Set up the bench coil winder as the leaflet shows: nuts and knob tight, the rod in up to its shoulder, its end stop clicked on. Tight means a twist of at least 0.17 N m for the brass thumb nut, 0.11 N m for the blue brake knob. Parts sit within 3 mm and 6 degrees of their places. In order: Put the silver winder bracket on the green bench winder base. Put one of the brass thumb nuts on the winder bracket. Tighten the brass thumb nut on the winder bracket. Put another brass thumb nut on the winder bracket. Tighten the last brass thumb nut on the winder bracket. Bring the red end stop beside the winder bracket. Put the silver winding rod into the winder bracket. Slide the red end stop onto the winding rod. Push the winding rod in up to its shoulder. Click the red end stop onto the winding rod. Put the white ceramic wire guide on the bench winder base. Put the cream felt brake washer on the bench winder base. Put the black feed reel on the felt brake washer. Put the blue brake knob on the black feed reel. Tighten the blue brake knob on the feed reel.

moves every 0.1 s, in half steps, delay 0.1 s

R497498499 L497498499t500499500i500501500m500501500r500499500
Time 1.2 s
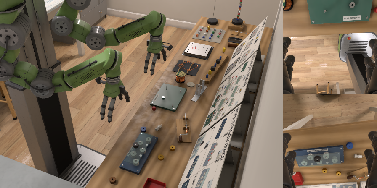C538 R465732516500600500550500587126t518426647i518574647m482574647r482426647e393697517 L513732601500600500450500413126t518574647i518426647m482426647r482574647e439692603

L512500497t500494500i500506500m500506500r500494500
L536504493t500488500i500512500m500512500r500488500
R498500501 L569510487500502500500t500488500i500512500m500512500r500488500e564492496
L595516482t500491500i500511500m500511500r500489500
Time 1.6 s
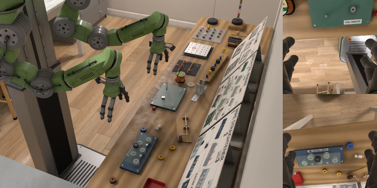C538 R465732516500600500550500587126t518426647i518574647m482574647r482426647e393697517 L520734600499600500450500414110t518563647i518437647m482437647r482563647e446691602

L612518481499504498500t500494500i500511500m500511500r500489500
L617516478t500495500i500511500m500511500r500489500
L617516478500504496500t500495500i500511500m500511500r500489500
L619516477500504496500t500494500i500511500m500511500r500489500
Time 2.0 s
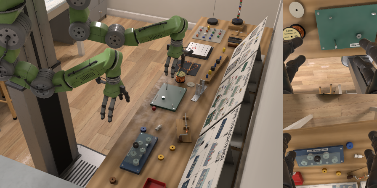C538 R465732516500600500550500587126t518426647i518574647m482574647r482426647e393697517 L544738596498600500448499415091t518556647i518449647m482449647r482551647e469688600

L615514477t500492500i500511500m500511500r500489500
L613514478500504496500t500492500i500504500m500504500r500496500
L597512481t500491500i500504500m500504500r500496500
Re502498499 L572508485t500491500e568466491
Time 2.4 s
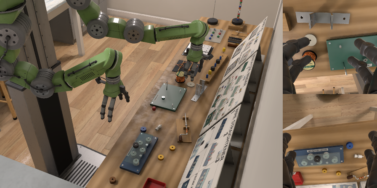C538 R465732516500600500550500587126t518426647i518574647m482574647r482426647e393697517 L567742592498600500446499416073t518546647i518458647m482458647r482542647e491678598

L542504490t500499500i500509499m500509499r500491499
L515500495t500486498i500526495m500526495r500474495
Lt500499500i500502500m500502500r500498500
Lt500499500i500493501m500493501r500507501
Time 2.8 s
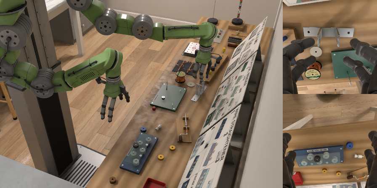C538 R465732516500600500550500587126t518426647i518574647m482574647r482426647e393697517 L573742591499600500445500416046t518536646i518474645m482474645r482526645e496675597

L497498499499500498500
hold
L496502502
L488520508
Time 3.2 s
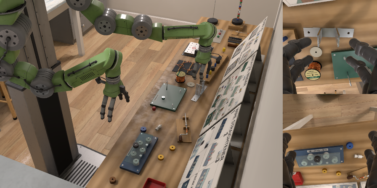C538 R465732516500600500550500587126t518426647i518574647m482574647r482426647e393697517 L573743591500600500445500416064t518540647i518460647m482460647r482540647e495676597

L482538514
L481548515
L485548511499500498500
L489548505
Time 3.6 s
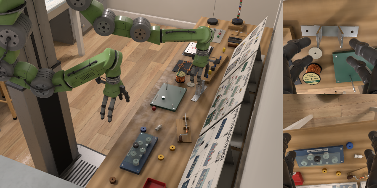C538 R465732516500600500550500587126t518426647i518574647m482574647r482426647e393697517 L570752594500600500445500416064t518540647i518460647m482460647r482540647e493681599

L495538502
L498520501
L497506499
hold
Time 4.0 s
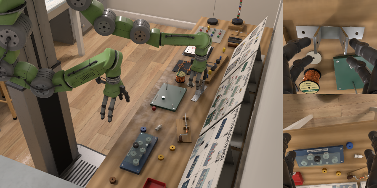C538 R465732516500600500550500587126t518426647i518574647m482574647r482426647e393697517 L570757594500600500445500416064t518540647i518460647m482460647r482540647e493682599

hold
hold
hold
L496496500
L495494498
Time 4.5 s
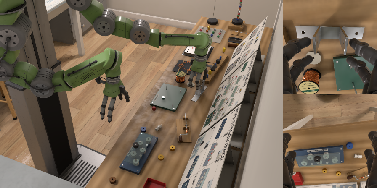C538 R465732516500600500550500587126t518426647i518574647m482574647r482426647e393697517 L570757594500600500445500416064t518540647i518460647m482460647r482540647e493683599

hold
hold
hold
Lt500496500i500503500m500503500r500497500
Lt500491500i500509500m500509500r500491500
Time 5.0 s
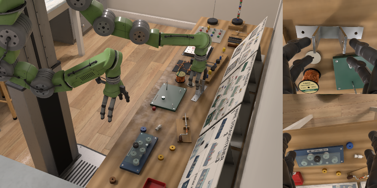C538 R465732516500600500550500587126t518426647i518574647m482574647r482426647e393697517 L569757594500600500445500416064t518540647i518460647m482460647r482540647e492683599

Lt500488500i500512500m500512500r500488500
Lt500489500i500512500m500512500r500488500
Lt500496499i500506499m500506499r500494499
Lt500492498i500513497m500510497r500490497
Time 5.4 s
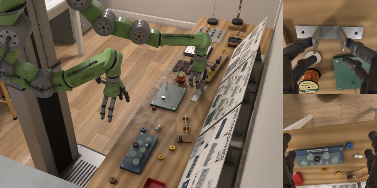C538 R465732516500600500550500587126t518426647i518574647m482574647r482426647e393697517 L569757594500600500445500416048t518531647i518467647m482471647r482529647e492683599

Lt500487496i500521494m500515495r500485495
Lt500486496i500521494m500514495r500486495
Lt500483495i500524493m500513496r500487496
Lm500507498r500493498
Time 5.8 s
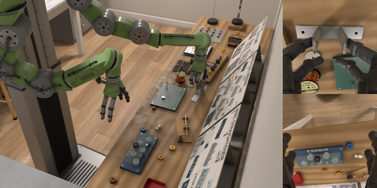C538 R465732516500600500550500587126t518426647i518574647m482574647r482426647e393697517 L569757594500600500445500416046t518530647i518468647m482485642r482514642e492683599

hold
Lm500501500r500499500
hold
L497492499
L496482500
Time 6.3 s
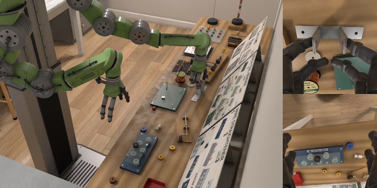C538 R465732516500600500550500587126t518426647i518574647m482574647r482426647e393697517 L569757594500600500445500416046t518530646i518468647m482490641r482510641e492683599

L496468500
L496454502
L496450502
L497466499
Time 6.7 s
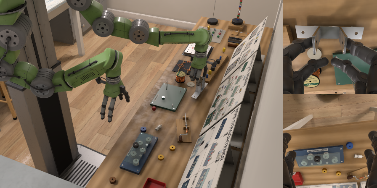C538 R465732516500600500550500587126t518426647i518574647m482574647r482426647e393697517 L569750594501600500445500416046t518530646i518468647m482490641r482510641e491681599

hold
hold
L497496499
L492494497
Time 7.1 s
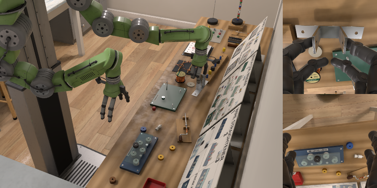C538 R465732516499600500550500587126t518426647i518574647m482574647r482426647e393697517 L569749594500600500445500416046t518530646i518468647m482490641r482510641e492681599

L471486484500496500500
L449478468500492500500
L423470449500488500500e435534481
L403468436500486500500
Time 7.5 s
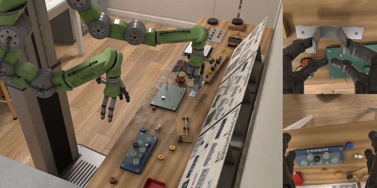C538 R465732516499600500550500587126t518426647i518574647m482574647r482426647e393697517 L561745588501600500450500414046t518530646i518468647m482490641r482510641e483685597

L395470431500486500500
L403482436499486503500
L436510459499490503500
L469532479
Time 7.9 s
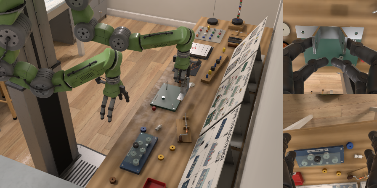C538 R465732516500600500550500587126t518426647i518574647m482574647r482426647e393697517 L543742576501600500458500409046t518530646i518468647m482490641r482510641e467690593

L491528495
L497510499
hold
hold
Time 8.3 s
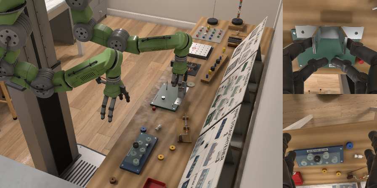C538 R465732516499600500550500587126t518426647i518574647m482574647r482426647e393697517 L542747576500600500458500409046t518530646i518468647m482490641r482510641e467691593

hold
L494496501
L483500506
L472504510
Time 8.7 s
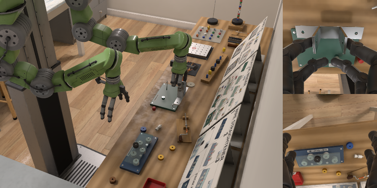C538 R465732516500600500550500587126t518426647i518574647m482574647r482426647e393697517 L541747576500600499458500409046t518530646i518468647m482490641r482510641e465692594

L466508513
L470508511
L481504506
L493498503
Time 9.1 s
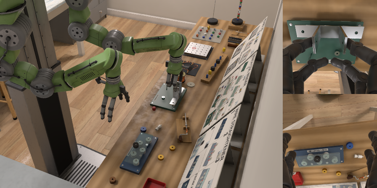C538 R465732516500600500550500587126t518426647i518574647m482574647r482426647e393697517 L535749578500600499458500409046t518530646i518468647m482490641r482510641e460694595

hold
hold
L497498499
hold
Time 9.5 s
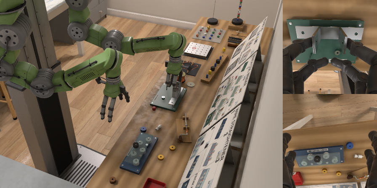C538 R465732516499600500550500587126t518426647i518574647m482574647r482426647e393697517 L536749578500600499458500409046t518530646i518468647m482490641r482510641e460694595

hold
hold
hold
L497498499
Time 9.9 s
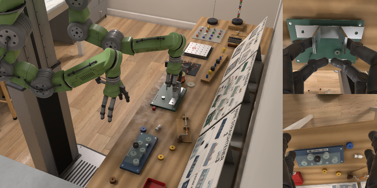C538 R465732516500600500550500587126t518426647i518574647m482574647r482426647e393697517 L535749578500600499458500409046t518530646i518468647m482490641r482510641e460694595

L498502501502500499500
L500506500
L500506500
L497506499
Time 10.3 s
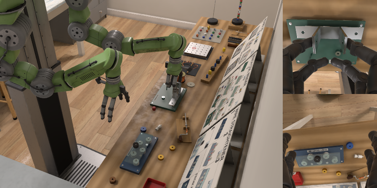C538 R465732516500600500550500587126t518426647i518574647m482574647r482426647e393697517 L536750578500600500458500409046t518530646i518468647m482490641r482510641e460694595

L497508499
L497508499
L498508501
L498506501
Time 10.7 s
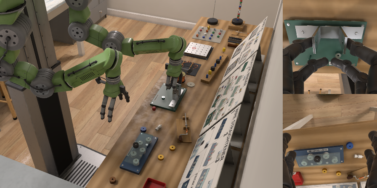C538 R465732516500600500550500587126t518426647i518574647m482574647r482426647e393697517 L536753578500600500458500409045t518530646i518468647m482490641r482510641e460695595

L498506501
L497506499
hold
hold
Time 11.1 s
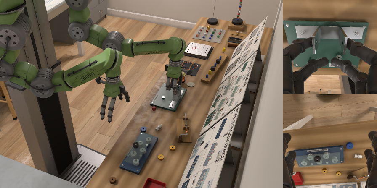C538 R465732516500600500550500587126t518426647i518574647m482574647r482426647e393697517 L536754578500600500458500409045t518530646i518468647m482490641r482510641e460696595

hold
R507500477 L497502499t500488497i500518495
R515500450 Lt500496499i500506499
R521498420e520480482 L497502499500498500500t500501500i500499500e502502499
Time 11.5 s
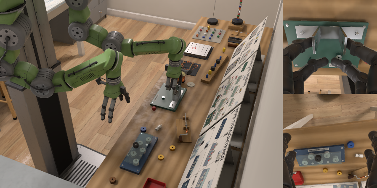C538 R466732512500600500550500587126t518426647i518574647m482574647r482426647e395697516 L536754578501600500458500409046t518530646i518468647m482490641r482510641e460696595

R519498400e521470478 Lt500501500i500499500m500498500r500502500e500510500
R510498386e515466474 Lt500502500i500499500m500497500r500503500e502510499
R494500380 L496496502t500502500i500498500m500496500r500504500
R478498383 L496470502500502500500t500506500i500495500m500491502r500509502
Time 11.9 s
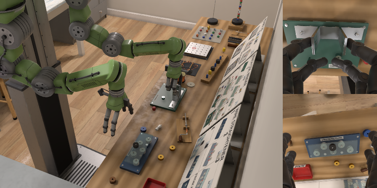C538 R469733490499600501550499587126t518426647i518574647m482574647r482426647e398691511 L536754578501600500459500409051t518532646i518465647m482488641r482512641e460697595

R464498385 L494446496500510500500t500511500i500489500m500477504r500523504
R454496387 L487440475500538500500t500509500i500491500m500476505r500524505
R448498389 L476452456502568499500t500504500i500496500m500480503r500520503
R439498394 L472472442500586500500i500501500m500489502r500511502
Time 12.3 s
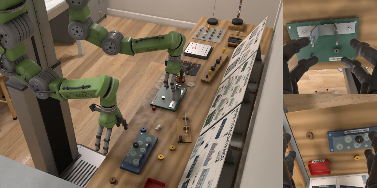C538 R461732467500600501550499587126t518426647i518574647m482574647r482426647e398690505 L534744574501600500437501422069t518542646i518457647m482465646r482535646e459694594

R429500400 L470488439501594502500i500503500r500506501
R417500417 L470498439501596502500i500502500m500497500
R412498434 L469498441500596500500m500498500
R423498455 L469496441498596501500
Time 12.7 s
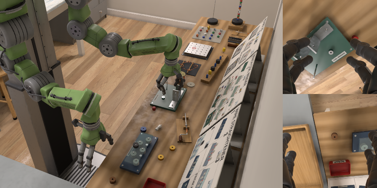C538 R446733448500600501550499587126t518426647i518574647m482574647r482426647e393689501 L528743561501600500402501478067t518541646i518459647m482460646r482540647e457695590

R442498473 L469496440498598501500e497512479
R468498488 L470496439500596500500e498512477
Re498492501 L471498441500596500500e498510477
Re500488500 L471496441501596502500e502508475
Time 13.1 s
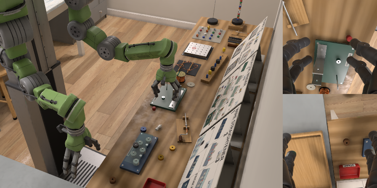C538 R438732445500600501550499587126t518426647i518574647m482574647r482426647e390689502 L522742549501600500411501545067t518541646i518459647m482459647r482540647e456698586

L471498441501596502500
L471498441500594500500
L471496445498590501500
R497500503 L475496454498574501500
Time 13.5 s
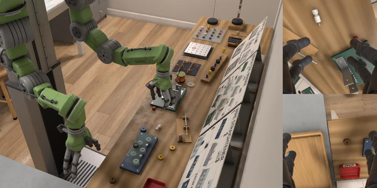C538 R438732445500600500550500587126t518426647i518574647m482574647r482426647e390688502 L516742536500600500458500591067t518541646i518459647m482459647r482540647e456699581

L483496468500554500500
L491498484500528500500
hold
hold
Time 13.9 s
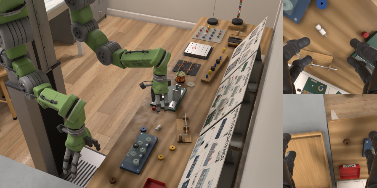C538 R438733445500600500550500587126t518426647i518574647m482574647r482426647e390688502 L514742532500600500482500598067t518541646i518459647m482459647r482540647e456699578

hold
hold
hold
R496498502 L502498504
hold
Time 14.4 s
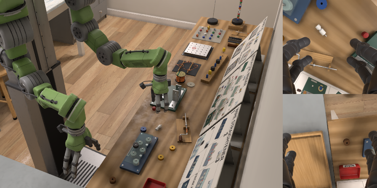C538 R438732445500600500550500587126t518426647i518574647m482574647r482426647e390688502 L514742532500600500482500598067t518541646i518459647m482459647r482540647e456699579

hold
R499498503
hold
B501500500
B508501504
B520504511
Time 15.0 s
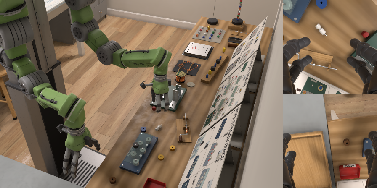C538 R439732445500600500550500587126t518426647i518574647m482574647r482426647e391688502 L515741532500600500481500598067t518541646i518459647m482459647r482540647e457699578

B533507518
R511502500 B541509522
B544509523
B541508522
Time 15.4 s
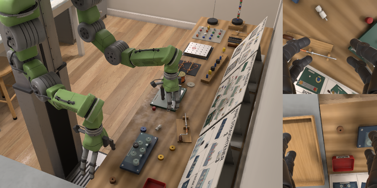C538 R461732443500600500545500589126t518426647i518574647m482574647r482426647e410688497 L532742535500600500476500597067t518541646i518459647m482459647r482540647e472699578

B532506517
L486492504499502498500 B519504510
hold
hold
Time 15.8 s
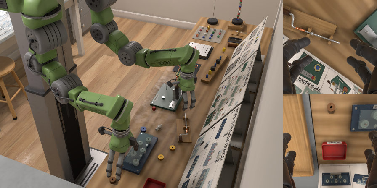C538 R475733443499600500542500591126t518426647i518574647m482574647r482426647e420688496 L543742537500600500473500596067t518541646i518459647m482459647r482540647e479699578

hold
L502500499
hold
hold
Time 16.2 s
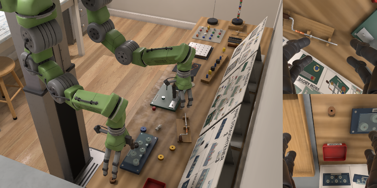C538 R473732443500600500542500591126t518426647i518574647m482574647r482426647e420688495 L541742537500600500473500596067t518541646i518459647m482459647r482540647e480699578

hold
hold
hold
hold
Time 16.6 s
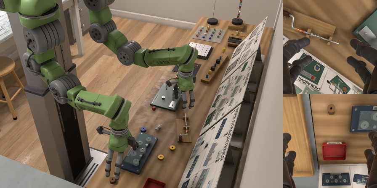C538 R474732443500600500542500591126t518426647i518574647m482574647r482426647e420688496 L542742537500600500473500596067t518541646i518459647m482459647r482540647e480699578

L493502490500518500500t500497500i500503500m500503500r500497500
L491508475500540500500t500492500i500508500m500508500r500492500
L486512458500562500500t500488500i500512500m500512500r500488500
L481512447500578500500t500488500i500512500m500512500r500488500
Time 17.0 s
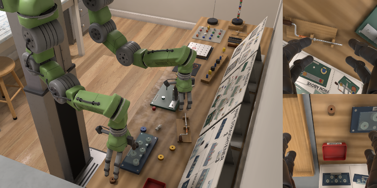C538 R474732443500600500542500591126t518426647i518574647m482574647r482426647e420688495 L540743532500600500498500600054t518534646i518465647m482465647r482534647e480700576

L477512443499586498500t500498499i500504499m500504499r500496499
L475512443499590498500t500493499i500511498m500511498r500489498
L475514443500590500500t500498500i500503500m500503500r500498500
L476514441500592500500t500494500i500507499m500507499r500493499
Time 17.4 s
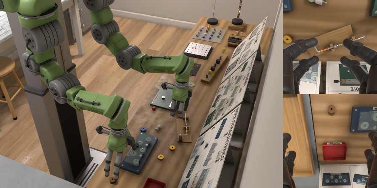C538 R474732443500600500542500591126t518426647i518574647m482574647r482426647e420688496 L536746520500600501557500582035t518526646i518475646m482475645r482524646e480701570

L478514442498590501500t500500501i500499501m500498501r500502501
L478514442497590499500
L477514443497590499500
L475514443499592498500
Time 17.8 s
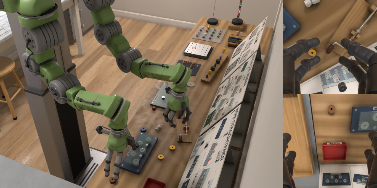C538 R474732443500600500542500591126t518426647i518574647m482574647r482426647e420688496 L532749507500600500595500532035t518526647i518475646m482474646r482526647e480701563

L475514443499590498500
L477514443499590498500
L477512444498588501500
L479512448498584501500
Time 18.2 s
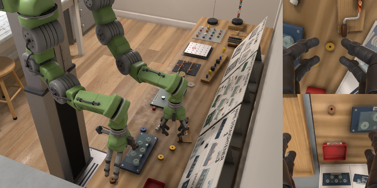C538 R474732443500600500542500591126t518426647i518574647m482574647r482426647e420688496 L527753495500600500595500469036t518526647i518474647m482474646r482526647e480699556

L483510457497568499500
L487506471499548498500
L492500486499526498500
hold
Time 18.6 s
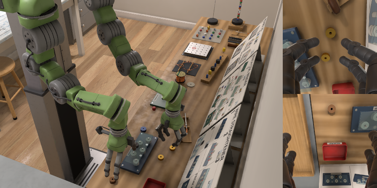C538 R474732443500600500542500591126t518426647i518574647m482574647r482426647e420688496 L524754488500600501577500437036t518526647i518474647m482474646r482526647e480697552

hold
L502498504498500501500
hold
L499500503
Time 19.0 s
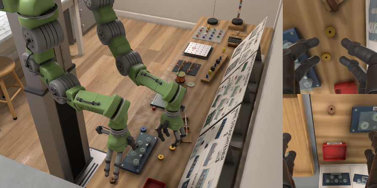C538 R474732443500600500542500591126t518426647i518574647m482574647r482426647e420688496 L524754488500600500577500436036t518526647i518474647m482474646r482526647e480697552

hold
hold
L499518503
L499540503
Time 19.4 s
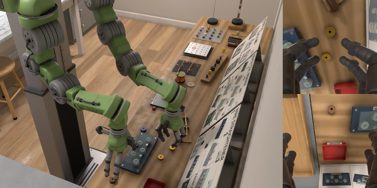C538 R474732443500600501542500591126t518426647i518574647m482574647r482426647e420688496 L524756488500600500577500436036t518526647i518474647m482474646r482526647e480697552

L499554503
L499554503
L499552503
L497546503
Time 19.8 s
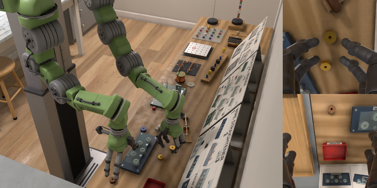C538 R474732443500600500542500591126t518426647i518574647m482574647r482426647e420688496 L524767488500600500577500436036t518526647i518474647m482474646r482526647e481698551

L497528503
L499508503
hold
hold
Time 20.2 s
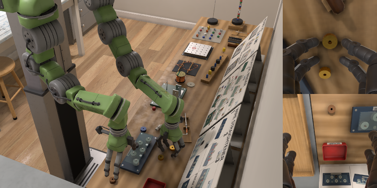C538 R474732443500600500542500591126t518426647i518574647m482574647r482426647e420688496 L524770488500600500577500436036t518526647i518474646m482474646r482526647e481698551

Lt500497500i500502500m500502500r500497500
Lt500491500i500508500m500508500r500492500
Lt500488500i500512500m500512500r500488500
Lt500489500m500512500r500488500
Lt500494500i500505500m500505500r500495500
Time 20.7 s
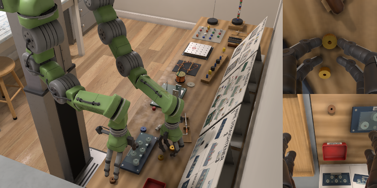C538 R474732443500600500542500591126t518426647i518574647m482574647r482426647e420688496 L524770488500600500577500436020t518517647i518481647m482483647r482516647e481698551

Lt500500499i500499500m500505500r500495500
Lt500493497i500509497m500506498r500494498
Lt500488495i500517494m500513494r500487494
Lt500483493i500522491m500517491r500483491
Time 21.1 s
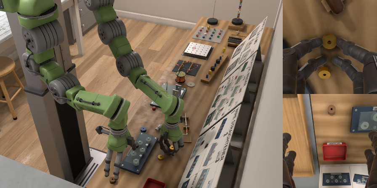C538 R474732443500600501542500591126t518426647i518574647m482574647r482426647e420688496 L524770488500600500577500436019t518516647i518481647m482491645r482509645e481698551

Lt500485494m500513493r500487493
Lt500485494i500522491
Lm500510496
hold
L497500503
L497488503
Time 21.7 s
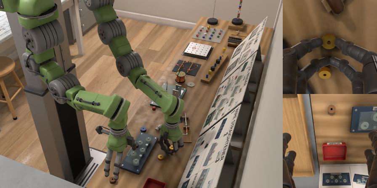C538 R474732443500600500542500591126t518426647i518574647m482574647r482426647e420688496 L524770488500600500577500436018t518515647i518481646m482494643r482506643e480698551

L499474503
L501458502
L500454504
L498466505
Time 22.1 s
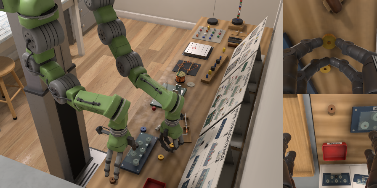C538 R474732443500600501542500591126t518426647i518574647m482574647r482426647e420688496 L524764488500600500577500436018t518515647i518481646m482494643r482506643e480698552

hold
hold
hold
hold
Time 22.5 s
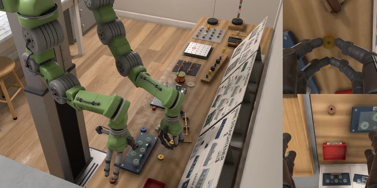C538 R474732443500600501542500591126t518426647i518574647m482574647r482426647e420688496 L524762488500600500577500436018t518515647i518481646m482494643r482506643e480698552

hold
L510480513500480500500
L523458527500458500500
L539434544500436500500e516498517
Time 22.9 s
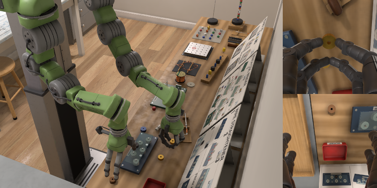C538 R474732443500600501542500591126t518426647i518574647m482574647r482426647e420688496 L527758490500600500585500447018t518515647i518481646m482494643r482506643e481698553

L549420555500422500500e523496518
L554416561500412500500
L552422567501408502500
L547438575503408501500
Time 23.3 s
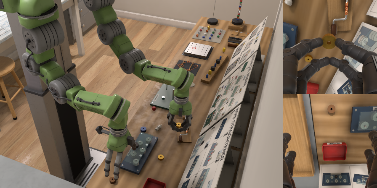C538 R474732443500600501542500591126t518426647i518574647m482574647r482426647e420688496 L537743502501600499600499503018t518515647i518481646m482494643r482506643e485697558

L541454587503406501500
L534474596501408502500
L529488605501406502500
L527498610501406502500
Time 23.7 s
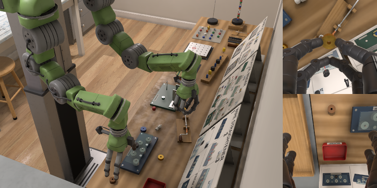C538 R474732443500600501542500591126t518426647i518574647m482574647r482426647e420688496 L544736521501600499577500564018t518515647i518481646m482494643r482506643e486696568

L526500611502408499500
L527498609502408499500
L526498607501408502500
L524498608501408502500
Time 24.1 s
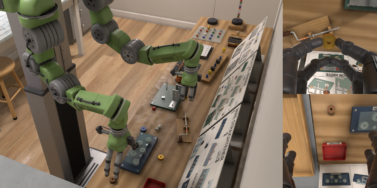C538 R474732443500600501542500591126t518426647i518574647m482574647r482426647e420688495 L550736543501600500522500598018t518515647i518481646m482494643r482506643e485696579

L522502608500408500500
L516504609502408499500
L505508609502410499500
L493512611500410500500
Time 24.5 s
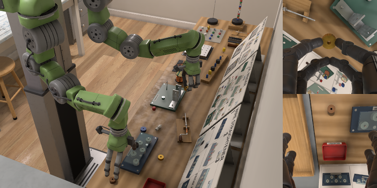C538 R474732443500600501542500591126t518426647i518574647m482574647r482426647e420688495 L553737565501600500458500591018t518515647i518481646m482494643r482506643e482695588

L482518611500408500500
L474522613501408502500e461512539
L469526608501412502500e461516535
L474538588502428499500e468520525
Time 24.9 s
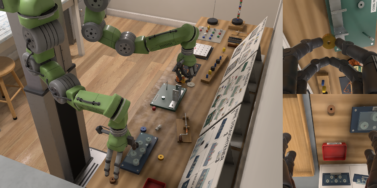C538 R474732443500600500542500591126t518426647i518574647m482574647r482426647e420688495 L549742587500600500412500547018t518515647i518481646m482494643r482506643e474697596

L482550563502450499500
L491562533502474499500
L495566513502490499500
L498564501
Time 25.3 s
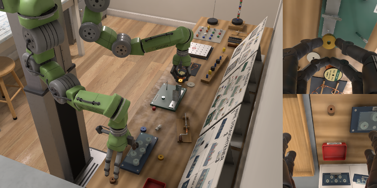C538 R474732443500600500542500591126t518426647i518574647m482574647r482426647e421688495 L546754596500600500403500524018t518515647i518481646m482494643r482506643e470702598

L497552499
L497530499
L498510501
hold
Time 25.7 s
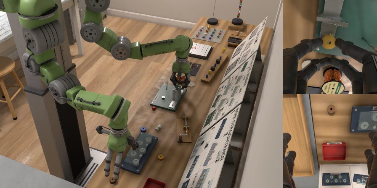C538 R474732443500600500542500591126t518426647i518574647m482574647r482426647e420688495 L546761596500600501403500525018t518515647i518481646m482494643r482506643e469705598

hold
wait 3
L499500498
hold
L497498499
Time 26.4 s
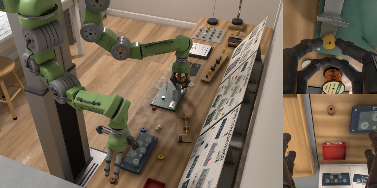C538 R474732443500600500542500591126t518426647i518574647m482574647r482426647e421688495 L547762596501600501403500525018t518515647i518481646m482494643r482506643e469705598

hold
hold
L500500500498500501500
L502504499
L503506501499500503500
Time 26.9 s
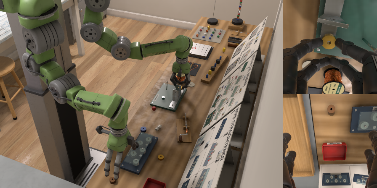C538 R474732443500600500542500591126t518426647i518574647m482574647r482426647e421688495 L547762596500600500403500525018t518515647i518481646m482494643r482506643e470705598

L500508500
L500506500
L500508500
L498508501
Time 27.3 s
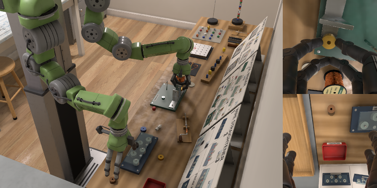C538 R474732443500600500542500591126t518426647i518574647m482574647r482426647e421688495 L547764596499600500403499525018t518515647i518481646m482494643r482506643e471705598

L498508501
L498508501
L498508501
L498506501
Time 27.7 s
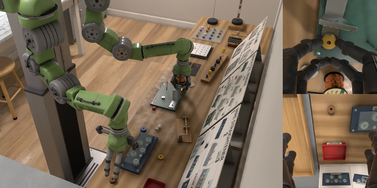C538 R474732443500600500542500591126t518426647i518574647m482574647r482426647e421688495 L547766596499600500403499525018t518515647i518481646m482494643r482506643e471705598

hold
hold
L500502500500520500500
L504502498500542500500
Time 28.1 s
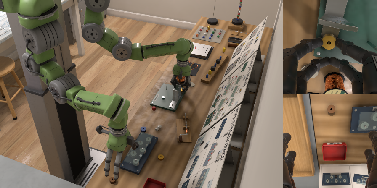C538 R474732443500600500542500591126t518426647i518574647m482574647r482426647e421688495 L547766596499600500404499529018t518515647i518481646m482494643r482506643e471706598

L505502496500558500500
L506502495500564500500
L503502497500544500500
L499502498500520500500
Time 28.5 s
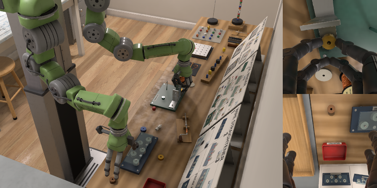C538 R474732443500600500542500591126t518426647i518574647m482574647r482426647e421688495 L549766595499600500422499562018t518515647i518481646m482494643r482506643e472706598

hold
hold
L498498501
hold
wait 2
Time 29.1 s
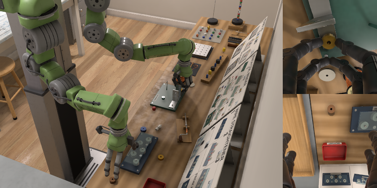C538 R474732443500600500542500591126t518426647i518574647m482574647r482426647e421688495 L549765595499600500423499564019t518515647i518481647m482494643r482506643e473706598

Lt500488495i500519493m500508496r500491496
Lt500495499i500508498m500503499r500496499
Lt500501500i500499500m500499500r500501500
Lt500501500m500498500r500502500
Lt500502500i500498500m500498500r500502500
Lt500502500i500498500m500498500r500502500
Lt500505499i500496499m500495500r500505500
Li500496500m500491502r500509502
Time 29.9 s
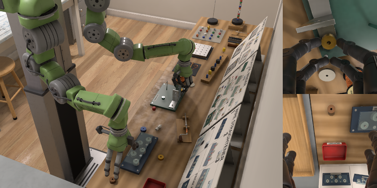C538 R474732443500600500542500591126t518426647i518574647m482574647r482426647e421688495 L549766595499600500423499564025t518519647i518478647m482491643r482509643e473706598

Li500498500m500490503r500510503
Lt500501500i500501500m500491502r500509502
Li500503500m500494501r500506501
L498500501m500497501r500503501
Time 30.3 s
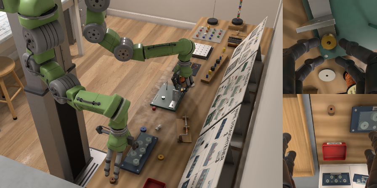C538 R474732443500600500542500591126t518426647i518574647m482574647r482426647e420688495 L549766595499600500423499564029t518522646i518476646m482481646r482520646e473706598

L497502499m500498501r500502501
hold
L497500499500498500500
L496500502500488500500
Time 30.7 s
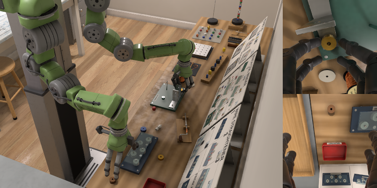C538 R474732443500600500542500591126t518426647i518574647m482574647r482426647e421688495 L549766595499600500423499564028t518522646i518478646m482479647r482521647e472706598

L496500502500476500500
L495498502500460500500
L493498503499450498500
L493500503499452498500
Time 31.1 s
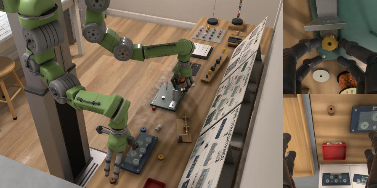C538 R474732443500600500542500591126t518426647i518574647m482574647r482426647e421688495 L548766595499600500409500542028t518522646i518478646m482479647r482521647e471706598

L494500501500464500500
L502498486500480500500
L513498470500492500500
L514498483
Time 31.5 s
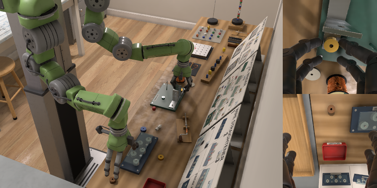C538 R474732443500600500542500591126t518426647i518574647m482574647r482426647e421688495 L549766592500600500403500526028t518522647i518478646m482479647r482521647e472705598

L511498515
L516498535t500497500
L524498540t500495499
L500498535t499491498
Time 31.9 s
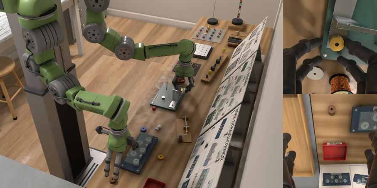C538 R473732443500600501542500591126t518426647i518574647m482574647r482426647e420688495 L552766596499600500403499526035t519529648i518478646m482479647r482521647e475704599

L459498527t499489497
L449500503t499492498
L467498480t500499500
L476498465t500502501
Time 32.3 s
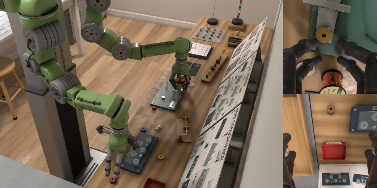C538 R474732443500600500542500591126t518426647i518574647m482574647r482426647e421688495 L546766598500600500403500525029t518518646i518473648m482479647r482521647e468705599

L471500460i500506499
L499502468t500502501i500510498
L540500476i500512498
L549498498
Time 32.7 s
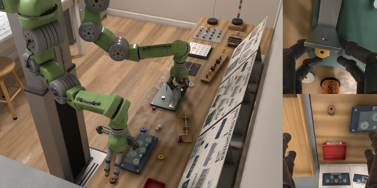C538 R473732443500600500542500591126t518426647i518574647m482574647r482426647e420688495 L546766591500600500403500526026t518521647i518479646m482479647r482521647e470705597

L529500522500500500500i500501500
L519500538i500498500
L523498542
L499498538t499492498
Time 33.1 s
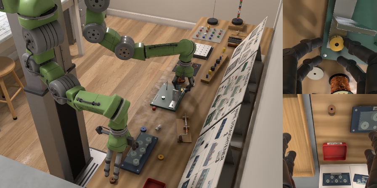C538 R473732443500600501542500591126t518426647i518574647m482574647r482426647e420688495 L551766596499600500403499526033t518529648i518479646m482479647r482521647e475704599

L459498527t500490497
L449500503
L468500477t500499500
L477498464t500502501e483508492
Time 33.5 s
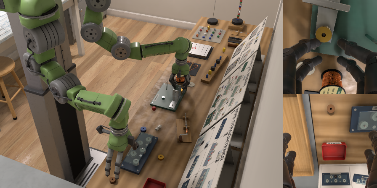C538 R474732443500600500542500591126t518426647i518574647m482574647r482426647e421688495 L546766598500600500403500525029t518519646i518474647m482479647r482521647e468705599

L471500460i500505499
L498500466i500509498
L540500476i500512498
L549498498i500507499
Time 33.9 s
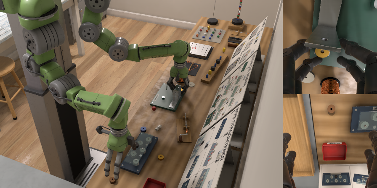C538 R473732443500600500542500591126t518426647i518574647m482574647r482426647e421688495 L547766591500600500403500525027t518521647i518478646m482479647r482521647e470705597

L530500524i500501500
L519500538
L523498542t499496499i500498501
L498498536t499492498
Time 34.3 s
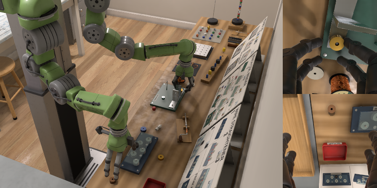C538 R473732443500600501542500591126t518426647i518574647m482574647r482426647e421688495 L552766597499600500403499526033t519529648i518480646m482479647r482521647e475704599

L459498527t499490497
L449500503t500493498
L466498478t500499500
L475498463t500502501
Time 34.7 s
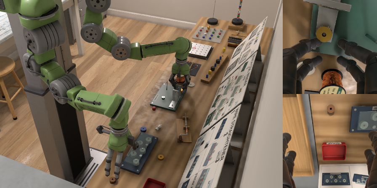C538 R474732443500600500542500591126t518426647i518574647m482574647r482426647e421688495 L546766598500600500403500525029t518519646i518474648m482479647r482521647e468705599

L471500460i500505498
L499502468i500510497
L540502476i500512497
L549498498
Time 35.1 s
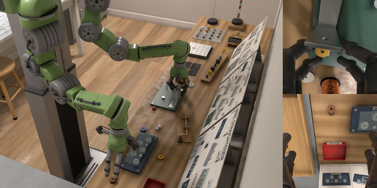C538 R473732443500600500542500591126t518426647i518574647m482574647r482426647e421688495 L547766591500600500403500525027t518521647i518479646m482479647r482521647e470705597

L529498522i500501500
L518500536i500498501
L523498542
L498498536t499492498
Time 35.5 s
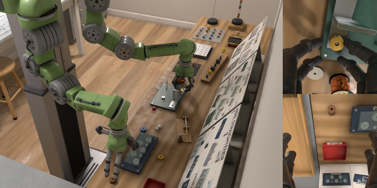C538 R473732443500600501542500591126t518426647i518574647m482574647r482426647e421688495 L552766596499600500403499526034t518529648i518479647m482479647r482521647e475704599

L459498527t500490498
L449502503
L468498477t500499500
L477498464t500501500
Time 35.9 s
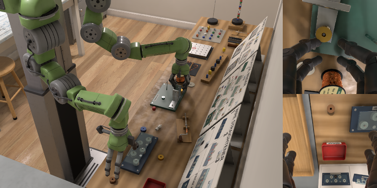C538 R474732443500600500542500591126t518426647i518574647m482574647r482426647e421688495 L546766598500600500403500525030t518519646i518474648m482479647r482521647e468705599

L469500461t500502500
L498500466i500509498
L539500474i500512497
L549500498
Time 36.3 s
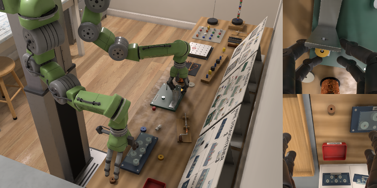C538 R473732443500600500542500591126t518426647i518574647m482574647r482426647e421688495 L546766591500600500403500525027t518521646i518478647m482479647r482521647e470704597

L530500524i500502500
L519500538i500499501
L525498541t499497500i500498501
L498498536t499492499
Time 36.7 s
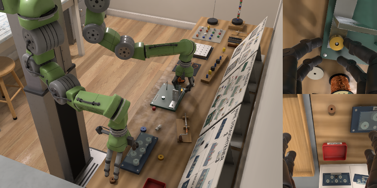C538 R473732443500600501542500591126t518426647i518574647m482574647r482426647e421688495 L552766596499600500403499526034t519529648i518480647m482479647r482521647e475703599

L459498527t499489498i500499500
L447500504
L466498478t500499500
L477498464t500502501
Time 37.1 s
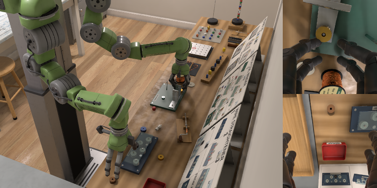C538 R474732443500600500542500591126t518426647i518574647m482574647r482426647e421688495 L545766598500600500403500525030t518519646i518473648m482479647r482521647e468704599

L471500460
L498500466i500510498
L539500474i500512497
L549498498i500509498
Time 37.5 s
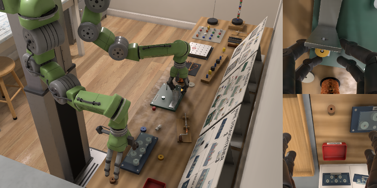C538 R473732443500600500542500591126t518426647i518574647m482574647r482426647e421688495 L547766591500600500403500525027t518521647i518478647m482479647r482521647e470704597

L528500525i500501500
L519500538
L525498541t500497499i500498501
L500498535t500493498i500498500
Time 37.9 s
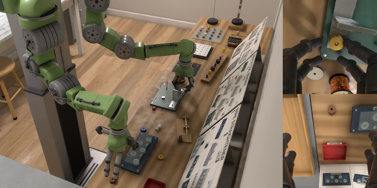C538 R473732443500600501542500591126t518426647i518574647m482574647r482426647e421688495 L551766597499600500403499526033t518529649i518480647m482479647r482521647e475703599

L460498529t500490497
L448500517t500493498
Lt500499500
Lt500501501
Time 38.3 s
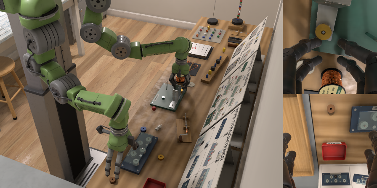C538 R474732443500600500542500591126t518426647i518574647m482574647r482426647e421688495 L545766600500600500403500526025t519519646i518478646m482479647r482521647e468704600

Lt500502501
hold
L497500488i500502500
L493500470
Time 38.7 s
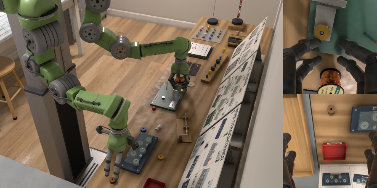C538 R474732443500600500542500591126t518426647i518574647m482574647r482426647e421688495 L546766600500600500403500525027t519521647i518478647m482479647r482521647e468704599

L483498462
L469500461
L496500467i500509498
L537500475i500512498
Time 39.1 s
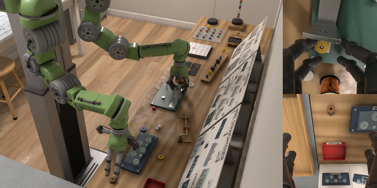C538 R474732443500600500542500591126t518426647i518574647m482574647r482426647e421688495 L544766592500600500403500525031t519521647i518474648m482479647r482521647e466704598

L549498498
L530500524i500501500
L519500538i500498500
L523498542t499497499
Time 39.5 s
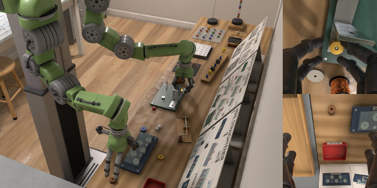C538 R474732443500600501542500591126t518426647i518574647m482574647r482426647e421688495 L550766594499600500403499526031t520528648i518481646m482479647r482521647e474702598

L498498536t498493498i500498500
L459498527t499490497
L449500503t499493498
L469498479t500499500
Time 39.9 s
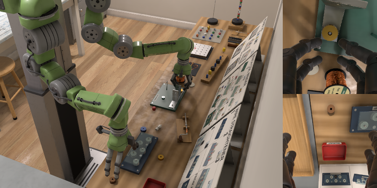C538 R474732443500600500542500591126t518426647i518574647m482574647r482426647e421688495 L546766599500600500403500526026t518520646i518478647m482479647r482521647e469703599

L477498464t500501501
L469500461i500505499
L496500467i500509498
L540500476i500512498
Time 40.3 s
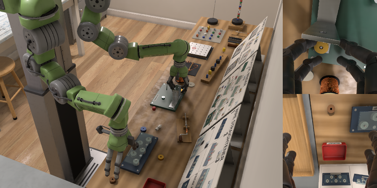C538 R474732443500600500542500591126t518426647i518574647m482574647r482426647e421688495 L543766592500600500403500525031t518521647i518474647m482479647r482521647e466703598

L549500498
L529500522i500501500
L519500538
L525498541i500498500
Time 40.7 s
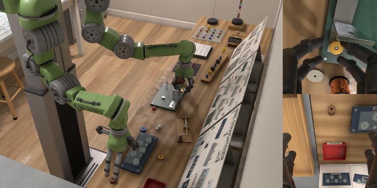C538 R474732443500600501542500591126t518426647i518574647m482574647r482426647e421688495 L550766594499600500403499526032t519528648i518480646m482479647r482521647e474702598

L498498536t499492498i500498500
L459498527t500490497
L449500503t500493498
L468498477t500499500
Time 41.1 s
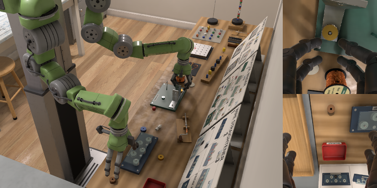C538 R474732443500600500542500591126t518426647i518574647m482574647r482426647e421688495 L546766600500600500403500526025t518519646i518478646m482479647r482521647e469703599

L477498464t500502501
L471500460i500505499
L498500466i500510498
L540500476i500512498
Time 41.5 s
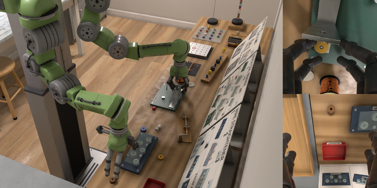C538 R474732443500600500542500591126t518426647i518574647m482574647r482426647e421688495 L543766592500600500403500525031t518521647i518475647m482479647r482521647e466703598

L549498498i500507499
L530500524i500501500
L517502538i500498500
L523498542
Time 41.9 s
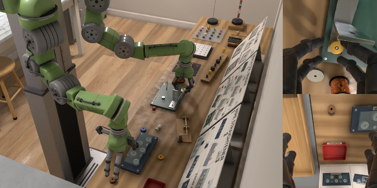C538 R474732443500600501542500591126t518426647i518574647m482574647r482426647e421688495 L550766594499600500403499526032t519528648i518480646m482479647r482521647e474702598

L498498536t499492498
L459498527t499489498
L449500503t500493498
L469498479t500499500
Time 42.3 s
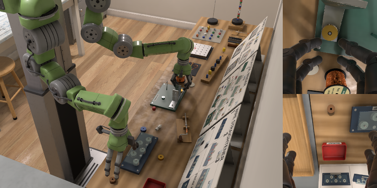C538 R474732443500600500542500591126t518426647i518574647m482574647r482426647e421688495 L546766600500600500403500526025t518519646i518478646m482479647r482521647e469702599

L477496464t500502500
L470500458
L491500480i500509499
L524500505i500513498
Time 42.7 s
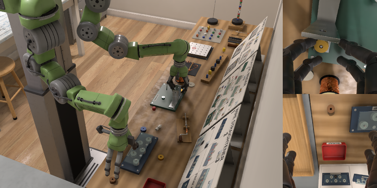C538 R474732443500600500542500591126t518426647i518574647m482574647r482426647e421688495 L543766593500600500403500525033t518521646i518472648m482479647r482521647e466702598

L530502517500482500500i500511498
L512508512500460500500i500509498
L498508505500464500500
L496502502500482500500i500503499
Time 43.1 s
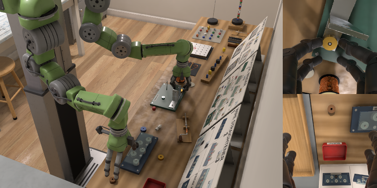C538 R474732443500600500542500591126t518426647i518574647m482574647r482426647e421688495 L547767595500600500400500507023t518521646i518482646m482479647r482521647e470702598

Le497526499
Li500501500e497526499
Li500501500
Li500500501
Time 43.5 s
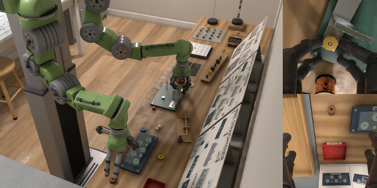C538 R474732443500600500542500591126t518426647i518574647m482574647r482426647e421688495 L547767595500600500400500505024t518521646i518481646m482479647r482521647e470704598

Lt500499500m500502500r500498500
Lt500494500i500499500m500505500r500495500
Lt500490500i500499500
Lt500496500m500505500r500495500
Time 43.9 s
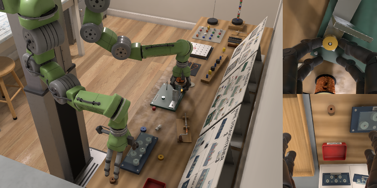C538 R474732443500600500542500591126t518426647i518574647m482574647r482426647e421688495 L547767596500600500400500505022t518518647i518480646m482482647r482518647e470704598

L498500501t500501500m500505500r500495500
Lt500497499i500503499m500503499r500497499
Lt500488496i500515495m500514494r500486494
Lt500479491i500527488m500524487r500476487
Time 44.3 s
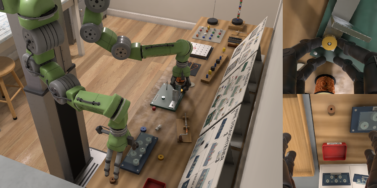C538 R474732443500600500542500591126t518426647i518574647m482574647r482426647e421688495 L547767596499600500400499505020t518517647i518481646m482488645r482512645e470704598

Lt500476488i500532484m500527484r500473484
Lm500520489r500480489
Lt501476489r500480489
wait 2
L502500499500514500500
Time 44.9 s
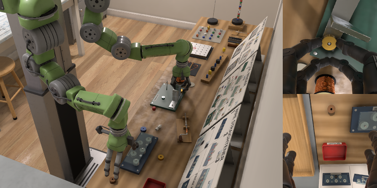C538 R474732443500600500542500591126t518426647i518574647m482574647r482426647e421688495 L547767596500600500400500506019t518515646i518481646m482495642r482505642e470704598

L504500500500530500500
L506500499500538500500
L506500499500538500500
L505500498500538500500
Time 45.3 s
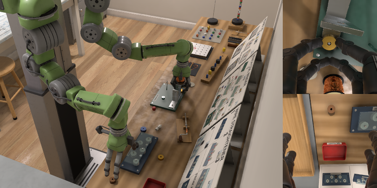C538 R474732443500600500542500591126t518426647i518574647m482574647r482426647e421688495 L548767595500600500404500529017t520515646i518482646m482495642r482505642e471704598

L505500498499540498500
L505500498499542498500
L505500498500540500500
L504500498502530499500
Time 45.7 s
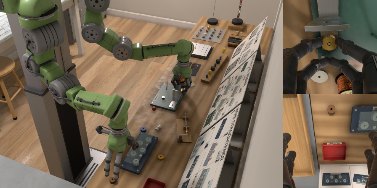C538 R474732443500600500542500591126t518426647i518574647m482574647r482426647e421688495 L549767595499600500416500554017t521514646i518482646m482495642r482505642e472705598

L504500500501520497500
L503500501499516498500
L503500503500514500500t497478489i501531485
L503502503500514500500i502532484
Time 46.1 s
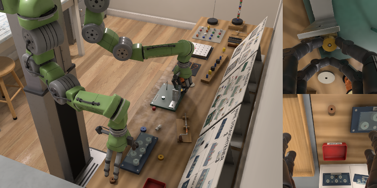C538 R473732443500600500542500591126t518426647i518574647m482574647r482426647e421688495 L549767594500600500422500563017t521514646i518481646m482495642r482505642e472705598

L499500503500496500500i502532484
Li502532484
Li502532484
Li503532484
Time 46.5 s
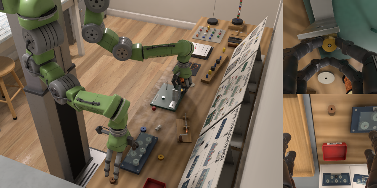C538 R474732443500600500542500591126t518426647i518574647m482574647r482426647e421688495 L549767594500600500421501561017t520514646i518481646m482495642r482505642e471705598

Li503532484
L499500503500500500500i503532484
Li503532484
Li503532484
Li503532484
Lt499484493i502523490m500514493r500486493
L501500502t500495498i501507498m500504498r500496498
L502500504500504500500t500501500i500499500m500499500r500501500
Lt500501500i500498500m500498500r500502500
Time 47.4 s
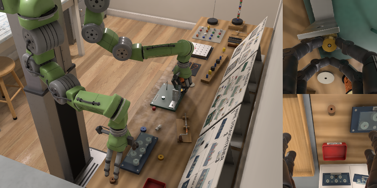C538 R474732443500600500542500591126t518426647i518574647m482574647r482426647e421688495 L549767594501600499421501561018t520515646i518481646m482494643r482506643e471705598

L501500502t499502500i500497500m500497500r500502500
Lt499502500i500497500r500503500
Lt499506500i500494500m500491501r500509501
Lt499506500i500496500m500489503r500512503
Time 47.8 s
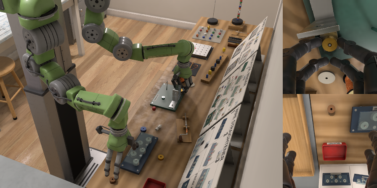C538 R474732443500600500542500591126t518426647i518574647m482574647r482426647e421688495 L549767594500600499421501562026t520519647i518477646m482490643r482510643e472705598

Lt499506500i500499500m500489503r500511503
R496500495 L498492501t499503500m500491502r500509502
R490502478 L498470501t500503500i500499500m500492501r500508501
R486504458 L499442498500502500500t500502500m500494501r500506501
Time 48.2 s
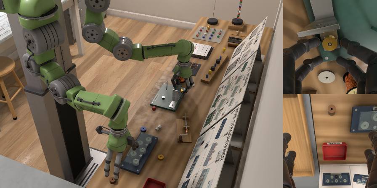C538 R473733441500600500542500591126t518426647i518574647m482574647r482426647e421688495 L549765594501600499421501562033t519525647i518476646m482478646r482522646e471705598

R481504434 L500412489500504500500
R478506422 L503398472501508502500
R480506430 L510410439501520502500
R485504452 L516428408501530502500
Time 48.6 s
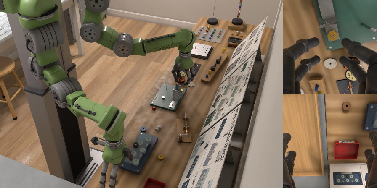C538 R470734428500600501542499591126t518426647i518574647m482574647r482426647e424688487 L550747588501600500426501567036t519526647i518474647m482475646r482526647e474698596

R491500475 L516444390501536502500
L514452384498538501500
L504460382498540501500
L495466382498542501500
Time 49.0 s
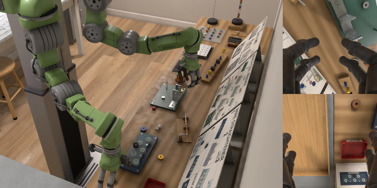C538 R469734424500600501542500591126t518426647i518574647m482574647r482426647e424688485 L553737565500600500446500584036t519526647i518474647m482475646r482526647e481691588

L485474378498542501500e521486449
L477484379498542501500
L468492379497542499500
L462496381497542499500
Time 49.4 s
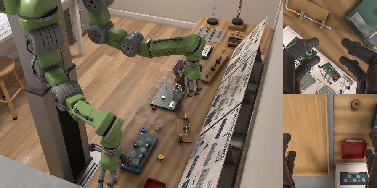C538 R469734424500600500542500591126t518426647i518574647m482574647r482426647e424688485 L549733539500600500474499597036t519526647i518474647m482475646r482526647e484688577

L458500381498542501500
L460500382498542501500
L460500382497542499500
L459502383497544499500
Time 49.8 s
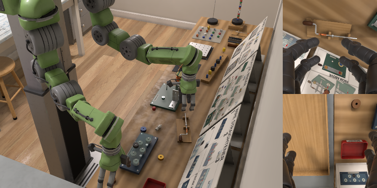C538 R469734424500600500542500591126t518426647i518574647m482574647r482426647e424688485 L541734514499600500504500600036t519526647i518474647m482474646r482526647e485686565

L454512387499544498500
L449524391498546501500
L443542401498546501500
L438556411497546499500
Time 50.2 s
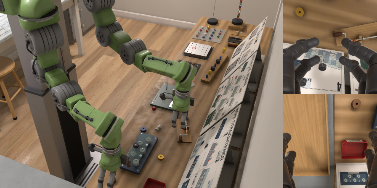C538 R469734424500600500542500591126t518426647i518574647m482574647r482426647e424688485 L531739491499600501535499594036t519526647i518474647m482474646r482526647e484683552

L435568424497544499500
L439570437497540499500
L449558455497532499500
L465542470497522499500
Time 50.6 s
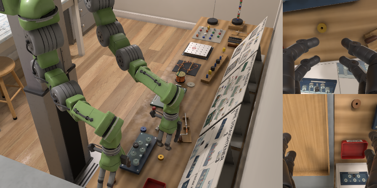C538 R469734424500600500542500591126t518426647i518574647m482574647r482426647e424688485 L519752477499600502560499580036t519526647i518474647m482474646r482526647e480685543

L483520486496512500500
hold
L502498504497500499500
hold
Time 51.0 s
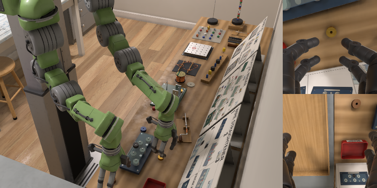C538 R469734424500600500542500591126t518426647i518574647m482574647r482426647e424688485 L517755475500600500564500577036t519526647i518474647m482474646r482526647e479686542

hold
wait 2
L498498505
L499498507
hold
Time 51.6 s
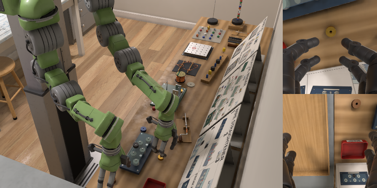C538 R469734424500600501542500591126t518426647i518574647m482574647r482426647e424688485 L517755475500600500564500577036t519526647i518474647m482474646r482526647e479686543

hold
hold
L499520503e504486494
L499540503
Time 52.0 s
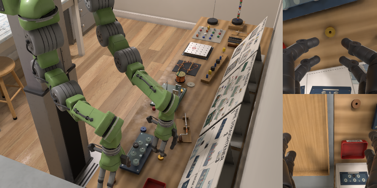C538 R469734424500600501542500591126t518426647i518574647m482574647r482426647e424688485 L517756475500600500564500577036t519526647i518474647m482474646r482526647e479686543

L500552504
L499554503
L499550503
L499544503
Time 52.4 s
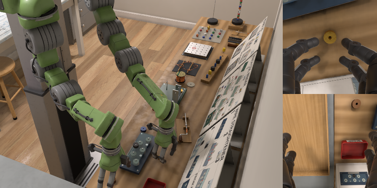C538 R469734424500600500542500591126t518426647i518574647m482574647r482426647e424687485 L517767476499600501564500577036t519526647i518474647m482474646r482526647e480685541

L500526504
hold
L498502505
Lm500499500
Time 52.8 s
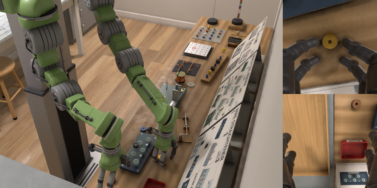C538 R469734424500600500542500591126t518426647i518574647m482574647r482426647e424687485 L517770476500600500564500577036t519526647i518474646m482474646r482525646e481685540

Lt500497500i500502500m500502500r500498500
Lt500492500i500508500m500508500r500492500
Lt500488500i500512500m500511500r500489500
Lt500488500i500512500m500512500r500489500
Lt500497499i500504499m500504499r500496499
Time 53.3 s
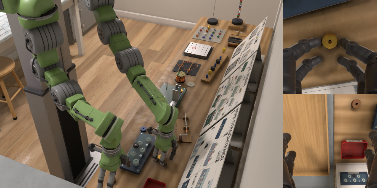C538 R469734424500600501542500591126t518426647i518574647m482574647r482426647e424687485 L517770475500600500564500577022t519518647i518480647m482482647r482518646e481685540

Lt500493496i500511495m500508496r500492496
Lt500489494i500518492m500513493r500487493
Lt500487494i500519492m500514493r500486493
Lt500486495i500519493m500511496r500489496
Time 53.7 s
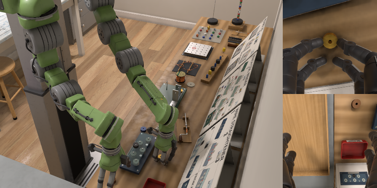C538 R469734424500600501542500591126t518426647i518574647m482574647r482426647e424687485 L517771476500600500564500577019t519517646i518482646m482493642r482507642e481685540

Lm500507498r500493498
hold
hold
hold
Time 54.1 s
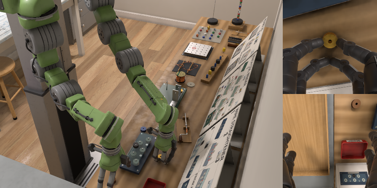C538 R469734424500600500542500591126t518426647i518574647m482574647r482426647e424687485 L517771476500600500564500577019t519517646i518482646m482494642r482506642e481685540

L497488503e501484497
L497472503
L499456503t500489496i500516494m500504498r500496498
L496456506t500494498i500510497m500498501r500502501
R497498503498500501500 L500466504t500492497i500512496m500500499r500499500
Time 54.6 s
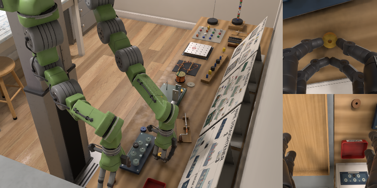C538 R469734424500600501542499591126t518426647i518574647m482574647r482426647e424687485 L517765476500600500564500577019t519517646i518482646m482494642r482506642e480684542

Lt500490497i500514495m500503499r500497499
Lt500491497i500513496m500502499r500499499
Lt500494498i500509497m500497501r500503501
L498496501
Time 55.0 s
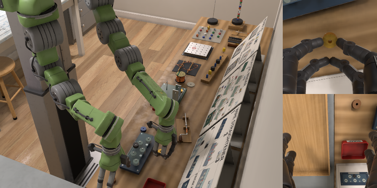C538 R469734424499600500542500591126t518426647i518574647m482574647r482426647e424687485 L517762476500600500564500577019t519517646i518482646m482493643r482507643e480684542

L497482503
L497466503
L497460503
L499466503
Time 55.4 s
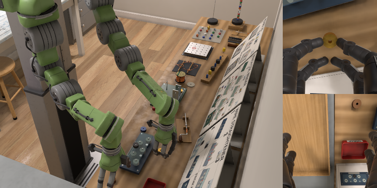C538 R469734424499600500542500591126t518426647i518574647m482574647r482426647e424687485 L517758476500600500564500577020t519517646i518482646m482490643r482509644e479683543

L499478503
hold
hold
hold
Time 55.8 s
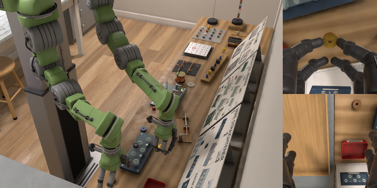C538 R469734424499600500542500591126t518426647i518574647m482574647r482426647e424687485 L517755476500600500564500577020t519517646i518482646m482490643r482510644e479683543

B500501500
B500509500
B499524501
R501496508 B498540502
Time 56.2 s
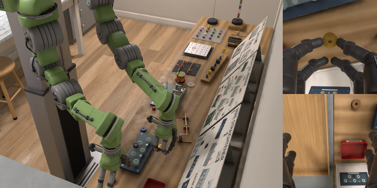C538 R470735426500600501542500591126t518426647i518574647m482574647r482426647e426687489 L518755478500600501564499577020t519517646i518482646m482490643r482510644e481683547

B497551502
B498553502
B498547502
B499534501
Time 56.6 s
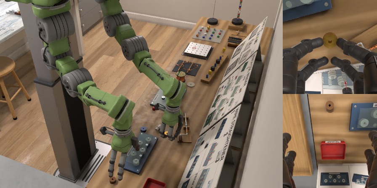C538 R480733449499600499541501591126t518426647i518574647m482574647r482426647e434687508 L528755501499600499564501577020t519517646i518482646m482490643r482510644e489683566

B499516500
hold
hold
hold
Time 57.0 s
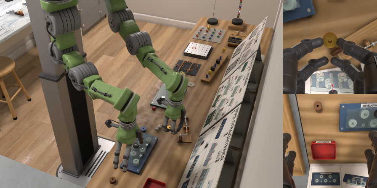C538 R480735450499600500541500591126t518426647i518574647m482574647r482426647e435687511 L528755502500600500564500577020t519517646i518482646m482490643r482510644e490682569

hold
hold
hold
hold
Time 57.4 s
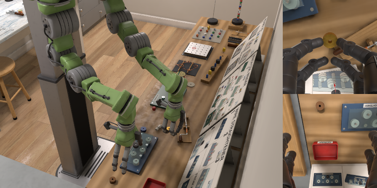C538 R480734451499600500541501591126t518426647i518574647m482574647r482426647e435687512 L529755503500600500564500577020t519517646i518482646m482490643r482510644e490683570

hold
hold
hold
L500492530500516500500
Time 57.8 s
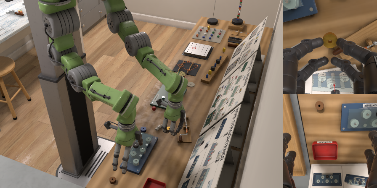C538 R480734450500600500541500591126t518426647i518574647m482574647r482426647e435687512 L528755502500600500564500577020t519517646i518482646m482490643r482510644e490682569

L504486564500534500500
L506482598498554501500m500501500r500499500
L506476616500568500500t500492497i500512496m500503499r500497499
L505474629500576500500t500490496i500514495m500505498r500495498
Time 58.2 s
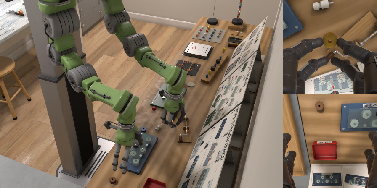C538 R480734451499600500541500591126t518426647i518574647m482574647r482426647e435687512 L529751519500600499586500552020t519517646i518482646m482491643r482509644e486691584

L505474629502578499500t500489495i500516494m500506497r500494497
L508476630503578501500t500488495i500518493m500507497r500494497
L509478628503576501500t500487495i500520492m500508497r500493497
L508494610503566501500m500507497
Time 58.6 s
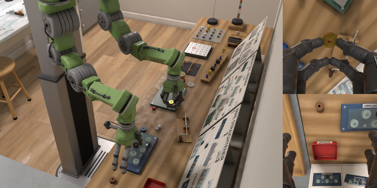C538 R480734451499600500541500591126t518426647i518574647m482574647r482426647e435687511 L531746545500600499600500500018t519516646i518482646m482494642r482506642e479698602

L504516588503552501500t500486495i500521492m500508497r500492497
L502544554503532501500
L502562523502514499500
L501564506502504499500t500488496i500517494m500505498r500495498
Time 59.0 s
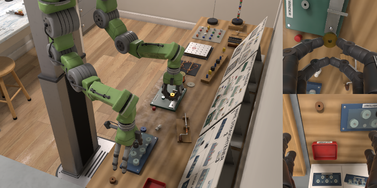C538 R480734451499600500541500591126t518426647i518574647m482574647r482426647e435687511 L532754557500600500597500475018t519516646i518483646m482494642r482506643e476703609

L498554501t500487495i500519493m500507497r500493497
L498532501t500486494i500520492r500492496
hold
Lt500488495i500517493m500505498r500495498
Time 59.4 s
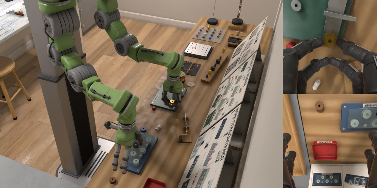C538 R480734451499600500541500591126t518426647i518574647m482574647r482426647e435687512 L532762557500600500597500475018t519516646i518482646m482494642r482506643e475706609

L497498503t500493497i500511496m500499500r500501500
L499500503t500494498i500509497m500497501r500503501
L499502503r500502501
L502506504
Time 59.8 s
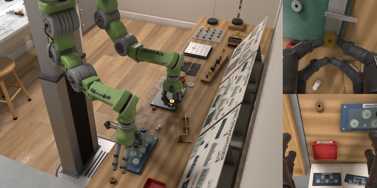C538 R480734451499600500541500591126t518426647i518574647m482574647r482426647e435687512 L532762557500600500597500475019t519517647i518482646m482492643r482508643e475706609

L502508504
L500508504
L499508503
L499508503
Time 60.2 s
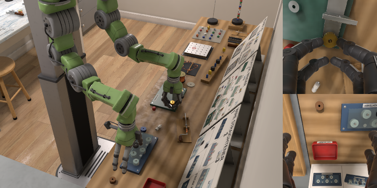C538 R480734451499600500541500591126t518426647i518574647m482574647r482426647e435687512 L532764557500600500597500475019t519517647i518482646m482492643r482509644e475707609

L498508501
L499508503
L499508503
L497508503t500492497i499510497m500501500r500499499
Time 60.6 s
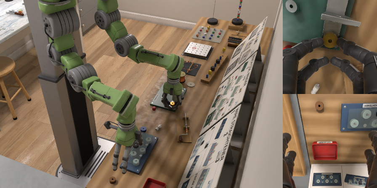C538 R480734451499600500541500591126t518426647i518574647m482574647r482426647e435687512 L532766557500600500597500475019t519517647i518482646m482492643r482509644e475707609

hold
Lt500491497i499512496m500503499r500497499
L499498503t500489496i499515495m500505498r500495498
Lt500488496m500505498
L500500504
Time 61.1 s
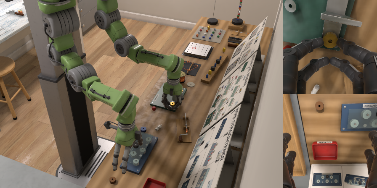C538 R480734451499600500541500591126t518426647i518574647m482574647r482426647e435687511 L532766557500600500597500475019t518517647i518483646m482493643r482507643e475707609

hold
Li499515494
hold
L496500506500504500500t500487495i499518493m500506497r500494497
L494500507498522501500t500486494i499520492m500508496r500492496
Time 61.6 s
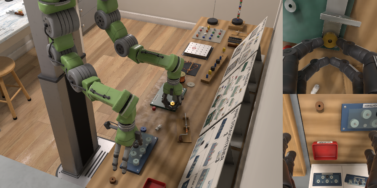C538 R480734451499600500541500591126t518426647i518574647m482574647r482426647e435687512 L532766557500600500597500474018t518517647i518483646m482494643r482506643e475707609

L491500509498542501500t500485494i499520492
L487500510500560500500i499520492
L487500510502562499500i499520492
L493500508500540500500
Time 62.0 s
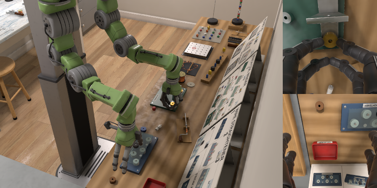C538 R480734451499600500541500591126t518426647i518574647m482574647r482426647e435687512 L530766558500600500581500442018t518517647i518483646m482494642r482506642e474708611

L496500506
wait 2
Lt500490497i499512496m500505498r500495498
Lt500498499i500503499m500501499r500499499
Lt500501500i500499500m500499500r500501500
Lt500501500i500499500m500499500r500502500
Lt500501500i500498500m500498500r500502500
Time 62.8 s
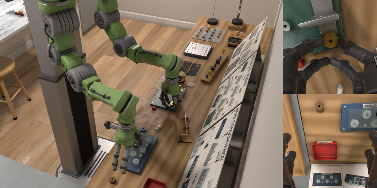C538 R480734451499600500541500591126t518426647i518574647m482574647r482426647e435687512 L530766558500600500577500436022t518520647i518482646m482493643r482508643e474708611

Lt500502500i500497500m500497500r500502500
Lt500503499i500496500m500496500r500503500
Li500498500
Lm500497501r500503501
Lt500499500m500493502r500507502
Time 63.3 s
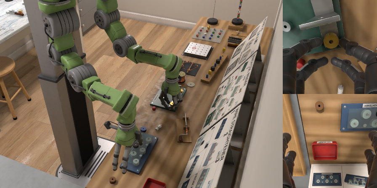C538 R480734451499600500541500591126t518426647i518574647m482574647r482426647e435687512 L530766558500600500577500437028t518523646i518479647m482489643r482511643e474708611

Lm500492503r500508503
Lm500492503r500508503
hold
Lm500497501r500503501
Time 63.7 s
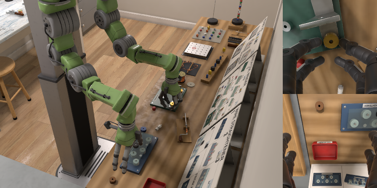C538 R480734451499600500541500591126t518426647i518574647m482574647r482426647e435687512 L530766558500600500577500437027t518521647i518479647m482481646r482518646e474708611

L499500503
L501500506r500502500
L502500514m500499500
L501500532
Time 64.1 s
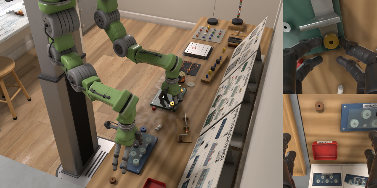C538 R480734451499600500541500591126t518426647i518574647m482574647r482426647e435687512 L530766559500600499577500437027t518522647i518479647m482479646r482521646e473709611

L497500537
L486500513
L476500486t500496499
L463500477
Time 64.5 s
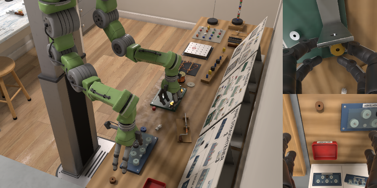C538 R480734451499600500541500591126t518426647i518574647m482574647r482426647e435687512 L529766562500600499577499437033t519528648i518479647m482479646r482522646e471709614

L464500472t499491498
L495500465t499487497
L531500466t500486496
L542498490t500493498
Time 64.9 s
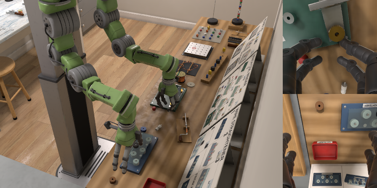C538 R480734451500600500541500591126t518426647i518574647m482574647r482426647e435687512 L528766555500600500577500436024t518519646i518479647m482479646r482522646e474708610

L535500519t500501500
L536500528500500500500t500504502
L532500527
L494498536t500503501i500508498
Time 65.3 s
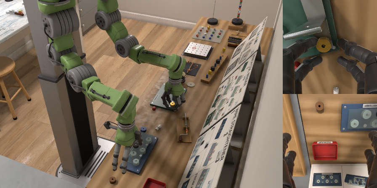C538 R480734451499600500541500591126t518426647i518574647m482574647r482426647e435687511 L535766559499600500577501437031t518520646i518473648m482479646r482522646e477707609

L460498538i500509498
L454498514i500503499
L463498486i500500501
L461500476
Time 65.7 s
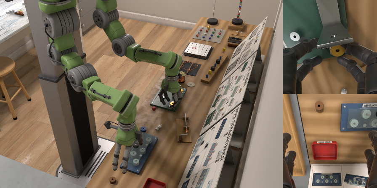C538 R480734451499600500541500591126t518426647i518574647m482574647r482426647e435687512 L529766562500600500577500437031t520528648i518480646m482479646r482522646e471709613

L464500472t499493498
L498502466t498488497i500499500
L533500466t499487497
L542498490
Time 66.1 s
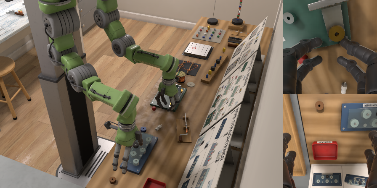C538 R480734451500600500541500591126t518426647i518574647m482574647r482426647e435687512 L528766555500600500577500436026t518520646i518479647m482479646r482522646e474708609

L535500519t500500501
L535500530t501503501
L531498530i500506499
L495498537i500509498
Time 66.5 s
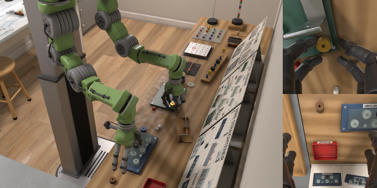C538 R480734451499600500541500591126t518426647i518574647m482574647r482426647e435687511 L535766559499600500577501437032t519521646i518473648m482479646r482522646e477707609

L460498538i500508498
L453500512i500502499
L462498484i500499500
L463500475t499499500
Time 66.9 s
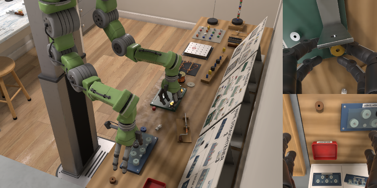C538 R480734451499600500541500591126t518426647i518574647m482574647r482426647e435687512 L529765562500600500577500437032t520528648i518480646m482479646r482522646e471708613

L464502474t498493498
L498502466t498488497
L533500466t499487497
L542498490t500494499
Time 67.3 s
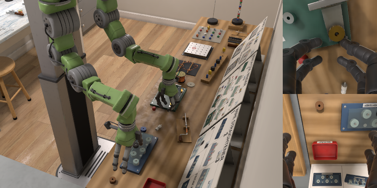C538 R480734451500600500541500591126t518426647i518574647m482574647r482426647e435687512 L529766555500600500577500436025t518520646i518479646m482479646r482522646e474708609

L533500520t500500501
L537500529t500503501i500501500
L533498529
L497498537i500508499
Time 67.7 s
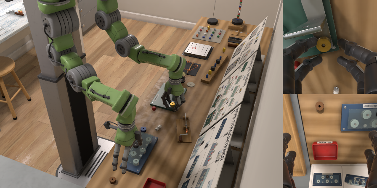C538 R480734451499600500541500591126t518426647i518574647m482574647r482426647e435687511 L535766559499600500577501437032t518521646i518473648m482479646r482522646e477707609

L460498538i500509498
L451500513i500503499
L461498487i500499500
L461500476
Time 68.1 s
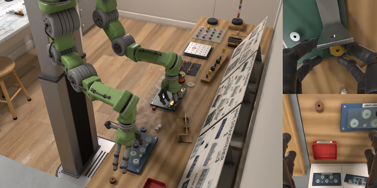C538 R480734451499600500541500591126t518426647i518574647m482574647r482426647e435687512 L529765562500600500577499437032t519528648i518480646m482479646r482522646e471708614

L464502474t499492498
L498502466t499487497
L533500466t500487497
L542498490t500494499
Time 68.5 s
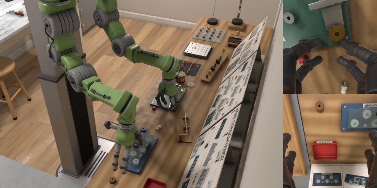C538 R480734451500600500541500591126t518426647i518574647m482574647r482426647e435687512 L528766555500600500577500436025t518520646i518478646m482479646r482522646e474707609

L535500519t500501500
L537500529t500503501i500501500
L532500527i500506499
L494498536t500502501i500509499
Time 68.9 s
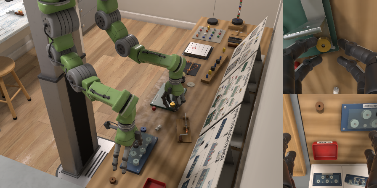C538 R480734451499600500541500591126t518426647i518574647m482574647r482426647e435687511 L535766559499600500577501437031t518520646i518473648m482479646r482522646e477707609

L460498538i500509498
L454498514i500502499
L463498486i500499500
L461500476
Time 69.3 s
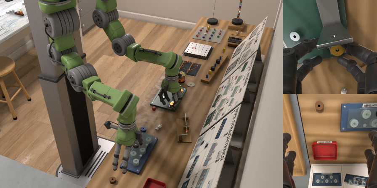C538 R480734451499600500541500591126t518426647i518574647m482574647r482426647e435687512 L529766562500600500577499437032t519528648i518480646m482479646r482522646e471708613

L464502474t499493498
L498502466t499488497
L533500466t500487497
L542498490t500494498
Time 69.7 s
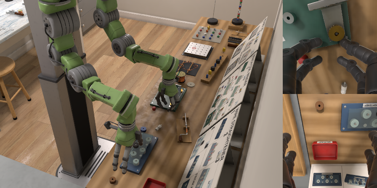C538 R480734451500600500541500591126t518426647i518574647m482574647r482426647e435687512 L529766555500600500577500436025t518520646i518479646m482479646r482522646e474707609

L535500519t500501500
L535500530t500503501
L531500530i500506499
L495498537i500509498
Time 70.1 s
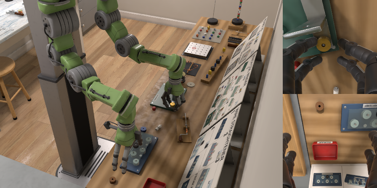C538 R480734451499600500541500591126t518426647i518574647m482574647r482426647e435687511 L535766559499600500577501437032t518521646i518473648m482479646r482522646e477707609

L460498538i500509498e461516535
L453500512i500502499e468512521
L463498486i500499500e487504501
L463498475e490498498
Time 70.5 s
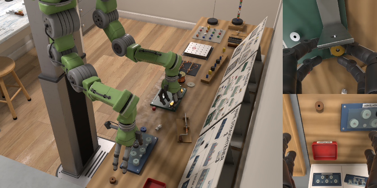C538 R480734451499600500541500591126t518426647i518574647m482574647r482426647e435687512 L529766562500600500577500437032t520528648i518480646m482479646r482522646e471709614

L464500472e494500496
L498502466t499488497
L533502466t499487497
L542498490t500494498
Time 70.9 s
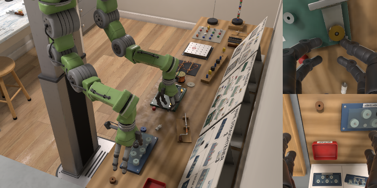C538 R480734451500600500541500591126t518426647i518574647m482574647r482426647e435687512 L529766555500600500577500436025t518520646i518479646m482479646r482522646e474708609

L533500520t500500501
L537500529t500503501
L540498521t500503501
L528498509i500508499
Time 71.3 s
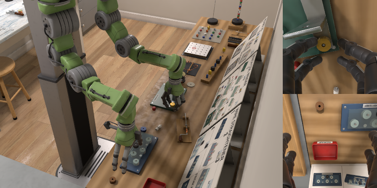C538 R480734451500600500541500591126t518426647i518574647m482574647r482426647e435687511 L536766559499600500577501437033t518521646i518472648m482479646r482522646e478707609

L511498504i500510498
Li500507499
hold
L491498509
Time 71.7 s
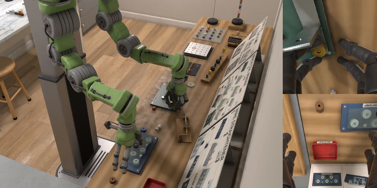C538 R480734451499600500541500591126t518426647i518574647m482574647r482426647e435687511 L537766559499600500577500437026t518521647i518479647m482478646r482522646e478707609

L467498528i500504499
L448500536
L454500514i500499500
L465498485i500497500
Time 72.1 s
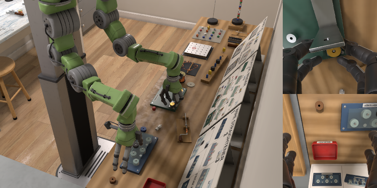C538 R480734451499600500541500591126t518426647i518574647m482574647r482426647e435687511 L530766563500600500577500437025t519524647i518482646m482478646r482522646e471709614

L463500475
L464502472t499493498
L498502466t499488497
L533500466t499487497
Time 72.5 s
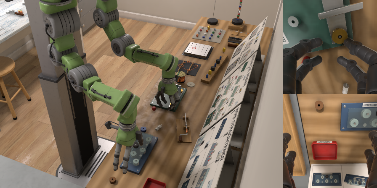C538 R480734451499600500541500591126t518426647i518574647m482574647r482426647e435687512 L526766557500600500577500436029t518524647i518479646m482478646r482522646e471708612

L542498490t500494499i500499501
L535500519t500500501
L537500529t500503501
L533498529t500503501i500505499
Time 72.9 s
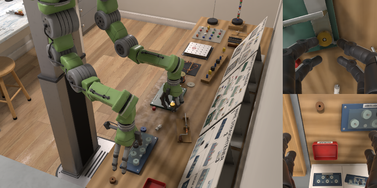C538 R480734451500600500541500591126t518426647i518574647m482574647r482426647e435687511 L534766558499600500577501437032t518520646i518472648m482478646r482522646e477707609

L495498537i500508498
L460498538i500508498
L451500513i500502499
L462498484
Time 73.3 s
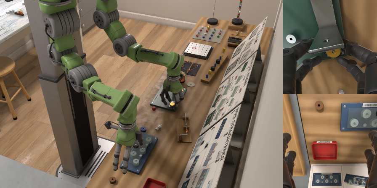C538 R480734451499600500541500591126t518426647i518574647m482574647r482426647e435687511 L530766563500600500577500437027t519523647i518480646m482478646r482522646e472708614

L461500476i500499500
L464502474t499492498
L499502468t499488497
L534500467t500487497i500499501
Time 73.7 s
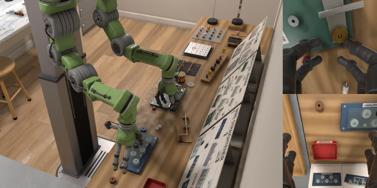C538 R480734451499600500541500591126t518426647i518574647m482574647r482426647e435687512 L526766557500600500577500436028t518524647i518479646m482478646r482522646e472708612

L542498490t500494498
L534500518t500501500
L536500528t500503501
L533500529i500505499
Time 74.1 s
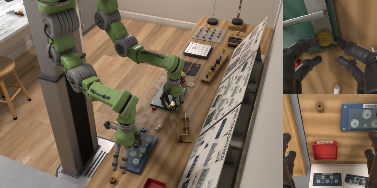C538 R480734451500600500541500591126t518426647i518574647m482574647r482426647e435687511 L534766558499600500577501437032t518520646i518472648m482478646r482522646e477707609

L495498537i500509498
L460498538i500509497
L452500515i500503499
L463498486i500499500
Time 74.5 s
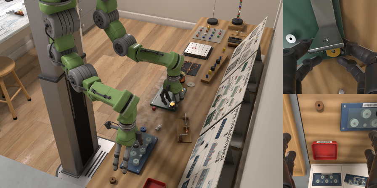C538 R480734451499600500541500591126t518426647i518574647m482574647r482426647e435687511 L530766563500600500577500437027t519523647i518480646m482478646r482522646e472708614

L461500476
L464502472
L498504466t498488497
L531502466t499487497
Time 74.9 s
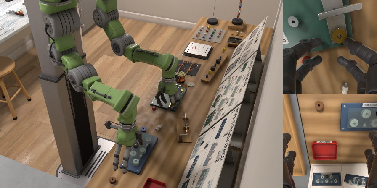C538 R480734451499600500541500591126t518426647i518574647m482574647r482426647e435687512 L526766557500600500577500436029t518524647i518479646m482478646r482522646e472708612

L542496490
L534500518t500500501
L536500528t500503501
L532498523i500506499
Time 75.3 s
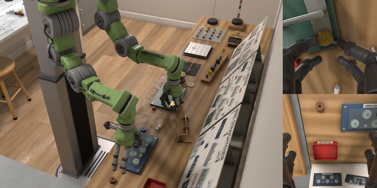C538 R480734451500600500541500591126t518426647i518574647m482574647r482426647e435687511 L533766558499600500577501437032t518520646i518471648m482478646r482522646e477707609

L497496512i500509498
L462500504500490500500i500509498
L469504499500458500500i500507499
L494506496500426500500
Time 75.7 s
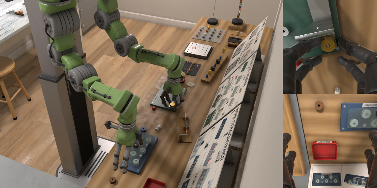C538 R480734451499600500541500591126t518426647i518574647m482574647r482426647e435687512 L531766559499600500584500446025t518521647i518480646m482478646r482522646e474707611

L509504496500412500500i500500501
Re502498499 L513502499500420500500i500497500e511498491
L507500501500452500500t501499500i500497500
Li500498500
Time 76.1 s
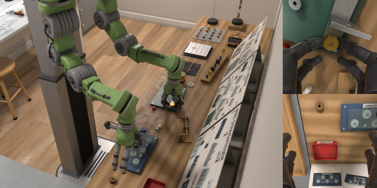C538 R480734451499600500541500591126t518426647i518574647m482574647r482426647e435687511 L533767558500600500600500495026t518522647i518480646m482478646r482522646e476707610

L499498503500498500500
hold
hold
Lt500496500i500503500m500503500r500497500
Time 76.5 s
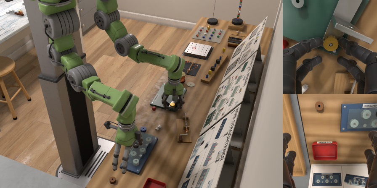C538 R480734451499600500541500591126t518426647i518574647m482574647r482426647e435687512 L533767558500600500600500496026t519521647i518479646m482478646r482522646e476706610

Lt500495500i500504500m500509500r500491500
Lt500495500i500504500m500506500r500491500
Lt500500499i500504500m500505500r500496500
L496500502t500498499i500501500m500502500r500498500
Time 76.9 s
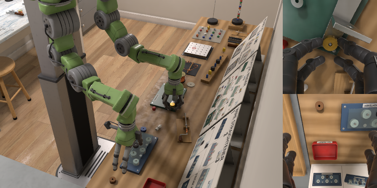C538 R480734451499600500541500591126t518426647i518574647m482574647r482426647e435687512 L533767558500600500600500496021t519519647i518481647m482485646r482514646e476706610

Lt500489496i500514495m500513495r500489495
Lt500480492i500524489m500524488r500477488
Lt500475489i500531484m500529484r500472484
Lm500521488r500479488
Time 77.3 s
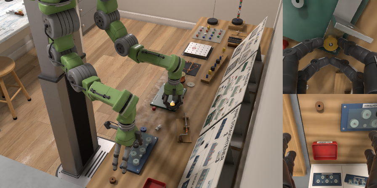C538 R480734451499600500541500591126t518426647i518574647m482574647r482426647e435687512 L533767558500600500600500495020t519518647i518482647m482495642r482505642e476706610

hold
hold
L496500502500514500500
L495500502500530500500
L492500501500538500500
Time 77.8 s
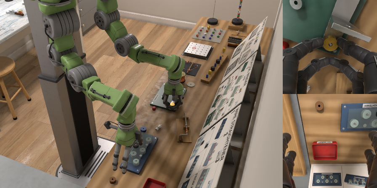C538 R480734451499600500541500591126t518426647i518574647m482574647r482426647e435687512 L533767558500600500599500485018t519517646i518483646m482495642r482505642e475707610

L490500502500538500500
L490500502500540500500
L489498500498540501500
L489498500498540501500
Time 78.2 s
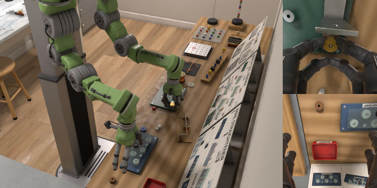C538 R480734451499600500541500591126t518426647i518574647m482574647r482426647e435687512 L532767559499600501591501459016t521516646i518485646m482495642r482505642e475707610

L489500500498540501500
L489500500500540500500
L489500500499540498500
L499498498500492500500
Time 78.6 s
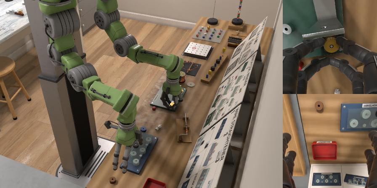C538 R480734451499600500541500591126t518426647i518574647m482574647r482426647e435687512 L531767560500600501578501437017t522516646i518483646m482495642r482505642e474708611

Lt496478489i501531483
Li501530484
L494498496t498480490i502531483
Li502531483
L498498501500500500500i502531483
Li502531483
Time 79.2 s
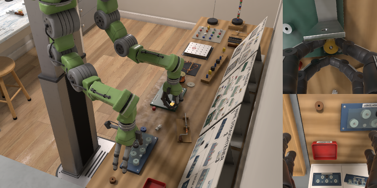C538 R480734451499600500541500591126t518426647i518574647m482574647r482426647e435687512 L532767560499600501584502446016t520515646i518484646m482495642r482505642e475708611

Li502531483
Li502531483
L498498501500500500500i502531483
Li502531483
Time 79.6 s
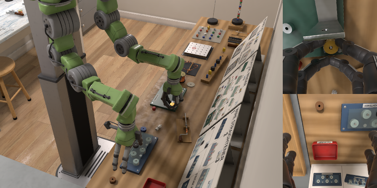C538 R480734451499600500541500591126t518426647i518574647m482574647r482426647e435687512 L532767560498600502584502446016t520515646i518483646m482495642r482505642e475707610

Lm500519489r500481489
Lm500518489
L498498501500500500500r500482489
Lm500517489
Lr500483489
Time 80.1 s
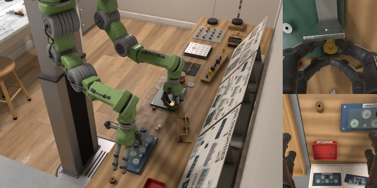C538 R480734451499600500541500591126t518426647i518574647m482574647r482426647e435687512 L532767560498600502585503447015t520515646i518483646m482495642r482505641e475707610

Lm500516489r500484489
Lt499481491i500530484m500515490r500485490
L496498500499502498500t499491496i500515494m500505496r500495496
L493498499498504496500t500501500i500499500m500495501r500505501
L492498497497504497500m500494501r500506501
L494498496497504499500t500501500i500498500m500494501r500506501
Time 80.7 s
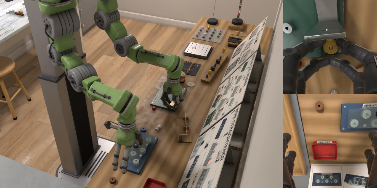C538 R480734451499600500541500591126t518426647i518574647m482574647r482426647e435687512 L532767560499600501584501446018t520517646i518483646m482492642r482508641e474708611

Lt500501499i500497500
Lt499502499i500496500m500497500r500503500
Lt499505500i500495500m500491503r500509503
Lt498505500m500490503r500510503
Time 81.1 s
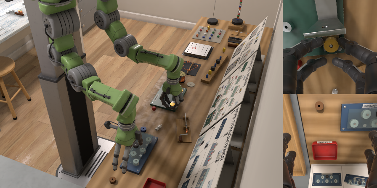C538 R480734451499600500541500591126t518426647i518574647m482574647r482426647e435687512 L531767559499600500584501445026t520521646i518480646m482486643r482514642e474708611

Lt498505501m500490504r500509504
L499482503t499501500r500506502
L499454503t500499500
L502422499498492501500r500502501
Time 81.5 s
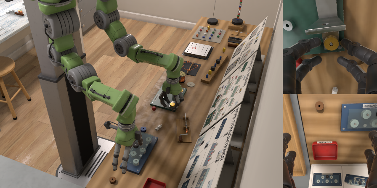C538 R480734451499600500541500591126t518426647i518574647m482574647r482426647e435687511 L531763559499600500584501445031t518524646i518477646m482477646r482523646e474707611

L505400491496478502500
L510410478493454503500
L514444463489428505500r500499500
L519474454487410506500
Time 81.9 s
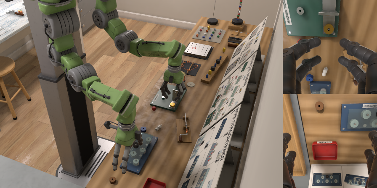C538 R480734451499600500541500591126t518426647i518574647m482574647r482426647e435687511 L533747555499600495596500473030t518523646i518477646m482477646r482524647e477700608

L520484452484406503500
L518484452484406498500
L516484451484406494500
L515484454483404492500
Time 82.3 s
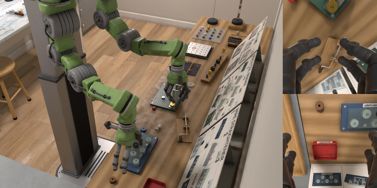C538 R480734451499600500541500591126t518426647i518574647m482574647r482426647e435687512 L537744544506599485592500538030t518523646i518477646m482477646r482523647e479697606

L509488457484404489500
L499492468488406488500
L487500482490406487500
L470510502491406484500
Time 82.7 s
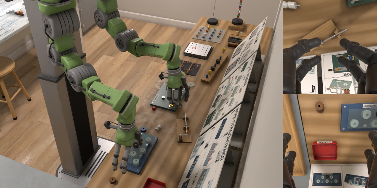C538 R480734451499600500541500591126t518426647i518574647m482574647r482426647e435687512 L538742537524596487548500588030t518523646i518477646m482477646r482523646e475697604

L453520521494406483500
L439528534497406484500e462510513
L433532541500404485500e471508504
L432534544504404485500
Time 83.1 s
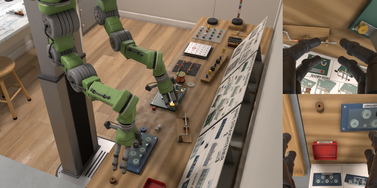C538 R480734451499600500541500591126t518426647i518574647m482574647r482426647e435687512 L527747543538592506483500599030t518523646i518477646m482477646r482523646e468699607

L434534543507404486500
L437532541510406487500
L437532541510406489500
L446526535509420491500
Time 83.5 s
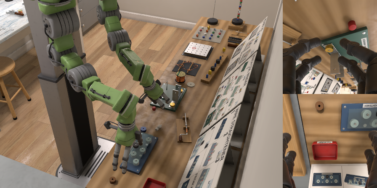C538 R480734451499600500541500591126t518426647i518574647m482574647r482426647e435687511 L514754552533587536426500568030t518523646i518477646m482477646r482523646e467695602

L458520528509436496500
L475510518506460499500
L489504509
hold
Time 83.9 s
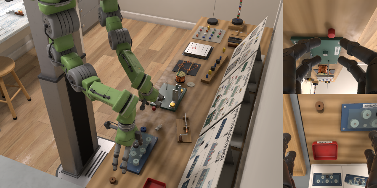C538 R480734451499600500541500591126t518426647i518574647m482574647r482426647e435687512 L508757555523585548409500542030t518523646i518477646m482477646r482523646e468691597

hold
L501500506
L506508519
L513520534
L513532538
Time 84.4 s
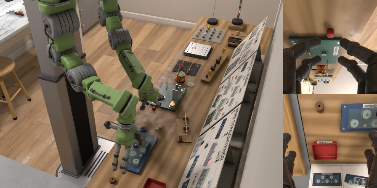C538 R480734451499600500541500591126t518426647i518574647m482574647r482426647e435687512 L509758558522585548409500542030t518523646i518477646m482477646r482523646e468692599

L510538533
L506540519
L503536507
L499522503
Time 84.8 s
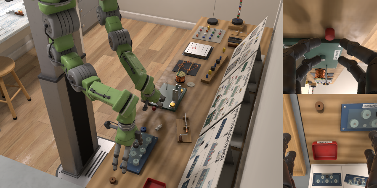C538 R480734451499600500541500591126t518426647i518574647m482574647r482426647e435687512 L511766563522585548409500542030t518523646i518477646m482477646r482523646e468696601

L498508501
hold
hold
Lt500496500i500505500m500505500r500495500
Lt500490500i500510500m500511500r500489500
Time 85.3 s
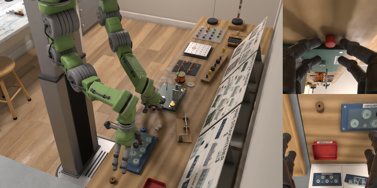C538 R480734451499600500541500591126t518426647i518574647m482574647r482426647e435687512 L511768563522585548409500542030t518523646i518477646m482477646r482523646e468696601

Lt500489500i500511500m500512500r500488500
Lt500497501i500502500m500502500r500498500
Lt500497499i500507498m500507498r500493498
Lt500492496i500514494m500512494r500488494
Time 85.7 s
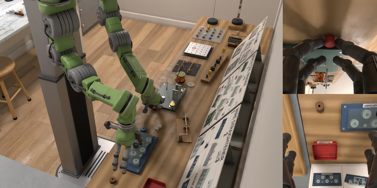C538 R480734451499600500541500591126t518426647i518574647m482574647r482426647e435687512 L511768562522585548409500542016t518515647i518484647m482486647r482514647e468696602

Lt500488494i500520491m500519491r500481491
Lt500490496i500515494m500511495r500489495
Lt500493498i500509498m500503500r500497500
Lt500495499i500507499m500500501r500500501
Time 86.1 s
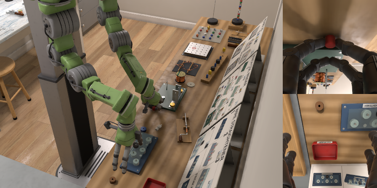C538 R480734451499600500541500591126t518426647i518574647m482574647r482426647e435687512 L511768563522585548409500542012t518514646i518486645m482494643r482506643e468696601

Li500508498m500501500
Lt500493498i500509497m500502499r500498499
Lt500492497i500511496m500505498r500495498
L499494503t500489495i500514494m500507496r500492496
L499480503t500488495i500516494m500509496r500491496
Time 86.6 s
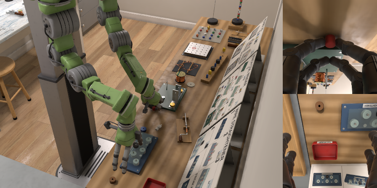C538 R480734451499600500541500591126t518426647i518574647m482574647r482426647e435687512 L511768563522585548409500542013t518515647i518486646m482493644r482506644e468696602

L499464503t500490496i500514495m500507497r500493497
L498454501t500495498i500508497m500501500r500499500
L499460503
L499478503t500493497i500510496m500503498r500497498
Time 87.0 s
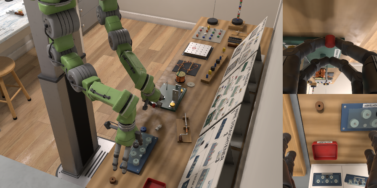C538 R480734451499600500541500591126t518426647i518574647m482574647r482426647e435687512 L511761562522585548409500542013t518514646i518486646m482493644r482506644e467693603

L499494503500500500500t500494498i500508497m500501499r500499499
hold
hold
hold
hold
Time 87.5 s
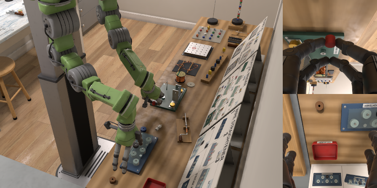C538 R480734451499600500541500591126t518426647i518574647m482574647r482426647e435687511 L511759562522585548409500542013t518515646i518486646m482493644r482507644e467693603

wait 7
R516504521500486500500t500505500i500495500m500495500r500505500 L517480503
R537510543500470500500t500511500i500489500m500489500r500511500 L539460504
R558518566500452500500t500512500i500489500m500489500r500512500 L564436506
R573522579500440500500t500510500i500489500m500489500r500511500 L580424512e529480487
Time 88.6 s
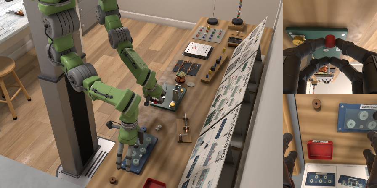C538 R485736456499600500528500596116t518434647i518566647m482566647r482434647e436688514 L516754563522585548409500542013t518515646i518486646m482493644r482507644e470690602

R579526589500432500500t500507500i500489500m500489500r500511500 L592418520e536480486
R582526590499432498500t500505500i500489500m500489500r500511500e511504515 L597426531t500492497i500510497m500504499r500496499e539486489
R582526590499430498500t500505500i500489500m500489500r500511500e525504522 L601440545t500491497i499512496m500506498r500494498e524490494
R580526591502432499500t500506499i500489499m500489499r500511499 L599458561t500490496i499514495m500508497r500493497
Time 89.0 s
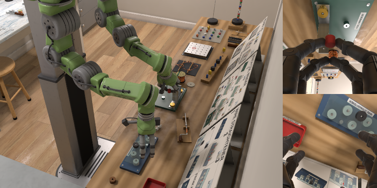C538 R501741473499600499481501598094t518443647i518553647m482553647r482447647e441689520 L535739567522585548409500542013t518514646i518486646m482493644r482506644e477687600

R581526593502432499500t500507500i500489496m500489496r500511495 L599476574t500489495i499516493m500509496r500491496
R582524590501432497500t500508499i500489490m500489490r500511490 L594492583t500488495i499518492m500510495r500490495
R583526592501430497500t500509499i500487485m500487485r500513485 L584512594t500487494i499519491m500511494r500489494
R582526590501430497500t500509495i500489487m500489487r500511488 L571528600
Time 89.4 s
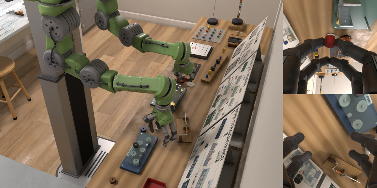C538 R518747492499600499437500578070t518452646i518539641m482539641r482462640e449689523 L555735582521585548409499542012t518514646i518486646m482494644r482506644e484689604

R582526590501430497500t500509492i500489492m500489492r500511492 L549548601
R582526590501430497500t500509489i500490498m500490498r500510498 L527560595
R580524587501432497500t500512489i500489500m500489500r500506500 L507558576
R574522583501438497500t500510492i500495500m500495500r500505500 L499546551
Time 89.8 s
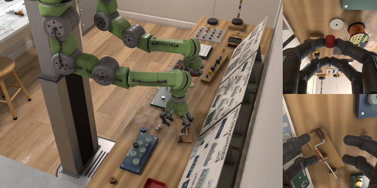C538 R535753510499600500407499538045t518464637i518525631m482525631r482475631e462688527 L565745602521585548409499542011t518514646i518486646m482494643r482506643e484696611

R560518565501450497500t500508496i500495500m500495500r500505500 L494526525
R542512545501464497500t500506499 L495510509t500491496i499512495m500505498r500495498
R521506521501480497500t500505500i500498500m500498500 Lt500495498i499507498m500500501r500499500
R505500506t500507500 Li499507498
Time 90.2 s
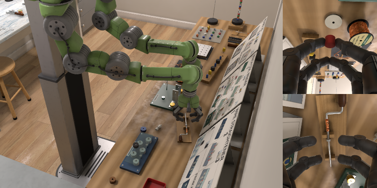C538 R547757523499600500400499506029t518475631i518519631m482519631r482480631e471686531 L565750607522585548409500542012t518514646i518486646m482494643r482506644e482698613

Rt500505498i500495498m500495498r500505498 Li499508498m500501500
Rt500502500i500500499m500500499r500501500 Li499508497m500502499
Rt500502498i500497498m500497498r500504498
R499498498t500501501i500502501m500502501r500498501
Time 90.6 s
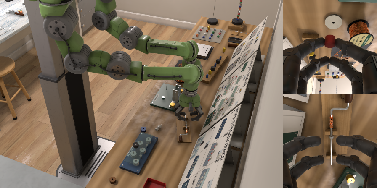C538 R547757523500600500400500505021t518480630i518517630m482517630r482483630e470686531 L564749607522585548409500542013t518514646i518485647m482493644r482507644e482698613

L499498498
Rt500500501 L498498496
L497498497
hold
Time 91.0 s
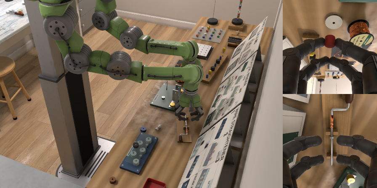C538 R547757523500600500400500505021t518481631i518518631m482518631r482481631e470686531 L565749607522585548409500542013t518514646i518485647m482493644r482507644e482698613

hold
hold
R495518498e504496498 Le504488498
R493538494500502500500
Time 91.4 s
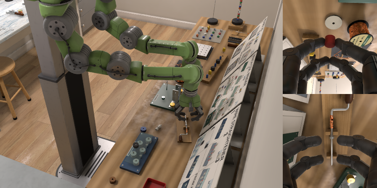C538 R547758523500600500400500505022t518481631i518519631m482519631r482481631e471686530 L564749607522585548409500542013t518514646i518485647m482493644r482507644e482697613

R491548495
R494546496
R497540497
R497536499 Li499509497
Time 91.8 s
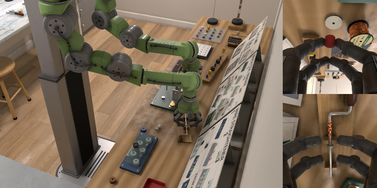C538 R546768522499600500400499506022t518481631i518519631m482519631r482481631e471688530 L564749607522585548409500542013t518514646i518485647m482493644r482507644e482696613

R496522500 Li499509497
Li499509497
R498498501 Li499508497
Li499508497
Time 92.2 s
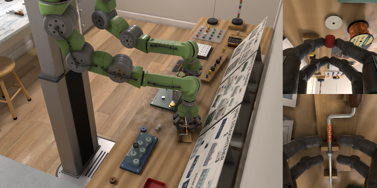C538 R546771522500600500400500506022t518481631i518519631m482519631r482481631e471689530 L564749607522585548409500542013t518514646i518485647m482493644r482507644e482696613

Rt500504500i500497500m500497500r500503500 Li499509497
Rt500506500i500495500m500495500r500505500 Li499509497
Ri500495500m500495500r500505500 Li499509497
Rt500504500i500495500m500495500r500505500 Li499509497
Rt500503500i500495500m500495500r500505500 Li499509497
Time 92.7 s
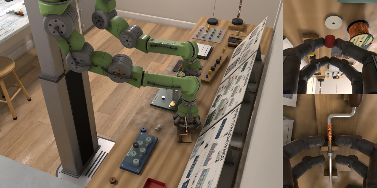C538 R546771522500600500400500506012t518486631i518514631m482514631r482485631e471689530 L564749607522585548409500542013t518514646i518485647m482493644r482507644e482696613

Rt500503500i500495500m500495500r500505500 Li499509497
Rt500503500i500495500m500495500r500505500 Li499509497
Rt500504500i500495500m500495500r500505500 Li498509497
Rt500504500i500495500m500495500r500505500 Li498509497
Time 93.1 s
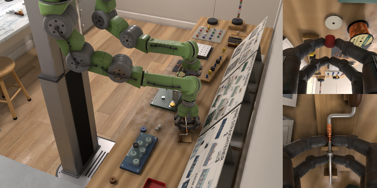C538 R546771522500600500400500506003t518490631i518509631m482509631r482491631e471689530 L564749607522585548409500542013t518514646i518485647m482493644r482507644e482696613

Rt500500498i500497498m500498498r500502498 Li498509497
Rt500503497i500493495m500493495r500507495 Li498509497
Rt500506495i500489492m500489492r500511492 Li498509497
Rm500490494 Li498509497
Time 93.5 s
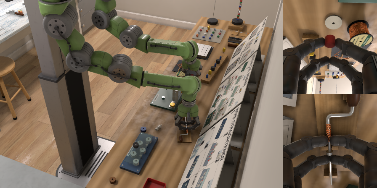C538 R546771522500600500400500506000t518491630i518507630m482507630r482492630e471689530 L564749607522585548409500542013t518514646i518485647m482493644r482507644e482696613

Rt500505497i500491494m500491495r500510494 Li498509497
Rt500505497i500490494m500490494 Li498509497
Rt500506496i500489493r500511493 Li498509497
Rm500489493 Li498509497
Li498509497
Li498509497
Li498509497
R497500497 Li498509497
Li498509497
Lt501495498i498509497
Li498509497
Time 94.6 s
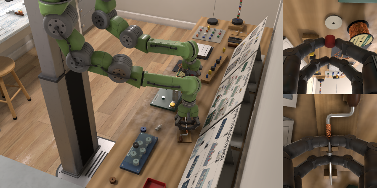C538 R546771522500600500400500506000t518491630i518507630m482507630r482492630e471689530 L564749607522585548409500542013t518514646i518485647m482493644r482507644e482696613

Li498509497
R498492501 Li498509497
R498478501 Li498508497
R497462499 Li498508497
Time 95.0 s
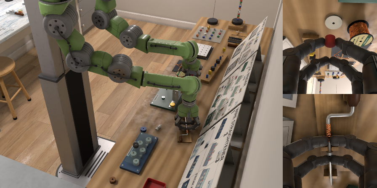C538 R546770522500600500400500506000t518491630i518507630m482507630r482492630e471689530 L564749607522585548409500542013t519514646i518486647m482493644r482507644e482696613

R496454500 Li498508497
R497460499 Li498508497
R498478501 Li498508497
R497492499 Li499508497
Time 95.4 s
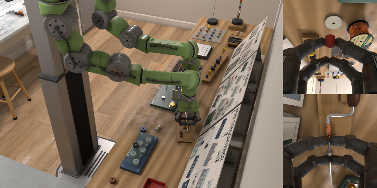C538 R546762522500600500400500506000t518491630i518507630m482507630r482492630e470687530 L564749607522585548409500542013t519514646i518486647m482493644r482507644e482696613

Li499508497
Li499508497
R491496509500504500500 L496500502489500505500i499508497
R477488521500512500500 L490500502473500512500
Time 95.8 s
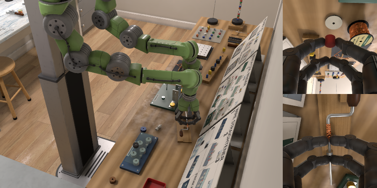C538 R546762522500600500400500506000t518491630i518507630m482507630r482492630e469687530 L564750606522585547409500542013t519514646i518486646m482493644r482507644e482696613

R459480540500520500500 L485502507449500523500
R442472557500528500500 L482504508430500534500t499494498i499509497
R430466569500532500500 L480504509417500539500t499492497i499511495m500505497r500496498
R426466570500534500500 L480506509411500542500t500491497i499513495m500507497r500494497
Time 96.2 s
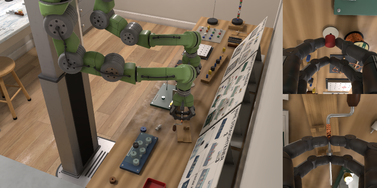C538 R537757530501600500402501522000t518491630i518507630m482507630r482492630e457691535 L561751606505599511409500542013t519514646i518486646m482493644r482507644e484692620

R438478567501532502500 L480510509410498543500t500490496i499515494m500508496r500492496
R457498561502526504500 L482512508410498543500t500488495i499517493m500510495r500490495
R478516549500516504500 L479516503411500540500t500487494i499519491m500511494r500489494
R494526536 L476522495414500538500i499518492
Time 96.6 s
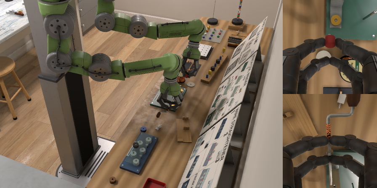C538 R526754544501600500409501541000t518491630i518507630m482507630r482492630e449693538 L556753606477584451409499542012t518514646i518486646m482494643r482506643e497688631

R503524523500502500500 L473526484431498531500i499518492
R502514510 L473528468460498518500t500489496i499515494m500508497r500492497
R496502502 L476524465t500494497i499509496m500502499r500498499
L483512477497500499500t500495498i499507497m500501500r500499500
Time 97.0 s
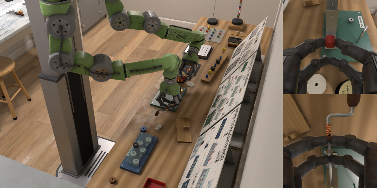C538 R527758548500600499409500542000t518491630i518507630m482507630r482492630e450695539 L552758601464552422409500542012t518514646i518486646m482494643r482506643e506689635

Lm500501500r500499500e485540496
L497498499
hold
hold
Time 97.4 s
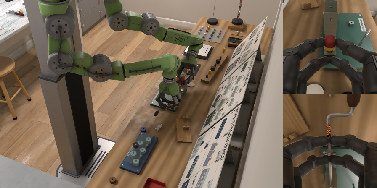C538 R526758548500600499409500542000t518491630i518507630m482507630r482492630e450695539 L550759599465552422409500541013t518514646i518486646m482493644r482507644e506690635

hold
R498496501t500506497i500488492
R499492503501500502500
R501492506
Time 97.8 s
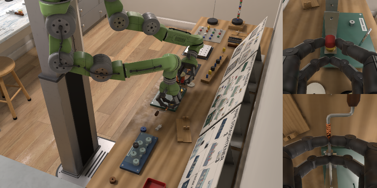C538 R527758548500600499409500542000t518491630i518507630m482507630r482492630e450694539 L551759599465552422409500541013t518514646i518486646m482493644r482507644e505690635

R502496510
R502498510
R504498509
R501498508
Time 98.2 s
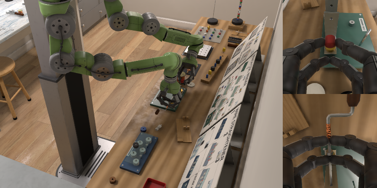C538 R528757550499600500409499542000t518491630i518507630m482507630r482492630e452694540 L551759599465552422409500541013t518514646i518486646m482493644r482507644e505690635

R502498510
R502498510
R502500510
R501500508
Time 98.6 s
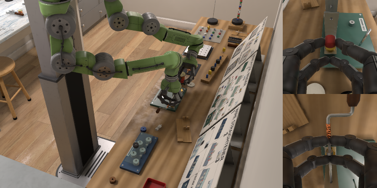C538 R529757552499600499409499542000t518491630i518507630m482507630r482492630e453694541 L551759599465552422409500541013t518514646i518486646m482493644r482507644e505690635

R501498508
R501498508
R502498510
R502498510
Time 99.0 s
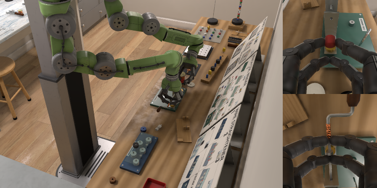C538 R529757554499600500409499542000t518491630i518507630m482507630r482492630e454693542 L551759599465552422409500541013t518514646i518486646m482493644r482507644e505690635

R502498510
R502498510
R502500510
R502500510
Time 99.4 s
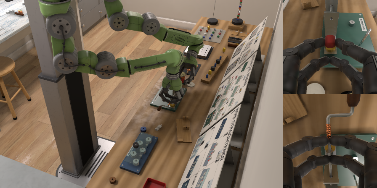C538 R530757556499600499409499542000t518491630i518507630m482507630r482492630e455693543 L551759599465552422409500541013t518514646i518486646m482493644r482507644e505690635

R501498508
R501498508
R502498510
R502498510
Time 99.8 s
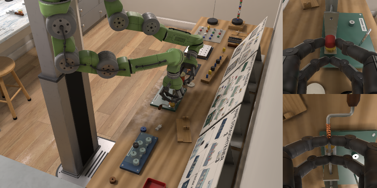C538 R531757558499600500409499542000t518491630i518507630m482507630r482492630e456693543 L551759599465552422409500541013t518514646i518486646m482493644r482507644e505690635

R502498510
R502500510
R501500508
R501498508
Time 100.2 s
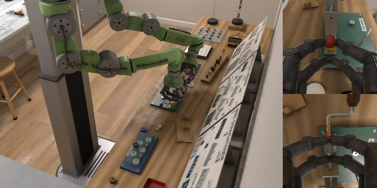C538 R532757561499600499409499542000t518491630i518507630m482507630r482492630e457692544 L551759599465552422409500541013t518514646i518486646m482493644r482507644e505690635

R502498510
R502498510
R502500510
R501500508
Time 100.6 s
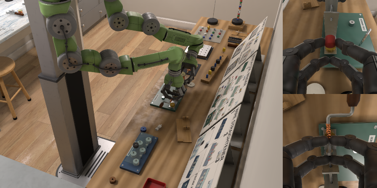C538 R533757563499600499409499542000t518491630i518507630m482507630r482492630e459692545 L551759599465552422409500541013t518514646i518486646m482493644r482507644e505690635

R501498508
R501500506i500488491m500490494
hold
hold
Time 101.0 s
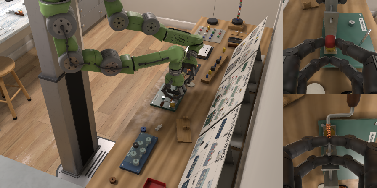C538 R534757564499600500409499542000t518491630i518507630m482507630r482492630e459692546 L551759599465552422409500541013t518514646i518486646m482493644r482507644e505690635

hold
Rt500503498i500493495m500494497r500506497
Rt500501500i500499500m500499500r500501500
Rt500499500i500501500m500501500r500499500
Rt500498500i500502500m500502500r500498500
Rt500497500i500503500m500503500r500497500
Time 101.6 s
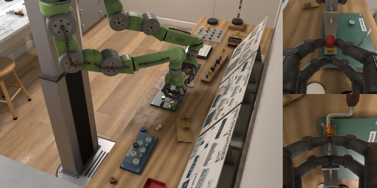C538 R534757564499600500409499542001t518491630i518508631m482508630r482492630e459692546 L551759599465552422409500541013t518514646i518486646m482493644r482507644e505690635

Rt500497500i500503500m500503500r500497500
R497498499t500493500i500509500m500508500r500491500
Ri500507500r500493500
hold
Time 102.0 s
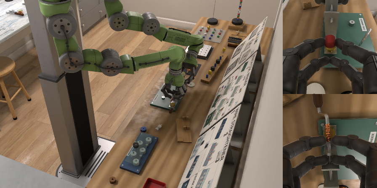C538 R534758564499600499409499542012t518485630i518514631m482513630r482486630e459692546 L551759599465552422409500541013t518514646i518486646m482493644r482507644e505690635

Rm500503501r500498501
hold
hold
hold
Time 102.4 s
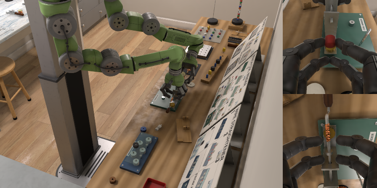C538 R534757564499600499409499542019t518482630i518517631m482517631r482483631e459692546 L551759599465552422409500541013t518514646i518486646m482493644r482507644e505690635

hold
hold
hold
R495498494
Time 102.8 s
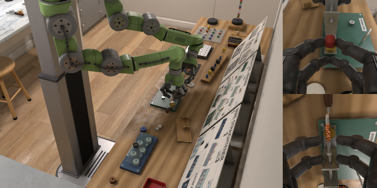C538 R534757564499600499409499542019t518482630i518517631m482517631r482483631e459692546 L551759599465552422409500541013t518514646i518486646m482493644r482507644e505690635

R489500485
R486500478499502498500
R485500476
R488500479
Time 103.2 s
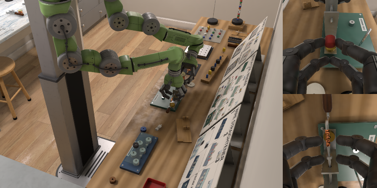C538 R532758561500600499410500543019t518482630i518517631m482517631r482483631e456693544 L551759599465552422409500541013t518514646i518486646m482493644r482507644e505690635

R492498488
hold
hold
R497500499
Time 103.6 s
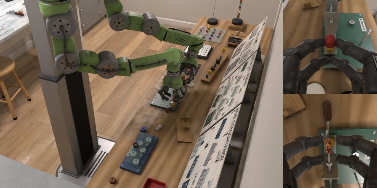C538 R531758559500600499410500543019t518482630i518517631m482517631r482483631e456693544 L551759599465552422409500541013t518514646i518486646m482493644r482507644e505690635

hold
hold
R497498497
hold
hold
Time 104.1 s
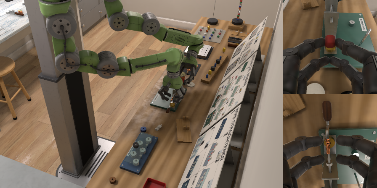C538 R531758559500600499410500543019t518482630i518517631m482517631r482483631e456693544 L551759599465552422409500541013t518514646i518486646m482493644r482507644e505690635

R497500499
hold
Rt500503501i500498500m500498500r500502500
Rt500506501i500495500m500495500r500505500 Lt500494498i501507498
Rr500505500
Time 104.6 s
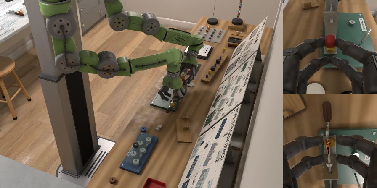C538 R531758559500600499410500543015t518485631i518516631m482516631r482484631e456693544 L551759599465552422409500541013t518514646i518486646m482493644r482507644e505690635

Rt500504500i500495500m500495500r500505500
Rt500503500i500495500m500495500r500505500
Rt500503500i500495500m500495500r500505500
Rt500504500i500495500m500495500r500505500
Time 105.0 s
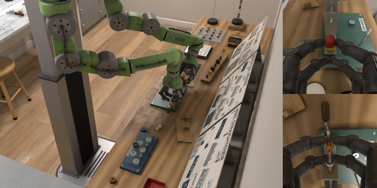C538 R531758559500600499410500543004t518489631i518510631m482510631r482490631e456693544 L551759599465552422409500541013t518514646i518485646m482493644r482507644e505690635

Rt500504500i500495500m500495500r500505500
Rt500501498i500497498m500497498r500503498
R499500503t500504496i500492494m500492494r500508494
R501500506t500507493i500487490m500487490r500513490
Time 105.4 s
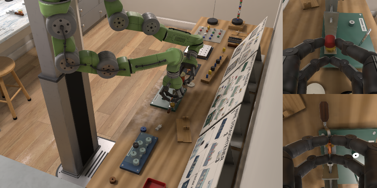C538 R531758559500600499410500543001t518491630i518508630m482508631r482492631e456693544 L551759599465552422409500541013t518514646i518485646m482493644r482507644e505690635

R502498510t500508494i500487491m500487491r500514490
R503498512m500488493r500513492
R505498511t500507495
R502498510
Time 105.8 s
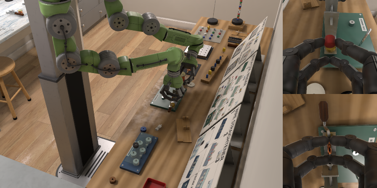C538 R533758561500600499410500543000t518491630i518508630m482507630r482492630e457693545 L551759599465552422409500541013t518514646i518485646m482493644r482507644e505690635

R502498510
R502498510
R502498510
R502498510
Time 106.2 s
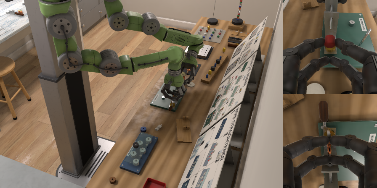C538 R533758564500600499410500543000t518491630i518508630m482507630r482492630e458692546 L551759599465552422409500541013t518514646i518485646m482493644r482507644e505690635

Li501508497
R497498499
hold
hold
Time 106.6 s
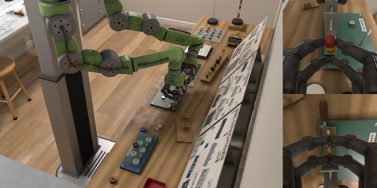C538 R533758564500600499410500543000t518491630i518508630m482507630r482492630e458693546 L551759599465552422409500541013t518514646i518485646m482493644r482507644e505690635

hold
hold
hold
hold
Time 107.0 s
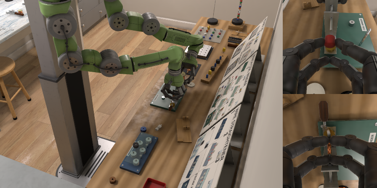C538 R533758564500600499410500543000t518491630i518508630m482507630r482492630e458693546 L551759599465552422409500541013t518514646i518485646m482493644r482507644e505690635

L496496495
L492496493502500499500e491506495
L491496491e486510493
L491494491502500499500e486510493
L491494491i501508498e489508494
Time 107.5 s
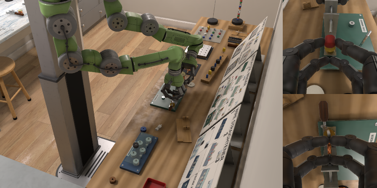C538 R533758564500600499410500543000t518491630i518508630m482507630r482492630e458693546 L550759598465553423409500541013t518514646i518485646m482493644r482507644e503691634

L491496489i501508498e490510493
Re503498501 L492498488i501508497e490512493
L493498490i501508497e493510494
L493498490i501508497e493506494
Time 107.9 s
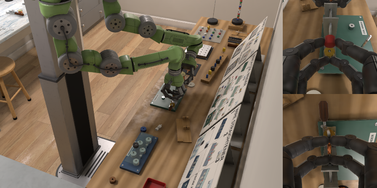C538 R534757564500600499410500543000t518491630i518508630m482507630r482492630e458693546 L549758596465554423409500541013t518514646i518485647m482493644r482507644e500693633

L491498491i501508497e496504495
L492498488t500494498i501509497m500503499r500497499e496502495
L498500501t500492497i501511496m500505498r500495498
Li501511496
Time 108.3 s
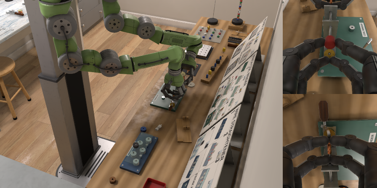C538 R534757564500600499410500543000t518491630i518508630m482507630r482492630e458692546 L548758594465553423409500541012t518514646i518486646m482493644r482507644e500694632

Lt500492497i501512496m500505498r500494498
Li501511497m500506498
Li501510497
Lt500492497i501510496
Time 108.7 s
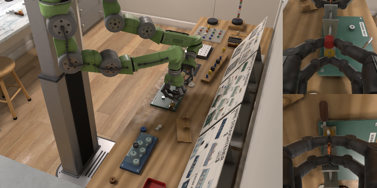C538 R534757564500600499410500543000t518491630i518508630m482507630r482492630e458693546 L548758595465553423409500541009t518512646i518488646m482494644r482506644e500694632

L499498503502500499500t500495498i501507497m500503499r500497499
L502498510i501507497
L503498512i501508497
Li501508497
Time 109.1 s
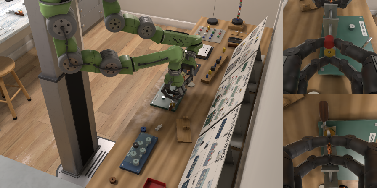C538 R534757564500600499410500543000t518491630i518508630m482507630r482492630e459692546 L549758597465554423409500541009t518512646i518487646m482494645r482506645e501693633

Li501508497
Li501508497
Li501508497
Li501508497
Rt500507497i500486491 L497498499498502501500i501508497
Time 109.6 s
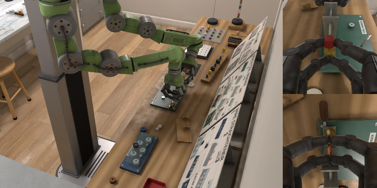C538 R534757564500600499410500543000t518491630i518508630m482507630r482492630e458693546 L549758597465554423409500541010t518513646i518487646m482494645r482506645e501693633

L497498499496502502500i501509497e507506501
Re503502501 L497500499496500502500i501509496e505512502
R497498499e503498501 L496500500496500502500t500494498i501509496e503510501
L496498500496500502500i501509496
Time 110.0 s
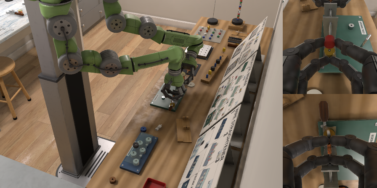C538 R534758564500600499410500543000t518491630i518508630m482507630r482492630e458693546 L549758597464552423409500542011t518513646i518486647m482494645r482506645e502695633

L497498499496500502500i501510496
L497500499496500502500i501510497
Li501510497
L495500498496500502500i501510497
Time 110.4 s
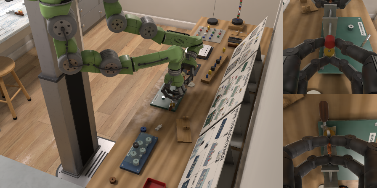C538 R534757564500600499410500543000t518491630i518507630m482507630r482492630e458693546 L549758597463549421409500542012t518514646i518486647m482494645r482506645e503695634

Li501510496
L497500499496500502500i501510496
L497498499i501510496
L497500499496502502500i501510496
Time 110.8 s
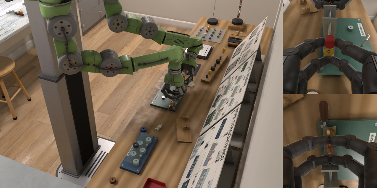C538 R533757564500600499410500543000t518491630i518507630m482507630r482492630e458693546 L549759597463547420409500542012t518514646i518486647m482494645r482506645e504695634

L495500498i501510496
L496500495496500502500i501510496
L492498493i501510496
L493498490i501510496
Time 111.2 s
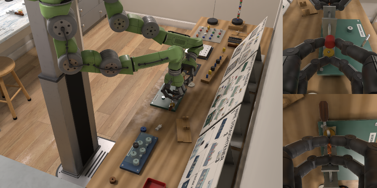C538 R534757564500600499410500543000t518491630i518507630m482507630r482492630e458693546 L549759596462545419410500543012t518514646i518486647m482494645r482506645e505695634

L493498490i501510496
L493498490i502510496
L491498491i502510496
L491498489i502510496
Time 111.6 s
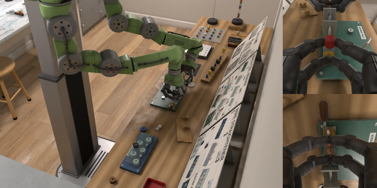C538 R533757564500600499410500543000t518491630i518507630m482507630r482492630e458693546 L548759594462545419409500542012t518514646i518486647m482494645r482506645e503695633

L493498490i502510496
Li502512496m500504498r500496498
Lt500492497i501514495m500506497r500494497
Lt500490496i501516494m500508496r500492496
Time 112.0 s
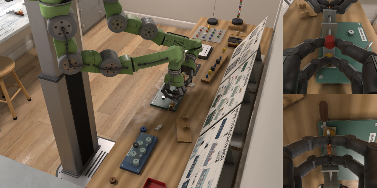C538 R534758563500600499410500543000t518491630i518507630m482507630r482492630e458693546 L547759593462545419409500542012t518513646i518486647m482494644r482506644e503695633

Lt500489496i501517493m500509495r500490495
Lt500494498i501509497m500505498r500495498
Lt500501500i500499500m500500501r500500501
Lm500499500r500501500
Lt500502500i500498500m500498500r500502500
Lt500502500i500498500m500498500r500503500
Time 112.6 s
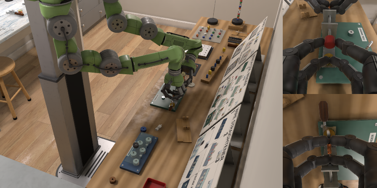C538 R534757564500600499410500543000t518491630i518507630m482507630r482492630e458693546 L547759593462545419409500542015t518515646i518484647m482492645r482507645e503695633

Lt500503500i500497500m500497500r500503500
Lt500507500i500494500m500489501r500511501
Lt500505500i500495500m500488501r500511501
Lr500510501
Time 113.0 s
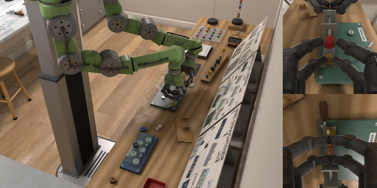C538 R534757564500600499410500543000t518491630i518507630m482507630r482492630e458693546 L547759593462545419409500542026t518521647i518479647m482484645r482516645e503695633

Lt500501500i500499500m500494501r500506501
hold
Rt500507495i500486490r500513492
hold
Lr500501500
L500498504
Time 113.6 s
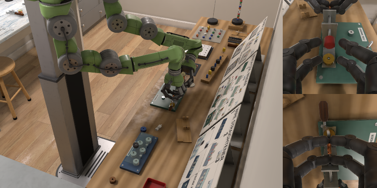C538 R534757564500600499410500543000t518491630i518507630m482507630r482492630e458693546 L547759593462545419409500542028t518522647i518478647m482479646r482521646e503695633

L504498514
L509498520
L509498520
L507498515
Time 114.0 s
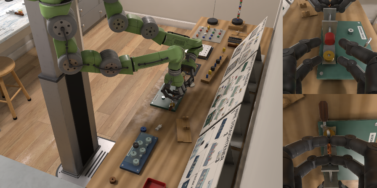C538 R534757564500600499410500543000t518491630i518507630m482507630r482492630e458693546 L549759596462545419409500542028t518522647i518478647m482479646r482522646e505694635

L501498506
hold
hold
hold
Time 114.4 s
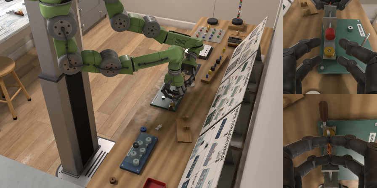C538 R534757564500600499410500543000t518491630i518507630m482507630r482492630e458693546 L549759597462545419409500542028t518522647i518478647m482479646r482522646e506694635

hold
Lt500497500i500504499m500502500r500498500
Lt500495500i500506499m500504500r500495500
Li500506500
Lt500495500i500505500m500504500r500495500
Lt500495500i500504500m500504500r500495500
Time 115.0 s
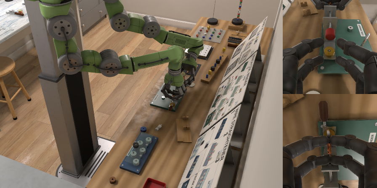C538 R534757564500600499410500543000t518491630i518507630m482507630r482492630e458693546 L549759597462545419409500542017t518517647i518484647m482482646r482517646e506694635

Lt500495500i500505500m500504500r500495500
Lt500495500i500505500m500504500r500495500
Lt500495500i500505500m500504500r500495500
Lt500495500i500505500m500504500r500495500
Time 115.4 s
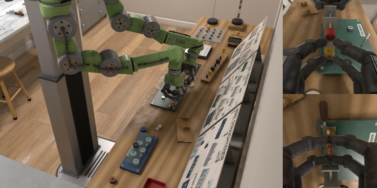C538 R534757564500600499410500543000t518491630i518507630m482507630r482492630e458693546 L549759597462545419409500542006t518510647i518489647m482487646r482512647e506694635

Lt500495500i500505500m500505500r500495500
Lt500495500i500505500m500505500r500495500
Li500504500m500505500r500495500
Lm500505500
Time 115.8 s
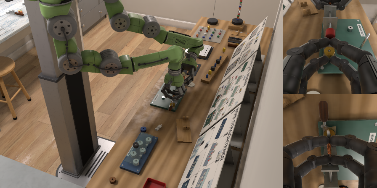C538 R534757564500600499410500543000t518491630i518507630m482507630r482492630e458693546 L549759597462545419409500542000t518506647i518492647m482492647r482507647e506694635

Lt500497499i500505498m500503499r500497499
Lt500495498i500508497m500506498r500494498
Lr500494497
Lt500495498
Lm500505498
hold
Lt500496498i500506497r500495498
Lm500504498
hold
Ri500486489m500489494
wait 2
Lt500497498
Lm500504498
Li500505498r500496498
L496496500
Li500505498
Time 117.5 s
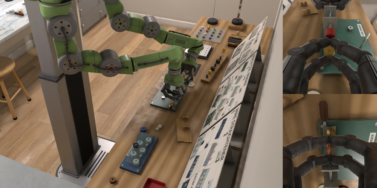C538 R534757564500600499410500543000t518491630i518507630m482507630r482492630e458693546 L549759597462545419409500542000t518506647i518493647m482493646r482505647e506694635

hold
Lt500497498r500496498
Re503488501 L498498496e509490500
Re503486501 L497498493i500504498e504496498
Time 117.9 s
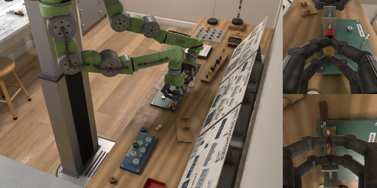C538 R534757564500600499410500543000t518491630i518507630m482507630r482492630e458692546 L549759597462545419409500542000t518506646i518494647m482493646r482506646e506693635

L492498488e498504495
L489502485
L490498483
L487500482t500486492i500520489m500520489r500480488
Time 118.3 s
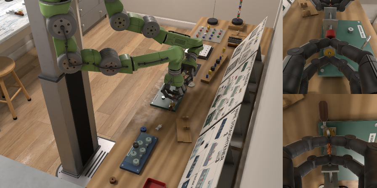C538 R533757563500600499410500543000t518491630i518507630m482507630r482492630e458691545 L549758596462545419409500542000t518506646i518494646m482493646r482506646e505694634

L487500480t500474484i500535476m500534476r500465475
L488502483t500469479i500542467m500541467r500459467
Lm500540468
Lt501470480
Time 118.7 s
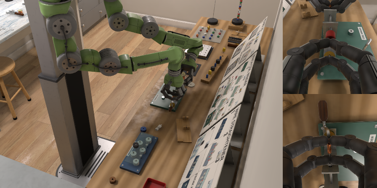C538 R533758562500600499410500543000t518491630i518507630m482507630r482492630e458691545 L548758595462545419409500542000t518504645i518495645m482494645r482504645e504694634

Li500541469e493516494
hold
Lt501470480i500542468
hold
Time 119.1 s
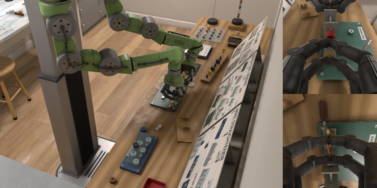C538 R533758562500600499410500543000t518491630i518507630m482507630r482492630e458691545 L548758595462544419409500542000t518504645i518495645m482494645r482503645e504695634

R501498508503500507500 L496502495
R502498510506500513500 L500502504
R503498507505500511500 L505502515
L508502523
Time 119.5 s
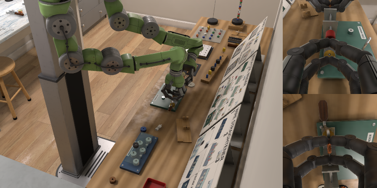C538 R534757564494600503410493543000t518491630i518507630m482507630r482492630e462689545 L549759596462544419409500542000t518503645i518495645m482494645r482503645e506694635

R498498501 L509498525t500470480m500540469
L505496520
L500498511
L500498504
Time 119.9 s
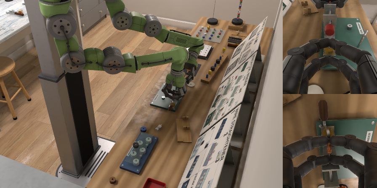C538 R534757564493600502410493543000t518491630i518507630m482507630r482492630e462689546 L551759600462545419409500542000t518503645i518494646m482494645r482504645e508693637

hold
hold
R498500501504498509500 Lt500475484i500537475m500534476r500466476
R498500501508498518500 Lt500482489i500528483m500526484r500475484
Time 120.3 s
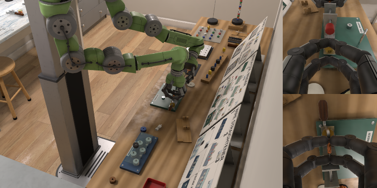C538 R534757564492600503410491543000t518491630i518507630m482507630r482492630e464688546 L551759601462545419409500542000t518503645i518494646m482494645r482504645e508693637

R498500501510500522500 Lt500488494i500519490m500517491r500484491
R498500501509500520500 Lt501496497i500510495m500507496r500493496
R497500499506500513500 Lt501500499i500503499m500500499r500500499
hold
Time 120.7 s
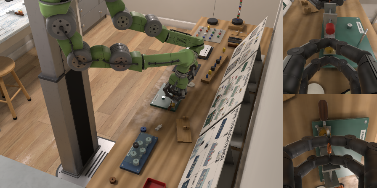C538 R533757564478597509412476542000t518491630i518507630m482507630r482492630e471684545 L551759600462545419409500542000t518506646i518494646m482493645r482505645e508693637

Lt500499499i500502499
hold
Rt500506496i500489492m500492495r500510494
Rt500502499i500496498m500497499r500504499 Lt500503500i500497500m500497501r500504501
Rt500499500i500501500m500501500r500499500 Lt500513500i500487501m500488501r500513501
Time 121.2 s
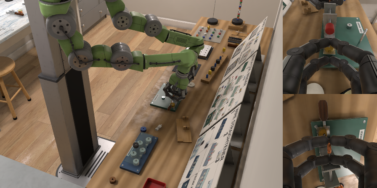C538 R533757564478597509412476542000t518491630i518507630m482507630r482492630e472684545 L551759601462545419409500542000t518507646i518493646m482492645r482506645e508693637

Rt500498500m500501500 Lt500519500i500481501m500482501r500519501
R496500502501498502500t500498500i500502500m500502500r500498500 L497498499i500483501m500485501
Rt500497500i500503500m500503500r500497500 Lt500508500i500490500
R497494499500500500500t500494500i500507500m500508500r500493500 Li500497500r500503501
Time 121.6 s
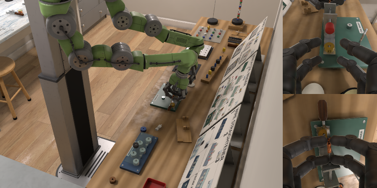C538 R533757564477597510412475541004t518489630i518509630m482509630r482490630e472684545 L551759601462545419409500542034t518526646i518476647m482476646r482524646e508693637

R497470499t500491500i500510500m500512500r500488500 Lt500499500m500499500
R499446492t500493500m500510500 Li500501500m500501500r500499500
R495434459498500496500m500506500r500494500 Lt500498501
R489438417498500495500r500499500
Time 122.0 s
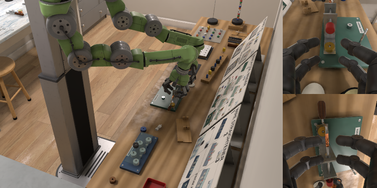C538 R534749561479597509412477541022t518480630i518518630m482520630r482480630e470681544 L551759601462545419409500542033t518525646i518476647m482476647r482524647e508693637

R484454385498500495500i500502500 Li500501500
R479468369497500497500 L497494499
R471478366497500497500 L503472507502500499500t500499500i500501500m500501500r500499500e499494503
R462480370496500495500 L510448509505502498500
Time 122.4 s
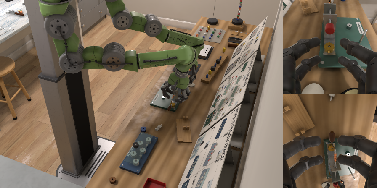C538 R530741537483598508411481542024t518480630i518520630m482520630r482480630e463679534 L551757601462545419410500543031t518524647i518476647m482476647r482524646e508693637

R451480375496500495500 L514430472519502489500
R440482376496500495500e475500478 L508426424534504483500e449486444
R434480376 L499426389543506479500
R432482377497500497500e456512469 L492436374545506478500
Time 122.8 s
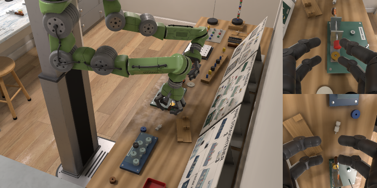C538 R520737512487599506411485542024t518480630i518520630m482520630r482480630e453678527 L554743590466565432411500545030t518523647i518477647m482477646r482523646e499689628

R431484380496500495500e461520471 L480450371548506474500
R434484381 L466464371549506473500
R434482383497500497500 L451476375549504473500
R432482382497500497500 L438488376549504472500
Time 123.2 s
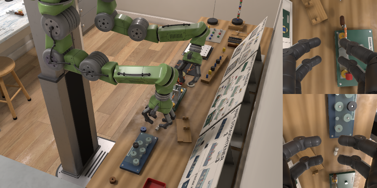C538 R507734487490599505410489543024t518480630i518520630m482520630r482480630e445680521 L548736564478590461412499548030t518523647i518477647m482477646r482523646e489688614

R431482384496500495500 L433494379549506472500
R429482385496500495500 L430496378548506470500
R423482387496500495500 L427504381550506469500
R417482393496500495500 L424514385552506468500
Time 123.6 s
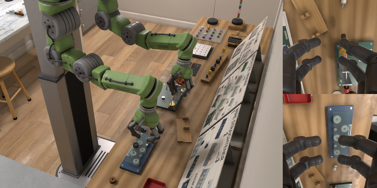C538 R493730464494600503410493543024t518480630i518520630m482520630r482480630e440678514 L535737540497600496414500551030t518523647i518477647m482477646r482523646e484685598

R410480402496500495500 L417532397552506468500
R405478409496498495500 L412550410549508467500
R399478416496498495500 L408570432547508468500
R401478426497500497500 L411578448543506470500
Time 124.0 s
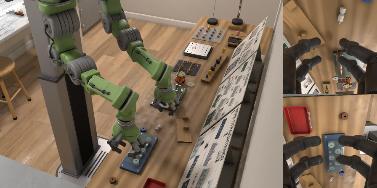C538 R474726444499600501409498542024t518480630i518520630m482520630r482480630e434676508 L519746522520593532417499555030t518523647i518477647m482477646r482523646e478681574

R417482443497500497500 L427568465532504475500
R441486461 L449550479520504482500
R469492481 L475528494509502491500
Re502536486 Le497514488
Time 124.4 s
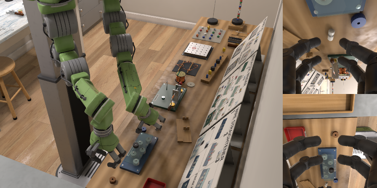C538 R461724434500600500409500542024t518480630i518520630m482520630r482480630e431674504 L508756516533581548418500557030t518523647i518477647m482477646r482523646e472677557

Re506536489 L500500504e499516503
R501498506 Le500512504
hold
L500498504500502500500t500499500i500501500
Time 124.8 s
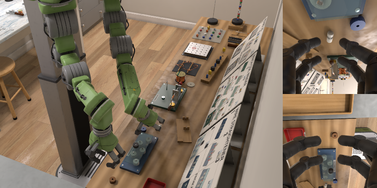C538 R461724435500600500409500542024t518480630i518520630m482520630r482480630e431679504 L508757516533582547418500557030t518523647i518477647m482477646r482523646e472679558

L509508520500506500500m500501500r500499500
L521518537501510502500
L525530546501510502500
L523536538500508500500
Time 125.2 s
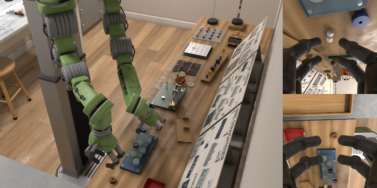C538 R461724434500600500409500542024t518480630i518520630m482520630r482480630e431679504 L511760521535582545421499561028t518522647i518478647m482478646r482522646e472685565

L513542525
L505538511
L498522501
hold
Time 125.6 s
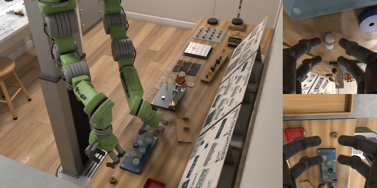C538 R461724434500600500409500542024t518480630i518520630m482520630r482480630e431679504 L513768524536582545422499563028t518522647i518478647m482478646r482522646e473688566

hold
L498500505498502501500
hold
L500500504
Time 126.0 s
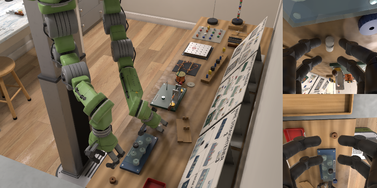C538 R461724434500600500409500542024t518480630i518520630m482520630r482480630e431679504 L513768524536582544423500563028t518522647i518477647m482478646r482522646e473689567

Lt500497500i500503500m500502500r500498500
Lt500491500i500509500m500508500r500492500
Lt500489500i500512500m500512500r500489500
Lt500495498i500508498m500507498r500493498
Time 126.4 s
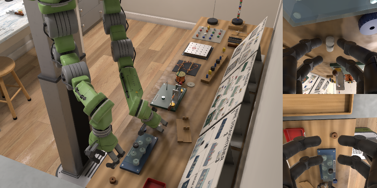C538 R461724434500600500409500542024t518480630i518520630m482520630r482480630e431679504 L513768524536582544423500563016t518515647i518483647m482484647r482516646e473689567

Lt500490496i500516494m500515495r500485495
Lt500486493i500521490m500519491r500481491
Lt500490496i500513495m500511496r500490496
Lt500494498i500507498m500501500r500500501
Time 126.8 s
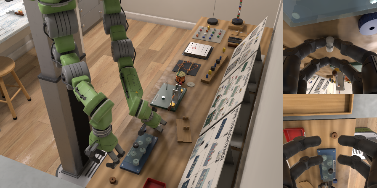C538 R461724434500600500409500542024t518480630i518520630m482520630r482480630e431679504 L513768524536582544423500563009t518512646i518487646m482494643r482506643e473689567

hold
Lr500499500
Lt500494498
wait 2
L500498504
L501500506
hold
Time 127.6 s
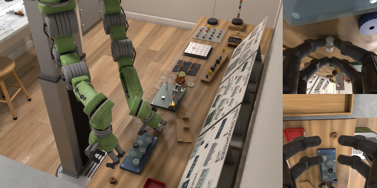C538 R461724434500600500409500542024t518480630i518520630m482520630r482480630e431679504 L513768524536582544423500563010t518512646i518486646m482493644r482507644e473689567

hold
L500486504
L500472504
L502458504e498496510
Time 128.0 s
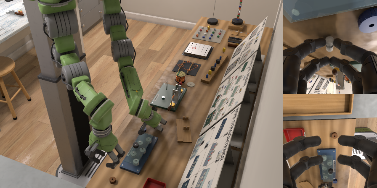C538 R461724434500600500409500542024t518480630i518520630m482520630r482480630e431679504 L513765524536582544423500563010t518512646i518486646m482493644r482507644e473689568

L501454506e498498510
L500468504i500509497m500502499r500497499
L500488504t500493497i500512496m500504498r500495498
Lt500494498i500509497m500502499r500497499
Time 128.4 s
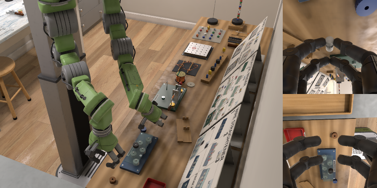C538 R461724434500600500409500542024t518480630i518520630m482520630r482480630e431678504 L514759525536582544423500563010t518512646i518486646m482494644r482507644e472689570

Li500508497m500501500r500499499
L498498505500502500500
L493496523494518507500e488536551
L487494545486534513500e478564602
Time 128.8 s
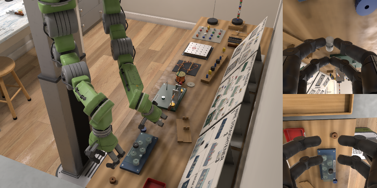C538 R461724434500600500409500542024t518480630i518520630m482520630r482480630e431678504 L513759526536583541426499567010t518512646i518486646m482493644r482507644e471691574

R498496505 L485492568483550521500i500509497m500502499r500498500
L482488578482560523500t500492497i500511496m500504498r500496499
L482488582484566529500t500490496i500514494m500507497r500493497
L485488583487574534500t500489495i500516493m500509496r500491496
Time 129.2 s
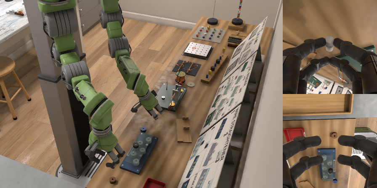C538 R461724435500600500409500542024t518480630i518520630m482520630r482480630e431678504 L510758540533593516457500590009t518512646i518486646m482494644r482506644e465703603

L488488580490582542500t500488495i500518492m500510495r500490495
L492488571495586544500t500487494i500519491m500511494r500489494
L498488560502584543500t500486494i500520491m500512494r500488494
L501488552509584544500
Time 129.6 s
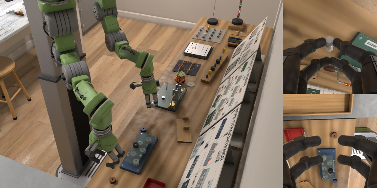C538 R461724434500600500409500542024t518480630i518520630m482520630r482480630e431678503 L507755554508600499515499599009t518511646i518487646m482495643r482506643e462705619

L505488546515584544500
L506488543522586540500
L505488541527586536500
L505488540532586532500
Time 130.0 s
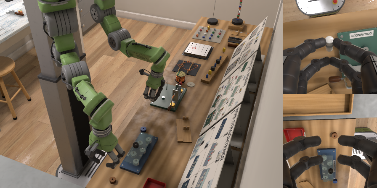C538 R461724434500600500409500542024t518480630i518520630m482520630r482480630e431678503 L507753563483597516568499573008t518511646i518487646m482495643r482506643e469699612

L505490540536586528500
L507490536540586521500
L509490531541584514500
L517490523543584507500
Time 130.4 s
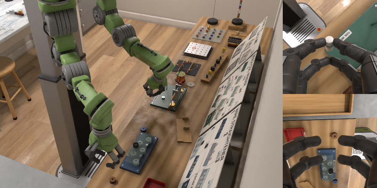C538 R461724434500600500409500542024t518480630i518520630m482520630r482480630e431678503 L509751571489585551598500521008t518511646i518487646m482495643r482506643e473687602

Re502502499 L523490516543584503500e491482465
L529492511544584496500e479502479
L532500508539580489500e471520498
L530518508532570488500
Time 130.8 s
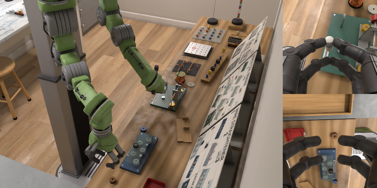C538 R461724434500600500409500542024t518480630i518520630m482520630r482480630e431679503 L516749573526566570593501464008t518511646i518487646m482495643r482506643e470687598

L523532507521550488500e476546520
L510546507512526492500
L503544503503510497500
L500526500
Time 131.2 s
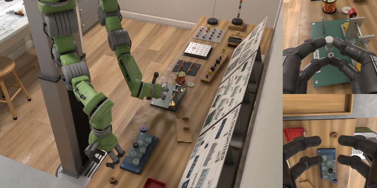C538 R461724435500600500409500542024t518480630i518520630m482520630r482480630e431679503 L520757574545556569583503444008t518511646i518487646m482495643r482506643e467695599

hold
Lt500489495i500517493m500509496r500491496
L498500505t500493497i500511496m500503499r500497499
L500502504497500499500t500494498i500509497m500501500r500499500
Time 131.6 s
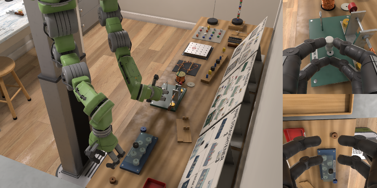C538 R461724434500600500409500542024t518480630i518520630m482520630r482480630e431679503 L520758574546557568582502443009t518511646i518486646m482494643r482506644e467695599

L499504503
L501508502497500499500
L501508502
L501508502497500499500
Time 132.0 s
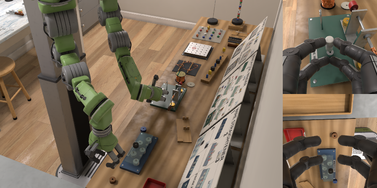C538 R461724434500600500409500542024t518480630i518520630m482520630r482480630e431679503 L520759574546558568582501443010t518512647i518486646m482493644r482507644e467696600

L499508503
L499510503499502498500
L499510503
L498510501
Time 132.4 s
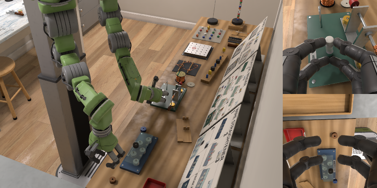C538 R461724434500600500409500542024t518480630i518520630m482520630r482480630e431679503 L520761574547557567582500443010t518512647i518486646m482493644r482507644e467697600

L499508503
L499508503
L499508503
L499508503
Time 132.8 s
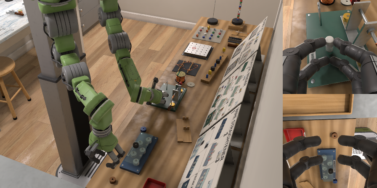C538 R461724434500600500409500542024t518480630i518520630m482520630r482480630e431679503 L520763574547557567582500443010t518512647i518486646m482493644r482507644e467697599

hold
hold
R517502523500508500500t500498500i500502500m500502500r500497500 Li500508497r500497499
R539508548501518497500t500492500i500508500m500508500r500492500 Lt500498499i500503499m500501500r500499500
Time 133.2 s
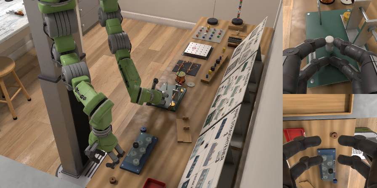C538 R462724436500600500410500544025t518480630i518520630m482520630r482480630e431679504 L520764574547557567582500443010t519512647i518486646m482493644r482507644e467698599

R562512575503526497500t500487502i500513503m500513503r500486503 L499500503500498500500t500501500i500499500m500499500r500501500
R577516593503532497500t500489503m500512503 Li500499500
R583518603505534498500 Lt500502500i500498500m500498500r500502500
R584518605505536496500 L496498502t500502500i500498500m500497500r500503500
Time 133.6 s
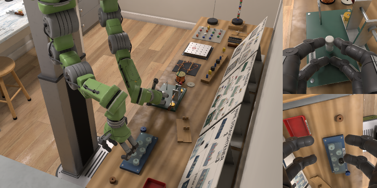C538 R477727453502600502422500562049t518467633i518532633m482533633r482467633e433685513 L520764574547557568582500443013t519514647i518485647m482492644r482508644e467697598

R586518604505536496500t500499500 L488480488t500506500i500495500m500494501r500506501
R586518604505536496500i500501500 L480454474t500508500i500493500m500489501r500511501
R586518604506536493500 L479418479i500495500m500489502r500510502
R586518604506538493500 L485398500r500508501
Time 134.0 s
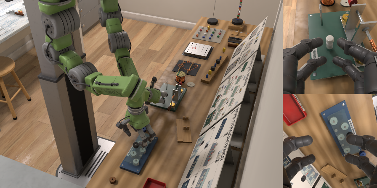C538 R494731473505600503440501580051t518466633i518533633m482534633r482466633e435692520 L517755570547557567582500443026t519521647i518479647m482483645r482517645e466693597

R587518606504538494500 L502420554500500500500m500495501
R587518606504536494500 L520460603r500503501
R588518608503536492500 L529490634
R587518606503536492500e533522520 L531496637
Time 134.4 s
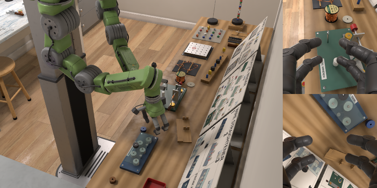C538 R512736494509600503463501593051t518466633i518534633m482534633r482466633e441699524 L520745586547558566582499443028t519522647i518478647m482479646r482522647e462691614

R587518606503536492500 L529500638
R588518603503536492500 L528500636
R588516603501536493500 L527500635
R585518602501536493500 L526500626
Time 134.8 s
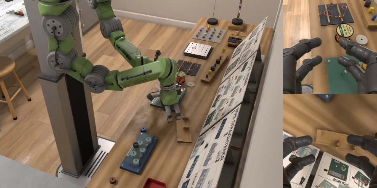C538 R530740516513599501488501599051t518466633i518534633m482534633r482466633e450702529 L526745613546558567582500443028t519522647i518478647m482478646r482522647e453692632

R585518602501536493500 L521498605
R581516598502534490500 L514498575
R568512579501528493500 L507498541
R548508558502520495500
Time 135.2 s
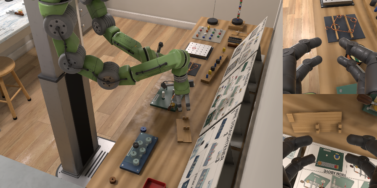C538 R546744535516599497511501599051t518466633i518534633m482534633r482466633e461701536 L529745629546558567582500443028t519522647i518478647m482478646r482522647e445691638

R526502528500510496500
hold
R497498499501500497500
L496498502
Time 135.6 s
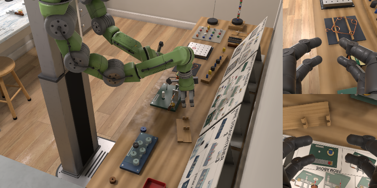C538 R549744539517598497516501599051t518466633i518534633m482534633r482466633e463700538 L529745629547558567582500443028t519522647i518478647m482478646r482522647e444691638

hold
hold
hold
hold
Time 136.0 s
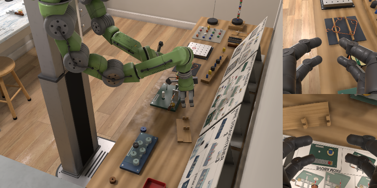C538 R549744539517598497516500599051t518466633i518534633m482534633r482466633e463700537 L529745630547557567582500443028t519522647i518478647m482478646r482522647e444691638

R500498500 L497500497
L496500495
hold
hold
hold
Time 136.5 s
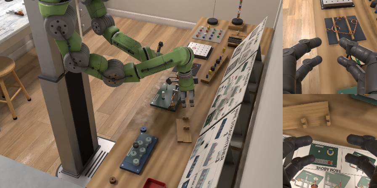C538 R549744539517598497516500599051t518466633i518534633m482534633r482466633e464700538 L529745629547557567582500443028t519522647i518478647m482478646r482522647e445691638

B499503500
B498510500
B495521499
B492533499
B490543498
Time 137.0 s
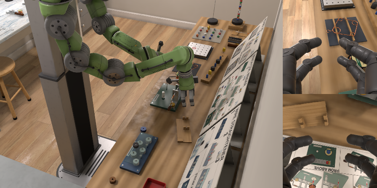C538 R550744543518598498516500599051t518466633i518534633m482534633r482466633e465700545 L530744633547557568582500443028t519522647i518478647m482478646r482522647e446691646

B488551498
B487557498
B485560498
B486561498
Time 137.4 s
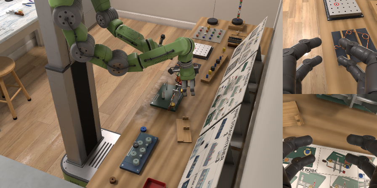C538 R554744565517598497516500599051t518466633i518534633m482534633r482466633e469700567 L535745656547557567582500443028t519522647i518478647m482478646r482522647e451691668

B486559498
B487555499
B488549499
B491541499
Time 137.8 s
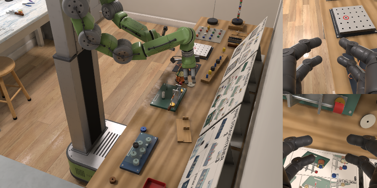C538 R559744589517598497517501599051t518466633i518534633m482534633r482466633e473700590 L540745679547558567582500442028t519522647i518478647m482478646r482522647e456691691

B493530499
B495519499
hold
hold
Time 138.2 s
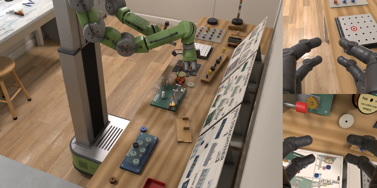C538 R561744600517598496517501599051t518466633i518534633m482534633r482466633e475700599 L542745691548558566581500442028t519522647i518478647m482478646r482522647e458691700

hold
hold
hold
L499500507
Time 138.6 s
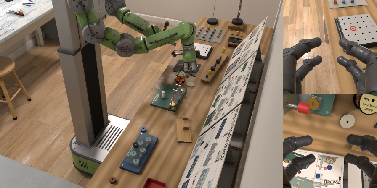C538 R561744598517598497517500599051t518466633i518534633m482534633r482466633e475700599 L542745689548557567581500442028t519522647i518478647m482478646r482522647e458691699

hold
hold
hold
R497502499
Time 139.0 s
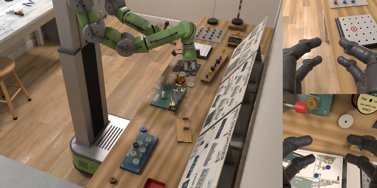C538 R561744599517598497517500599051t518466633i518534633m482534633r482466633e475700599 L542745690548558566581500442028t519522647i518478647m482478646r482522647e457691700

R502514510
R509532525
R515550539
R517562547
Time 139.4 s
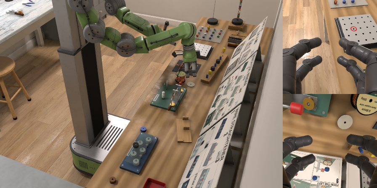C538 R562749602517598497517500599051t518466633i518534633m482534633r482466633e476701601 L542745690548557567581500442028t519522647i518478647m482478646r482522647e458691699

R515554544502500499500
R509540531
R505520515
hold
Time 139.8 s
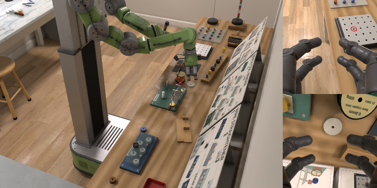C538 R565759610516599497517500598051t518466633i518534633m482534633r482466633e478701603 L542745690548558566581500442028t519522647i518478647m482478646r482522647e457691700

hold
hold
R504518498
R511538500
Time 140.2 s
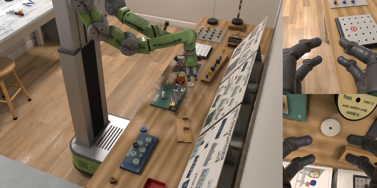C538 R566759610517598497517500599051t518466633i518534633m482534633r482466633e479701603 L542745690548557566581500442028t519522647i518478647m482478646r482522647e457691699

R511548500500498500500
R508546499
R503544497
R499538498
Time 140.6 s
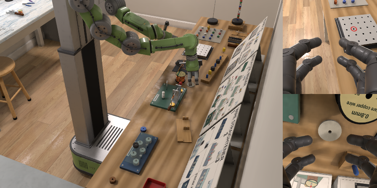C538 R568769610516599497516500599051t518466633i518534633m482534633r482466633e481701603 L542745690548558566581500442028t519522647i518478647m482478646r482522647e457691699

R498522501
hold
hold
hold
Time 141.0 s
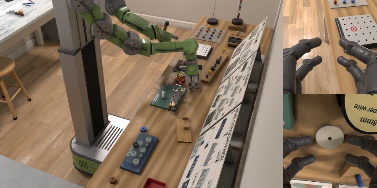C538 R568773610517599497516500599051t518466633i518533633m482534633r482466633e482701603 L542745690548557566581500442028t519522647i518478647m482478646r482522647e457691700

Rt500503498i500498498m500497497r500503497
Rt500509498i500492498m500492497r500508497
Rt500512498i500488498m500488498r500512498
Ri500489499m500489499r500511499
Rt500507500i500495500m500493500r500507500
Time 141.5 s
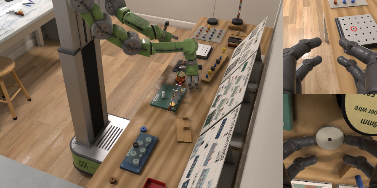C538 R568774610517599497516500599035t518475631i518526631m482525631r482475631e482701603 L542745690548558566581500442028t519522647i518478647m482478646r482522647e457691699

Rt500501499i500500499m500495500r500505500
Ri500497498m500499499r500501499
R497500499t500503497i500492497m500496498r500504498
hold
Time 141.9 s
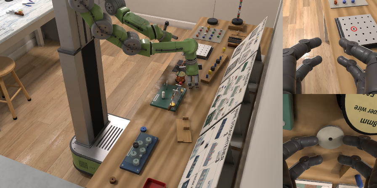C538 R568773610517599497516500599035t518475631i518526631m482520630r482480630e482701603 L542745690548557566581500442028t519522647i518478647m482478646r482522647e457691699

Rt500504499i500492498m500496499r500504499
Rt500505498i500491497m500497499r500503499
Rt500506498i500490497m500497499r500503499
Rm500497499r500503499
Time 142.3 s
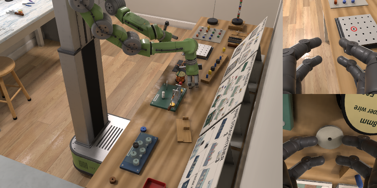C538 R568773610517599497516500599034t518475631i518526631m482516628r482484628e482701603 L542745690548557566581500442028t519522647i518478647m482478646r482522647e457691699

R497498499t500507497i500489496m500497499r500503499
R497486499i500488496m500497499r500503499
R497472499t500508496i500487494m500497498r500503498
R497458499t500510496i500485494m500495498r500505498
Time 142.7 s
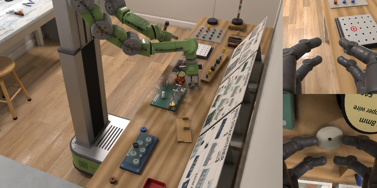C538 R568771610517598497516500599033t518475631i518525631m482512627r482488627e481701603 L542745690548558566581500442028t519522647i518478647m482478646r482522647e457691699

R497456499
R497468499
hold
hold
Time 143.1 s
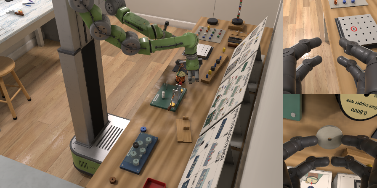C538 R568765610517598497516500599033t518475632i518525631m482508626r482492626e480701603 L542745690548557566581500442028t519522647i518478647m482478646r482522647e457691700

hold
R507474497500502500500i500486495m500501501r500499501
R511448491500506500500t500509496i500487496m500502502r500498502
R508420479500512500500t500508496i500488496m500503502r500497502
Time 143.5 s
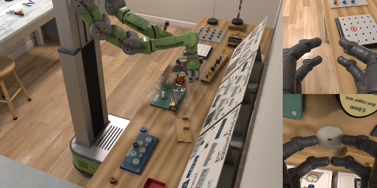C538 R570760609517598497518500598033t518476632i518525632m482509626r482491626e482699603 L542745690548557566581500442028t519522647i518478647m482478646r482522647e457691699

R488412468499518503500i500489496m500503502r500497502
R449432459499522503500t500507497i500490496m500503501r500497501
R409468453499522503500t500506497i500491496m500503501r500497501
R383494458499520503500
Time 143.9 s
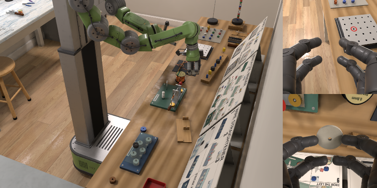C538 R561747601516599494531500595033t518476632i518525632m482512628r482488628e475701600 L542745690548558566581500442028t519522647i518478647m482478646r482522647e457691700

R378498467499516503500t500507497i500490496m500501500r500499500
R381504474500514504500t500508496i500487494m500498499r500502499
R393510482500510504500t500510496i500485493m500495498r500505498
R425524490499506503500
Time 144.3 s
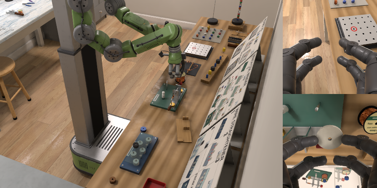C538 R538747596515599493541500591033t518476632i518525632m482512628r482488628e455709598 L542745690548557567581500442028t519522647i518478647m482478646r482522647e458691699

R458532495i500484493
R483526497499502503500i500485493
Rt500509496i500486494m500501501r500499501
Rt500508496i500488495m500503501r500498501
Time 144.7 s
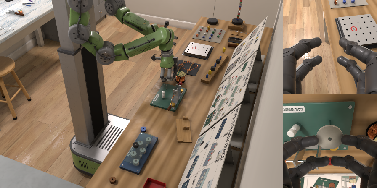C538 R533752595514599492542501591033t518476632i518525632m482509627r482491627e450711598 L542745690548557567581500442028t519522647i518478647m482478646r482522647e458691699

Rt500507497i500489496m500504502r500496502
Rt500506497i500491496m500505502r500495502
Rt500505497
R496498502i500492496
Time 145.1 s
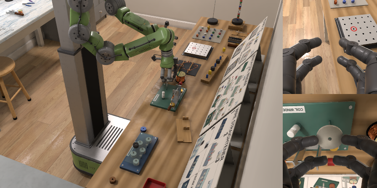C538 R532752595514599492542501591033t518476632i518525632m482513629r482487629e450711598 L542745690548557567581500442028t519522647i518478647m482478646r482522647e458691699

Rt500507497i500490496m500499500r500500499
Rt500509496i500487494m500496498r500503498
Rt500510495i500485493m500494497r500506497
hold
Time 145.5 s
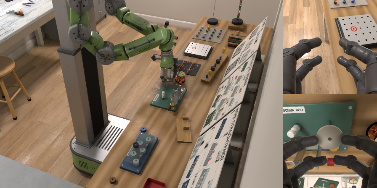C538 R532752595514599492542501591033t518476632i518525632m482511627r482489627e450711598 L542745690548557567581500442028t519522647i518478647m482478646r482522647e458691699

hold
R498502501502500499500m500499500r500501500
R497506499t500509496i500486494m500501501r500499501
R497508499502500499500i500487494m500502501r500498501
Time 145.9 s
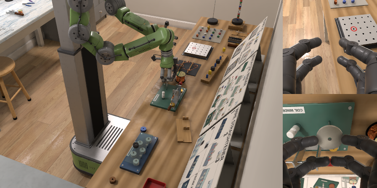C538 R532753595514599493542501591033t518476632i518525632m482508626r482492626e449711598 L542745690548557567581500442028t519522647i518478647m482478646r482522647e458691699

R497508499t500508496i500489495m500504501r500497501
R498508501502500499500t501507497i500490496m500504502r500496502
R497510499t501506497i500491497m500504502r500496502
R497510499
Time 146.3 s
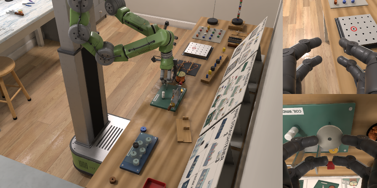C538 R532755595514599494542500591033t519476632i518525632m482512628r482488628e449712598 L542745690548557567581500442028t519522647i518478647m482478646r482522647e458691699

R498510501i500490496m500501500r500499500
R498506501t500507496i500489495m500499499r500501499
Rt500508496i500487495m500497499r500503499
R497500499t500509495i500485493m500496498r500504498
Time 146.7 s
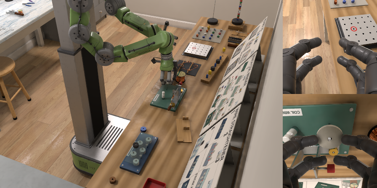C538 R532756595514599494542500591033t519476632i518525632m482512628r482488628e449712598 L542745690548557567581500442028t519522647i518478647m482478646r482522647e458691699

Rt499510495m500496498r500504498
hold
R498508501r500501500
R498524501t500509496m500500501
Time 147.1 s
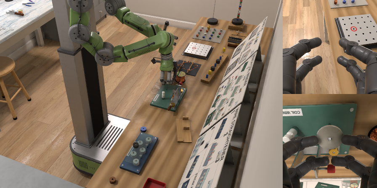C538 R532757595514599494542500591033t518476632i518525632m482509626r482491626e448712598 L542745690548557567581500442028t519522647i518478647m482478646r482522647e458691699

R498538501i500486494m500501501r500499501
R498544501t501508496i500487494m500502501r500498501
R498542501t501507496i500489495m500503501r500497501
R497536499t500506497i500490496m500504502r500496502
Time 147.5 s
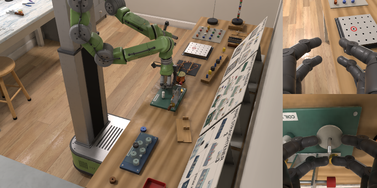C538 R532765595514599494542500591033t519476632i518525632m482510627r482490627e447714598 L542745690548557566581500442028t519522647i518478647m482478646r482522647e458691699

R497526499i500491496
R498520501i500490496m500502501r500498501
R498512501t500507496i500489495m500500499r500500499
Rt500508497i500488495m500498499r500502499
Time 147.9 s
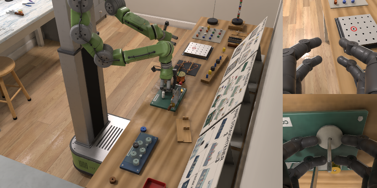C538 R532770595514599494542500591033t518475632i518525632m482513629r482487629e447715598 L542745690548557566581500442028t519522647i518478647m482478646r482522647e458691699

Rt500509496i500486494m500496498r500504498
Rt500510496i500485494m500496498r500504498
Ri500485493m500496498
Rt500505498i500492497m500499500r500501500
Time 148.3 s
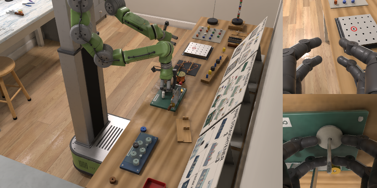C538 R532770595514599494542500591033t518475632i518525632m482509626r482491626e447715598 L542745690548557566581500442028t519522647i518478647m482478646r482522647e458691699

Rt501500500i500499500m500502501r500498501
Rt500499500i500501500m500504501r500497501
Rt500498500i500502500m500505501r500496501
Rt500497500i500503500m500504501r500496501
Rt500496500i500504500m500504500r500496500
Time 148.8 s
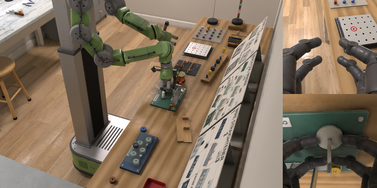C538 R532770595514599494542500591035t518474632i518526632m482513628r482488627e447715598 L542745690548557567581500442028t519522647i518478647m482478646r482522647e458691699

Rt500493500i500509501m500513501r500486501
Rt500491503i500512508m500519505r500481505
Rm500519508r500481508
Rt500497503
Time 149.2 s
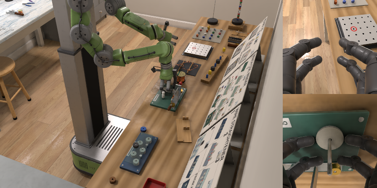C538 R532770595514599494542499591051t518466633i518533634m482526631r482474631e447715598 L542745690548557567581500442028t519522647i518478647m482478646r482522647e458691699

Ri500507505r500494504
Ri500508504r500497501
Ri500509504m500501500
R498508501498498501500i500510504m500501500
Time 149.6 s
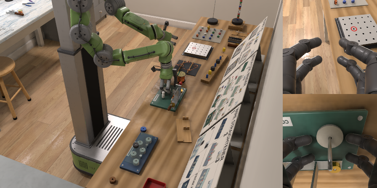C538 R532769595514599495542499591052t518465635i518533637m482535636r482464636e447715598 L542745690548557566581500442028t519522647i518478647m482478646r482522647e458691699

Ri500512504
R498508501498500501500i500513504
R498496501t500499501i500514504
R498474501i500514504
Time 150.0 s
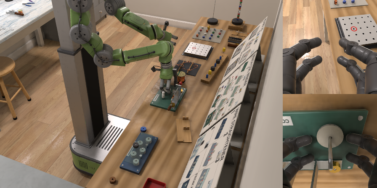C538 R532768595514599495541499591057t518464635i518538640m482536636r482464636e447715598 L542745690548557567581500442028t519522647i518478647m482478646r482522647e458691699

R498448501i500510502
R498422501i500497498
R498418501i500490495
R498426501
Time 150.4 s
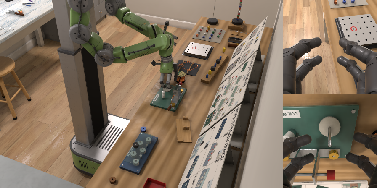C538 R532756595514599494541499591063t518464636i518543640m482536636r482464636e449712598 L542745690548557567581500442028t519522647i518478647m482478646r482522647e458691699

R498448501i500494496
Ri500497498
R499494498
hold
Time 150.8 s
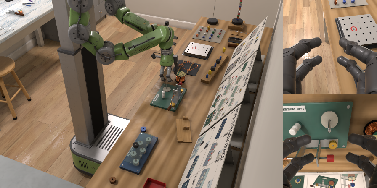C538 R532749595514599494541500591056t518464636i518536636m482536636r482464636e450710598 L542745690548557567581500442028t519522647i518478647m482478646r482522647e458691699

hold
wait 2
Rt500495504i500505504m500505504r500495504
Rt500486509i500517510m500517510r500483510
Rt500471510i500529511m500529511r500471511
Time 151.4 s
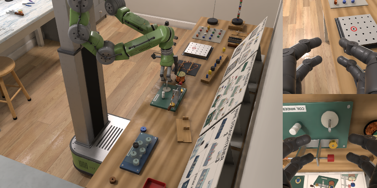C538 R532749595514599494541500591067t518458640i518542640m482542640r482458640e450710598 L542745690548557567581500442028t519522647i518478647m482478646r482522647e458691699

Rt500472507i500527507m500527507r500473507
Rt500477502i500522502m500522502r500478502
hold
hold
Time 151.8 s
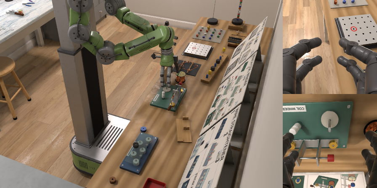C538 R532749595514599494541500591126t518427647i518573647m482573647r482427647e450710598 L542745690548557567581500442028t519522647i518478647m482478646r482522647e458691699

hold
R503478483500490500500t500506500i500497500m500497500r500503500 L512486484495494502500t500502500i500497500m500497500r500502500e516514482
R507452462501476502500t500513500i500491500m500491500r500509500 L530470465490488507500t500508500i500492500m500492500r500508500e537528461
R513426437502462504500i500489500m500489500r500512500e517480490 L547454439483480510500t500513500i500487500m500486500r500513500e567524435
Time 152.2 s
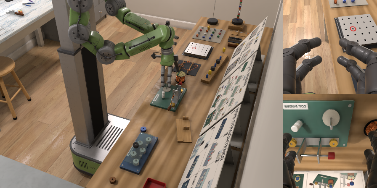C538 R533744592514599495534499594122t518432647i518570647m482570647r482430647e452708597 L545742687544561566584499445033t519525647i518476647m482476646r482524647e461694696

R514414419500450504500t500509499i500490499m500489499r500510499 L559446421478472514500t500512500i500487500m500487500r500513500
R510412404499440507500t500506499i500490499m500489499r500510499e530466480 L561446407472466515500e610484407
R496422392500432509500t500505500i500490500m500489500r500510500e527476477 L555448399465464516500e613464410
R475448384500426509500t500505500i500488500m500488500r500511500 L541462390462462513500
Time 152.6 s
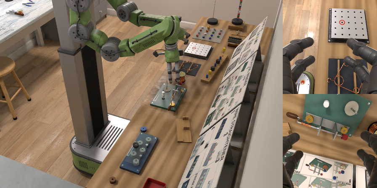C538 R535728573512599501495500600098t518443646i518557647m482556646r482443647e460701590 L556733668523576561594500465057t519536647i518464647m482464646r482536647e481691678

R455468380498422510500t500505500i500488500m500487500r500512500 L527472385458458510500t500501500
R440488380497420508500t500507500i500489500m500488500r500511500e491466475 L513488382456456509500e574444445
R434498383495420504500t500507500i500488500m500488500r500512500 L502500383452454506500
R430518391494420505500t500508500i500488500m500488500r500512500 L489524387450452501500
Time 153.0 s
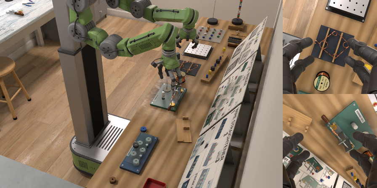C538 R525724549506600505443500582077t518450647i518544647m482542647r482456647e459692581 L560730644502592540600500495058t519537647i518463647m482463646r482537647e497679666

R424538403494424505500t500508500i500488500m500488500r500512500 L477548399448452497500
R420564424494432505500t500509500i500488500m500489500r500512500 L462572420454456494500
R420584444493438503500t500509500i500495500m500495500r500505500 L457584443459462492500
R422596463493446503500t500512500i500495500m500496500r500505500 L460576463470472492500
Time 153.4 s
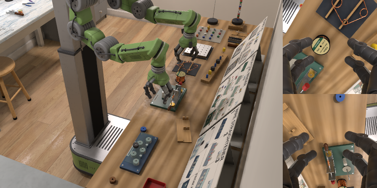C538 R509736532501600503410500545054t518460647i518531647m482529647r482469647e452695578 L554743625498599510596500526058t519537647i518463647m482463646r482537647e495684668

R426596472494454501500t500512500i500497500r500503500 L469556479478482495500
R441582480496464500500t500502500i500494499m500494499r500506499 L483532490488490497500
R459560487496474500500t500504499i500488498m500489498r500512498
R480532494t500501500i500499500m500499500r500501500
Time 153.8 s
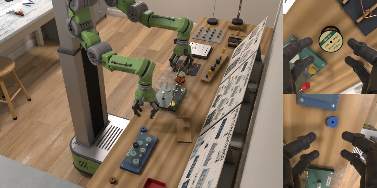C538 R497753527501600501402500519040t518468647i518525646m482524646r482475646e444702581 L550751622500600500594500535058t519537647i518463647m482463646r482537647e490689671

R493510499498496501500t500507499i500496499m500496499r500504499 L499500503
Rt500502500i500505501m500506501r500495501
hold
Ri500504501
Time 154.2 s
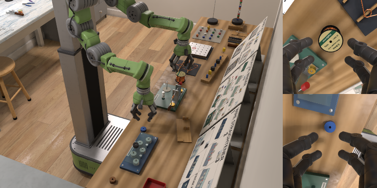C538 R496754526500600500401500517036t518473646i518525646m482525646r482475646e444702582 L550751622500600500594500535058t519537647i518463647m482463646r482537647e490689671

hold
Rr500499500
L499500503
R499498503
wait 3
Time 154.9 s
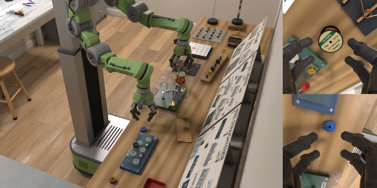C538 R496754526500600500401500517038t518473646i518527647m482527646r482473647e444702582 L550751622500600500594500535058t519537647i518463647m482463646r482537647e490689671

R499520503 L499518503
R499542503 L499538503
R500554504 L500550504
R500554504 L501548502
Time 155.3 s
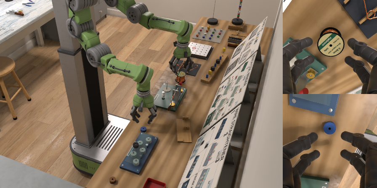C538 R496761527500600501401500517038t518473646i518527647m482527646r482473647e443705582 L550757622500600500594500535058t519537647i518463647m482463646r482537647e490691671

R499552503 L502548504
R499546503 L499542503
R499528503 L499526503
hold
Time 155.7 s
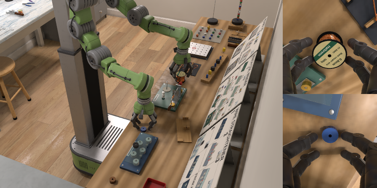C538 R496770527500600501401500517038t518473646i518527647m482527646r482473647e443707582 L550766623500600500594500535058t519537647i518463647m482463646r482537647e491694671

hold
R496500502
Rt500502500i500497500m500498500r500503500 Lt500497500i500503500m500503500r500497500
Rt500507500i500492500m500492500r500508500 Lt500491500i500508500m500508500r500491500
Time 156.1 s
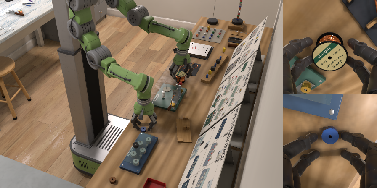C538 R496770527500600500401500517037t518473646i518526647m482527646r482473647e443708583 L550766623500600500594500535058t519537647i518463647m482463646r482536647e491695671

Rt500511500i500488500m500488500r500512500 Lt500488500i500512500m500512500r500488500
Rt500511500i500488500m500488500r500511500 Lt500487500i500512500m500512500r500487500
Rt500501500i500497499m500497499r500503499 Lt500487500i500512500m500512500r500487500
Rt500505498i500490496m500494497r500507497 Lt500494500i500512500m500511500r500492500
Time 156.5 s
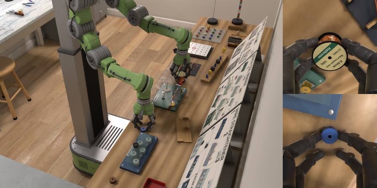C538 R496770527500600500401500517023t518480647i518520647m482516646r482484646e443707583 L550766623500600500594500535033t519524647i518475647m482474647r482525647e491695671

Rt500510495i500483492m500488494r500513494 Lt500497498i500504498m500505498r500494497
Rt500513494i500481492m500485493r500515493 Lt500492496i500512495m500513495r500487495
Rt500515495i500480493m500487495r500513495 Lt500486494i500519492m500520492r500480491
Lt500485495r500479492
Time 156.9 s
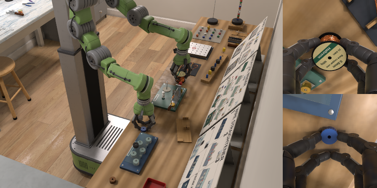C538 R496771527500600500401500517021t518481646i518518646m482506641r482494642e443708583 L550766623500600500594500535029t519522646i518477646m482476646r482523646e491695671

hold
Lt499487495
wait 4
R498500501 L498496501
hold
hold
R498486501 L501482502
R498472501 L501468502
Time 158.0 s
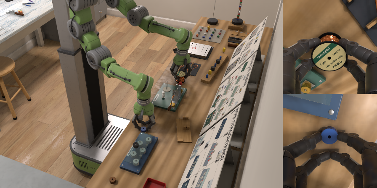C538 R496770527500600500401500517021t518481646i518518646m482506642r482494642e443707583 L550766623500600500594500535029t519522646i518477646m482476646r482523646e491694671

R498458501 L498454501
R496454502 L496452502497500499500
R496468502 L499464503
R499486503 L499484503
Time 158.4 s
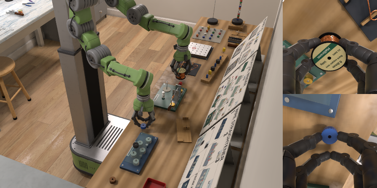C538 R496763527500600500401500517021t518481646i518518646m482506642r482494642e443705583 L550758623501600499594500535029t519522646i518477646m482476646r482523646e490692672

R499498503500500500500
hold
hold
hold
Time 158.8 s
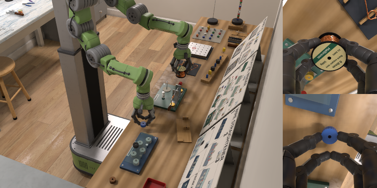C538 R496762527500600500401500517021t518481646i518518646m482506642r482494642e443705583 L551757623500600499594500535029t519522646i518477646m482476646r482523646e490692672

hold
hold
L497496503
hold
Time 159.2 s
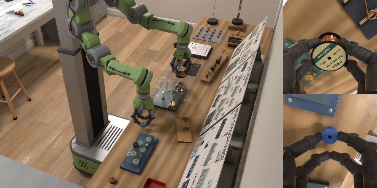C538 R496762527500600500401500517021t518481646i518518646m482506642r482494642e443705583 L550757623500600499594500535029t519522646i518477646m482476646r482523646e490692672

hold
hold
L490476493
L484452483
L470428467500498500500
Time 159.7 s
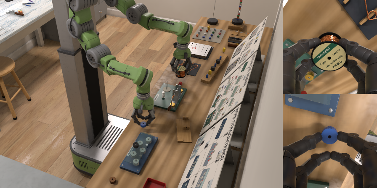C538 R496762527500600500401500517021t518481646i518518646m482506642r482494642e443705583 L550754622500600499594500535029t519522646i518477646m482476646r482523646e489690671

L457420453501494502500e498472481
L442434434501494502500e498480475
L432458421499492503500
L428482418499492503500
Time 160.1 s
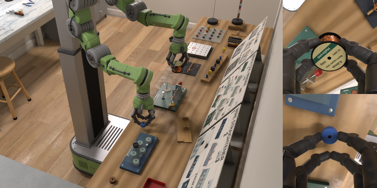C538 R496762527500600500401500517021t518481646i518518646m482506642r482494642e443705583 L540741611500600500592500538029t519522646i518477646m482476646r482523646e488686667

L433498425499492503500t500488496i500519493m500520492r500481493
L453516449
L476528476
L491522495
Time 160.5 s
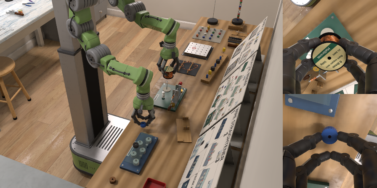C538 R496762527500600500401500517021t518481646i518518646m482506642r482494642e443705583 L529743598499600500591501542029t519522646i518477646m482476646r482523646e487685662

hold
hold
R497498503
hold
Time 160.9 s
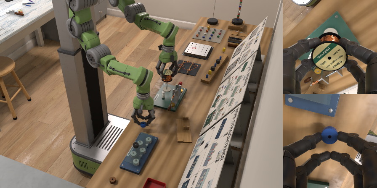C538 R496762527500600500401500517021t518481646i518518646m482506642r482494642e443705583 L529745597499600499591501542029t519522646i518477646m482476646r482523646e487686662

L501500502500498500500
L501504502499498498500
L501506502
L499506503
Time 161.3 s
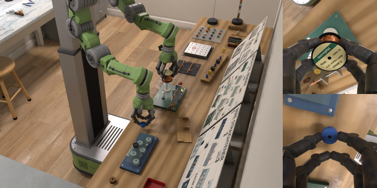C538 R496762527500600500401500517021t518481646i518518646m482506642r482494642e443705583 L529746597500600499590501543029t519522646i518477646m482476646r482523646e487687662

L499506503
L497506503
L499506503
L499506503
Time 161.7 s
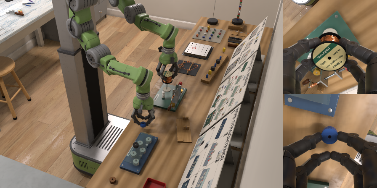C538 R496762527500600500401500517021t518481646i518518646m482506642r482494642e443705583 L529748597500600499590501543029t519522646i518477646m482476646r482523646e487687662

hold
hold
hold
L499518503
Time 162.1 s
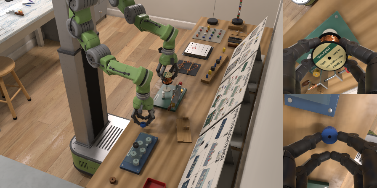C538 R496762527500600500401500517021t518481646i518518646m482506642r482494642e443705583 L529749597500600499590501543029t519522646i518477646m482476646r482523646e487688662

L499540503
L497552503
L499546503
L499534503
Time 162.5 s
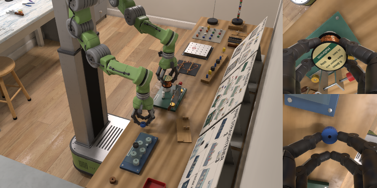C538 R496762527500600500401500517021t518481646i518518646m482506642r482494642e443705583 L529757597499600499590501543029t519522646i518477646m482476646r482523646e487691662

L499520503
L499508503
hold
L499496503
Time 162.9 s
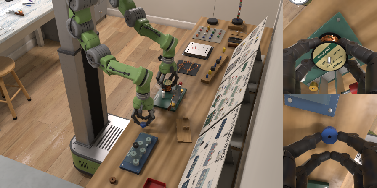C538 R496762527500600500401500517021t518481646i518518646m482506642r482494642e443705583 L529762597500600499590501543029t519522646i518477646m482476646r482523646e487692662

hold
L499500503t499491497i501514495m501515495r501485495
Lt500497499i500505499m500505499r500495499
Lt500501500i500499500m500499500r500501500
Lt500501500i500499500m500499500r500501500
Lt500502500i500498500m500499500r500502500
Lt500502500i500498500m500498500r500502500
Lt500506500i500495500m500494500r500506500
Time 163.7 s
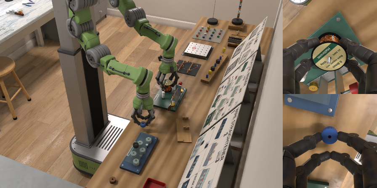C538 R496762527500600500401500517021t518481646i518518646m482506642r482494642e443705583 L529762597500600499590501543035t519525646i518474646m482474646r482526647e487693662

Lt500512500i500488500m500487500r500511500
Li500490500
Lt499507500m500494500
hold
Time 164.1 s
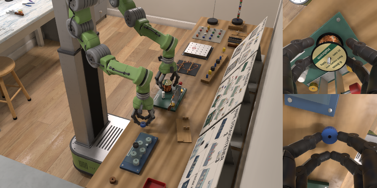C538 R496762527500600500401500517021t518481646i518518646m482506642r482494642e443705583 L529762597500600499590501543056t519536646i518464646m482462646r482536647e487693662

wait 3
L498498501500498500500
hold
L499498503500500500500
hold
R502494504500498500500
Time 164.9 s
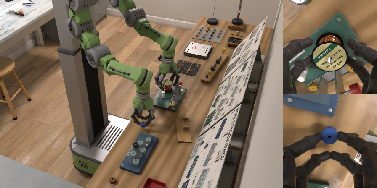C538 R496762527500600500401500517021t518481646i518518646m482506642r482494642e443705583 L529762597500600499590501543057t518536646i518463646m482463646r482536647e487692662

R516478511500494500500
R532456518500490500500 L499494503
R552428529500486500500 L499476503
R566412540500480500500 L501456502
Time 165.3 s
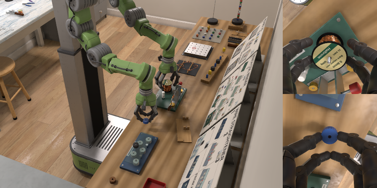C538 R502754530500600500401500511021t518481646i518518646m482506642r482494642e446703582 L529760597500600499590501543057t518536646i518463646m482463646r482536647e487692662

R573410555500476500500 L508438507
R573422570500472500500 L521432517
R570440589500470500500 L553446535
R565460607502468499500 L583468553
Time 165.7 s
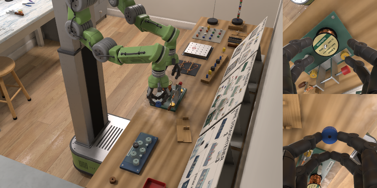C538 R517738543500600499400500492021t518482646i518518646m482506642r482494642e453695583 L534748600500600499590501543057t518536646i518463646m482463646r482536647e488688663

R559480616503468501500 L600482563
R552494621503468501500 L604488565
R545502625502468499500 L604488565
R533508628502468499500 L603488564501500497500
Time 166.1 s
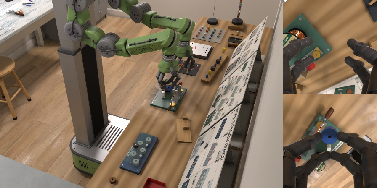C538 R528736568500600500405500469021t518482646i518518646m482506642r482494642e457694589 L555745613499600499590502543057t518536646i518463646m482463646r482536647e497686664

R515516627502466499500 L603486564
R496524624502466499500 L601486564
R480534612502470499500 L600486563
R473542595502476499500 L593488557
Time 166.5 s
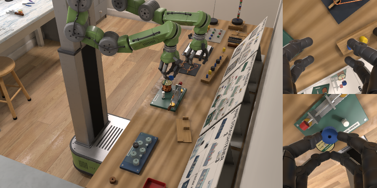C538 R529741593500600500414500448021t518482646i518518646m482506642r482494642e454697596 L576743626499600499590501543057t518536646i518463646m482463646r482536647e509683665

R477548561502484499500 L575490545
R486548528502492499500 L551492532
R495530509 L526496515
R496512502 L507496506501500497500
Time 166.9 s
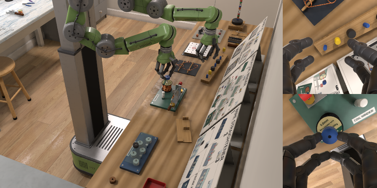C538 R526750601500600500419500442021t518482646i518518646m482506642r482494642e450702598 L588742633499600499590501543057t518536646i518463646m482463646r482536647e518680666

R497500499
L496498500
hold
hold
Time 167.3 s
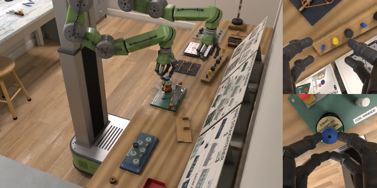C538 R526750601500600500419500442021t518482646i518518646m482506642r482494642e450702598 L588741633500600499590500543057t518536646i518463646m482463646r482536647e518681666

R499500498 L499500498
R499500498 L498500496
hold
R497498499
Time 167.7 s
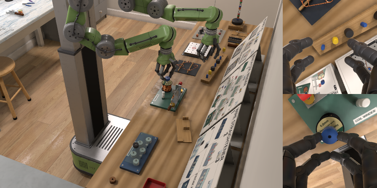C538 R526750601500600501419500442021t518482646i518518646m482506642r482494642e450702598 L588742633500600499590500543057t518536646i518463646m482463646r482536647e518681665

hold
hold
R498500501
R497504499501500502500
R497508499
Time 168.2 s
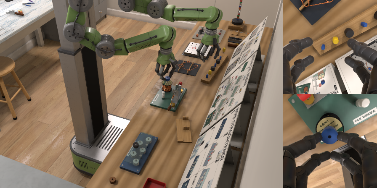C538 R526750601500600501419500442021t518482646i518518646m482506642r482494642e450702598 L588742633500600499590500543057t518536646i518463646m482463646r482536647e518681665

R497510499
R497510499
R496510500t500514494i499481493
R498510501
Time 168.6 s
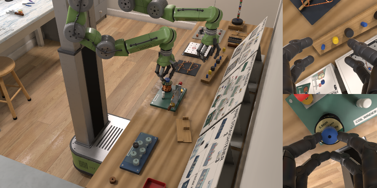C538 R526752600499600501419500442021t518482646i518518646m482506642r482494642e450702598 L588742633500600499590500543057t518536646i518463646m482463646r482536647e518681665

R498512501
hold
R497504499
hold
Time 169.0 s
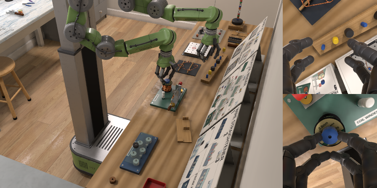C538 R526754601499600501419500442021t518482646i518519647m482506642r482494642e450703598 L588742633500600499590500543057t518536646i518463646m482463646r482536647e518681665

hold
R500502500500520500500
R503502503500540500500
R506500504502558499500
R507500501503564501500
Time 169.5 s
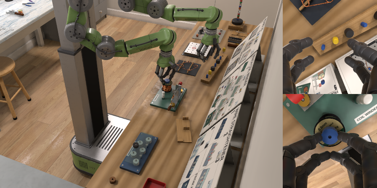C538 R527754601500600501410500457021t518482646i518519647m482506642r482494642e451704598 L588742633500600499590500543057t518536646i518463646m482463646r482536647e518681665

R504502500501544502500i499480493
R500502500500518500500
Ri499480492
Ri499480492
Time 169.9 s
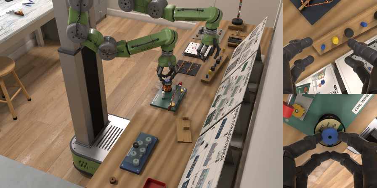C538 R528754601500600501402500482021t518482646i518519647m482506642r482494642e452705598 L588742633500600499590500543057t518536646i518463646m482463646r482536647e518681665

Rt501510496i499485495m500495498r500505498
Rt500504499i500495499m500498500r500502500
Rt500499500i500501500m500501500r500499500
Ri500501500m500501500r500499500
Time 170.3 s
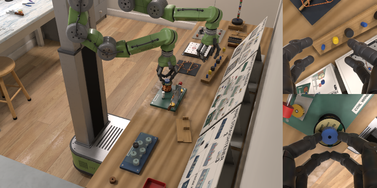C538 R528754601500600501402500482022t518481646i518519647m482507643r482494643e452705598 L588742633500600499590500543057t518536646i518463646m482463646r482536647e518681665

Rt500498500i500502500m500502500r500498500
Rt500498500i500502500m500502500r500498500
Rt500497500i500503500m500503500r500497500
hold
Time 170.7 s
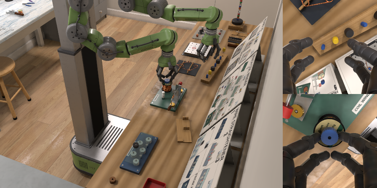C538 R528755601499600502402500482029t518478646i518522647m482510643r482491643e452705598 L588742633500600499590500543057t518536646i518463646m482463646r482536647e518681665

Rt500500499m500506501r500494501
Rt500501500m500509503r500490503
Rm500509503r500490503
Rt500500501m500508503r500492503
Rr500495502
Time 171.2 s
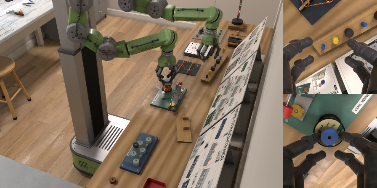C538 R528754601500600502402500482029t518478646i518523647m482518645r482482645e452705598 L588742633500600499590500543057t518536646i518463646m482463646r482536647e518681665

Rm500503501r500497501
R498498501500498500500r500498500
R496498500500484500500m500501500
R495498498497470499500m500501500r500499500
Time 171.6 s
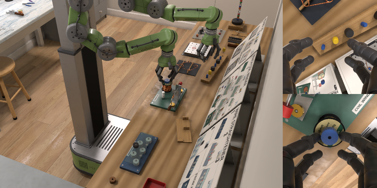C538 R528754601499600502403500478030t518478647i518523647m482522646r482478646e452704598 L588742633500600499590500543057t518536646i518463646m482463646r482536647e518681665

R492500497497464499500
R496500495499468498500
R515500489500480500500
R532498483
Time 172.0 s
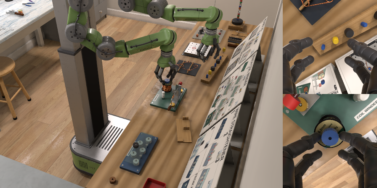C538 R528755600500600501409500458030t518478647i518524647m482523646r482477647e452704598 L588742633500600499590500543057t518536646i518463646m482463646r482536647e518681665

R520498500i500499500
R495498522
R486498543i500495499
R488500551i500492498
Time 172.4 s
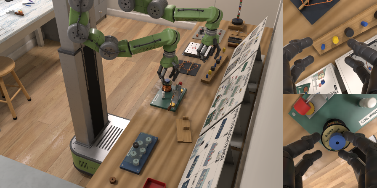C538 R530754602499600500410500457038t518478647i518532648m482523646r482477647e453703599 L588742632500600500590500543057t518536646i518463646m482463646r482536647e518681665

R467500524i500487498
R445500490i500485497
R461500467i500493499
R495500459i500501500
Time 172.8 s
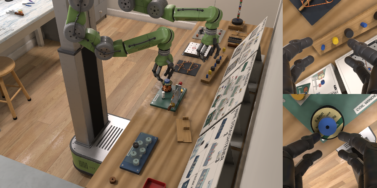C538 R522754603500600500410500457026t518477647i518519646m482523646r482477647e446705599 L588742633500600499590500543057t518536646i518463646m482463646r482536647e518681665

R507500453t501500500
R504502450
R526502480t502509498
R549500516t501509497
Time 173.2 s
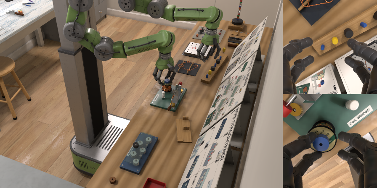C538 R526755596500600501410500457030t519475647i518522646m482523646r482477647e450704597 L589742633500600499590500543057t518536646i518463646m482463646r482536647e518681665

R533498535
R503498540t499500500
R490498546t499498501
R490498551
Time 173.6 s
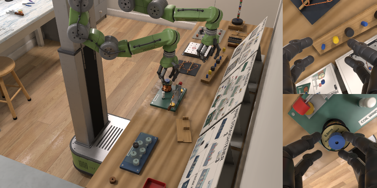C538 R530754602499600500410499457038t519478646i518532648m482523646r482477647e454703599 L588742632500600500590500543057t518536646i518463646m482463646r482536647e518681665

R467498524i500489498
R444500488i500487498
R460500465i500493499
R495500459i500499500
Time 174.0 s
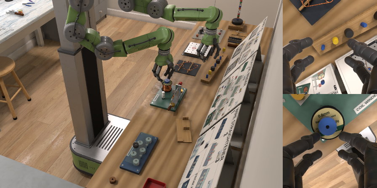C538 R522754603500600500410500457028t518477647i518521646m482523646r482477647e446705599 L588742633500600499590500543057t518536646i518463646m482463646r482536647e518681665

R507500453i500502501
R507502451
R525502478t501510498
R550500513t501510498i500501500
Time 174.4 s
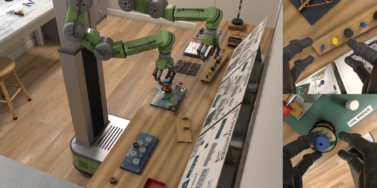C538 R526755596500600501410500457031t518475647i518523647m482523646r482477647e450704597 L589742633500600499590500543057t518536646i518463646m482463646r482536647e518681665

R533498535
R502498543t500499500
R492498552i500488497
R494498551i500483497
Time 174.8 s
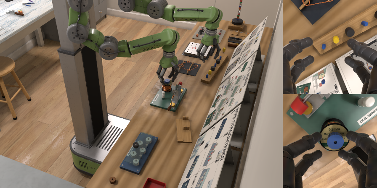C538 R529755602499600500410499457044t519478646i518539649m482523646r482477647e453703599 L588742632500600500590500543057t518536646i518463646m482463646r482536647e518681665

R472498521i500478496
R448498486i500473495
R465498465i500476494
R495498459i500492498
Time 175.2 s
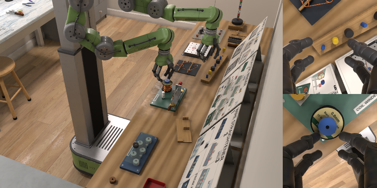C538 R523755603500600500410500457023t518476646i518516644m482523646r482477647e447705599 L588742633500600499590500543057t518536646i518463646m482463646r482536647e518681665

R506498454i500505501
R503500453i500509503
R526502480t500509498
R550500513t500510498i500504501
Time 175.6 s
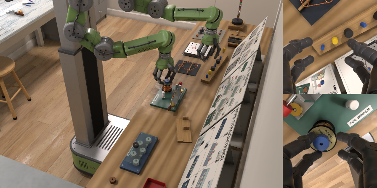C538 R526755596500600501410500457029t519475647i518521646m482523646r482477647e450704597 L589742633500600499590500543057t518536646i518463646m482463646r482536647e518681665

R533498535t500504500
R501498541t500500501
R488498547t500498501
R490498551t500498500
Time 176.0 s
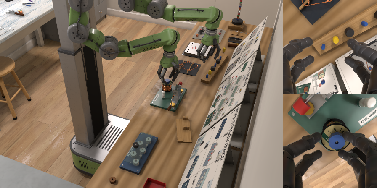C538 R530755602499600500410499457038t518478647i518532648m482523646r482477647e453703599 L588742632500600500590500543057t518536646i518463646m482463646r482536647e518681665

R467498524i500489499
R444500488i500487498
R460500465i500493499
R495500459i500499500
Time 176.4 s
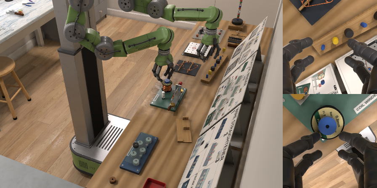C538 R522754603500600500410500457028t518477647i518521646m482523646r482477647e446705599 L588742633500600499590500543057t518536646i518463646m482463646r482536647e518681665

R507500453i500502500
R506502449t501505499
R525502478t501510498
R548500514t500510498
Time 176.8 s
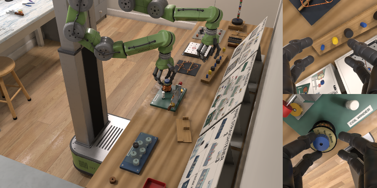C538 R526755596500600501410500457031t519476647i518523646m482523646r482477647e450704597 L589742633500600499590500543057t518536646i518463646m482463646r482536647e518681665

R533498535
R503498540t500499500
R490498546
R490498551
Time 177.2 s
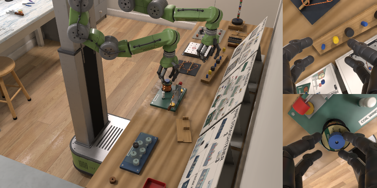C538 R529754602499600500410499457038t519478646i518532648m482523646r482477647e454703599 L588742632500600500590500543057t518536646i518463646m482463646r482536647e518681665

R468498521i500489499
R445500485i500487498
R460500465i500493499
R493500459i500499500
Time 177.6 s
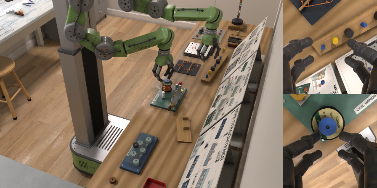C538 R522754603500600501410500457028t518476646i518521646m482523646r482477647e446705599 L588742633500600499590500543057t518536646i518463646m482463646r482536647e518681665

R507500453t500501500i500502500
R507500451
R526502480t501510498
R548500514t500510498
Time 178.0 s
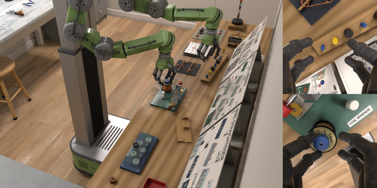C538 R526755596500600501410500457031t518475647i518523646m482523646r482477647e450704597 L589742633500600499590500543057t518536646i518463646m482463646r482536647e518681665

R533498535
R503498540t500500501
R490498546t500498500
R489498549t500497501
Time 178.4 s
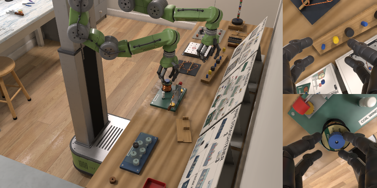C538 R529755603499600500410499457037t519479646i518532647m482523646r482477647e453704599 L588742632500600500590500543057t518536646i518463646m482463646r482536647e518681665

R468498521i500489499
R446500487i500487498
R462500464i500493499
R494500463i500499500
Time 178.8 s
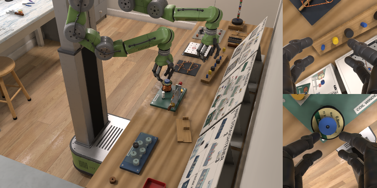C538 R522755603500600500410500457028t518476647i518521646m482523646r482477647e446705599 L588742633500600499590500543057t518536646i518463646m482463646r482536647e518681665

R510498474i500502500
Rt501505498
Rt501507498i500502500
Rt501508498
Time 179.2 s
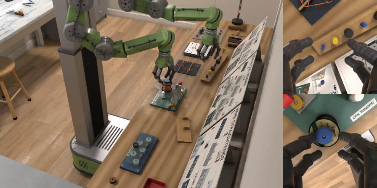C538 R524754600500600501410500457034t518472648i518522646m482523646r482477647e448704598 L589742633500600499590500543057t518536646i518463646m482463646r482536647e518681665

Rt500509498
R494500496t500510497
R493500479t500511497
R494500461t500512497
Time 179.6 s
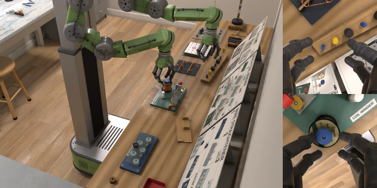C538 R524754599500600501410500457036t518471648i518523646m482523646r482477647e448704598 L588742633500600499590500543057t518536646i518463646m482463646r482536647e518681665

R519500478t500514496
R547502512t500514496
R538498536t500507498
R505498540t500496502
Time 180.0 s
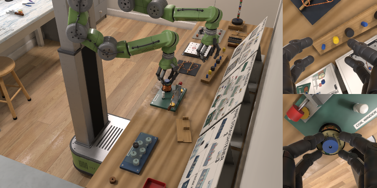C538 R531755599499600500410500457022t519485644i518523646m482523646r482477647e455703598 L588742633500600500590500543057t518536646i518463646m482463646r482536647e518681665

R489498544t500492503
R492498550
R471498524i500490499
R447498489i500487498
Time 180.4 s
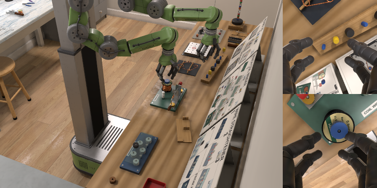C538 R527754606500600500410500457033t519478647i518527647m482523646r482477647e452704600 L588742633500600499590500543057t518536646i518463646m482463646r482536647e518681665

R459500466t500499500i500493499
R491500460i500499500
R506500456
R504502450t501505499i500502501
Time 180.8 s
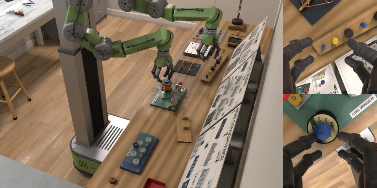C538 R524754599500600501410500457036t518469648i518521646m482523646r482477647e448704598 L588742633500600499590500543057t518536646i518463646m482463646r482536647e518681666

R524502474t501510498
R551500510t500511498i500501500
R539498533t500506499
R505498540t499500500
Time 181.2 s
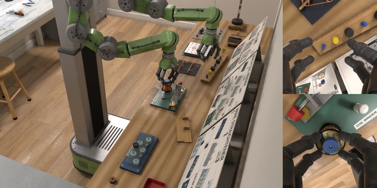C538 R531755599499600501410500457027t519479646i518523647m482523646r482477647e455703598 L588742632500600500590500543057t518536646i518463646m482463646r482536647e518681665

R487498545t500498500
R491498552
R470500526i500490498
R445500490i500488498
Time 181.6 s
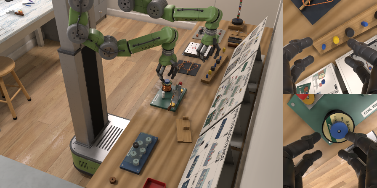C538 R527754606500600500410500457033t519478646i518527647m482523646r482477647e452704600 L588742633500600499590500543057t518536646i518463646m482463646r482536647e518681665

R459500466
R493500459i500499500
R508500455
R504500450
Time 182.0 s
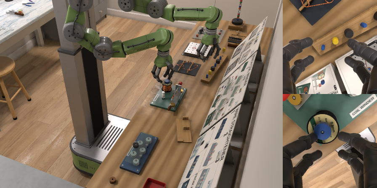C538 R524754599500600501410500457036t518469648i518521646m482523646r482477647e448704598 L588742633500600499590500543057t518536646i518463646m482463646r482536647e518681666

R524502474t501509499i500502501
R548500509t500510498
R537498534t500504499i500499500m500499500r500501500
R505498541t499500500i500497499m500501500r500499500
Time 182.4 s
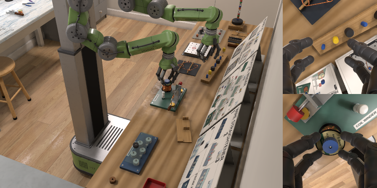C538 R530755598499600500410499457038t519479646i518533649m482523646r482477647e454703598 L588742632500600500590500543057t518536646i518463646m482463646r482536647e518681665

R492498552i500489497m500501500
R494498555t500498501i500483497r500499500
R473498527i500479496
R448498491i500473495
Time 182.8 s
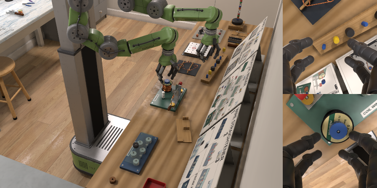C538 R527755606499600500410499457042t518477647i518535649m482524646r482477647e452704600 L588742633500600499590500543057t518536646i518463646m482463646r482536647e518681665

R461498467i500475494m500499500
R493500459i500491498
R506498456i500504501
R503500448t501504499i500509503
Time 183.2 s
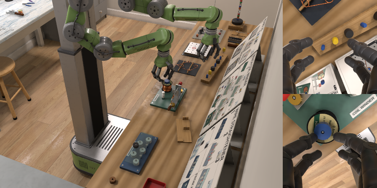C538 R524754600500600501410500457028t518470648i518515644m482523646r482477647e448704598 L588742633500600499590500543057t518536646i518463646m482463646r482536647e518681666

R524502474t501508498
R550502508t501512497
R536498532t500506498
R504496538t500501500i500501500
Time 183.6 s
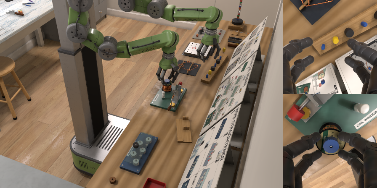C538 R531755599499600500410500457027t519479646i518523647m482523646r482477647e455703598 L588742632500600500590500543057t518536646i518463646m482463646r482536647e518681665

R488498547t500498501
R491498552
R466500533i500490498
R445500494t500499500i500486498
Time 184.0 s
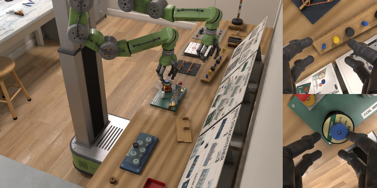C538 R527754606500600500410500457034t519478647i518528647m482523646r482477647e452704600 L588742633500600500590500543057t518536646i518463646m482463646r482536647e518681665

R457500469
R493500459i500498500
R507500453i500501500
R503500448
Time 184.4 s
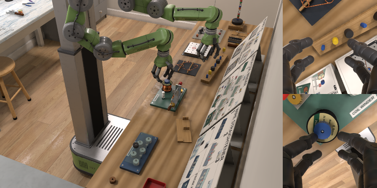C538 R524754600500600501410500456035t517470648i518521646m482523646r482477647e448705598 L588742634500600499590500543057t518536646i518463646m482463646r482536647e518681666

R508500479t501508498i500502500
R514502522500496500500t501512498
R508500532500462500500t500510498
R496498515500428500500t500507498
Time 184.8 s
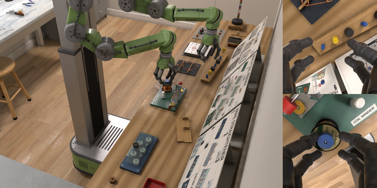C538 R526755600500600501414500448028t519478646i518523646m482523646r482477647e450704598 L588742632500600500590500543057t518536646i518463646m482463646r482536647e518681665

R489500500500436500500t500504499
Rt500503499
Rt500501500
hold
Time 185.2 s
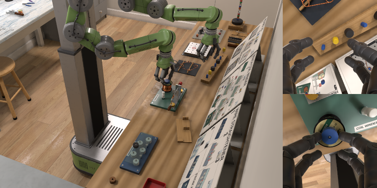C538 R525755600500600501432500426026t519481646i518523646m482523646r482477647e449703598 L588742633500600499590500543057t518536646i518463646m482463646r482536647e518681665

Rt500499500
hold
Rt500498500
hold
Rt499498501
Rt500499501
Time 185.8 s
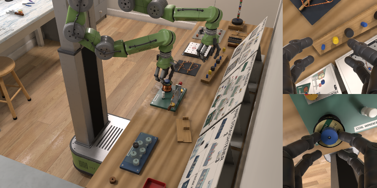C538 R525755600499600501432500427029t519478647i518523646m482523646r482477647e449703598 L588742633500600499590500543057t518536646i518463646m482463646r482536647e518681665

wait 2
Rt500505500i500496500m500495500r500505500
Ri500491500
Rt500505500i500494500r500505500
Rt500500499i500501500m500495500r500505500
R496500500t500500499m500495500r500505500
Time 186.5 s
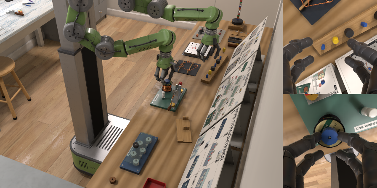C538 R525755600500600501432500427023t519480647i518519647m482518646r482482647e449703598 L588742633500600499590500543057t518536646i518463646m482463646r482536647e518681665

Rt500504499i500496499m500498499r500503499
Rt500512496i500485495m500489495r500511495
Rt500518494i500476491m500481491r500519491
Rt500521491i500473488m500479489r500521489
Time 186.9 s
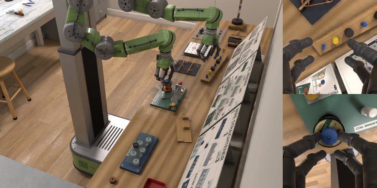C538 R525755600499600501432500427021t519481647i518518646m482511644r482489644e449703598 L588742633500600499590500543057t518536646i518463646m482463646r482536647e518681665

Rm500486493r500515493
hold
Rm500487494
hold
R498498501500506500500
R501498502500522500500
R502498504499534498500
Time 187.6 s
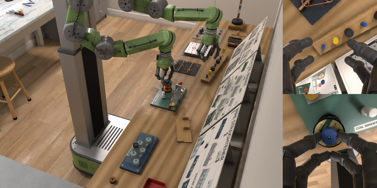C538 R525755600499600501430500429020t519482646i518518646m482505642r482495642e449703598 L588742633500600499590500543057t518536646i518463646m482463646r482536647e518681665

R502498504499538498500
R502498504500540500500
R503498503500540500500
R503498503500540500500
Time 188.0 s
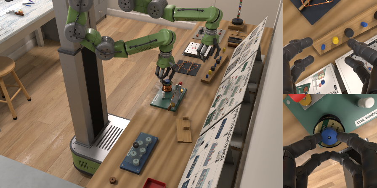C538 R526755601500600501414500450020t518482646i518518646m482505642r482494642e450704598 L588742633500600499590500543057t518536646i518463646m482463646r482536647e518681665

R503498503500542500500
R503498501500536500500
R501498502500526500500
R500498500500518500500
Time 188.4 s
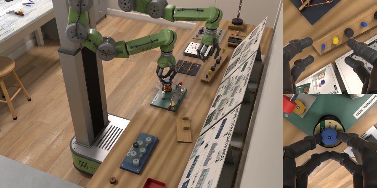C538 R527755601500600501404500473020t517482646i518518646m482505642r482494642e451705598 L588742633500600499590500543057t518536646i518463646m482463646r482536647e518681665

R500498500500516500500
R500498500499516498500
R500498500499516498500
R500498500500520500500i499473488
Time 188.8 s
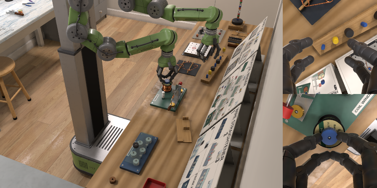C538 R528755601500600500401500483020t517482646i518518646m482505642r482494642e451705598 L588742633500600499590500543057t518536646i518463646m482463646r482536647e518681665

R497498499500498500500i499473488
Ri498474488
Ri498473488
Ri498473488
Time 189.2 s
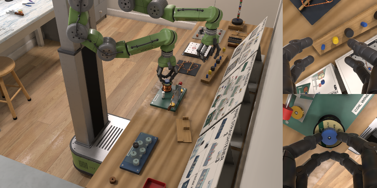C538 R528755601500600500402500483020t518482646i518518646m482505642r482494642e451705598 L588742633500600499590500543057t518536646i518463646m482463646r482536647e518681665

Ri498473488
Rt501514495i498481493m500491496r500509496
Rt500504499i500494499m500497499r500503499
R497498499500500500500t500499500i500501500m500501500r500499500
Rt500499500i500501500m500501500r500499500
Rt500498500i500502500m500502500r500498500
R498500501t500498500i500502500m500502500r500498500
Rt500495499i500506499m500509501r500491501
Rt501494499i500507499m500513502r500487502
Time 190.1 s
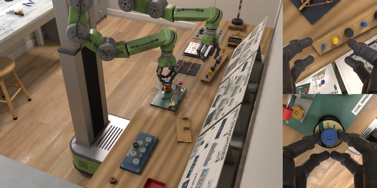C538 R528755601500600500402500483026t517478647i518520647m482508643r482491643e451705598 L588742633500600499590500543057t518536646i518463646m482463646r482536647e518681665

Rt501496500i500506500m500513503r500487503
Rt501500500i500501500m500509502r500491502
Rt500503500i500498501m500505502r500495502
Rt500502499i500497499m500498500r500502500
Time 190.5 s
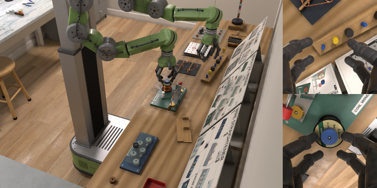C538 R528755601500600500402500483035t518475646i518526646m482522646r482478646e451705598 L588742633500600499590500543057t518536646i518463646m482463646r482536647e518681665

Rt500506498i500491498m500491498r500510498
Rt500510497i500485495m500484495r500516495
Rt500511497i500484495m500484494r500516494
Rt500497502i500504502m500508502r500492502
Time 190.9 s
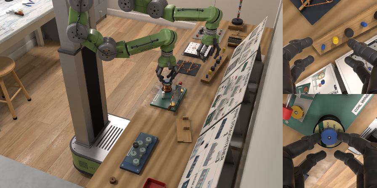C538 R528755601500600500402500483022t518480645i518518644m482509642r482491642e451705598 L588742633500600499590500543057t518536646i518463646m482463646r482536647e518681665

Ri500506502
Rt500496502i500506503
R497498499500492500500r500493502
R493496499500462500500t500499500i500501501
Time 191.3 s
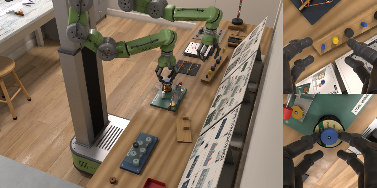C538 R528755601500600500402500481031t518476647i518524647m482522646r482478646e451705598 L588742633500600499590500543057t518536646i518463646m482463646r482536647e518681665

R488496499498430501500t500501500
R485498496497412499500i500499499
R487498495499416498500t500501500
R491500495500448500500
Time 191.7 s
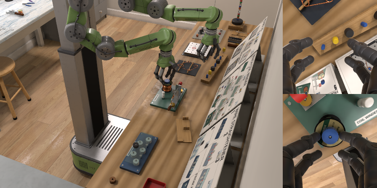C538 R525754600501600500426500433030t518477647i518523647m482523646r482477647e449704598 L588742633500600499590500543057t518536646i518463646m482463646r482536647e518681665

R497498497500480500500
hold
hold
Rt500504500i500497500m500498501r500503500
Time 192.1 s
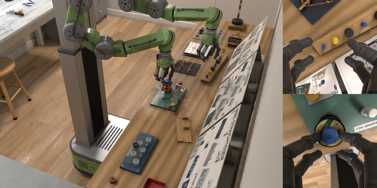C538 R525754600500600500432500427030t518477647i518523646m482523646r482477647e449703598 L588742633500600499590500543057t518536646i518463646m482463646r482536647e518681665

Rt500506500i500491500m500492501r500505500
Ri500495500m500494500r500505500
Rt500501500i500501500m500494500r500505500
Ri500501499m500496500r500505500
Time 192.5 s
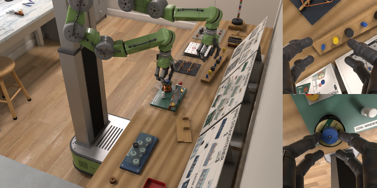C538 R525754600501600500432500427025t518480648i518521647m482517647r482482647e449703598 L588742633500600499590500543057t518536646i518463646m482463646r482536647e518681665

Rt500507498i500491497m500494498r500506498
Rt500515494i500479492m500483492r500516493
Rt500522490i500469487m500474486r500525487
Rt500524489i500467485m500476487r500524487
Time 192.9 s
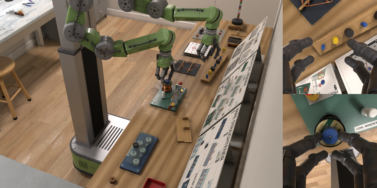C538 R525754600500600500432500427021t518482647i518520646m482505642r482493642e449703598 L588742633500600499590500543057t518536646i518463646m482463646r482536647e518681665

Rm500482490r500518490
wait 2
R499498503500516500500
R500498504500532500500
R502498504500540500500
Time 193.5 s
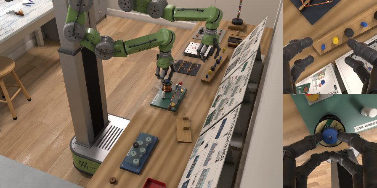C538 R526754600500600500427500431021t518482647i518520646m482504642r482494642e449703598 L588742633500600499590500543057t518536646i518463646m482463646r482536647e518681665

R502500504500540500500
R501500506500540500500
R501498506500540500500
R502498505500542500500
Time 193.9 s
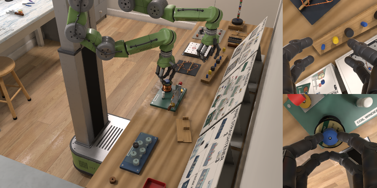C538 R527754601500600499411500453020t518483647i518519646m482504642r482494642e450704598 L588742633500600499590500543057t518536646i518463646m482463646r482536647e518681665

R503498503500542500500
R503498503502540499500
R503498501502540499500
R504498500500540500500
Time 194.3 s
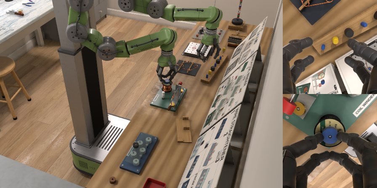C538 R528754601500600500402500480019t517483646i518519646m482504642r482494642e452705599 L588742633500600499590500543057t518536646i518463646m482463646r482536647e518681665

R504498500500542500500
R504498500500542500500
R504498498500538500500t502522490i499468485
R502498499500524500500i499468485
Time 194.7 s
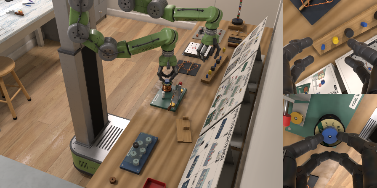C538 R529754601500600500400500508019t516483646i518519646m482504642r482494642e453706599 L588742633500600499590500543057t518536646i518463646m482463646r482536647e518681665

R496498502500494500500i498468484
Ri498468484
Ri498468484
Ri498468484
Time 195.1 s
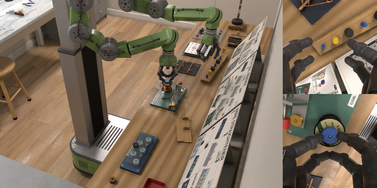C538 R529754601500600500400500507021t517482647i518519647m482505642r482493643e453706599 L588742633500600499590500543057t518536646i518463646m482463646r482536647e518681665

Ri498468484
Rt501517493i498475489m500487493r500514493
Rt500506498i499491497m500495498r500505498
Rt500499500i500501500m500501500r500499500
Rt500499500i500501500m500501500r500499500
Rt500498500i500502500m500502500r500498500
Rt500498500i500502500m500502500r500498500
R499500498t501495500i500505500m500508501r500492501
Rt501494500i500505500m500513503r500488503
Rt501497500i500503500m500514503r500488503
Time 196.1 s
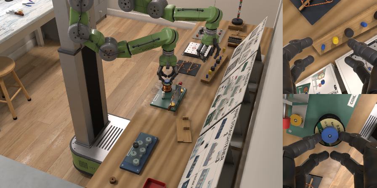C538 R529754601500600500400500508030t517478647i518524647m482510643r482488643e453706599 L588742633500600499590500543057t518536646i518463646m482463646r482536647e518681665

Ri500500499m500511503r500491503
R496496502i500499500
R497478499t501500500m500504501r500497501
R497456497r500498500
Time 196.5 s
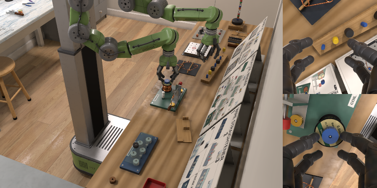C538 R529754602499600500400499508033t518476647i518525647m482523646r482477647e453705599 L588742633500600499590500543057t518536646i518463646m482463646r482536647e518681665

R496432482
R495418469
R493414455
R493420450
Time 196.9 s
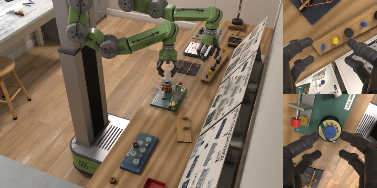C538 R529740597500600500400500508033t519475647i518525647m482524646r482476647e454698597 L588742633500600499590500543057t518536646i518463646m482463646r482536647e518681665

R494438457
R495456469
R497478484
hold
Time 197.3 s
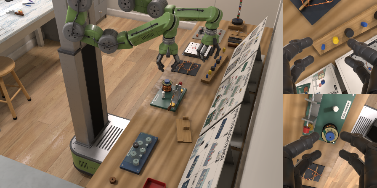C538 R528728589500600500400500508033t519475647i518525647m482524646r482476647e455691595 L588742633500600499590500543057t518536646i518463646m482463646r482536647e518681665

R497498499
hold
hold
hold
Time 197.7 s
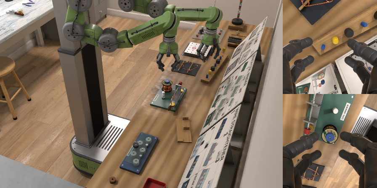C538 R528728589500600500400500508033t519475647i518525647m482524646r482476647e455691595 L588742633500600499590500543057t518536646i518463646m482463646r482536647e518681665

hold
hold
hold
hold
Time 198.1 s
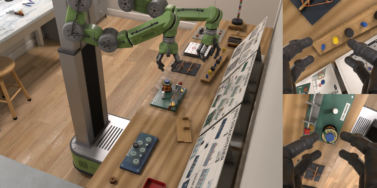C538 R528728589500600500400500508033t519475647i518525647m482524646r482476647e455691595 L588742633500600499590500543057t518536646i518463646m482463646r482536647e518681665

R498498501
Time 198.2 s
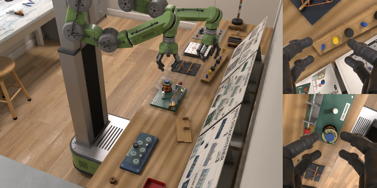C538 R528728589500600500400500508033t519475647i518525647m482524646r482476647e455691595 L588742633500600499590500543057t518536646i518463646m482463646r482536647e518681665

done
